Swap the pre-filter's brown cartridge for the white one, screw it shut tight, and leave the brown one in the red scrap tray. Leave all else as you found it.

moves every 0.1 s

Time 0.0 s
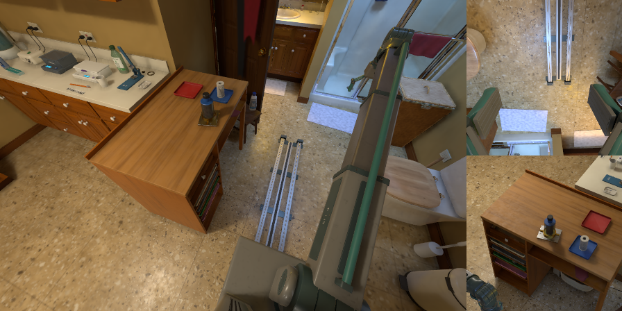C554 R654623432500600500406500535096e643572411

R500500500500500500468
R490500498500508500500
R475501494500520500500
R455502489500531500500
R437503485500538500500
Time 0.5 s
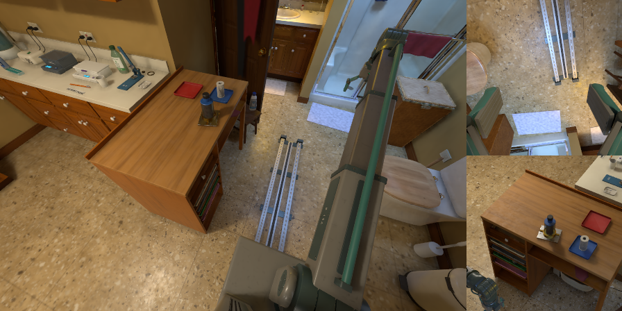C554 R646623430500600500416500554090e637572409

R425503482500540500500
R419503481500541500500
R416503480500541500500
R416503480500541500500
R416503480500541501500
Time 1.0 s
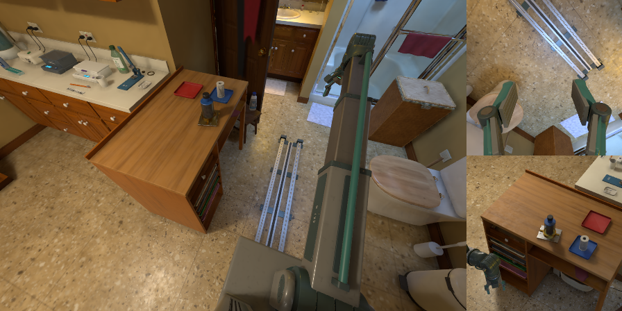C554 R614625423501600500458500591064e608574401

R416503480500541501500
R416503480500541501500
R415503480500541500500
R415503480500541500500
R415503480500541500500
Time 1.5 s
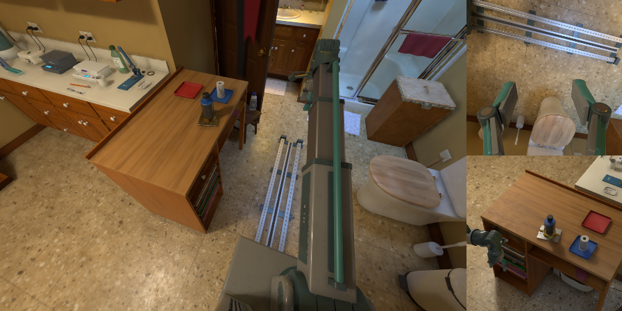C554 R580626415501600500513500599064e578576392

R416503480500541501500
R416503480500541501500
R417503480500541501500
R418503480500541501500
R426503482500541501500
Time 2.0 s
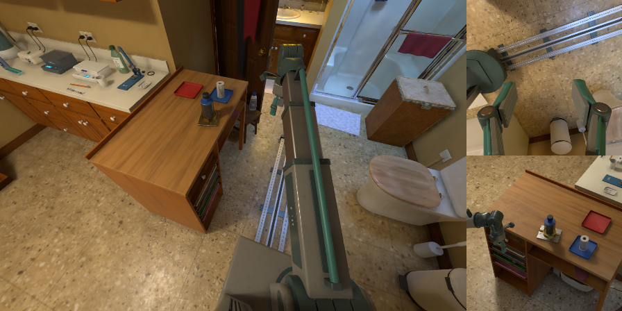C554 R547627407500600500564500577064e549577384

R438503485500541501500
R456502489500534500500
R475501494
R490500497500510500500
hold
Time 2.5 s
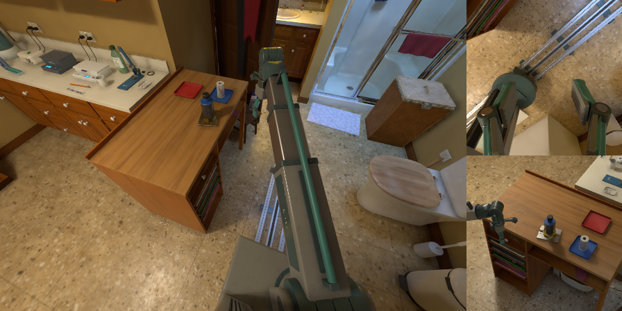C554 R533628404501600500587499550064e535578380

R500500500
hold
hold
B505500505
B513500512
B522500520
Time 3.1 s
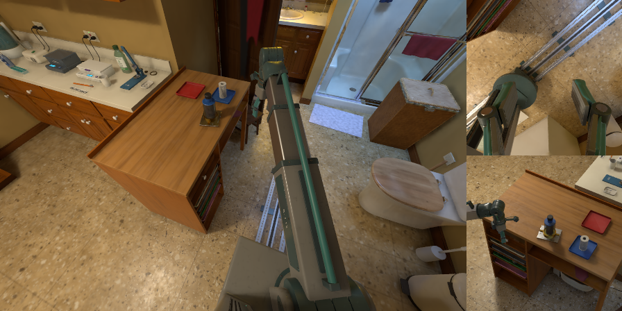C554 R532627405500600500587500550064e535578380

B531500528
B539499536
B547498543
B553497548
B559494553
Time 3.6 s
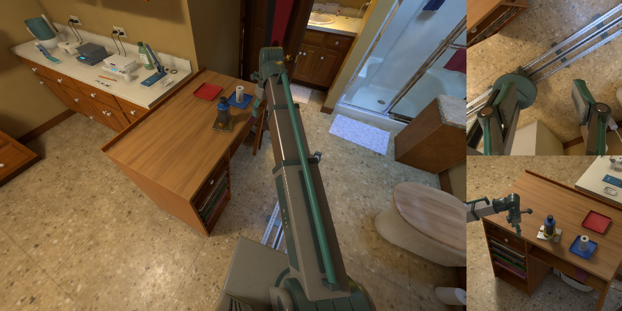C554 R528630406501600500586500551064e532581380

B564491557
B568488561
B570484563
B570481565
B570478565
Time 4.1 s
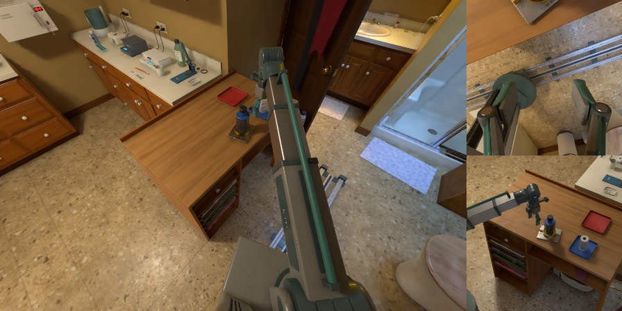C554 R532626408501600500585500552064e536577382

B567475563
B563473561
B558472557
B552472554
B546473548
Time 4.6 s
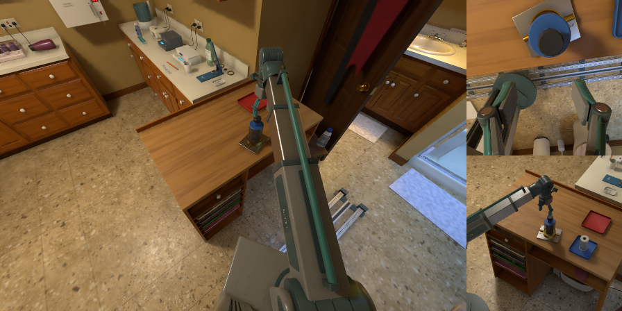C554 R531628407501600500586500551064e534578381

B539475542
B532478536
B524482529
B517486521
B510492512
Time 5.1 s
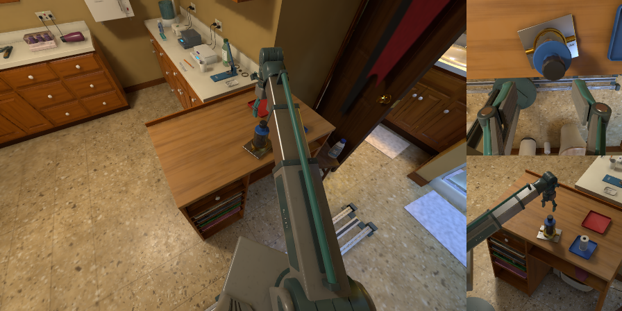C554 R534629406500600500586500550064e536579382

hold
hold
hold
hold
hold
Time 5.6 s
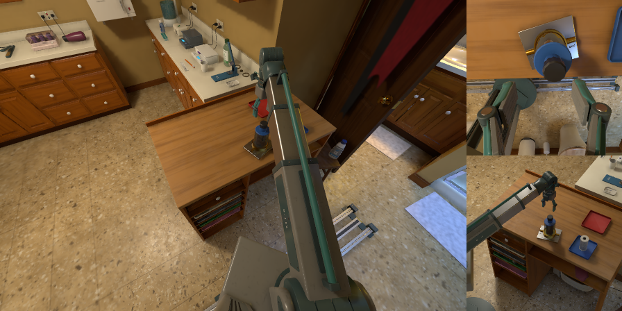C554 R535627409500600500587500550064e537577385

hold
hold
R507511500500501500492
R513522500
R516536500
R512543500500501500500
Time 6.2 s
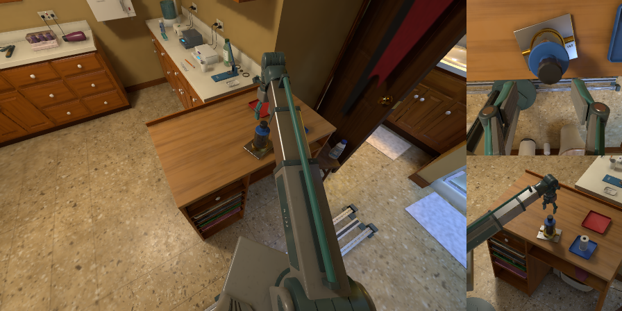C554 R538632409500600500587500549058e539582385

R507543500500502500500
R503537500
R501524500
R500513500
hold
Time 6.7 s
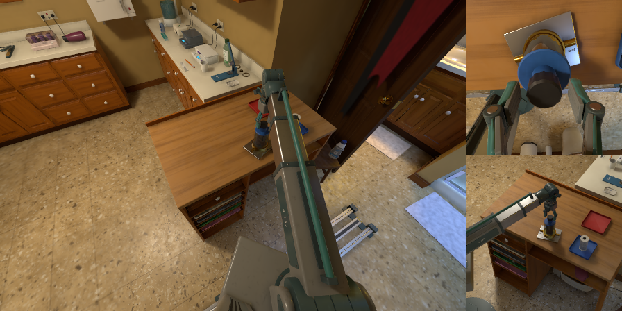C554 R539645409500600500588500547056e541593384

hold
hold
R500500500500500500460
R500500500500500500460
R500500500500500500460
R500500500500500500460
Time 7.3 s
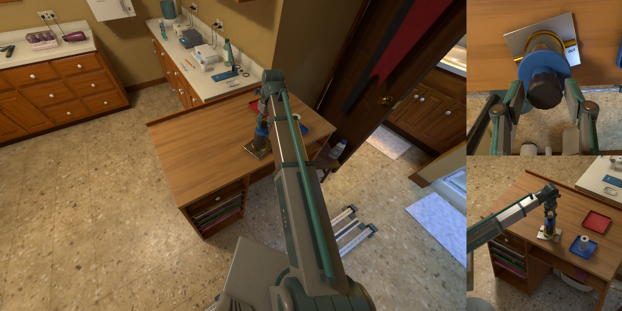C554 R539646409500600500588500547042e541594384

R500500500500500500460
R500500499500500500490
R500500500500496500490
R500500500500477500490
R500500500500454500500
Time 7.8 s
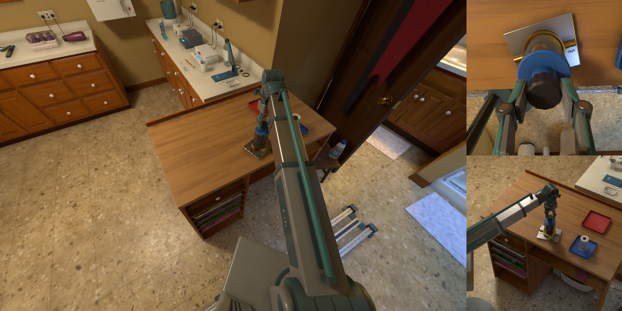C554 R539646409500600500585500552038e541594384

R500500500500436500500
R500500500500428500500
R500500500500425500500
R500500500500424500500
R500500500500424500500
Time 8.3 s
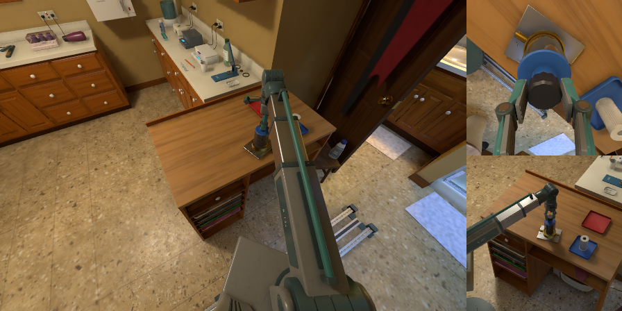C554 R539646409500600500508500600038e541594384

R500499500500424500500
R500499500500424500500
R500499500500424500500
R500499500500424500500
R500499500500424500500
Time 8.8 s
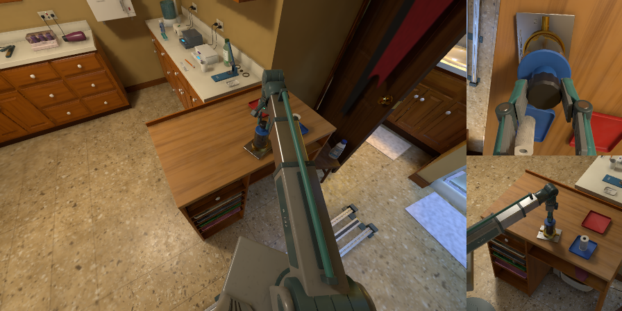C554 R539646409500600500418500558038e541594384

R500499500500424500500
R500499500500424500500
R500499500500423500500
R500499500500423500500
R500499500500423500500
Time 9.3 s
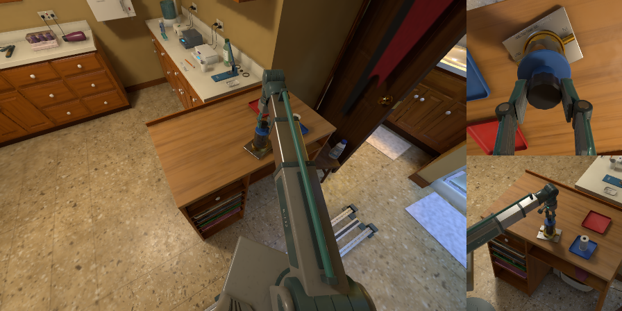C554 R539646409500600500409500458038e541593384

R500498500500424500500
R500498500500424500500
R499498500500424500500
R499498500500424500500
R499498500500424500500
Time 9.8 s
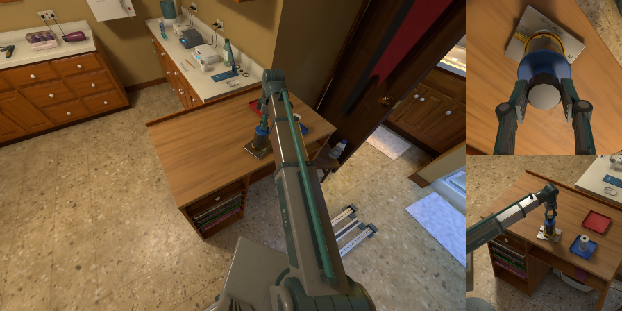C554 R539647406500600500490500400038e540595382

R499498500500424500500
R500498500500424500500
R500498500500424500500
R500498500500427500500
R500498500500447500500
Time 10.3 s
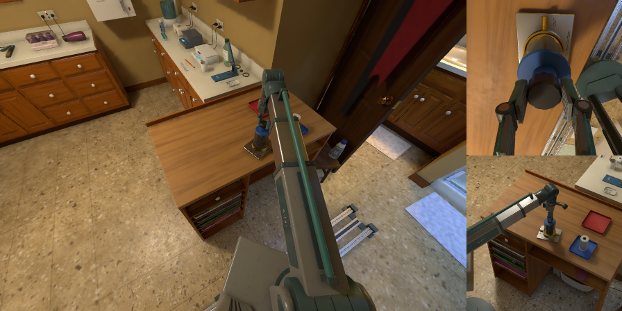C554 R539647406500600500581500441038e540595382

R499498500500469500500
hold
hold
hold
hold
R500498499500500500512
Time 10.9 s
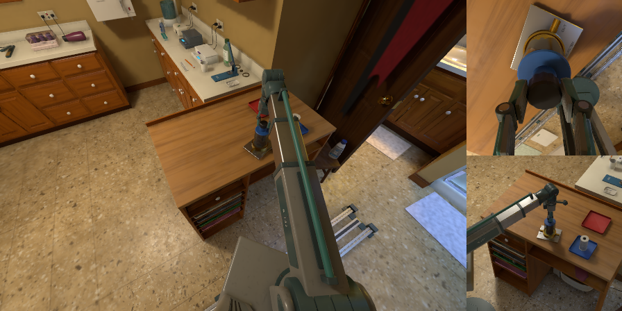C554 R539647406500600500594500465038e540595382

hold
hold
hold
hold
hold
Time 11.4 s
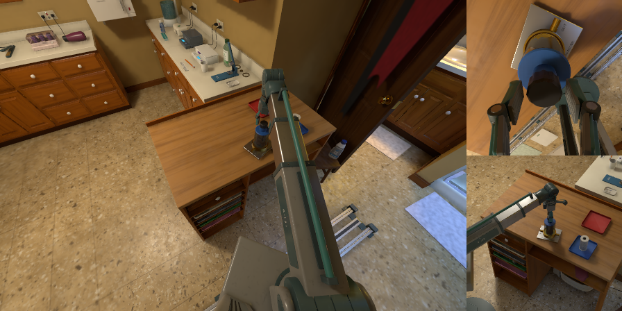C554 R539645409500600500594500465050e541593384

R500500500500513500500
R500500500500535500500
R500500500500556500500
R500500500500569500500
R500500500500574500500
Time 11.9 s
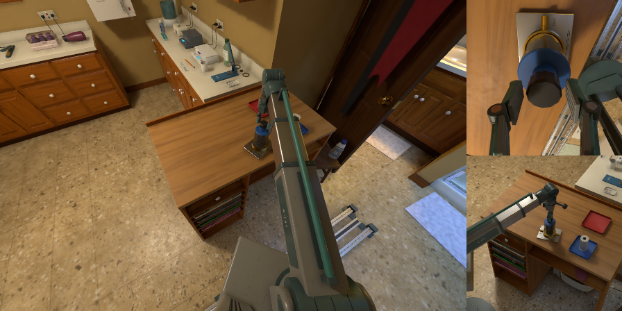C554 R539645409500600500567500426050e541593384

R500501500500575500500
R500501500500576500500
R500501500500576500500
R500500500500576500500
R500500500500576500500
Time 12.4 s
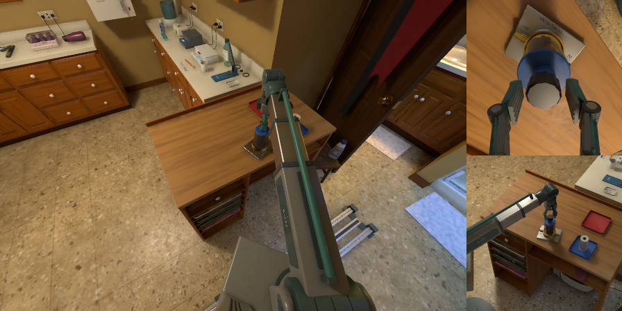C554 R539645409500600500470500405050e541593384

R500500500500576500500
R500500500500576500500
R500501500500576500500
R500501500500576500500
R500501500500576500500
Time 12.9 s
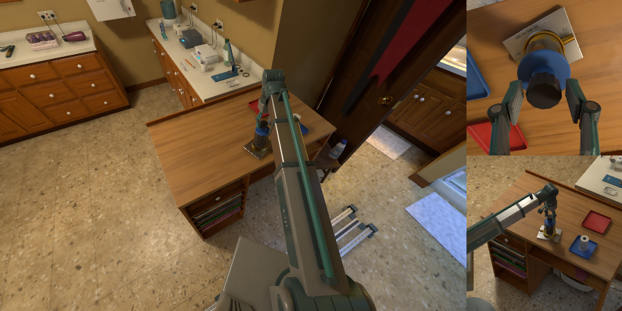C554 R539645409500600500402500478050e541593384

R500500500500576500500
R500500500500576500500
R500500500500576500500
R500500500500576500500
R500501500500576500500
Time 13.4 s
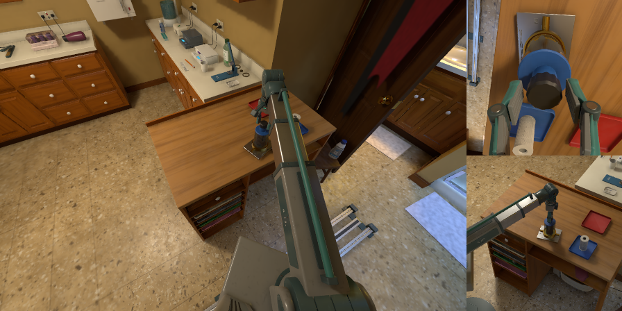C554 R539645409500600500432500573050e541593384

R500501500500576500500
R500501500500576500500
R500500500500576500500
R500500499500576500500
R500500499500576500500
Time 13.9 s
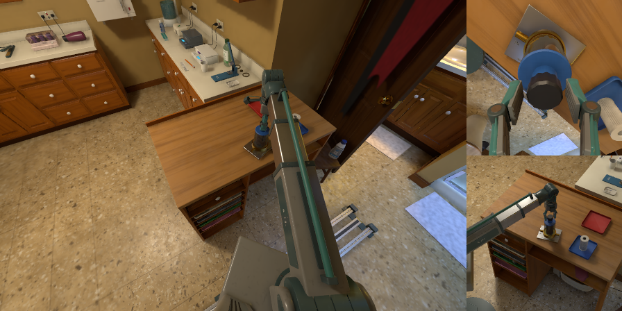C554 R539646409500600500529500596050e541594384

R500500500501577500500
R500500500500564500500
R500500500500542500500
R500500500500520500500
hold
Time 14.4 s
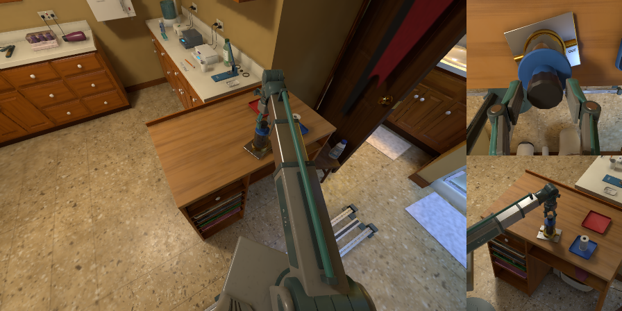C554 R539646408500600500587500549050e541594384

hold
hold
R500500500500500500460
R500500500500500500460
R500500500500500500460
hold
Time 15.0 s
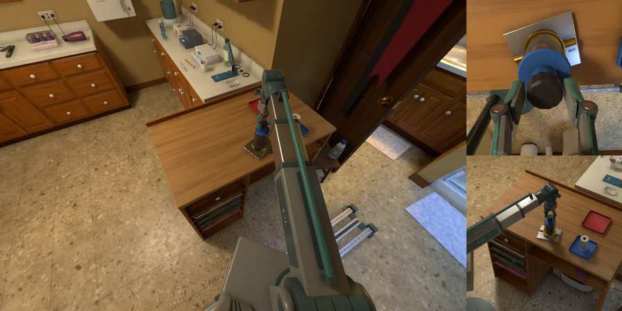C554 R539646409500600500588500547041e541594384

R500500500500500500460
hold
R499500500500496500500
R499500500500477500500
R499500500500454500500
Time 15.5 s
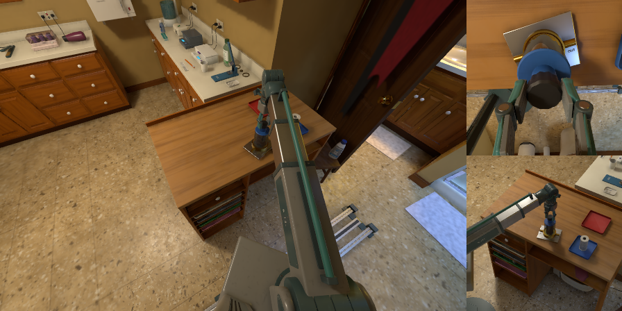C554 R539646409500600500585500552039e541594384

R499500500500436500500
R499499500500427500500
R499499500500424500500
R499499499500423500500
R499499499500423500500
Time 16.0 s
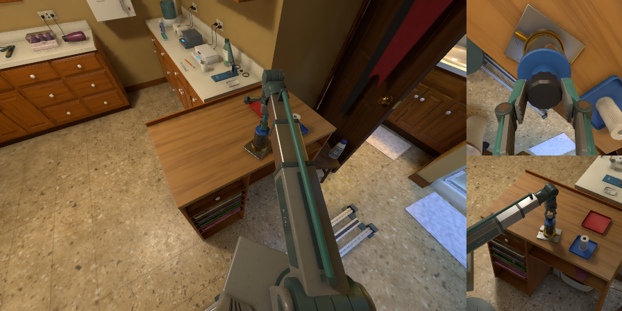C554 R539646409500600500509500600039e541593384

R499499499500423500500
R499499499500423500500
R499499499500423500500
R499499499500424500500
R499499498500424500500
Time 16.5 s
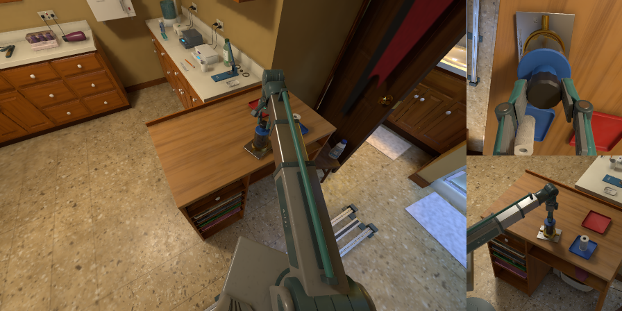C554 R539647406500600501418500558039e540595381

R499499498500423500500
R499499498499423500500
R499498498499423500500
R500498498499423500500
R500498498500423500500
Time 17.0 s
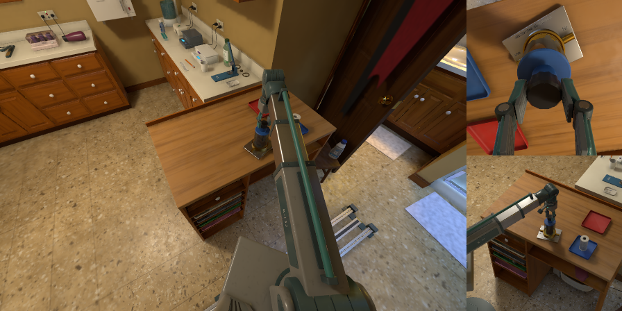C554 R539647406499600500409500459039e540595381

R500498498500423500500
R500498498500423500500
R500498498500423500500
R500498498500423500500
R500498499500424500500
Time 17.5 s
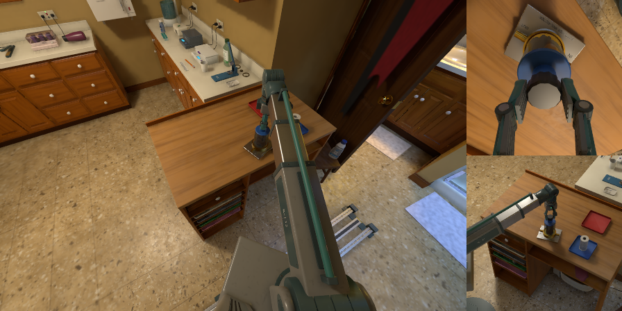C554 R539647406499600500490500400039e541595382

R500498499500424500500
R500498499500423500500
R500497499500423500500
R500497499500427500500
R500497499500447500500
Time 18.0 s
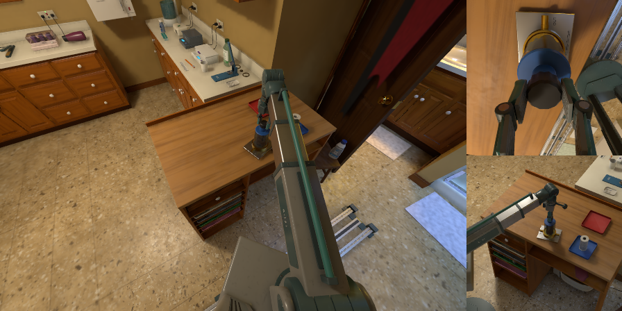C554 R539647406500600499581500441039e540595382

hold
R500497500500488500500
hold
hold
hold
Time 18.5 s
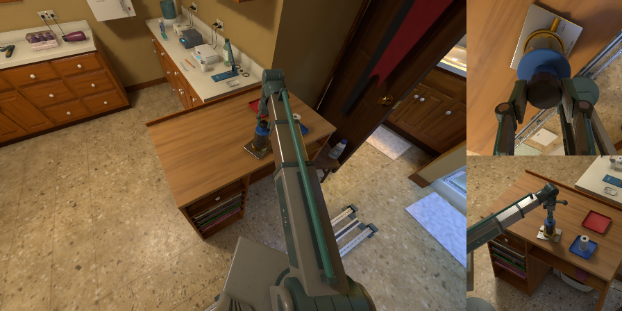C554 R539647406500600499594500465039e540595382

hold
R500497500500500500511
hold
hold
hold
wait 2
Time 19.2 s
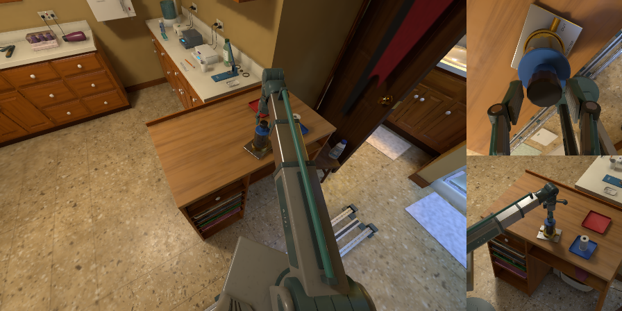C554 R539645409500600499594500465050e541593385

R500501499500512500500
R500501499500535500500
R500501500500556500500
R500500500500569500500
R500500500500574500500
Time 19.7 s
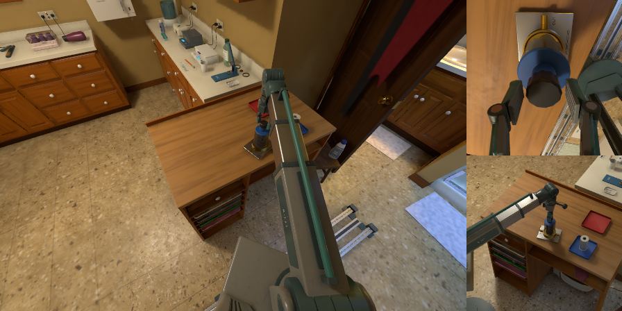C554 R539645409500600499567500426050e541593384

R500500500500575500500
R500500500500576500500
R500500500500576500500
R500501500500576500500
R500501500500576500500
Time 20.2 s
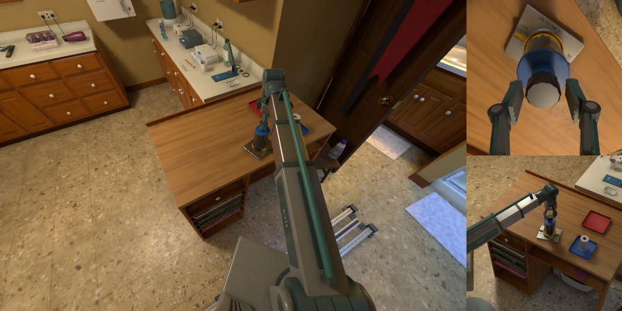C554 R539645408499600500470500405050e541593384

R500501500500576500500
R500500500500576500500
R500500500500576500500
R500500500500576500500
R500500500500576500500
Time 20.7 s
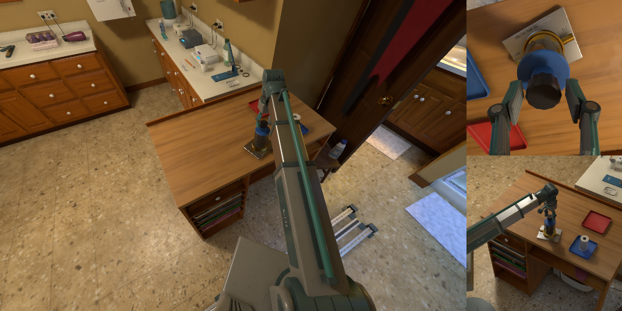C554 R539645408500600501403500478050e541593384

R500500500500576500500
R500500500500576500500
R500500500500576500500
R500500500500576500500
R500501500500576500500
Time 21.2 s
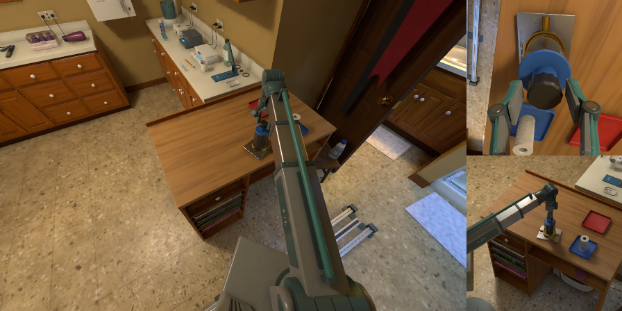C554 R539645408500600501432500573050e541593384

R500501500500577500500
R500501500500577500500
R500500500500576500500
R500500500500576500500
R500500500500576500500
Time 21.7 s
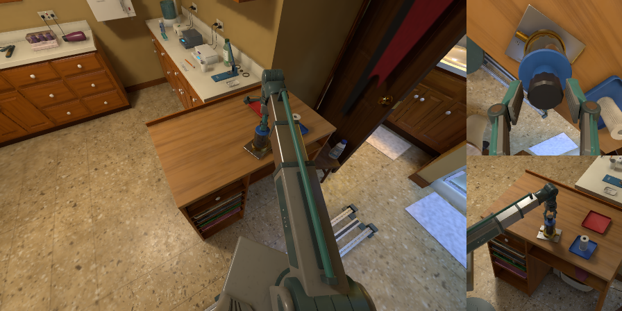C554 R539645408501600500529500596050e540593384

R500500500500576500500
R500500500500564500500
R500500500501541500500
R500500500501520500500
hold
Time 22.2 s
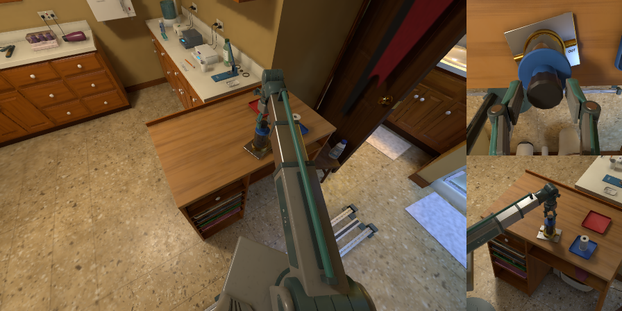C554 R539645408500600500587500549050e541593384

R500500500500502500500
hold
hold
R500500500500500500460
R500500500500500500460
R500500500500500500460
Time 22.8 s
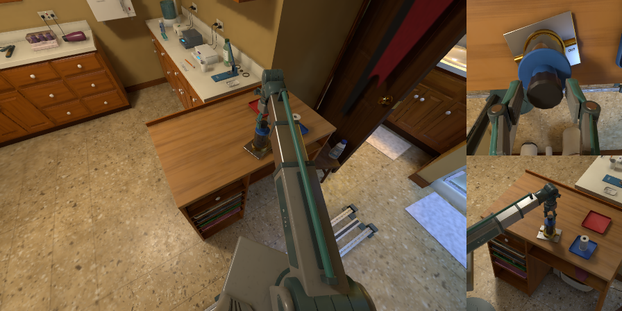C554 R539645408500600500588500547047e541593384

R500500500500500500460
R500500500500500500461
hold
R500500500500496500500
R500500500500477500500
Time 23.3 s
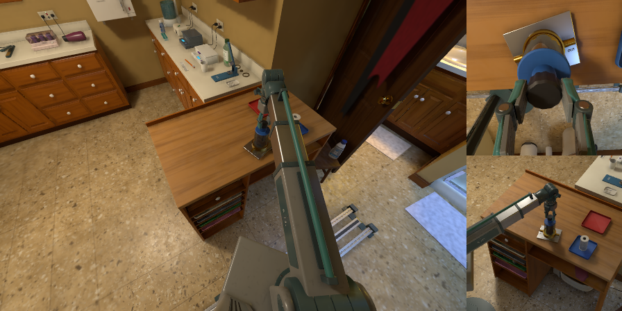C554 R539645409501600500588499548038e541593384

R499500500500454500500
R499500500500436500500
R499499500500428500500
R499499500500425500500
R499499499500424500500
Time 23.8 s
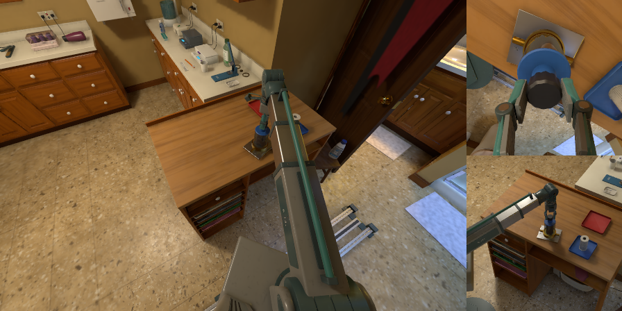C554 R539645409500600501529499596038e541593384

R499499499500423500500
R499499499500424500500
R499499499499424500500
R499499499500424500500
R499499499500423500500
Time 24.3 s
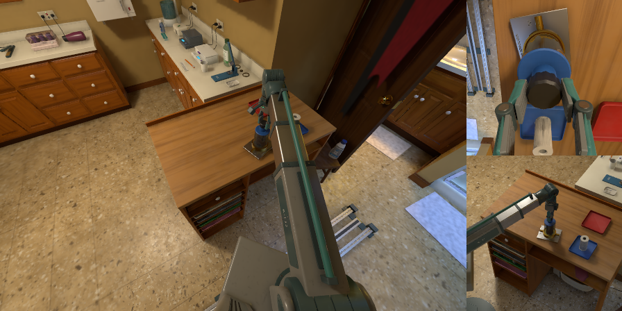C554 R539647406500600501432499573038e540595381

R499499499500423500500
R499499498500424500500
R499499498500424500500
R499498498500424500500
R500498498500424500500
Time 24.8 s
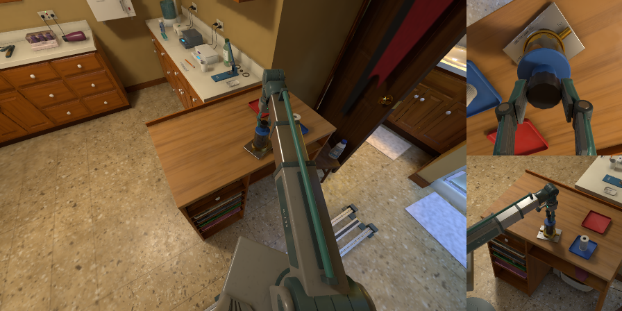C554 R539647406499600501402499478038e541595381

R500498498500424499500
R500498498500424499500
R500498498500424499500
R500498498500424500500
R500498499500423500500
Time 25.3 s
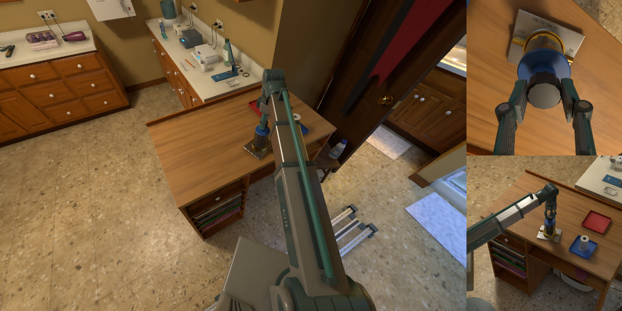C554 R539647406499600500470500405038e540595382

R500498499500423500500
R500498499500424500500
R500498499500424500500
R500497499500424500500
R500497499500427500500
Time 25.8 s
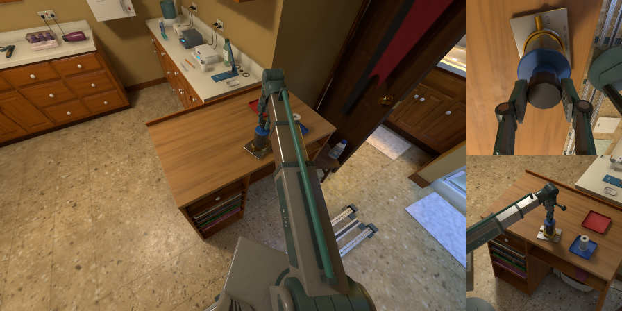C554 R539647406500600499567499426038e540595382

R500497499500447500500
R500497500500469500500
hold
hold
hold
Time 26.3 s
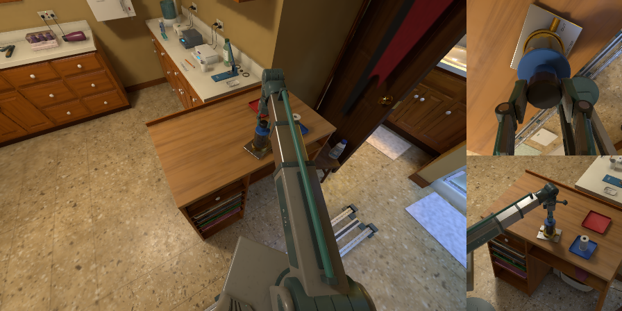C554 R539647406500600499594499465038e540595382

hold
R500498500500500500511
hold
hold
hold
hold
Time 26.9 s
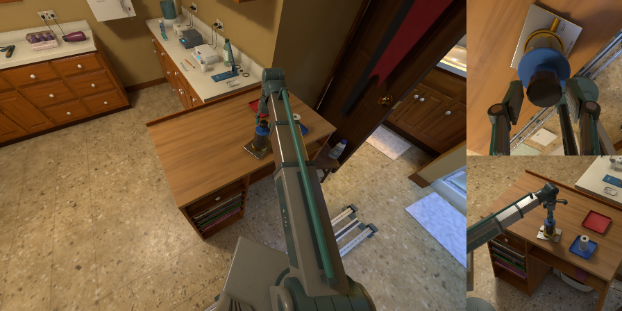C554 R539644409500600499594499465050e541593385

R500500499
R500500499500513500500
R500500499500535500500
R500500500501556500500
R500500500501569500500
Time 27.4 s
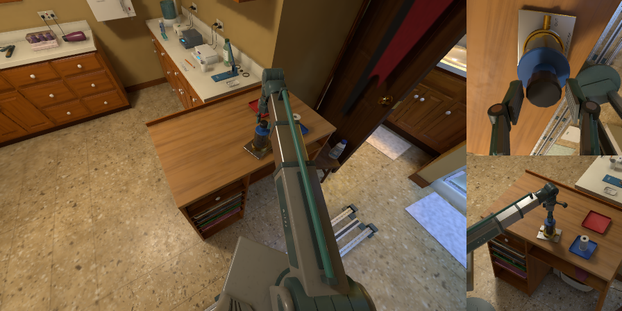C554 R539644408500600500574500433050e541593384

R500500500500574500500
R500500500500576500500
R500501500500576500500
R500501500500576500500
R500500500500576500500
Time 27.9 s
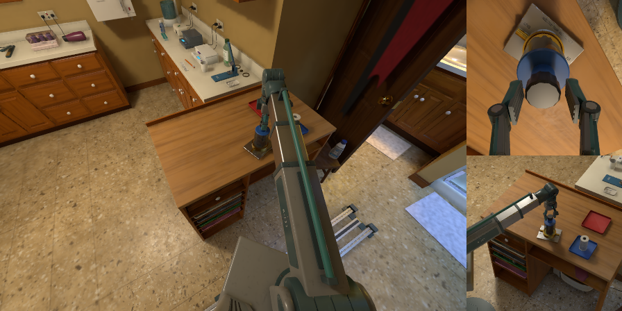C554 R539645408500600500480500402050e541593384

R500500500500576500500
R500500500500576500500
R500500500500576500500
R500500500500576500500
R500501500500576500500
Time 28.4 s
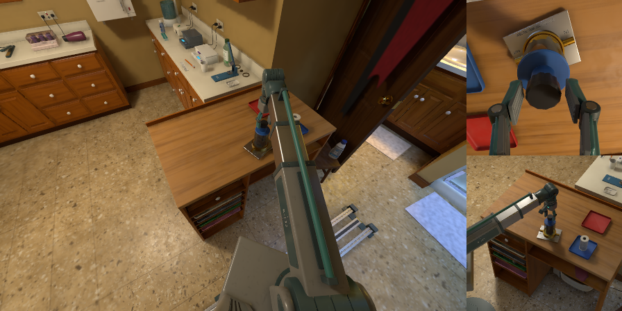C554 R539645408500600500405500468050e541593384

R500501500500576500500
R500501500500576500500
R500500501500576500500
R500500500500576500500
R500500500500576500500
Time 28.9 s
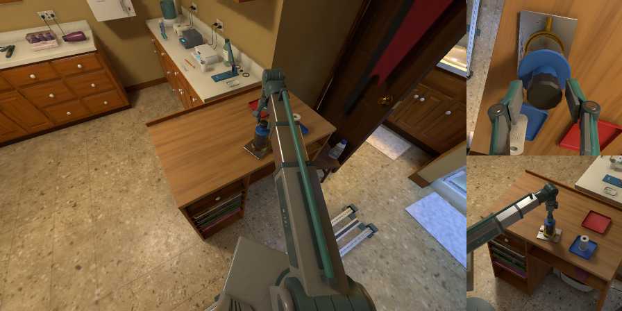C554 R539645409500600500425500566050e541593384

R500500500500576500500
R500500500500576500500
R500500500500576500500
R500501500500576500500
R500500500500576500500
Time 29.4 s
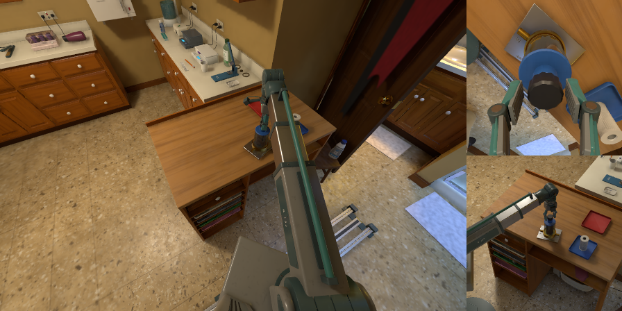C554 R539645408500600500519500598050e541593384

R500500500500576500500
R500500500500576500500
R500500500500564500500
R500500500500542500500
hold
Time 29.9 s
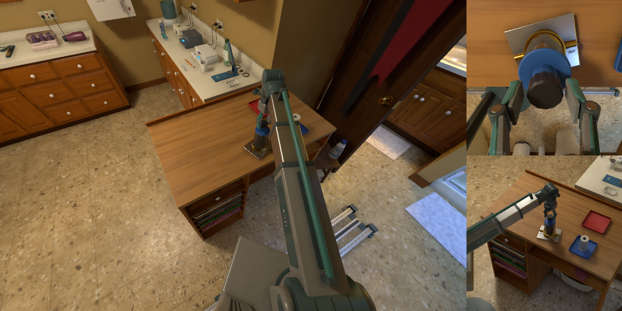C554 R539645408500600500587500550050e541593384

hold
hold
hold
R500500500500500500460
R500500500500500500460
R500500500500500500460
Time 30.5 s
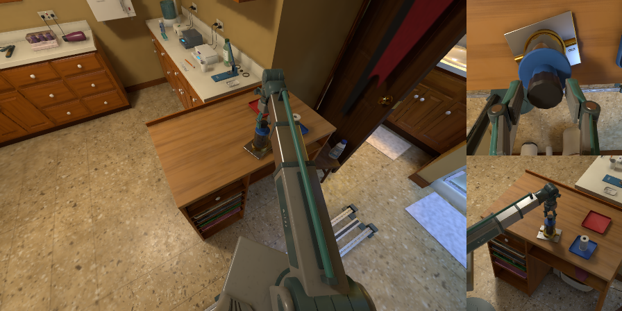C554 R539645408500600500588500547047e541593384

hold
R500500500500500500460
R500500500500500500490
R500500500500496500490
R500500500500477500490
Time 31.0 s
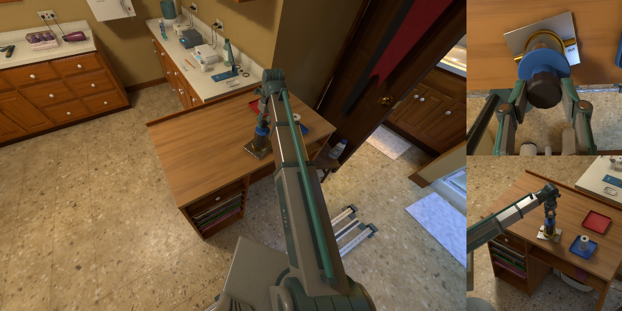C554 R539645409500600500587500549038e541593384

R500500500500454500500
R499500500500436500500
R499500500500428500500
R499500499500425500500
R499500499500424500500
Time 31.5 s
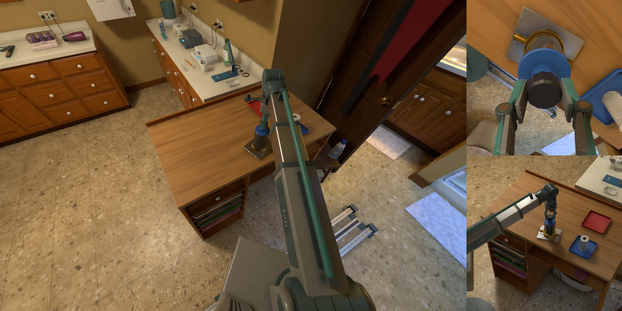C554 R539645409500600500519500598038e541593384

R499500499500424500500
R499500499500424500500
R499499499500424500500
R499499499500423500500
R499499499500423500500
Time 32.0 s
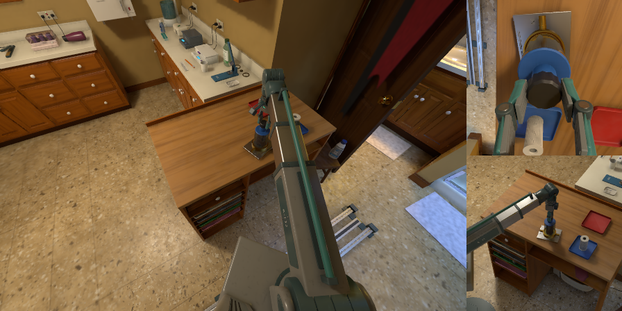C554 R539647406500600500425500566038e540595381

R499499499500424500500
R499499498500424500500
R499499498500424500500
R500499498500424500500
R500499498500424500500
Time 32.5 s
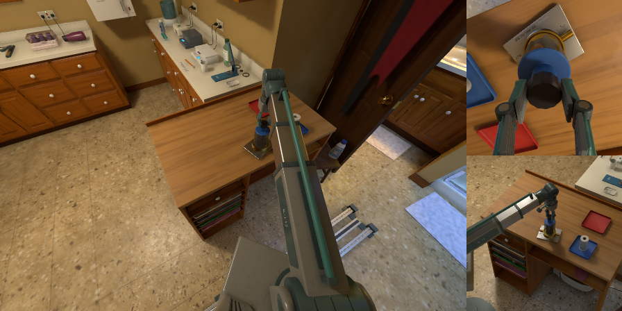C554 R539647406500600500405500468038e540595381

R500499498500424500500
R500499498500424500500
R500498498500423500500
R500498499500423500500
R500498499500424500500
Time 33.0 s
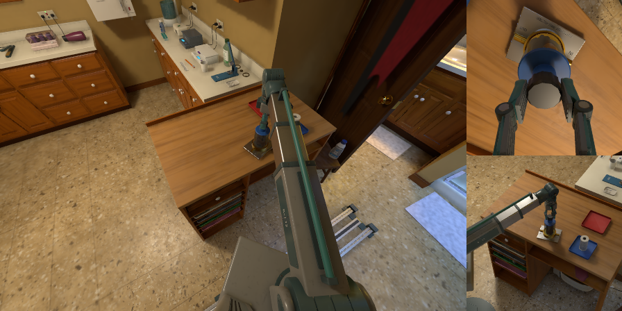C554 R539647406500600500480500402038e540595381

R500498499500424500500
R500498499500424500500
R500498499500424500500
R500498499500424500500
R500498499500427500500
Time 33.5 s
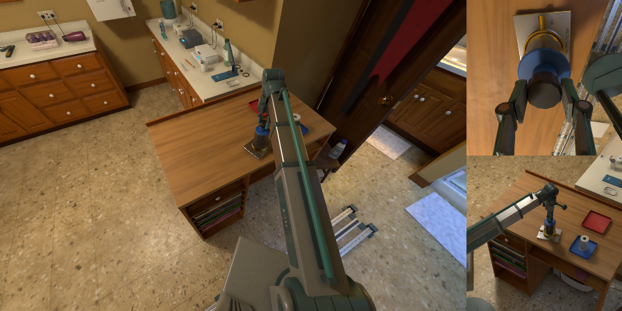C554 R539647406500600500574500433038e540595381

R500498499500447500500
R500498500500469500500
hold
hold
hold
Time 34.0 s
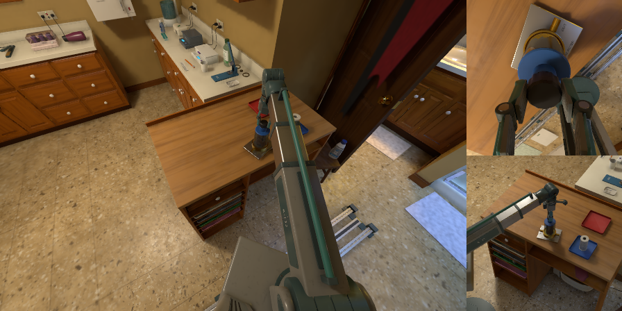C554 R539647406500600500594500465038e540595382

hold
R500498500500500500511
hold
hold
hold
hold
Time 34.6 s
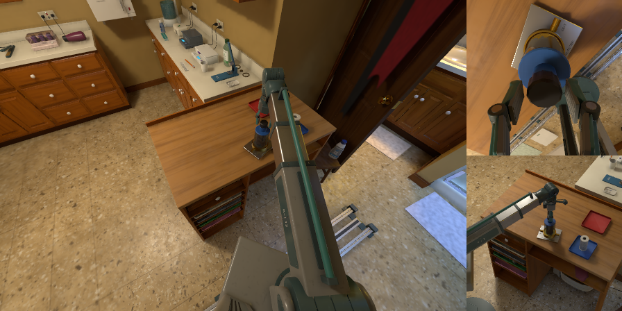C554 R539644409500600500594500465049e541592384

hold
R500500499500512500500
R500500500500532500500
R500500500500551500500
R500500500500563500500
R500501500500567500500
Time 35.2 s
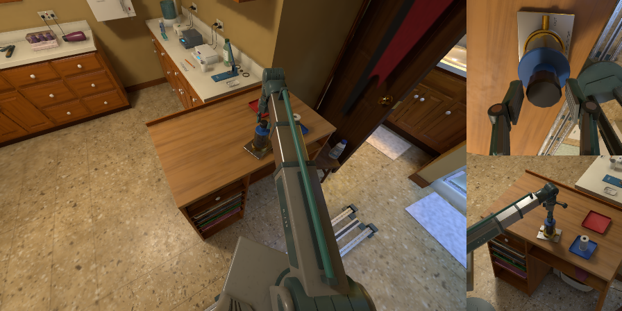C554 R539644409500600500570500428049e541592384

R500501500500569500500
R500501500500569500500
R500500500500569500500
R500500500500569500500
R500500500500569500500
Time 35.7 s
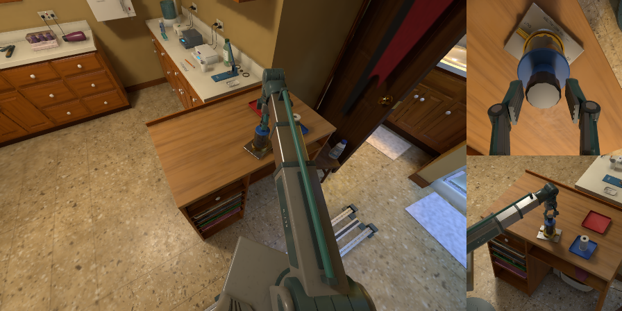C554 R539644409500600500483500401049e541592384

R500500500500570500500
R500501500500570500500
R500501500500570500500
R500501500500569500500
R500500500500569500500
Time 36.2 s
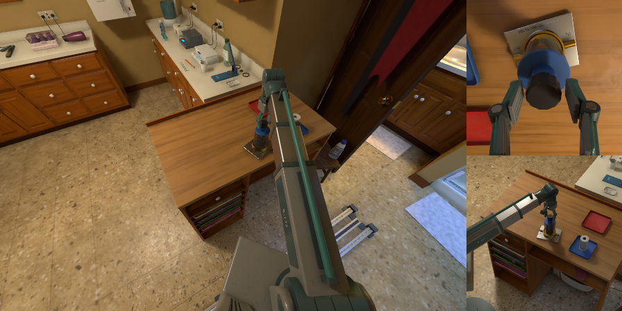C554 R539645409500600500410500457049e541593384

R500500500500569500500
R500500500500569500500
R500500500500569500500
R500500500500569500500
R500500500500570500500
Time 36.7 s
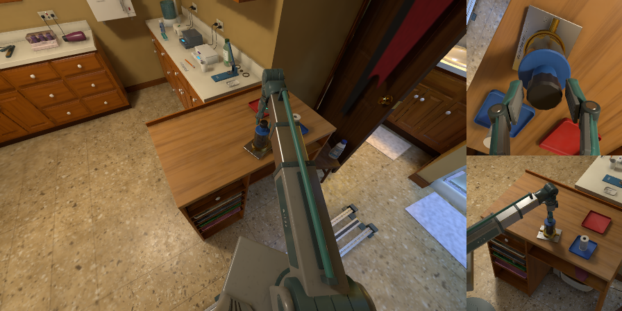C554 R539645409500600500412500548049e541593384

R500500500500570500500
R500500500500570500500
R500500500500558500500
R500500500500537500500
R500500500500518500500
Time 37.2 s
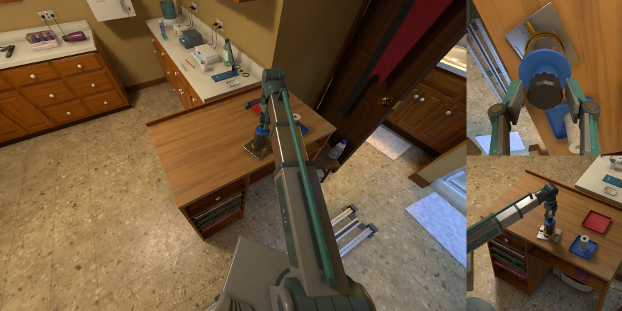C554 R539645409500600500479500598049e541593384

hold
hold
hold
R500500500501500500460
R500500500500500500460
R500500500500500500460
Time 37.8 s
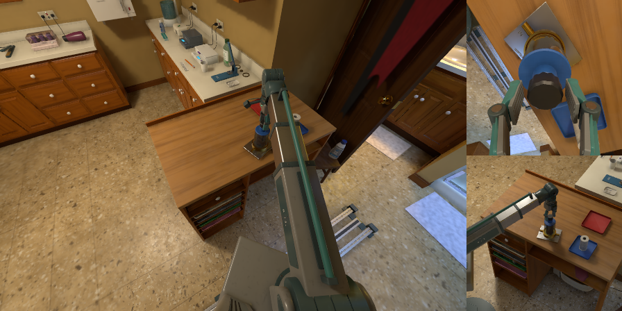C554 R539645408500600500484500599049e541593384

hold
R500500500500500500460
R500501499500500500490
R500501499500496500490
R500500499500477500490
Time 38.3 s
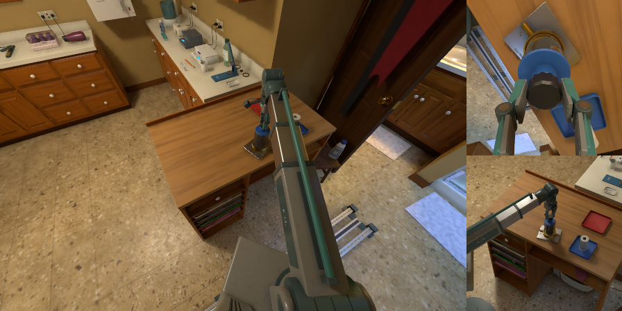C554 R539645409500600500484500599038e541593384

R500500499500455500500
R500500499500438500500
R500500499500430500500
R500500499500427500500
R500500499500426500500
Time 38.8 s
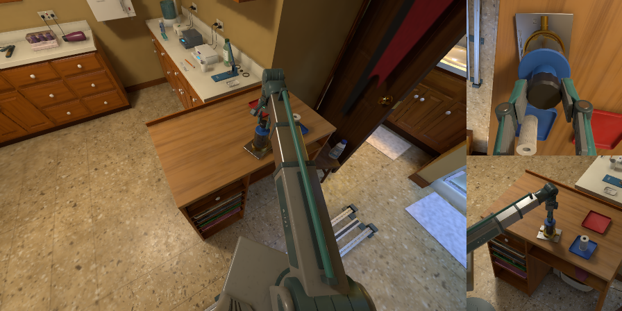C554 R539645409500600501421500561038e541593384

R500499499500426500500
R500499499500426500500
R500499500500426500500
R500499500500426500500
R500499499500426500500
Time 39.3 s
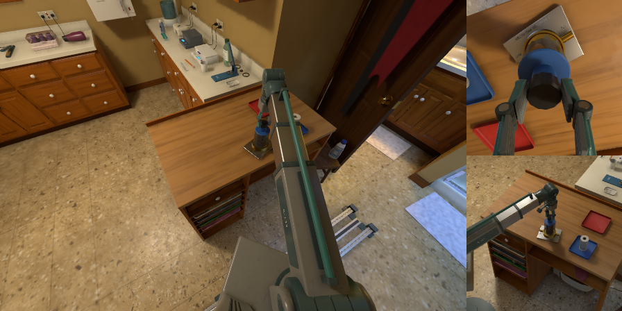C554 R539646406500600500406500465038e540594381

R500499499500426500500
R499499499500426500500
R499498499500426500500
R499498499500426500500
R499498499500426500500
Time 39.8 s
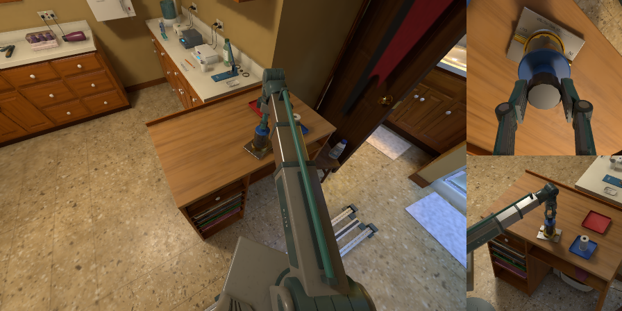C554 R539646406500600500480500402038e540594381

R499498499500426500500
R499498499500426500500
R499498499500426500500
R499497499500428500500
R500497499500441500500
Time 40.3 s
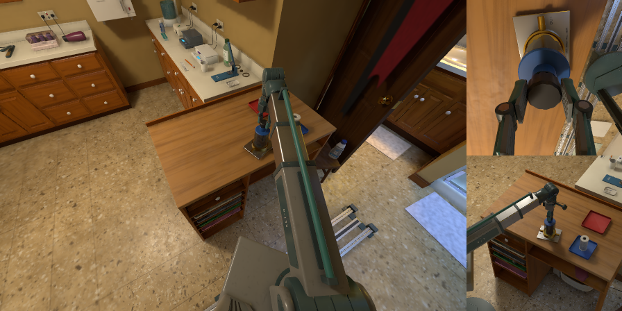C554 R539644409500600500573500431038e541592384

R500496499500457500500
R500496499500475500500
R500498500
hold
hold
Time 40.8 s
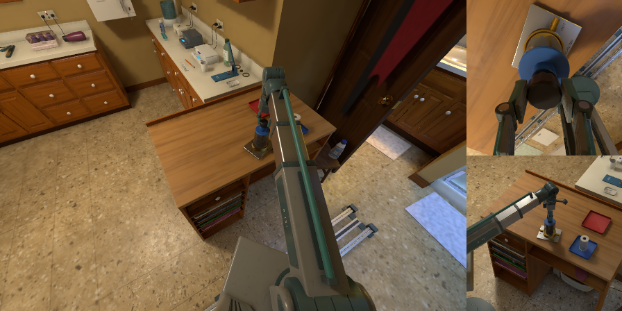C554 R539643408500600500593500464038e541591384

hold
R499488499500498500500
R496478497500496500500
R485473487500495500500
R472479476500495500500
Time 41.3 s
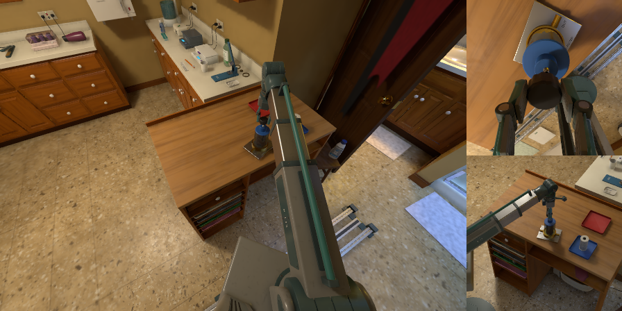C554 R537637407500600500595500468038e540587383

R460495466500495500500
R453512460500494500500
R453530460500494500500
R457543462500494500500
R463554467500495500500
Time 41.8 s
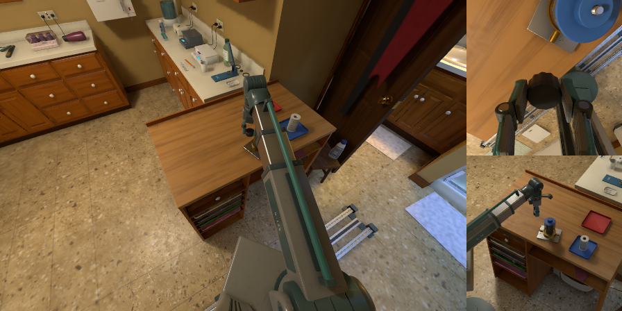C554 R520645392501600500597499475038e525592369

R469560472500495501500
R475565478500495501500
R481567483500494501500
R486565489500494500500
R491560492500495500500
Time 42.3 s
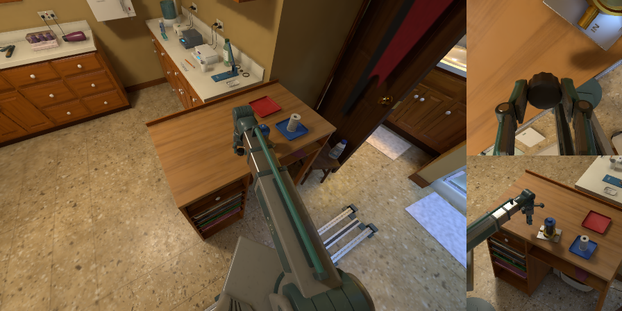C554 R511671384500600500599500483038e518613360

R495551496500496500500
R498543497
R499533499
R500524499
R500515500
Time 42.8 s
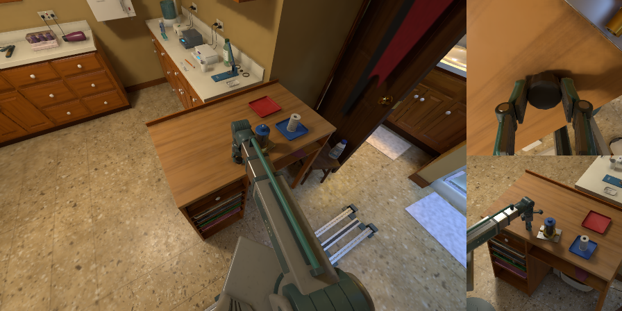C554 R510686383500600500599500485038e517627359

hold
hold
hold
R500502500500500500521
hold
hold
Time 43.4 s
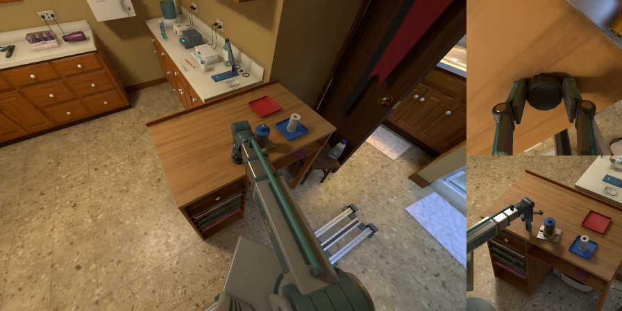C554 R510687383500600500599500485048e517629359

hold
hold
hold
R500491500500501500500
R500476500500503500500
R501457501500504500500
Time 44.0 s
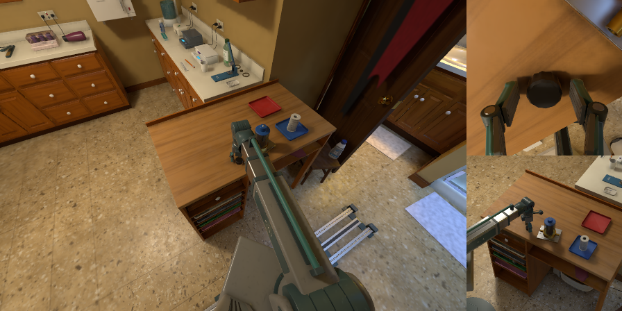C554 R510685383500600500599500485060e517627359

R502442502500505500500
R505434504500505500500
R508430507500506500500
R514431512500506500500
R521434518499506500500
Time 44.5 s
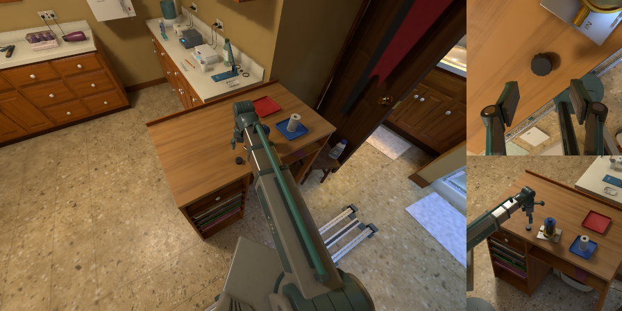C554 R512660385500600500597500477060e518606361

R529440525499506500500
R537448532499505500500
R544460538500505500500
R550472542500505500500
R550484542500506499500
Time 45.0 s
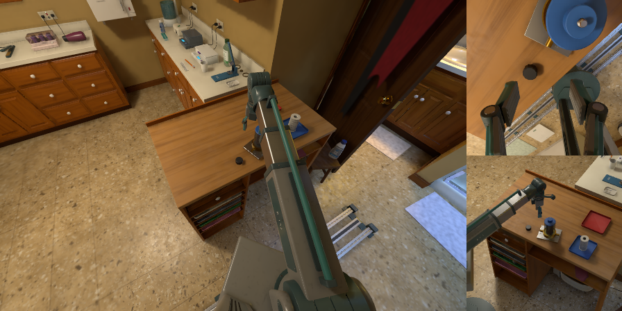C554 R526640397500600500595500470059e530589374

R546493539500506499500
R534499530500505499500
R520501518
R509501508
hold
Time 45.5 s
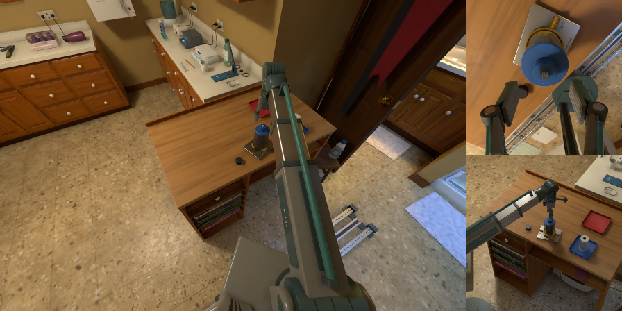C554 R539639408500600499594500465060e540588384

hold
hold
R500514500
R500527500
R500537500
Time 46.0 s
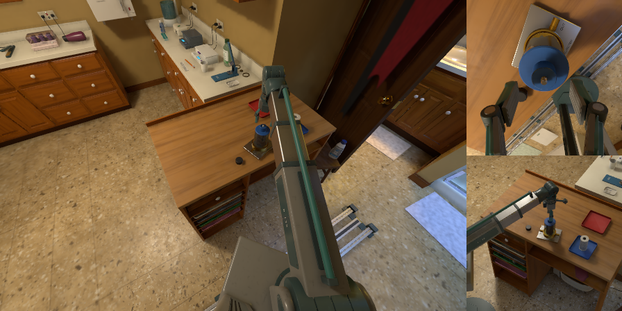C554 R539644409500600500593500464059e541590384

R500536500
R500525500
hold
R500505500
hold
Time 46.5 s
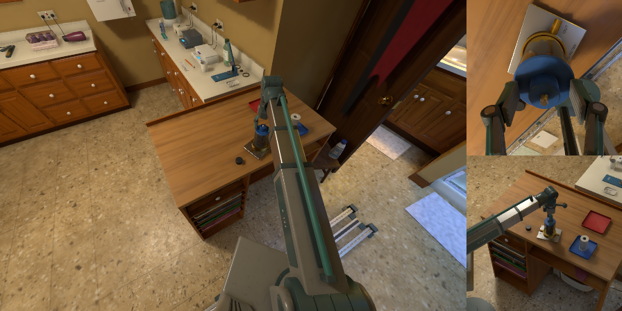C554 R539652409500600500593499464060e541599384

hold
hold
R500500500500500500460
R500500500500500500460
R500500500500500500460
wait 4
R500500500500500500460
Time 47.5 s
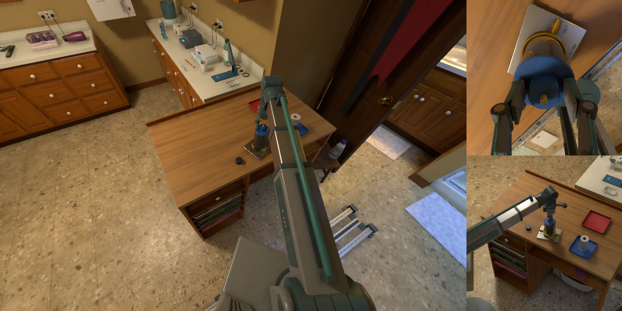C554 R539652409500600500593500464039e541599384

R500500500500500500461
hold
R500493500500499500500
R500482500
R500464500500498500500
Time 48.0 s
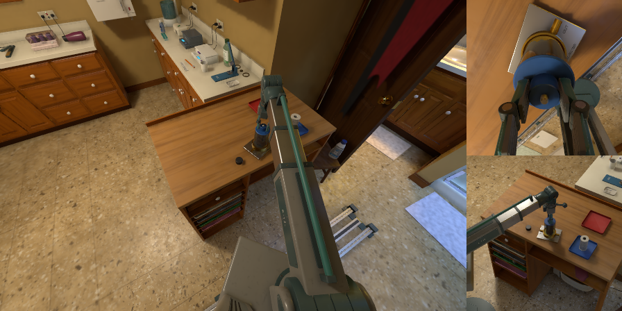C554 R539652406500600500594500465033e540599381

R500446500500497500500
R500433500500497500500
R500427500500497500500
R500426500500497500500
R499427500500497500500
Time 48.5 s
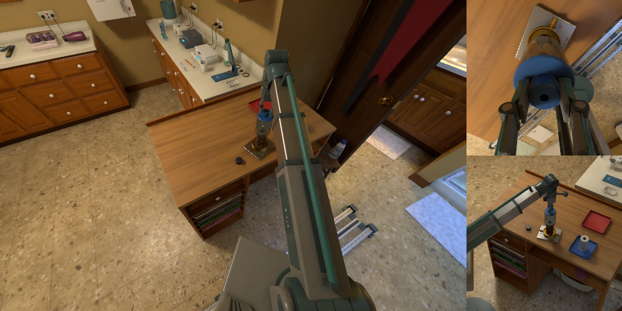C554 R539626409500600500595500469033e541576385

R491436504500497500500
R476452511499497500500
R460474520499497500500
R447496527499497500500
R443516529500497500500
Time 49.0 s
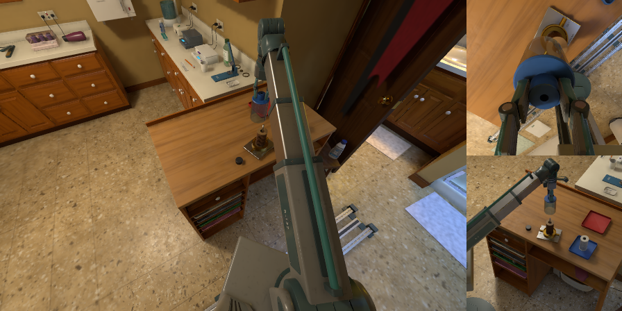C554 R529608414501600499596499473033e532561391

R444533527500497501500
R450547524501496501500
R458557520
R468564515501497500500
R477569511500497500500
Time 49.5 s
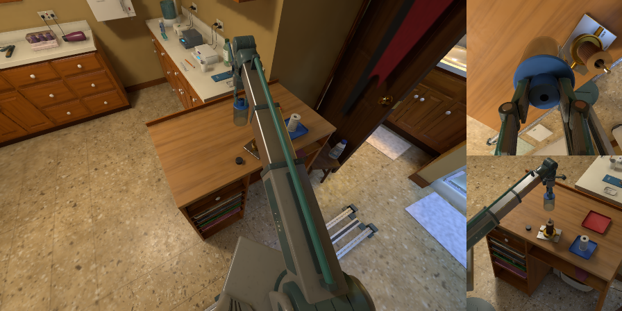C554 R510626423500600500597500477033e515576400

R486569507500497500500
R493566503500497500500
R497558501500497500500
R499549500
R500538500
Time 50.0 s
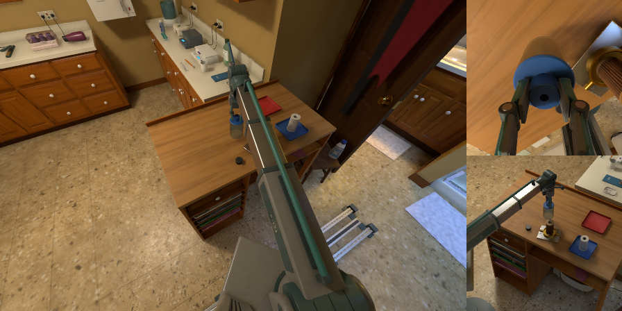C554 R507651425501600499598499481033e512598401

R500529500
R500519499
hold
R500504500
hold
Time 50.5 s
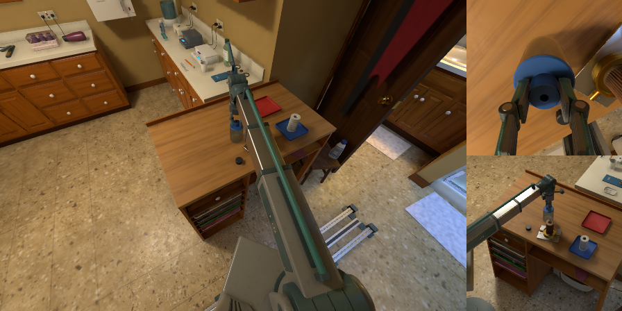C554 R507659425501600500598499481033e512605401

hold
R500502500500500500540
R500502500500500500540
R500502500500500500540
R500502500500500500540
R500500500500500500540
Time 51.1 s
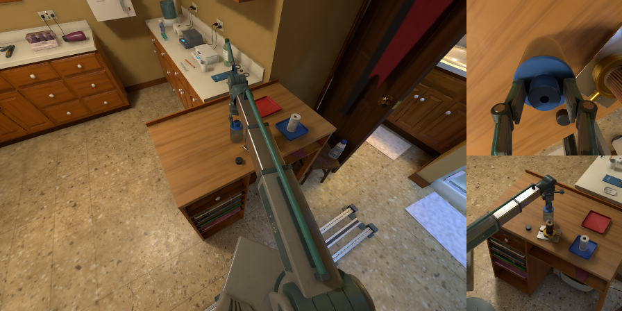C554 R506662422500600500598499481051e512607398

hold
hold
hold
R500491500500501500500
R500474500500503500500
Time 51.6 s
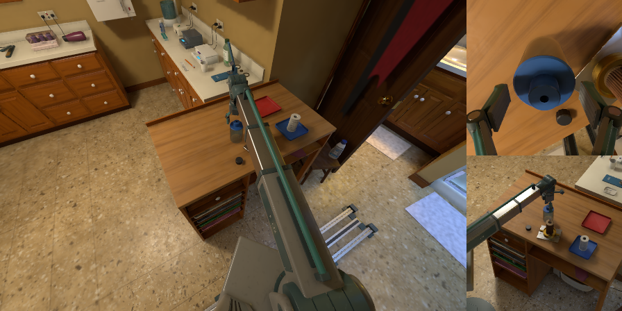C554 R507659425500600500598499481079e512605401

R505459498500505500500
R514449493500506500500
R529451486500506500500
R544459478500506500500
R556471472500506500500
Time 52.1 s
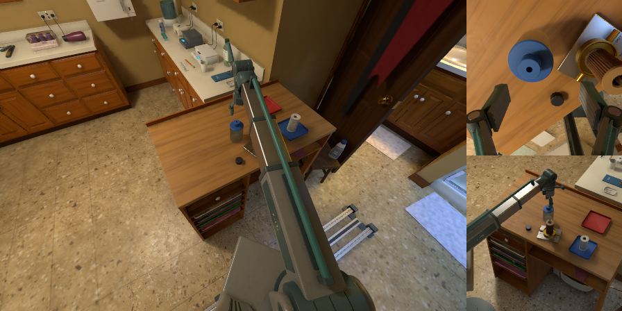C554 R514642421500600500596500474080e518590397

R563485468500506500500
R562496469500506500500
R556504472500506500500
R542506479500505500500
R525505488
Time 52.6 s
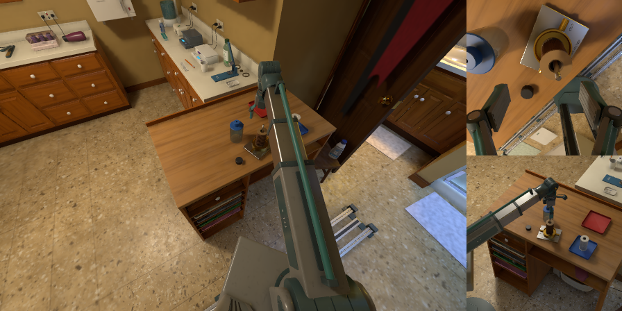C554 R536639410500600500594500466079e539588385

hold
R503501499
hold
hold
R500514500
R501529500
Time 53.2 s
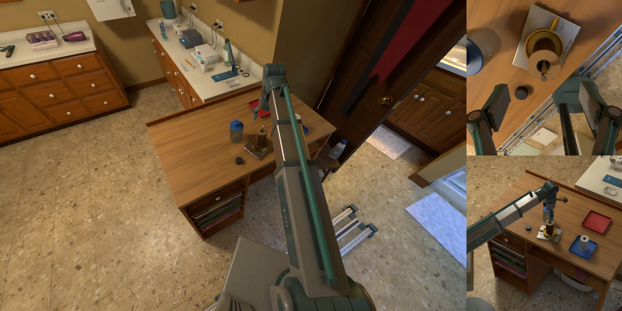C554 R539640409500600500594500465079e541589384

R501545500
R501552500
R500550500
R500542500
R500528499
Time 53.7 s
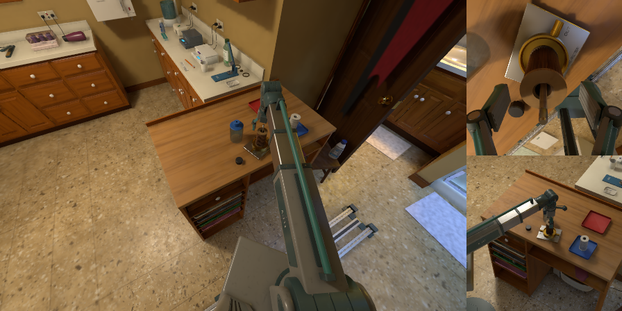C554 R540659409500600500594500465080e541605384

hold
hold
R500501500
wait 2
R500500500500500500460
R500500500500500500460
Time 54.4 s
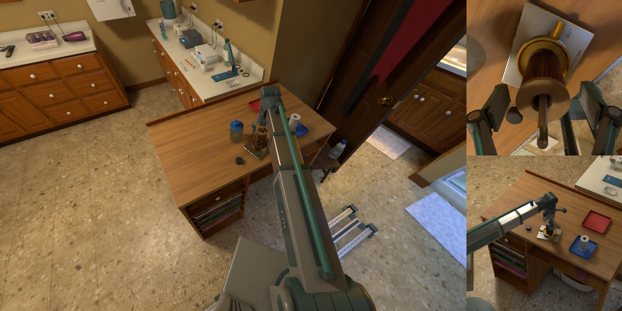C554 R540662408500600500594500465080e541608384

R500500500500500500460
hold
R500500500500500500460
R500500500500500500460
R500500500500500500490
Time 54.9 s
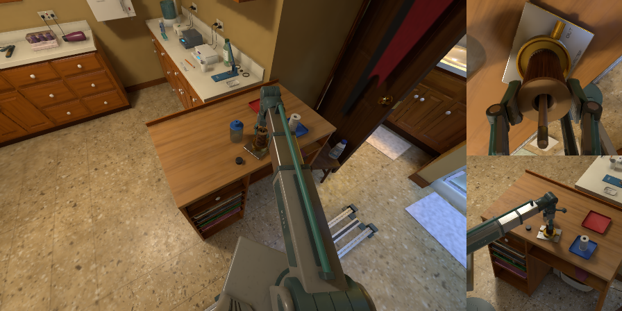C554 R540662408500600500594500465052e541608384

R500500500500500500490
R500494500500500500490
R500482500500501500500
R500465500
R500447500
R500434500500501500500
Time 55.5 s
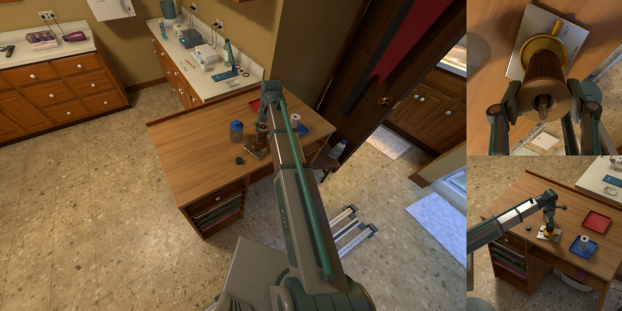C554 R539656406500600500593500464052e540602381

R500428500
R500426500499502500500
R500427501
R502435509
R505449522500501500500
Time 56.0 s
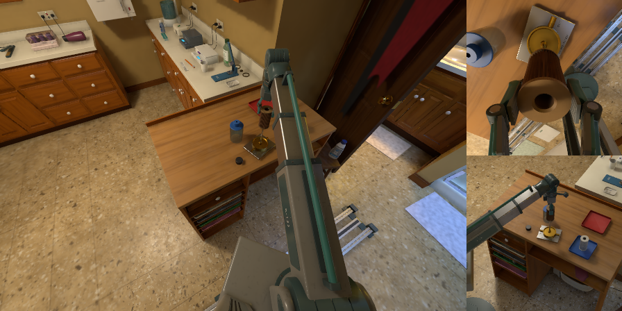C554 R540625409500600500593500462052e541576385

R508468539500501500500
R511488556
R512503566500501500500
R513514570500501500500
R513521570
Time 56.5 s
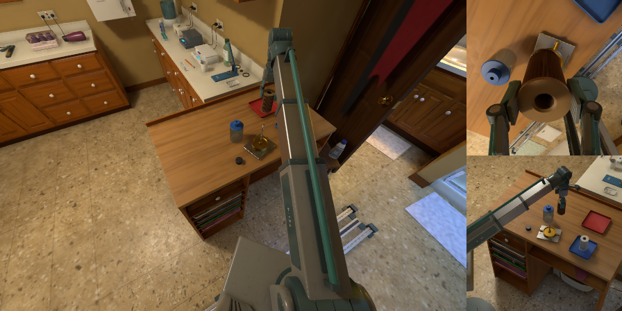C554 R544619429500600499592500461052e544570406

R513526569500502500500
R513529568
R513532567
R513534566501501500500
R513535565
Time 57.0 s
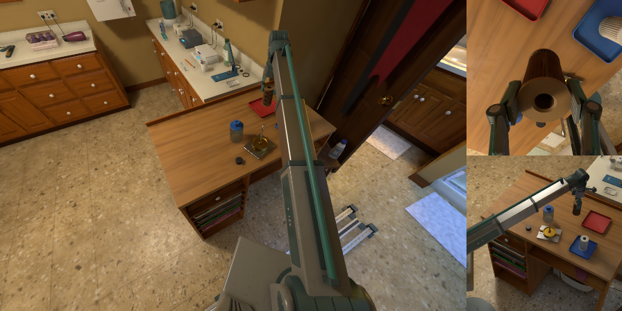C554 R549631456500600499591500459052e549579433

R513537564501501500500
R512539563
R512542561501502500500
R511544558
R510546552
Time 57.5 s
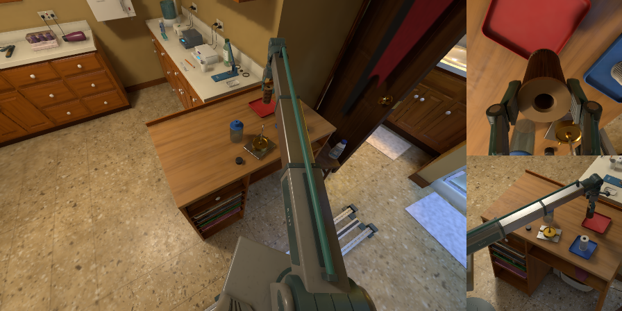C554 R554647481500600499591500458052e553593457

R508546543500501499500
R506546531
R503542518
R502536508
R500528502
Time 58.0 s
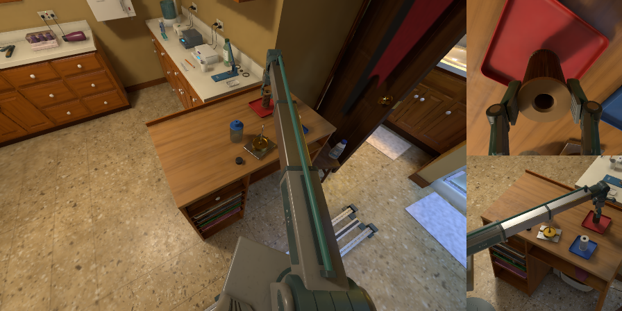C554 R555666491500600499590499457052e554611466

R500519500
R500510499
hold
hold
R500502500500500500528
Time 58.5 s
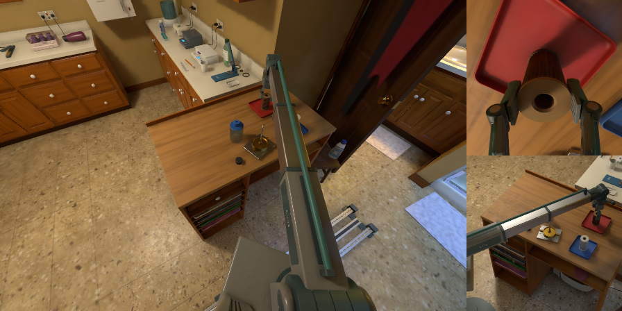C553 R556669494500600500590500457052e555613469

hold
hold
hold
hold
hold
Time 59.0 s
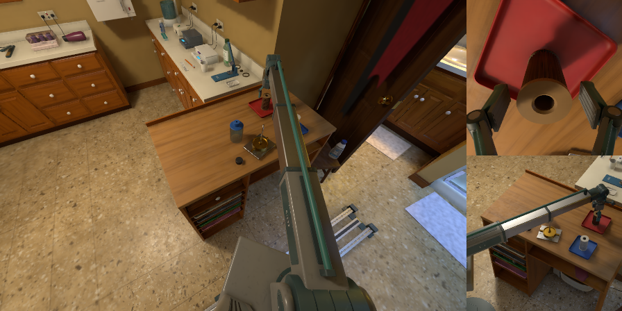C554 R556669494500600500590500457080e555613469

hold
hold
R500492500500501500500
R500477500500502500500
R501462498500503500500
R503452495500504500500
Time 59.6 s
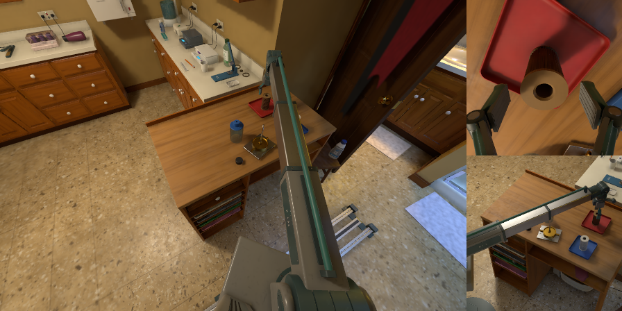C554 R555664491500600500589500455080e554611466

R510454485500504500500
R520463471500504500500
R529475458500504500500
R536487448500504500500
R538496445500504500500
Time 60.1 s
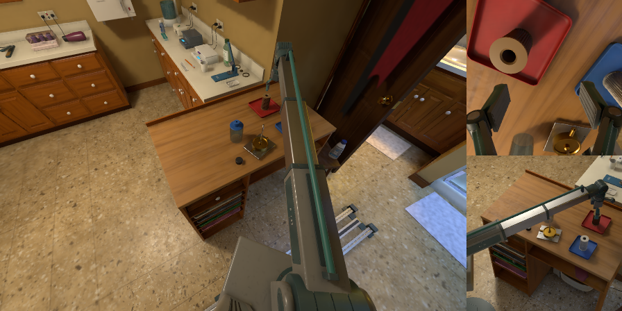C554 R565650480500600500587500450080e562596457

R538503443499504500500
R539508443499504500500
R538510443499504500500
R539513443500504500500
R538514443500504500500
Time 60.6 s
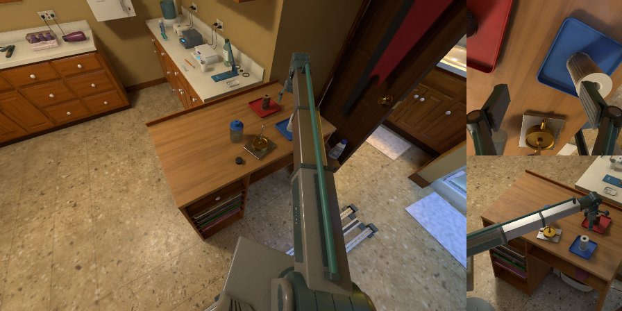C554 R581653457500600500584500445080e576599435

R536514447500504500500
R531513454500504500500
R523510466500504500500
R513506480
hold
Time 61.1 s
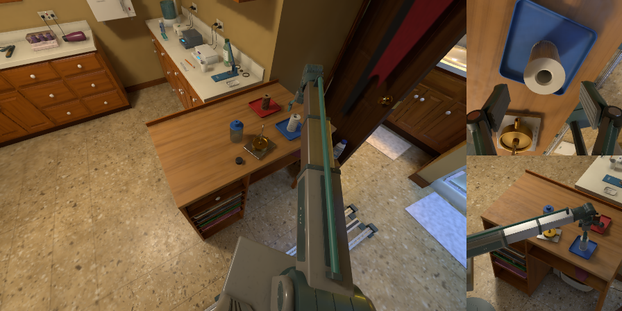C554 R591658442500600500581500441080e586603418

hold
hold
R501512502
R502524503
R502533504
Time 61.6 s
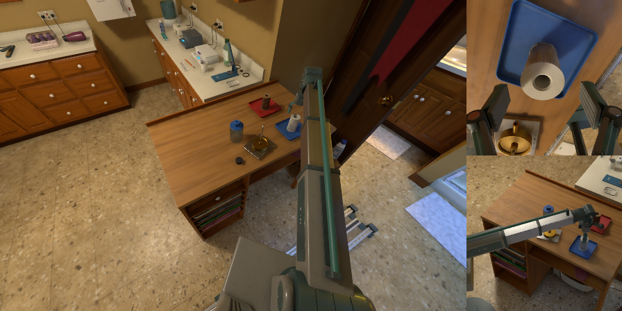C554 R591662443500600500581500441080e586606418

R501532502
R500522501
hold
hold
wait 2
R500500500500500500460
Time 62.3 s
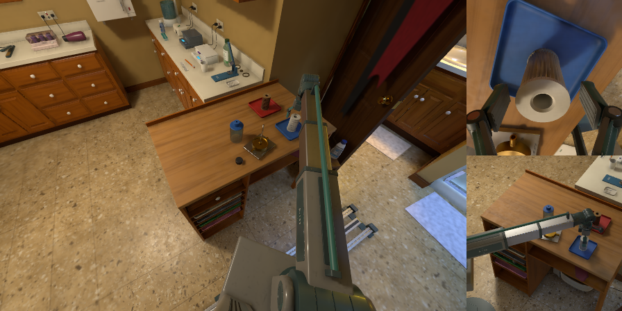C554 R592669443500600500581500441080e586613419

R500500500500500500460
R500500500500500500460
hold
R500500500500500500460
R500500500500500500460
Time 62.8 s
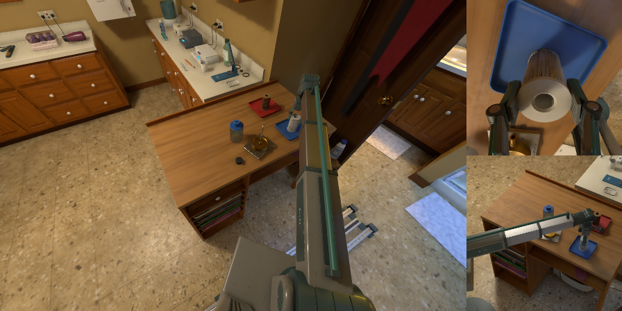C554 R592669443500600500581500441052e586613419

R500500500500500500460
R500500500500500500490
R500492500500499500490
R500478500500497500490
R496460497500495500500
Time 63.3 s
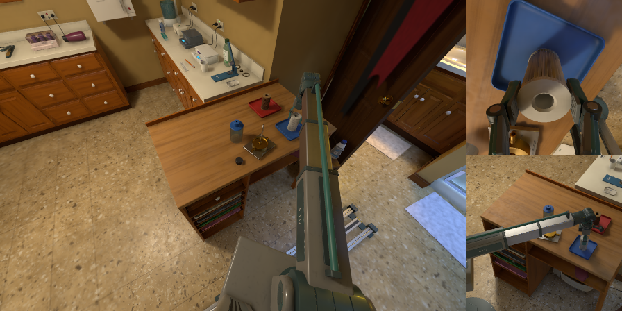C554 R591667440500600500582500442052e586613416

R489446492500494500500
R479440486500494500500
R469439480500494500500
R462442475499494500500
R457447471499494500500
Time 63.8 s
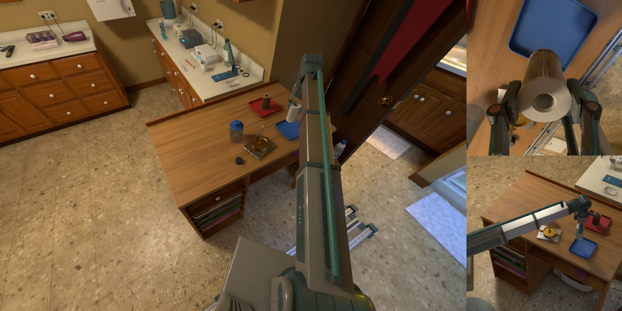C554 R582642436500600500586500449051e579592413

R453451468499494500500
R450455466500494500500
R447460465500494500500
R445465464500494500500
R442472462500494501500
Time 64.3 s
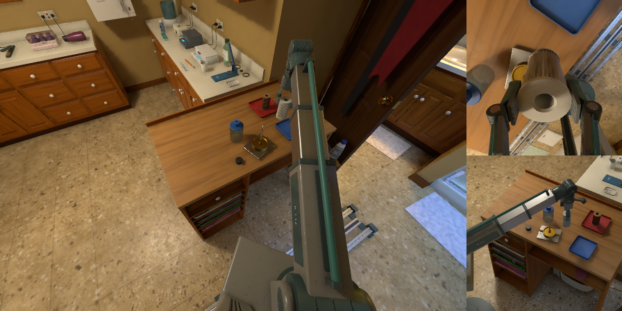C554 R561626423501600500590499457051e561577400

R440478460500494501500
R443488462500494501500
R449498466499494500500
R462504475499495500500
R477504485
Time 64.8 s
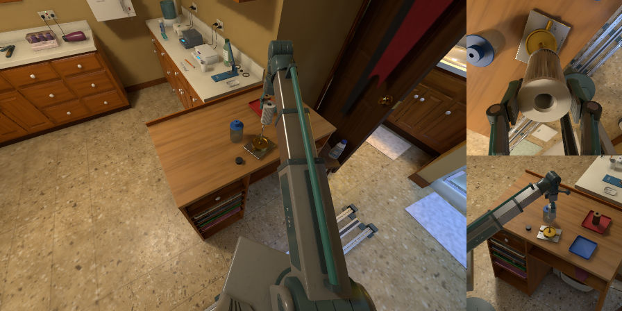C554 R541622409501600500593499464051e543573387

hold
hold
hold
hold
R500514500
R500529500
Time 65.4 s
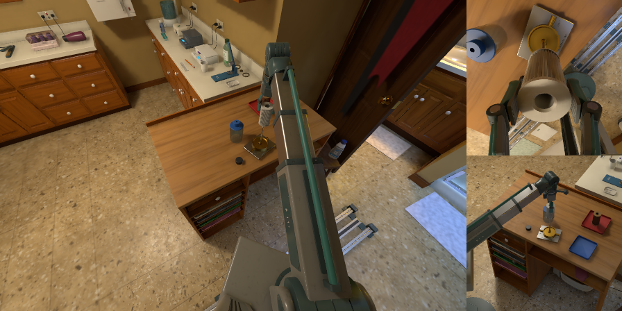C554 R539624408500600500594499465051e541574385

R500546500
R500556500
R500559499
R500559499
R500554499
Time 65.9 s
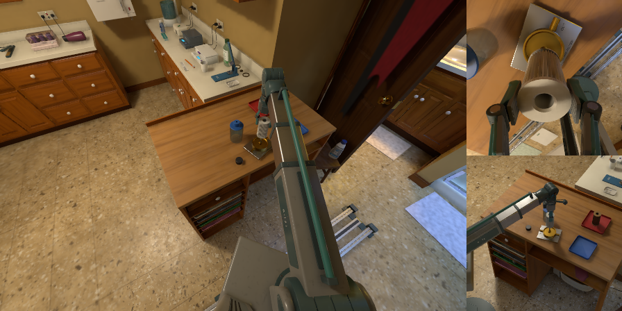C554 R539646408500600499594499465051e541592384

R500548500
R500539500
R500532500
R500524500
R500519500
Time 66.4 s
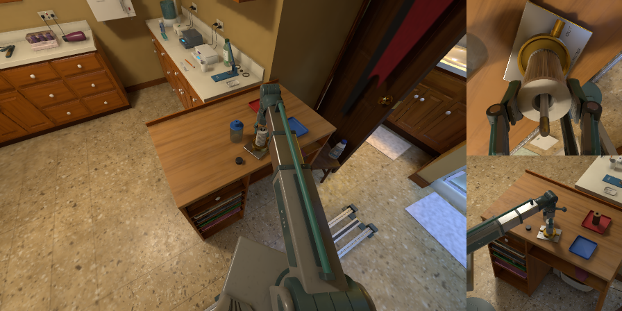C554 R539661408500600500594499465051e541606384

R500511500
hold
hold
hold
R500502500500500500540
R500502500500500500540
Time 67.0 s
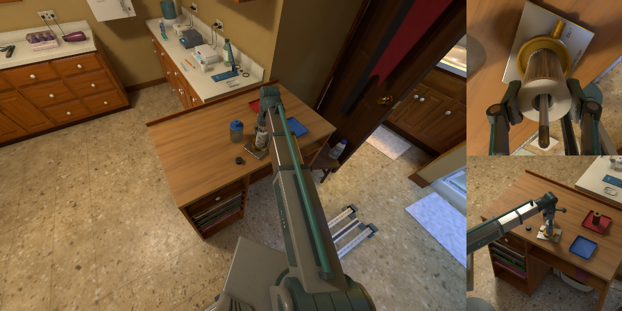C553 R539662408500600500594500465052e541608384

R500502500500500500540
R500502500500500500540
R500501500500500500538
R500500500
hold
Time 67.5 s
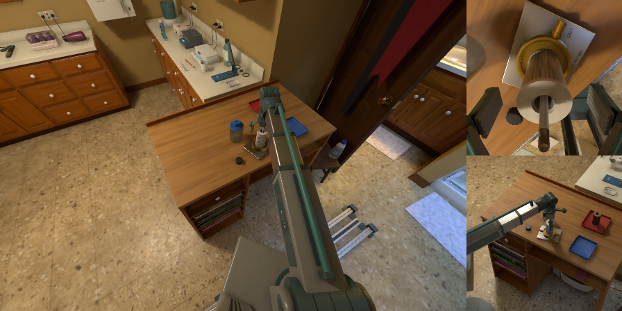C554 R539663408500600500594500465096e541608384

hold
R500491500500499500500
R500474500500498500500
R500455500500497500500
R500439500500496500500
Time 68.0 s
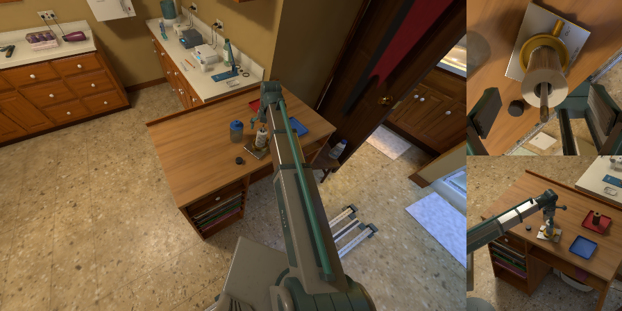C554 R539656406500600500594500467096e540605381

R496435502500496500500
R487440506500496500500
R473454513499496500500
R456471521499495500500
R443490528499495500500
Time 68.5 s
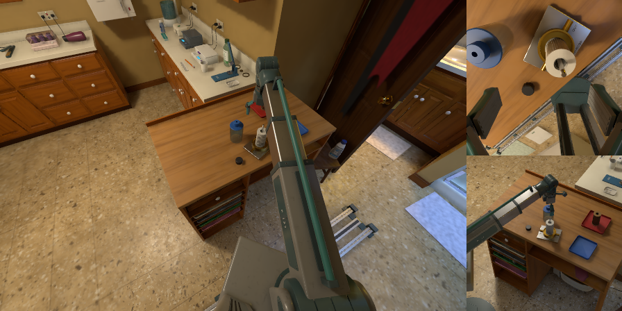C554 R530635413500600500596500472096e535585388

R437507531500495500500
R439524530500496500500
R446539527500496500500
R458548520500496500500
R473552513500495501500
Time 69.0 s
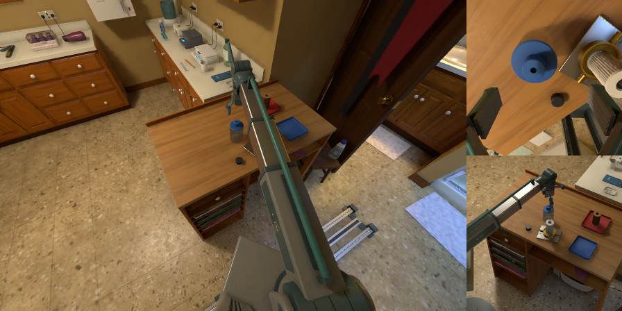C554 R509647423501600499598499478096e515592399

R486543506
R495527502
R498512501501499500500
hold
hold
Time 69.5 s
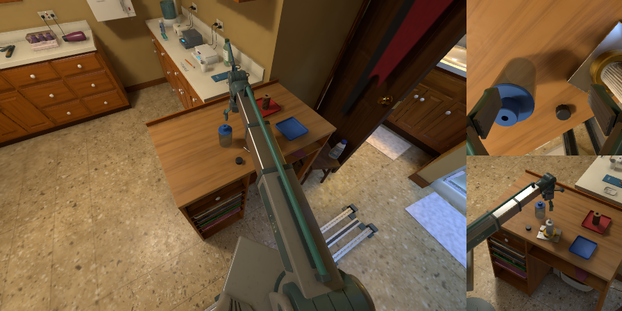C554 R507656425500600500598500481096e512602401

R500500500
hold
hold
R490500494500498500500
R479500488500496500500
R467500482500495500500
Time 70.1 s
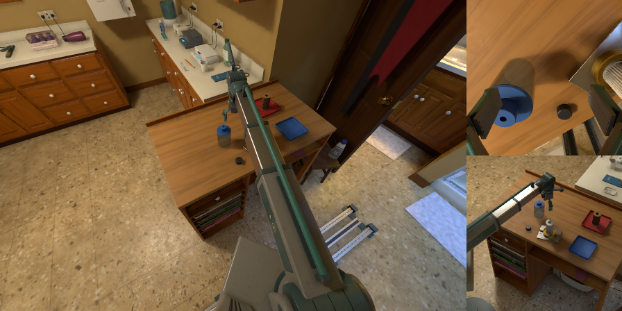C554 R504656423500600500598500483096e510602399

R461500478500494500500
R461500479500494500500
R466500482500494500500
R477500488
hold
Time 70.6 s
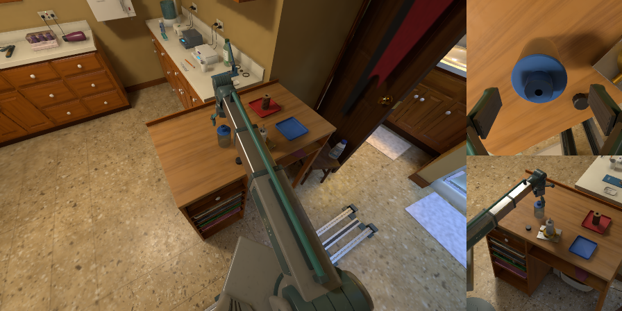C554 R490656416501600500600499490096e498602392

hold
hold
hold
R500507500500500500460
R500513500500500500460
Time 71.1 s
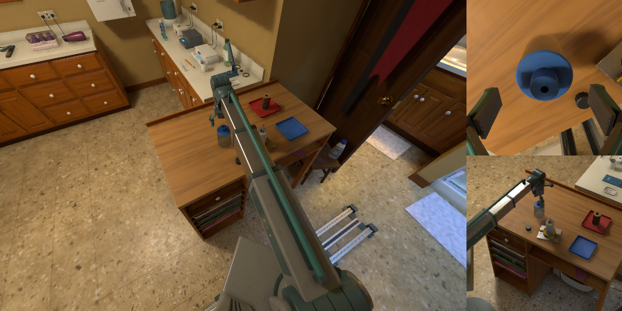C554 R489656415501600500600499491094e497602392

R499513500500500500460
R499508500500500500460
R500503500500500500460
R500501500500500500460
R500500500500500500460
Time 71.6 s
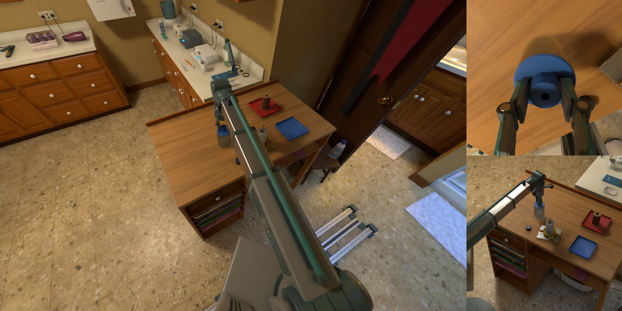C554 R489659415501600500600499491033e497605392

R500500500500500500464
hold
hold
R501487500500502501500
R502472500500503501500
R508454499500505500500
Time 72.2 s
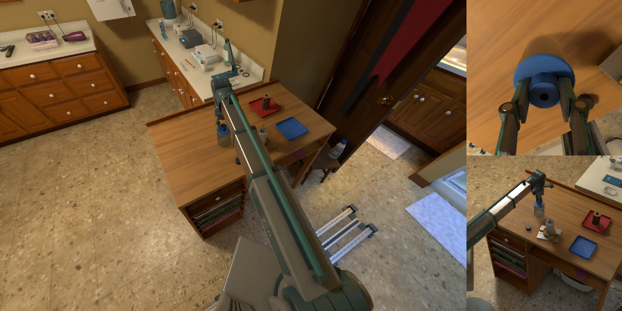C554 R489658413500600500599500489033e497604389

R514442498500506500500
R521438497500506500500
R527437496500506500500
R532439495499506500500
R537441495499506500500
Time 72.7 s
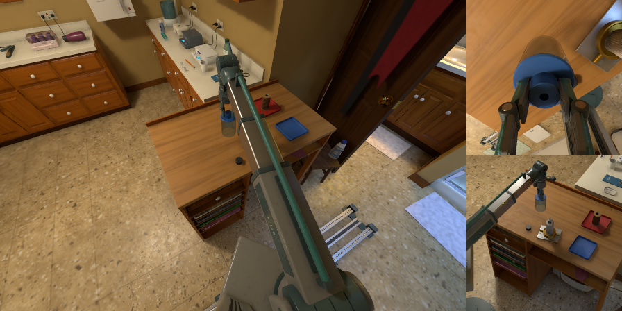C554 R498633414500600500598500481033e505582391

R541444494499506500500
R546448494500506500500
R552456493500506499500
R558464492500506499500
R563476492500506499500
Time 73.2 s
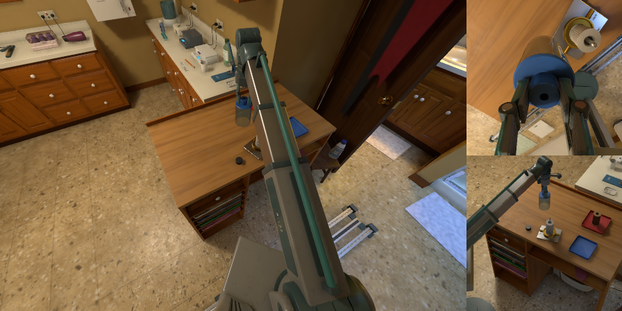C554 R516613412500600500596500473033e521565389

R564487491500506500500
R559499492500507500500
R549507493500506500500
R532508496
hold
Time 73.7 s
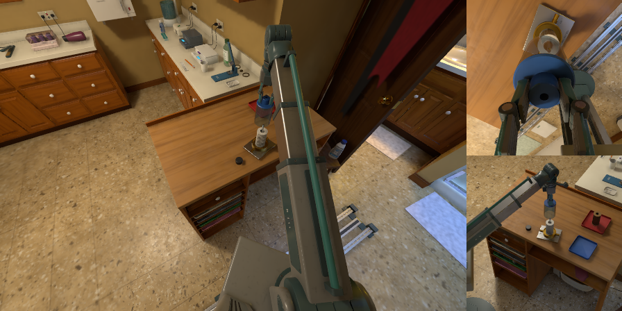C554 R538612409500600500594500465033e540564386

R506502500500501499500
R501500500
hold
hold
R500516499
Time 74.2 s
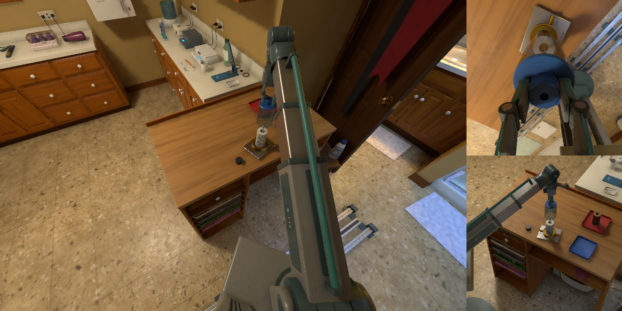C554 R539612408500600500594499465033e541564385

R500534499
R500554499
R500564499
R500564499
R500558499
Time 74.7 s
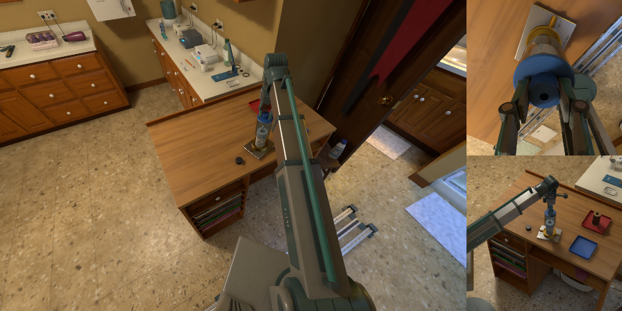C554 R539634408500600499594499465033e541581384

R500547500
R500537500
R500530500
R500526500
R500523500
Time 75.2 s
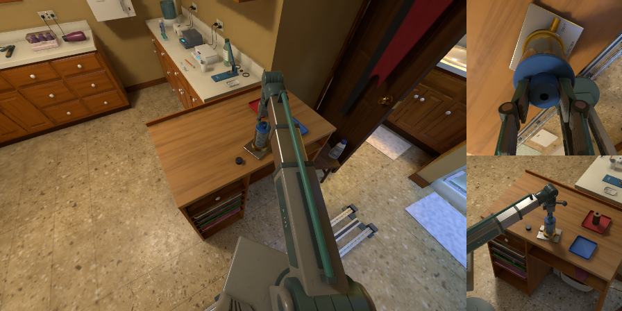C554 R539648408500600500594499465033e541595384

R500519500
R500512499
hold
R500502500
hold
hold
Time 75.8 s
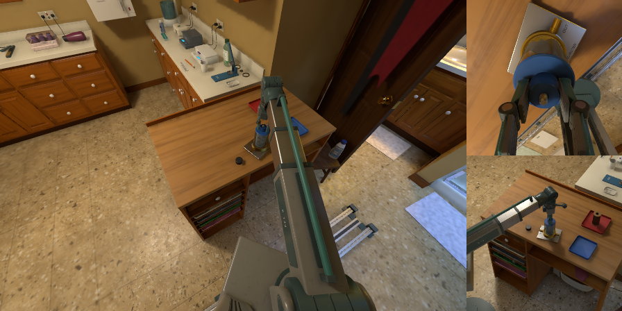C553 R539652408500600500594500465033e541599384

R500502500500500500527
hold
hold
hold
hold
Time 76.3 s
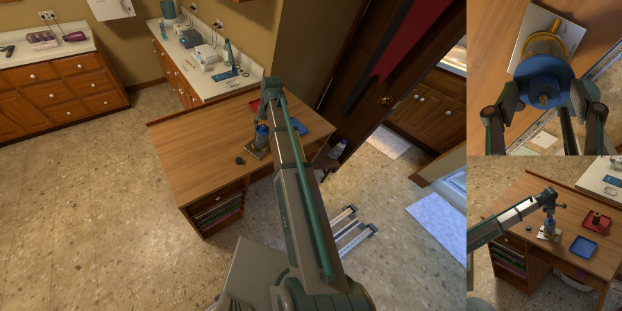C554 R539652408500600500594500465060e541599384

hold
R500492500500499500500
R500478500500498500500
R498463499500497500500
R496452497500496500500
R488455490500495500500
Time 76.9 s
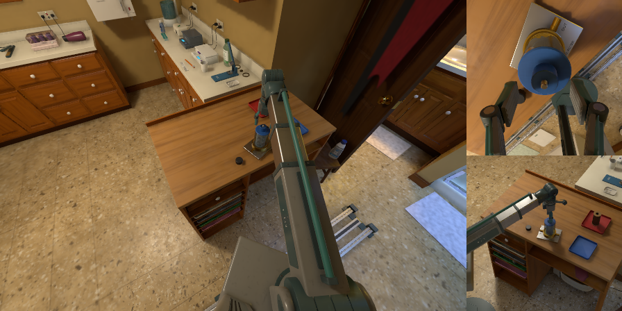C554 R539643408500600500594500467060e540591383

R477468481500495500500
R466489471500495500500
R459509465499495500500
R458526463499495500500
R459538465500495500500
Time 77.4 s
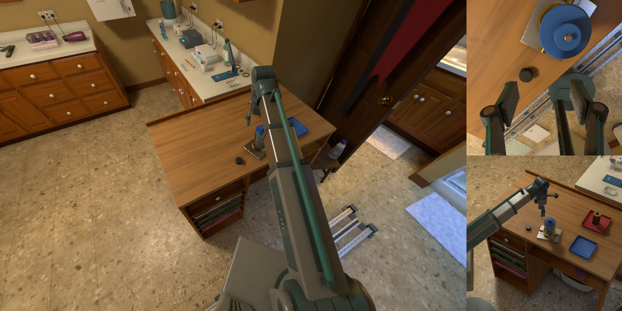C554 R527639398501600500596499474060e530588374

R463546468500495501500
R467552471500495501500
R472557475500495501500
R476561479500495500500
R481559484500495500500
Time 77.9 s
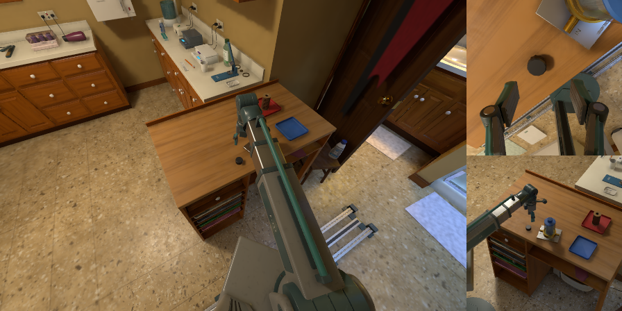C554 R514659386500600500598500481060e519606362

R486553488500495500500
R491539493
R495523496
hold
R500503499
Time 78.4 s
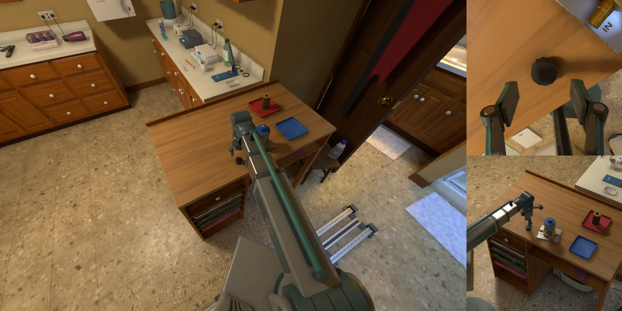C554 R510674383501600500599499485060e516618359

hold
hold
R500513500
R500526499
R500536499
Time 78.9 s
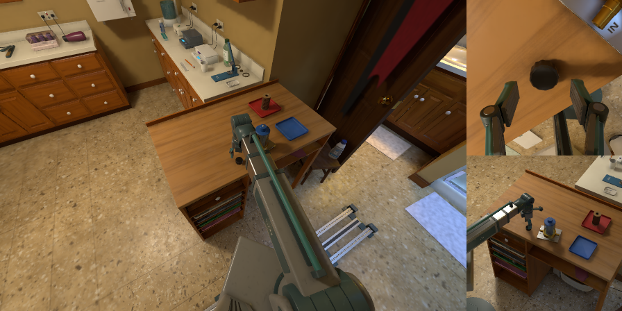C554 R510679383500600500599500485060e516621359

R500535499
R500525500
hold
hold
hold
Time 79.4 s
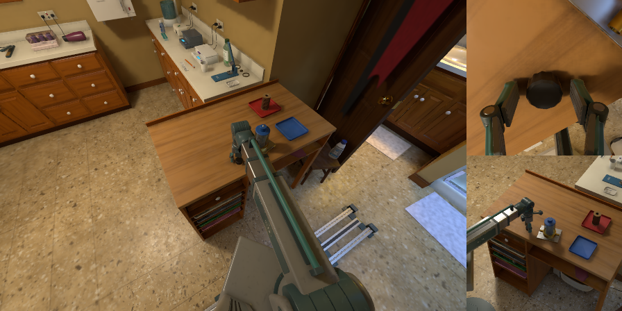C554 R510687383500600500599500485060e516628359

hold
R500500500500500500460
R500500500500500500460
R500500500500500500460
R500500500500500500460
R500500500500500500460
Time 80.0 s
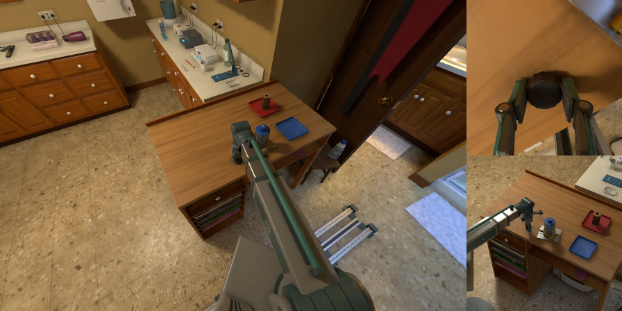C554 R510687383500600500599500485039e516629359

R500500500500500500490
R500497500500500500490
R500485500500501500490
R501470500500503500500
R502451502500504500500
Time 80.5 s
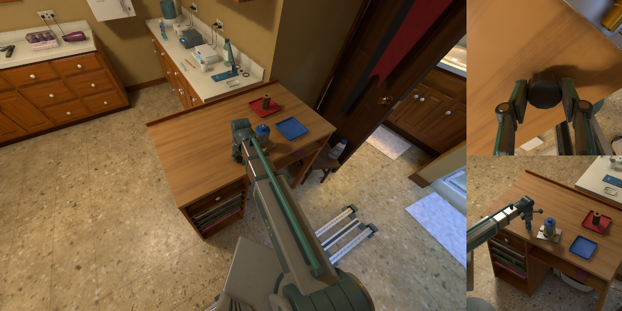C554 R509683380500600500599500483038e516627356

R505439504500505500500
R509431508500506500500
R513430511500506500500
R519431516500506500500
R524435521499505500500
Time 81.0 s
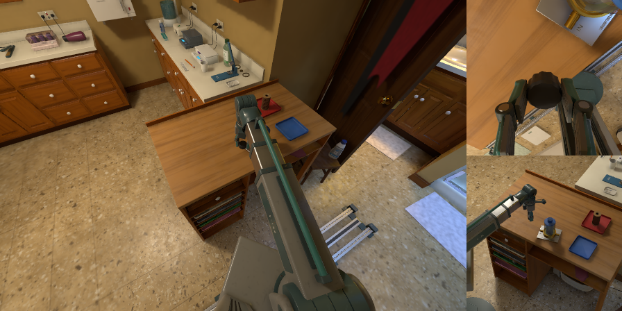C554 R514655387500600500597500476038e520604362

R532441528499505500500
R538450534499505500500
R545464540500506500500
R549478543500506500500
R547492541500506499500
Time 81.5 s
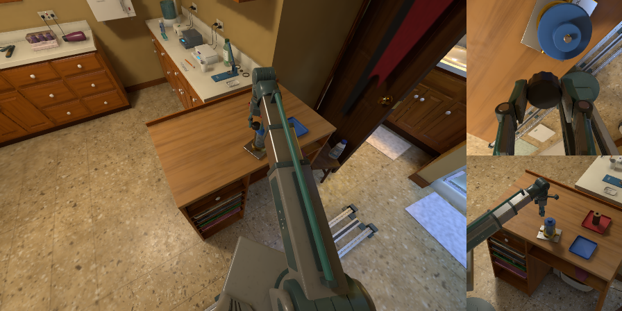C554 R531638401499600499595500468038e532588375

R541502535500505499500
R527506523
R515504512
R505502504
hold
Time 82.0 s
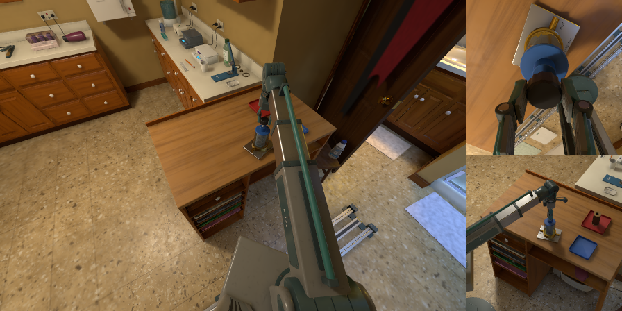C554 R539640408500600499594499465038e541588384

hold
hold
R500506500
R500513500
R500516500
R500515500500504500500
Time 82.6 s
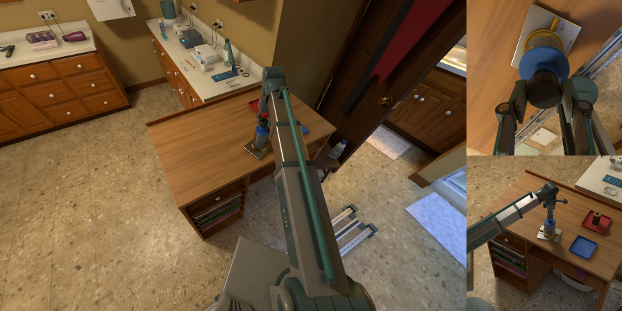C554 R539643408500600499594499465038e541591384

R500509500500524500500
R500504500500546500500
R500502500500564500500
R500502499500572500500
R500502499500575500500
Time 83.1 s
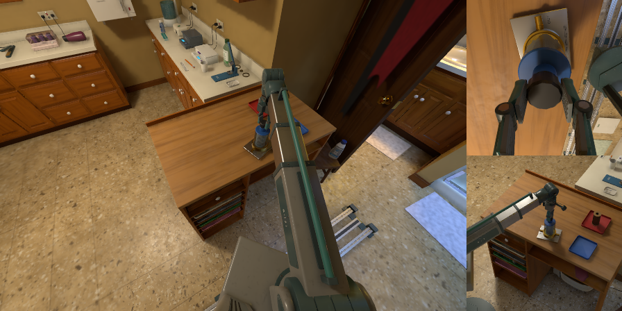C554 R539645409500600500551500414038e541593385

R500502499500576500500
R500502499500577500500
R500502499500577500500
R501502499500577500500
R501502499500577500500
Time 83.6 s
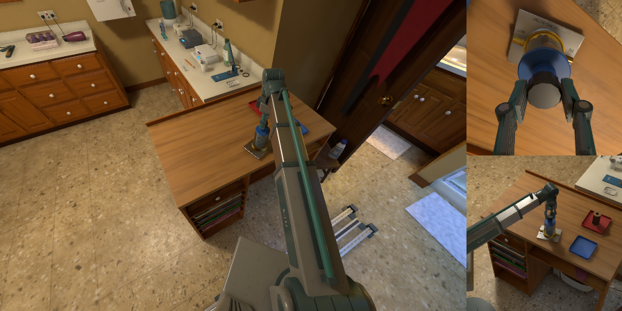C554 R539645409500600500452500413038e541593384

R501502498500577500500
R500502498500577500500
R500502498500577500500
R500502498500577500500
R500502498500577500500
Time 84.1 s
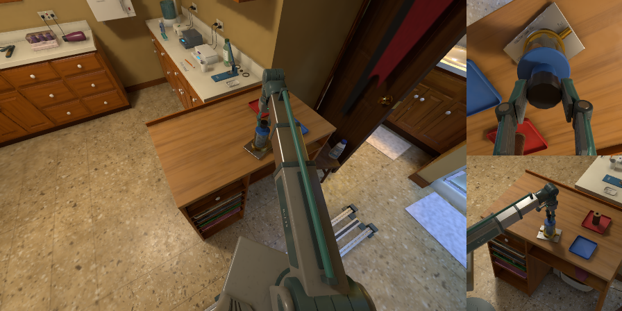C554 R539645409500600501400500498038e541593384

R500502498500577500500
R500502498499577500500
R499502498499576500500
R499502498499576500500
R499502498500576500500
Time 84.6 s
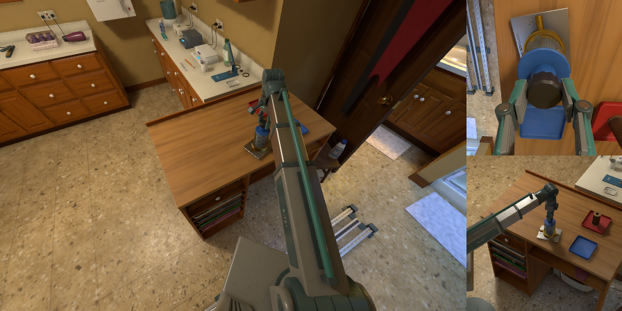C554 R539645409500600501448500585038e541593384

R499502498500577501500
R499502499500577501500
R499502499500577501500
R499502499500577500500
R499502499500577500500
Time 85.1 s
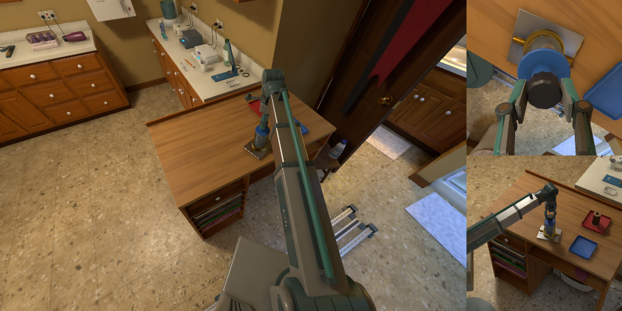C554 R540645409501600500548499588038e541593384

R499502499500573500500
R499502500500553500500
R499502500500531500500
hold
hold
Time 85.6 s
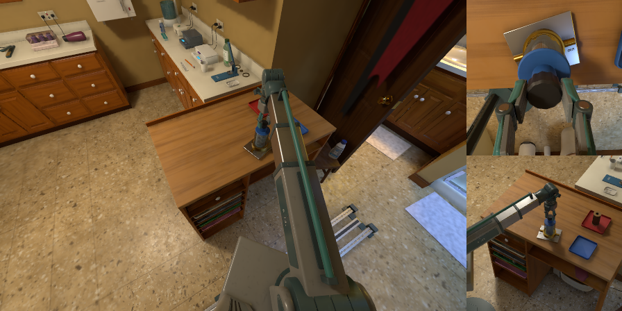C553 R539645409501600500588500548038e541593384

hold
hold
R499502500500500500511
hold
hold
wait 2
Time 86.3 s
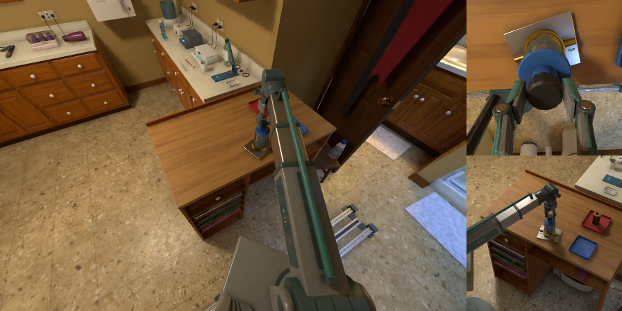C554 R539645409501600500588500547047e541593384

hold
hold
hold
R500500500500488500500
R500500500500465500500
R500500500500444500500
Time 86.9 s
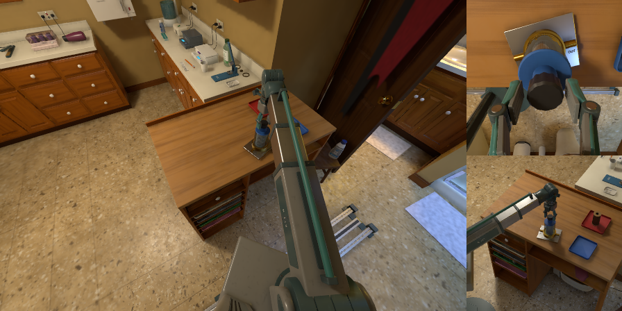C554 R539645408501600500582500557049e540593384

R500500500500431500500
R500499500500426500500
R500499500500425500500
R500499500500424500500
R500500500500424500500
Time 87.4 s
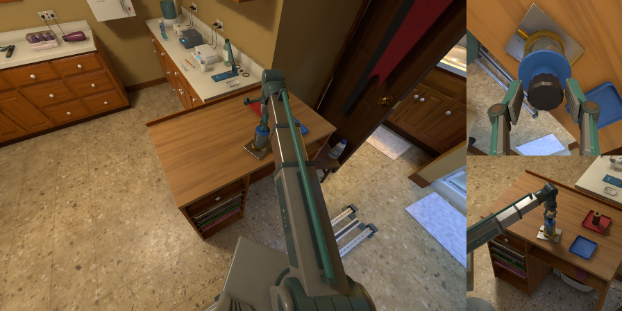C554 R539645409500600501498499600049e541593384

R500500500500424500500
R500500500500424500500
R500500500499424500500
R500500500499424500500
R500500500500424500500
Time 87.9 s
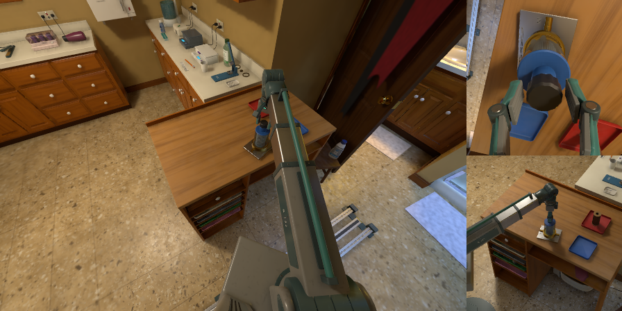C554 R539645408500600500413500549049e541593384

R500500500500424500500
R500500500500424500500
R500499500500424500500
R500499500500424500500
R500499500500424500500
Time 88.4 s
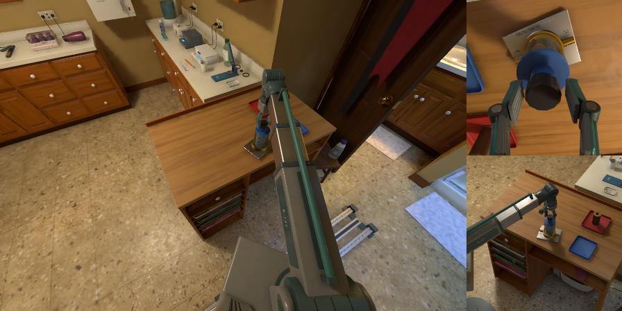C554 R539645408500600500414500449049e541593384

R500500500500424500500
R500500500500424500500
R500500500500423500500
R500500500500424500500
R500500500500424500500
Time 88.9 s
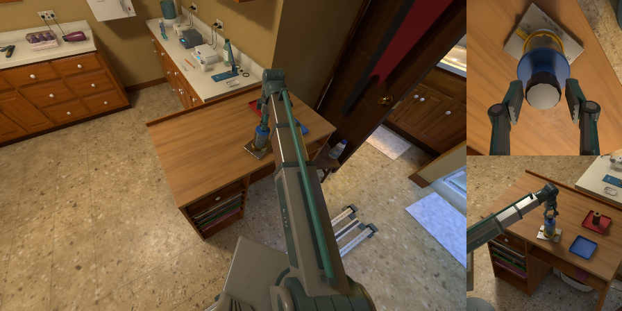C554 R539645408500600500501500400049e541593384

R500500500500424500500
R500500500500424500500
R500500500500424500500
R500500500500436500500
R500500500500458500500
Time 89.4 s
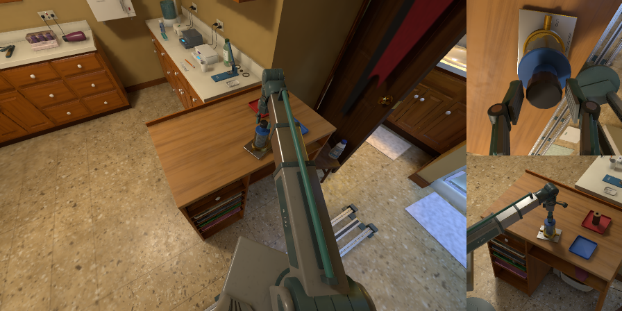C554 R539645409500600499586500449049e541593384

hold
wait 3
R500500500500500500460
R500500500500500500460
R500500500500500500460
hold
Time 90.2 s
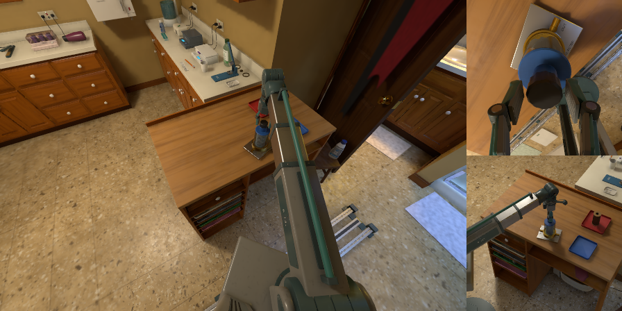C554 R539645409500600500594500465049e541593384

hold
hold
R500500500500500500460
R500500500500500500490
R500500500500504500490
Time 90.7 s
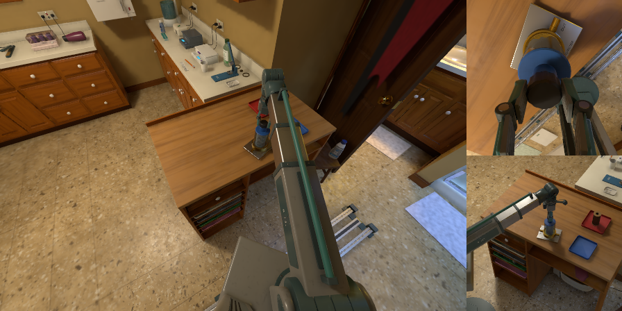C554 R539645409500600499594499465039e541593384

R500500500500523500490
R500500500500546500500
R500500500500564500500
R500500500500572500500
R500500500500575500500
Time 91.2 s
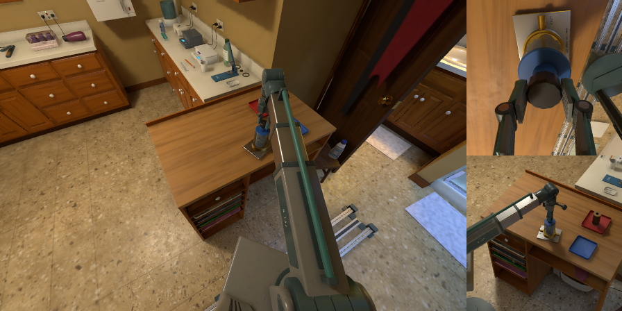C554 R539645409500600499559500419038e541593384

R500500500500576500500
R501500499500576500500
R501500499500576500500
R501500499500576500500
R501500499500576500500
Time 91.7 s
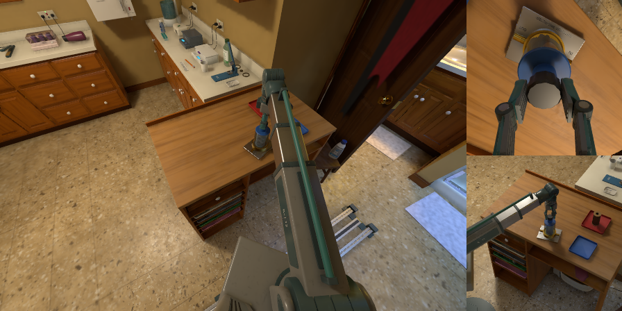C554 R539647406499600500461499408038e541595382

R501500498500577500500
R500500498500577500500
R500500498500577500500
R500500498500576500500
R500501498500576500500
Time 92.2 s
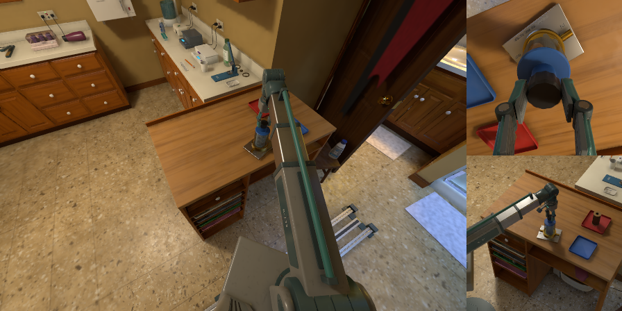C554 R539647406499600501401499488038e541595381

R500501498500576500500
R500501498499576500500
R499501498499576500500
R499501498499576500500
R499501498500576500500
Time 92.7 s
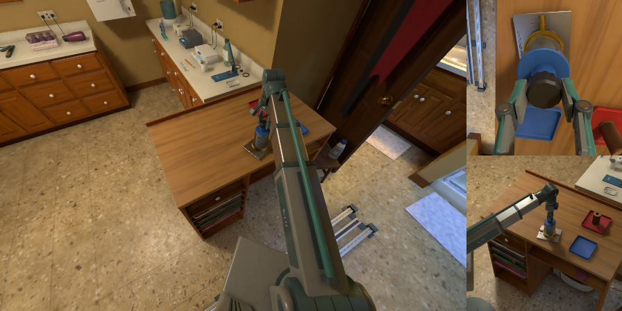C554 R540645409500600501440499580038e541593384

R499501498500576500500
R499501499500576500500
R499501499499576500500
R499501499500576501500
R499501499500576501500
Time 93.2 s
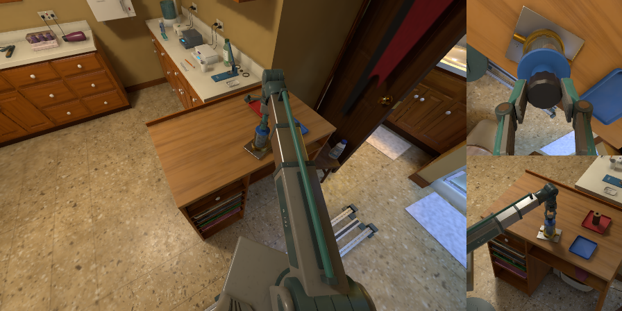C554 R540645409501600501539499592039e541593384

R499501499500573501500
R499501500500553500500
R499501500500531500500
hold
hold
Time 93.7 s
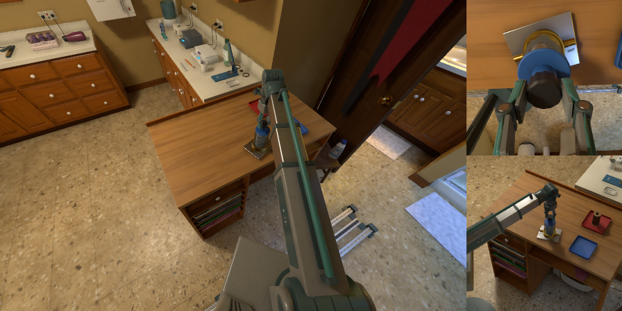C554 R539645409501600500588499548038e541593384

hold
hold
R499501500500499500511
hold
hold
hold
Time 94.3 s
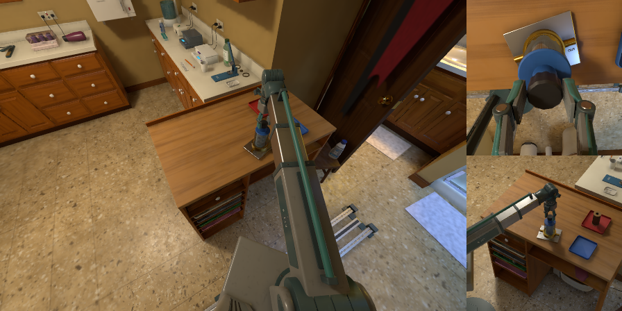C554 R539645408501600500588499547047e540593384

hold
hold
R500500500500488500500
R500500500500466500500
R500499500500444500500
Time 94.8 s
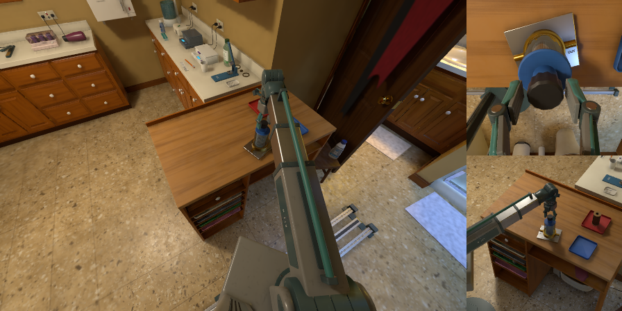C554 R539645408501600500582499557050e540593384

R500499500500431500500
R500500500500426500500
R500500500499425500500
R500500500499424500500
R500500500500424500500
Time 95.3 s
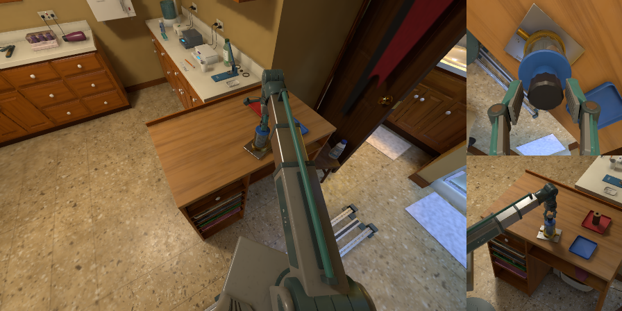C554 R539645408500600500498500600050e541593384

R500500500500424500500
R500500500500424500500
R500500500500424500500
R500500500500424500500
R500500500500424500500
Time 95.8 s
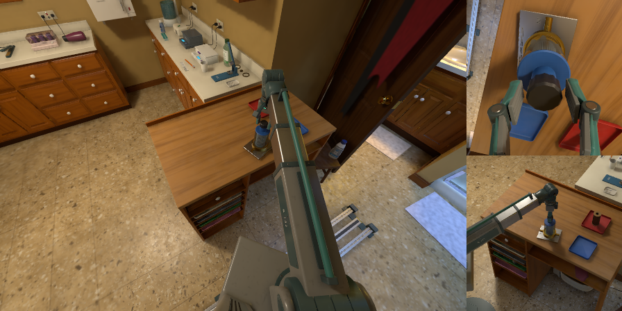C554 R539645408500600500413500549050e541593384

R500500500500424500500
R500500500500424500500
R500500500500424500500
R500500500500424500500
R500500500500424500500
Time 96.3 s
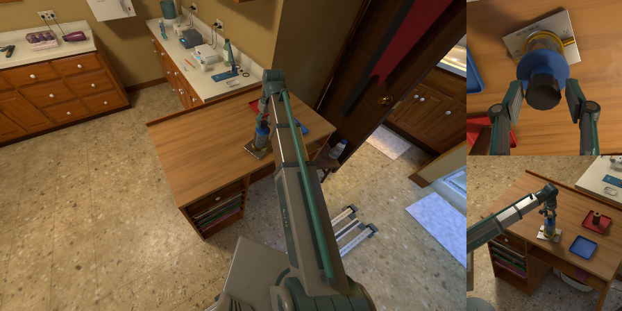C554 R539645408499600500414500449050e541593384

R500500500500424500500
R500500500500423500500
R500500500500423500500
R500500500500424500500
R500500500500424500500
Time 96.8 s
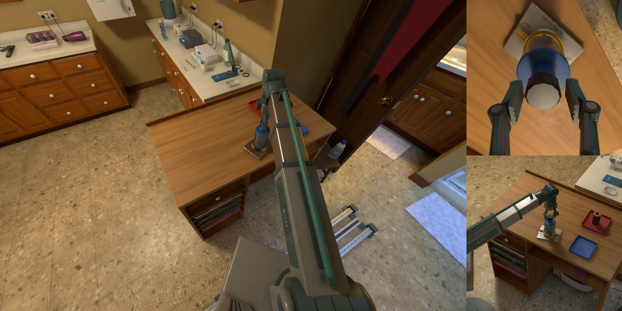C554 R539645408499600500501500400050e541593384

R500500500500424500500
R500500500500424500500
R500500500500424500500
R500500500500436500500
R500500500500458500500
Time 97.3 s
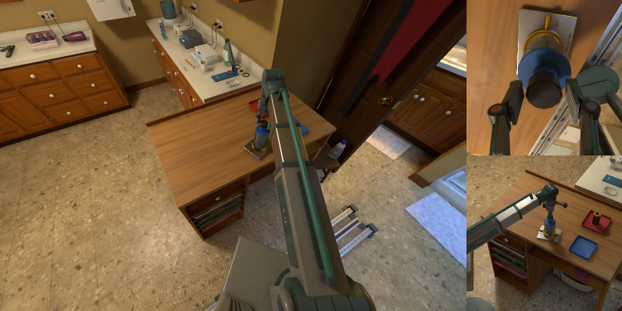C554 R539645408500600499586499449050e541593384

hold
hold
hold
hold
R500500500500500500460
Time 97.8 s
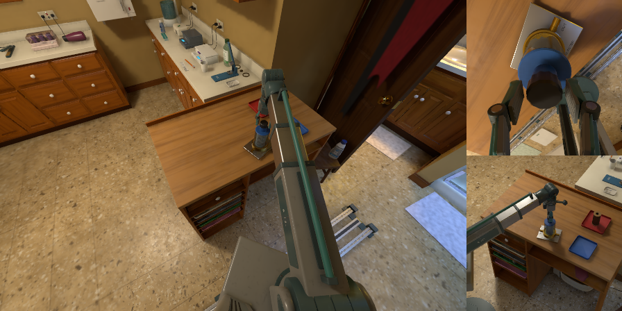C554 R539645408500600499594499465050e541593384

R500500500500500500460
R500500500500500500460
R500500500500500500460
hold
hold
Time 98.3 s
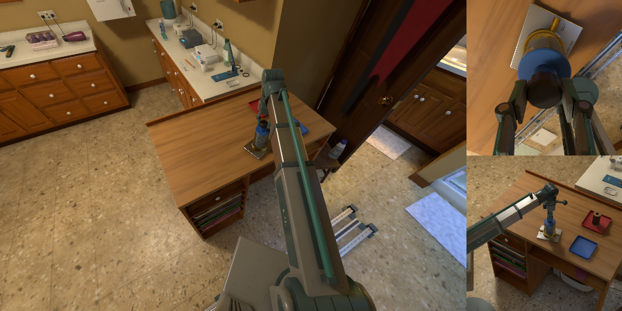C554 R539645408500600499594499465039e541593384

R500500500501504500500
R500500500501524500500
R500500500500546500500
R500500500500564500500
R500500500500572500500
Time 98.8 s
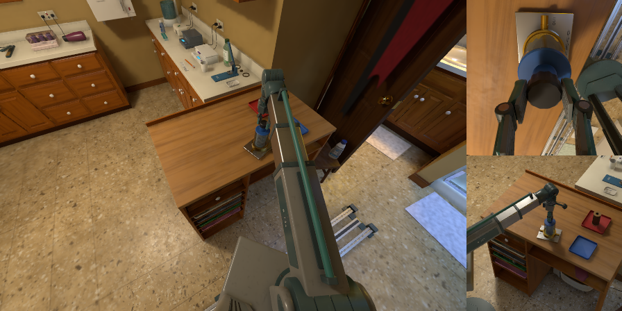C554 R539645409500600499567499426039e541593384

R501500500500575500500
R501500500500576500500
R501500499500576500500
R501500499500576500500
R501500499500576500500
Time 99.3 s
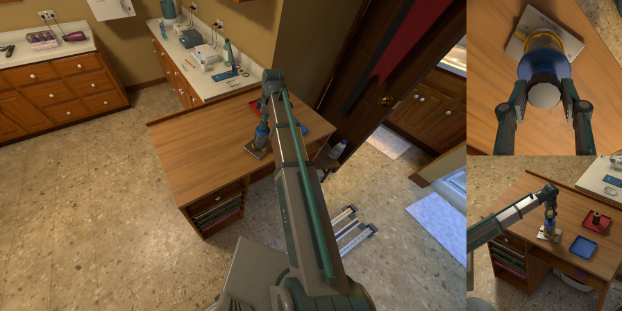C554 R539647406500600499470499404039e540595382

R501500499500576500500
R501500498500577500500
R501500498500577500500
R501500498500577499500
R500500498500576499500
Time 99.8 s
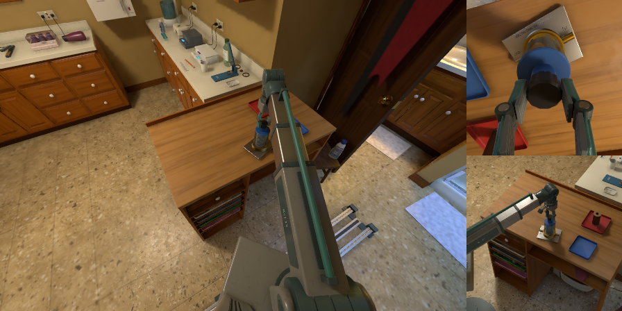C554 R539647406499600500402499478039e541595381

R500500498500576500500
R500500498500576500500
R500500498499576500500
R499500498499576500500
R499500498499576500500
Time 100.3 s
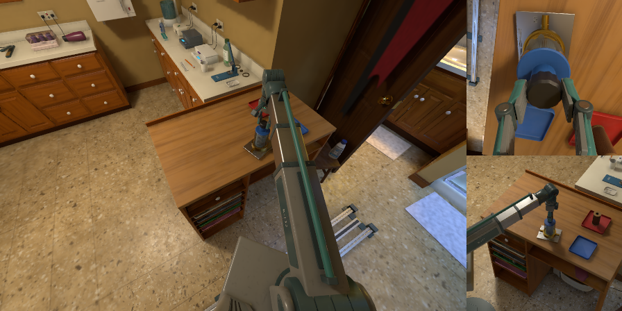C554 R540645409500600501432499573039e541593384

R499500498499576500500
R499500498499576500500
R499500498500576500500
R499500499500576500500
R498500499500576501500
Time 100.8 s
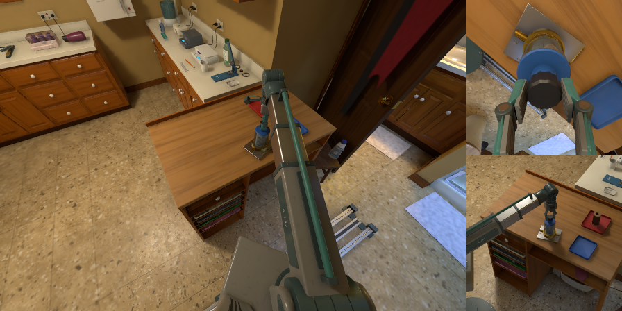C554 R540645409501600501529499596039e541593384

R498501499500576501500
R499501500500573501500
R499500500500553501500
R499500500500531500500
hold
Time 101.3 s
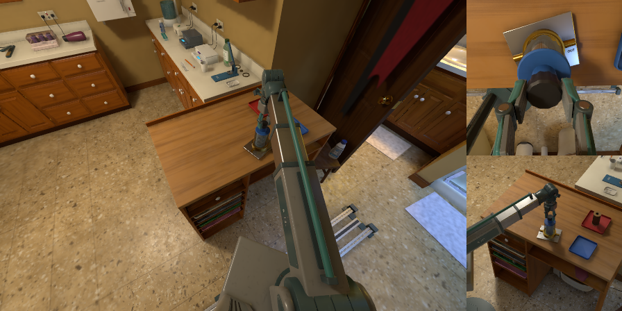C554 R540645408501600500587499549039e541593384

hold
hold
hold
R499500500500500501511
hold
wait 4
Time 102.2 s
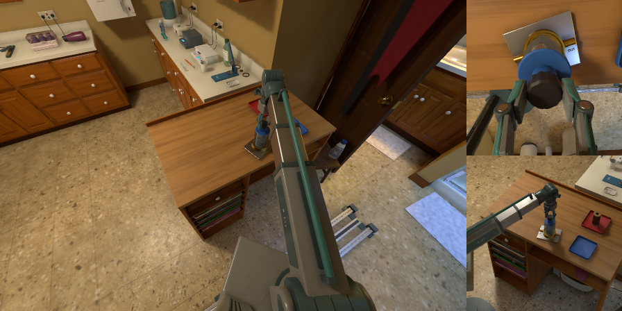C554 R539645408500600500588499547044e541593384

hold
hold
R501500500500487500500
R500500500500465500500
R500500500500444500500
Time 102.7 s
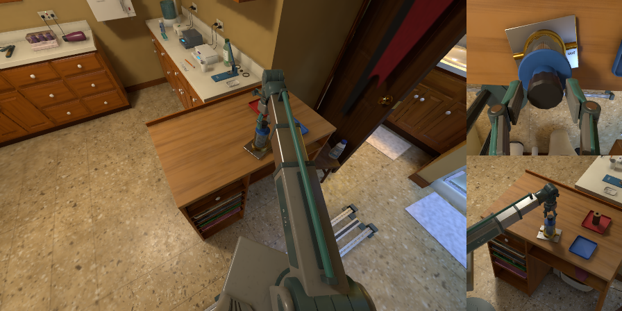C554 R539645408500600500577500563050e541593384

R500500500500431500500
R500500500500426500500
R500500500500425500500
R500500500500424500500
R500500500500424500500
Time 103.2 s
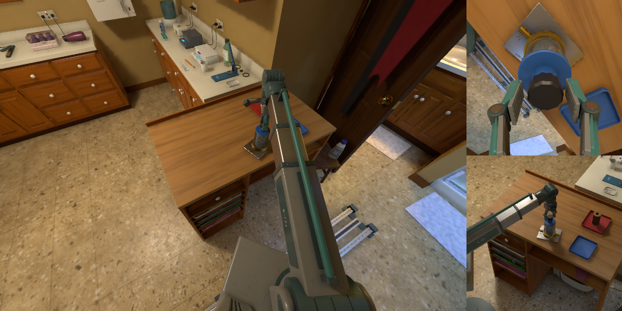C554 R539645408500600500488500599050e541593384

R500500500500424500500
R500500500500424500500
R500500500500424500500
R500500500500424500500
R500500500500424500500
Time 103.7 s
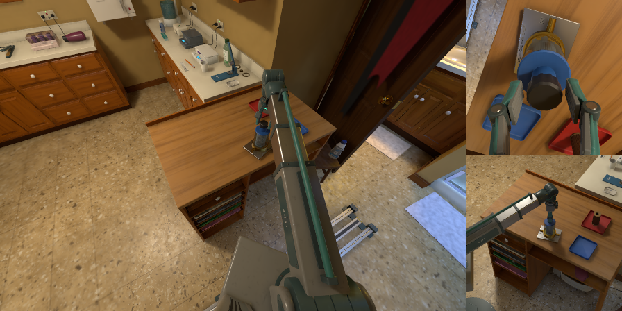C554 R539645408500600500408500539050e541593384

R500500500500424500500
R500500500500424500500
R500500500500424500500
R500500500500424500500
R500500500500424500500
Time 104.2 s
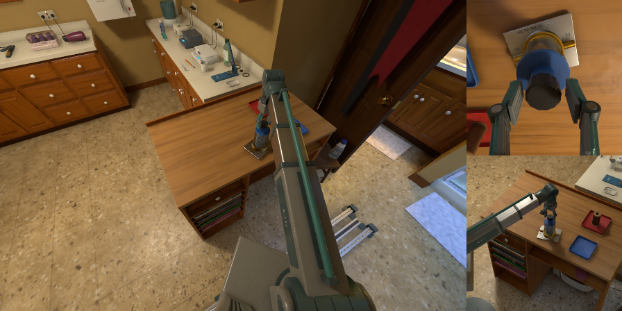C554 R539645408500600500420500440050e541593384

R500500500500424500500
R500500500500424500500
R500500500500424500500
R500500500500424500500
R500500500500423500500
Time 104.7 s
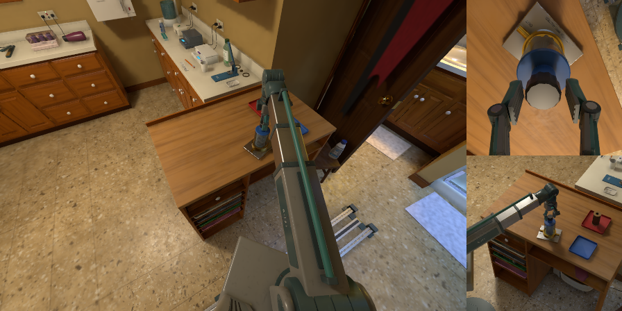C554 R539645408500600499511499401050e541593384

R500500500500423500500
R500500500500424500500
R500500500500424500500
R500500500500437500500
R500500500500458500500
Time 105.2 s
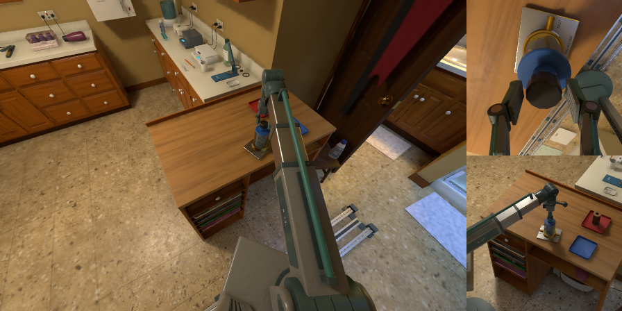C554 R539645408500600499589499455050e541593384

hold
hold
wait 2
R500500500500500500460
R500500500500500500460
R500500500500500500460
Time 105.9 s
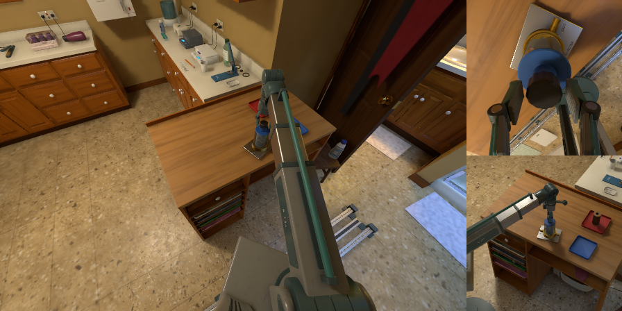C554 R539645408500600500594499465050e541593384

hold
R500500500500500500460
R500500500500500500490
R500500500500504500490
R500500500500524500490
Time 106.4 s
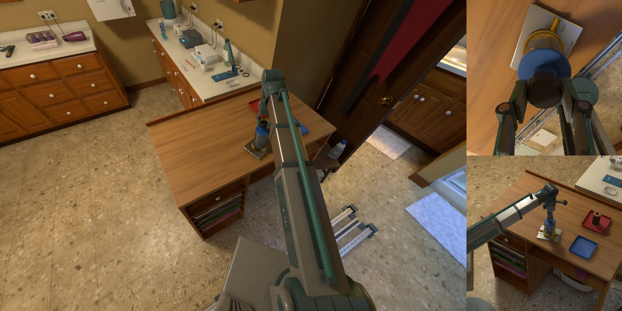C554 R539645408500600500593499464038e541593384

R500500500500546500500
R500500500500564500500
R500500500500572500500
R500500500500575500500
R501500500500576500500
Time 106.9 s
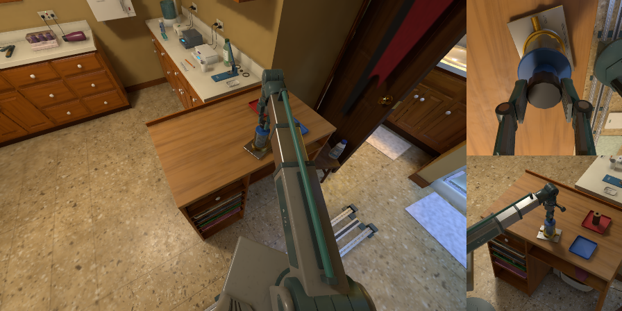C554 R539647406500600499541499409038e540595382

R501500499500576500500
R501500499500576500500
R501500499500576500500
R501500499500576500500
R501500498500577500500
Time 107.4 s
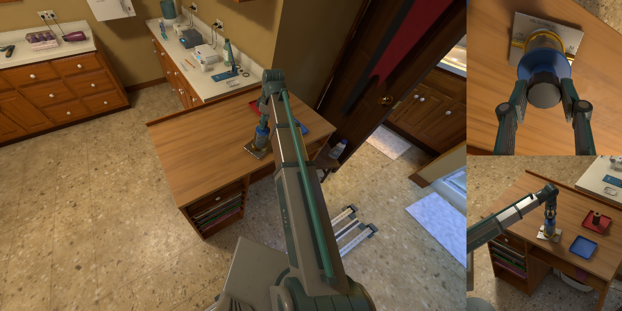C554 R539647406499600500442500418038e540595382

R501500498500577500500
R501500498500577500500
R500500498500576500500
R500501498500576500500
R500501498500576500500
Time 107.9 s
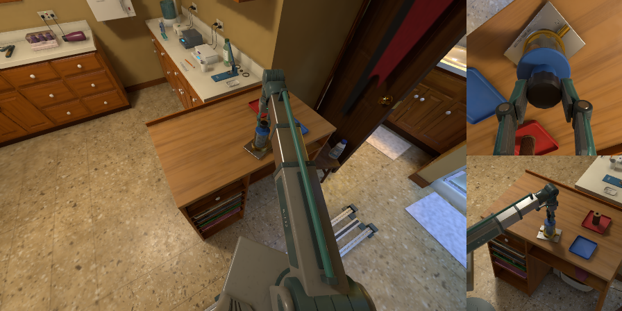C554 R539647406499600500400499509038e541595381

R500501498500576500500
R499501498500576500500
R499501498500576500500
R499501498500576500500
R499501498500576500500
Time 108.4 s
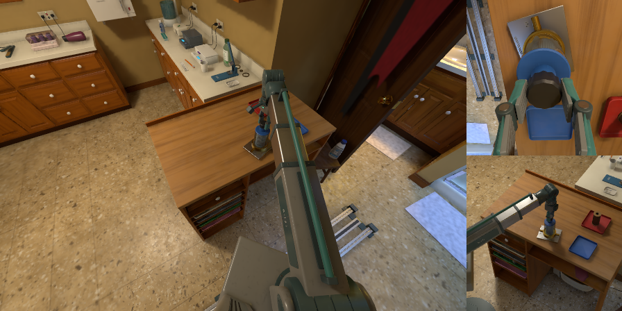C554 R540646409500600501458499591038e541594384

R499501498500576500500
R499501499500576500500
R499501499500576500500
R498501499500576500500
R499501499500573500500
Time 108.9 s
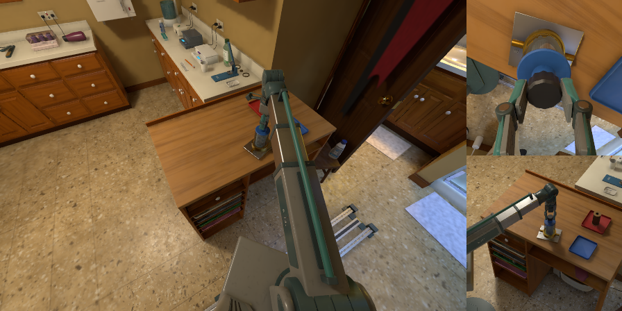C554 R540646409501600500557499582038e541594384

R499501500500553500500
R499501500500531500500
hold
hold
hold
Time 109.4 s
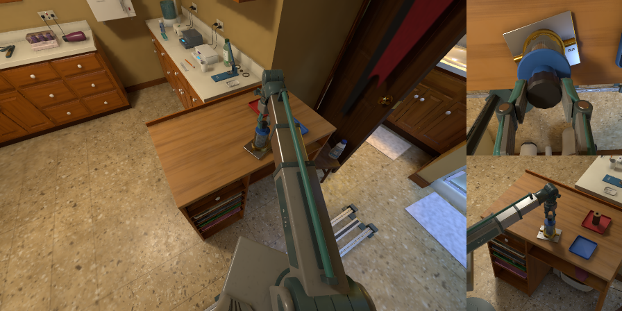C554 R539646409501600500588499547038e541594384

hold
R499501500500499500512
hold
hold
hold
R500500500500500500500
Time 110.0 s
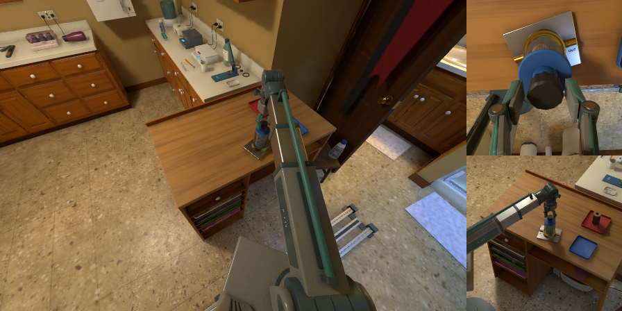C554 R539646408501600500588500547050e541594384

hold
R500499500500488500500
R500500500500465500500
R500500500500444500500
R500500500500431500500
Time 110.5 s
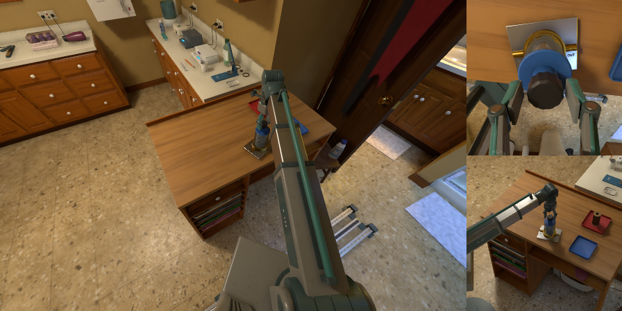C554 R539646408501600500571500570050e541594384

R500500500500426500500
R500500500500425500500
R500500500500424500500
R500500500500424500500
R500500500500424500500
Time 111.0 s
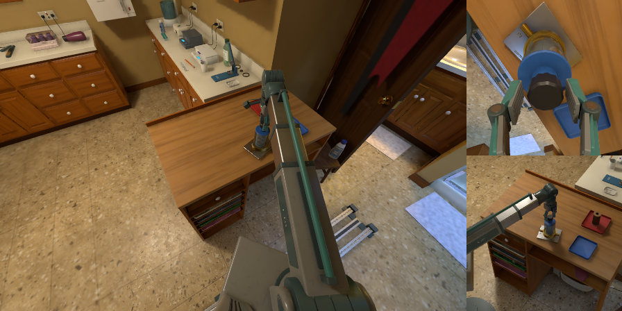C554 R539646408500600501478499597050e541594384

R500500500500424500500
R500500500500424500500
R500500500500424500500
R500500500500424500500
R500500500500424500500
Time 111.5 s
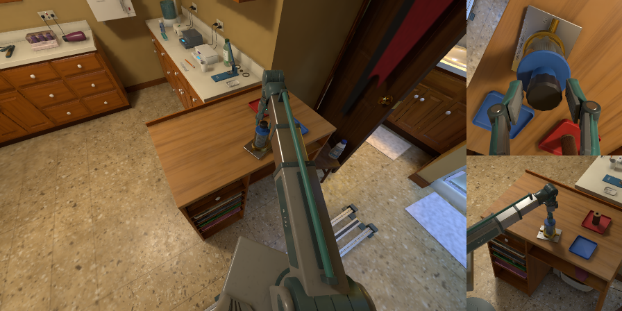C554 R539646408500600501405499530050e541594383

R500500500500424500500
R500500500500424499500
R500500500500424499500
R500500500500424499500
R500500500500424500500
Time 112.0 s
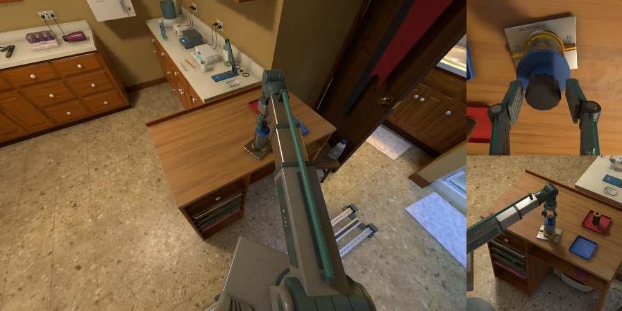C554 R539646408500600500426500432050e541594384

R500500500500424500500
R500500500500424500500
R500500500500424500500
R500500500500436500500
R500500500500458500500
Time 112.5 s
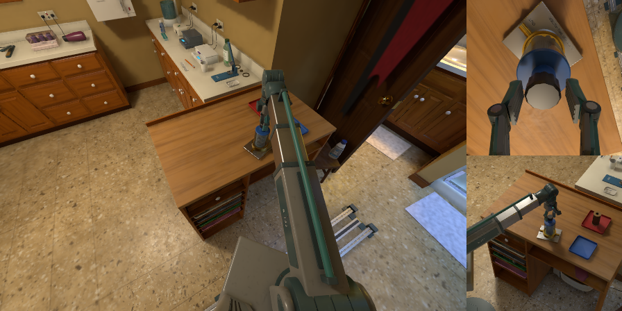C554 R539646408500600500519500402050e541594384

hold
hold
hold
hold
R500500500500500500460
R500500500500500500460
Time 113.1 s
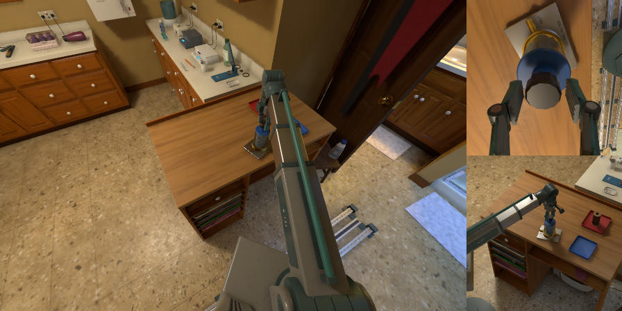C554 R539646408500600500536500407050e541594384

R500500500500500500460
R500500500500500500460
R500500500500500500460
hold
R501500499500504500500
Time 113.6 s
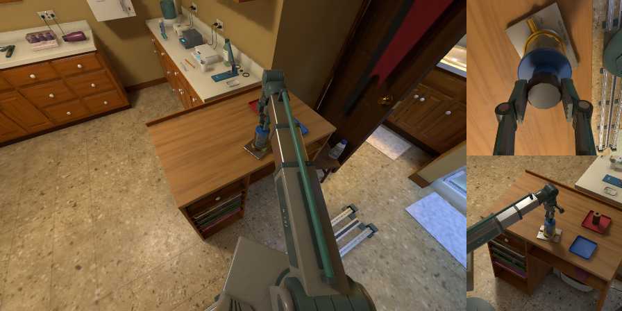C554 R539648406500600500537500407039e540596381

R501500499500523500500
R501500499499545500500
R501500499499563500500
R501500499499572500500
R501500499499575500500
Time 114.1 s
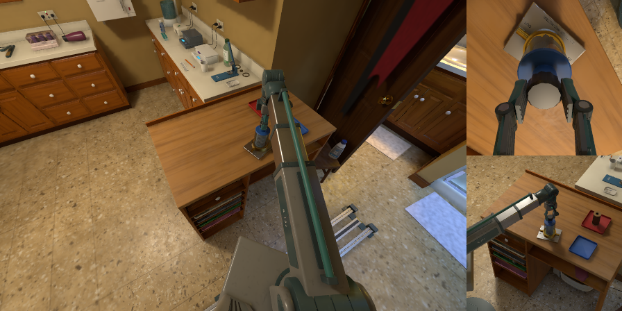C554 R539648406500600500481500402038e540596381

R501500499499576500500
R500500499500576500500
R500500498500576500500
R500500498500576500500
R500500498500576500500
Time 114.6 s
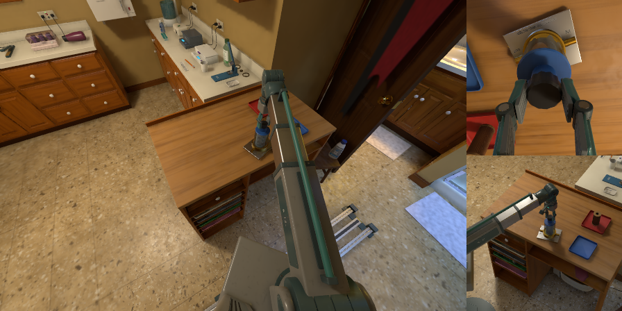C554 R539648406500600501406500465038e540596381

R500500498500576501500
R500500498500576501500
R500500498500576501500
R500500498500576501500
R499500498500576501500
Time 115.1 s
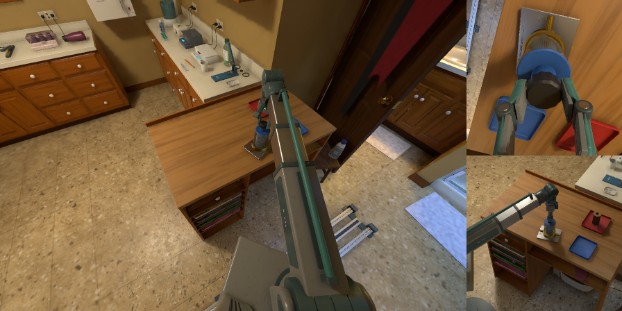C554 R539648406501600501422500563038e540596381

R499500498500576501500
R499500498500576501500
R499500499500575501500
R499500499501575501500
R499500499501572500500
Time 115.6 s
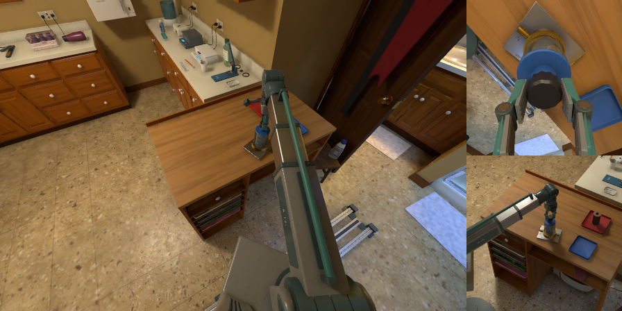C554 R540646409500600500513500599038e541594384

R499500499501554500500
hold
hold
hold
hold
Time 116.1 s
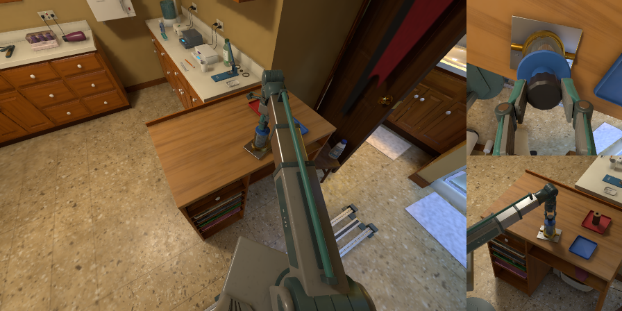C554 R539648406500600501556499583039e540596381

R500500499499502500500
hold
hold
hold
R500500499500519500500
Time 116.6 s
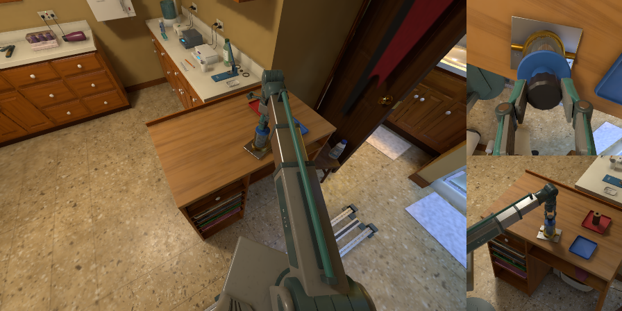C554 R539648406501600500557499582039e540596381

R500500499500534500500
R500500499500535500500
hold
hold
hold
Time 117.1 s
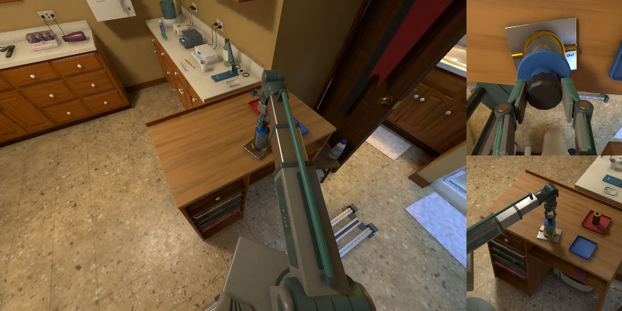C554 R539646409501600500579499561039e541594384

hold
hold
R500500499500502500531
hold
hold
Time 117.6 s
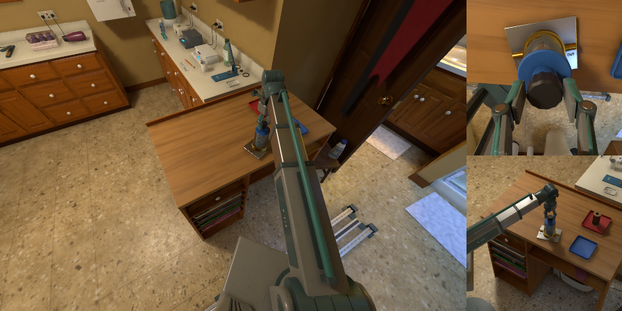C554 R539646408501600500580499560049e541594384

hold
hold
hold
R500491500
R500475500
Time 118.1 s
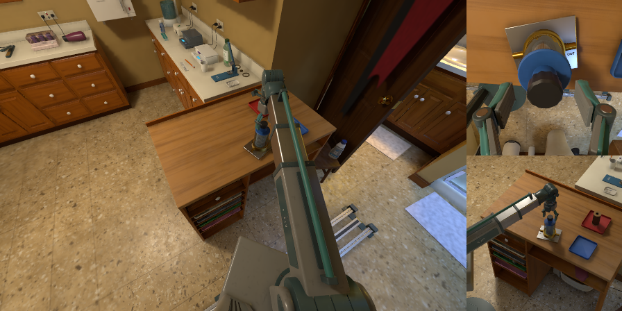C554 R539645408501600500581499559070e541594384

R500455497
R500440490
R501438483
R501443478
R501458480
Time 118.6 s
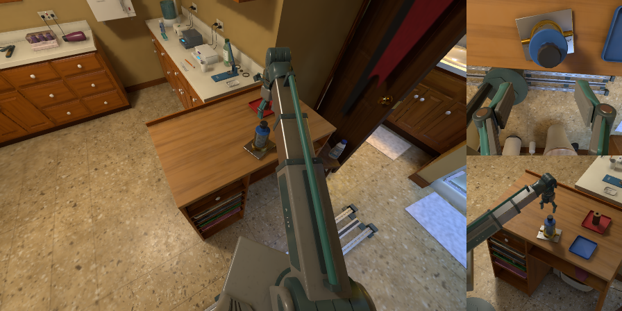C554 R540623404501600501581499559070e541576380

R501475486499500500500
hold
hold
hold
hold
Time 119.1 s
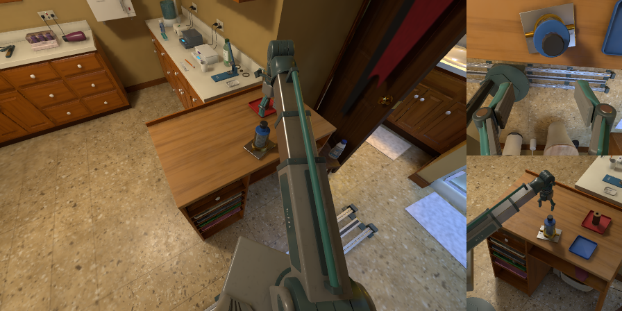C554 R540619401501600500581500559070e541571378

hold
hold
hold
hold
hold
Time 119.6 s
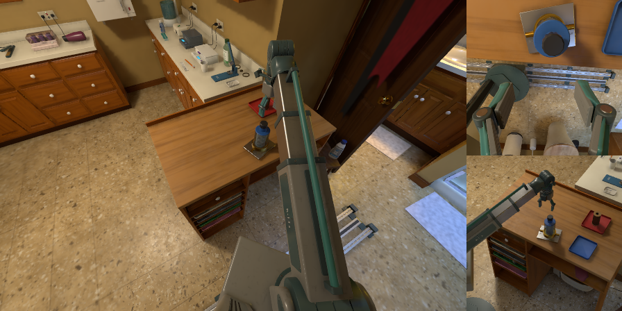C554 R540619401501600500581500559070e541571378

done
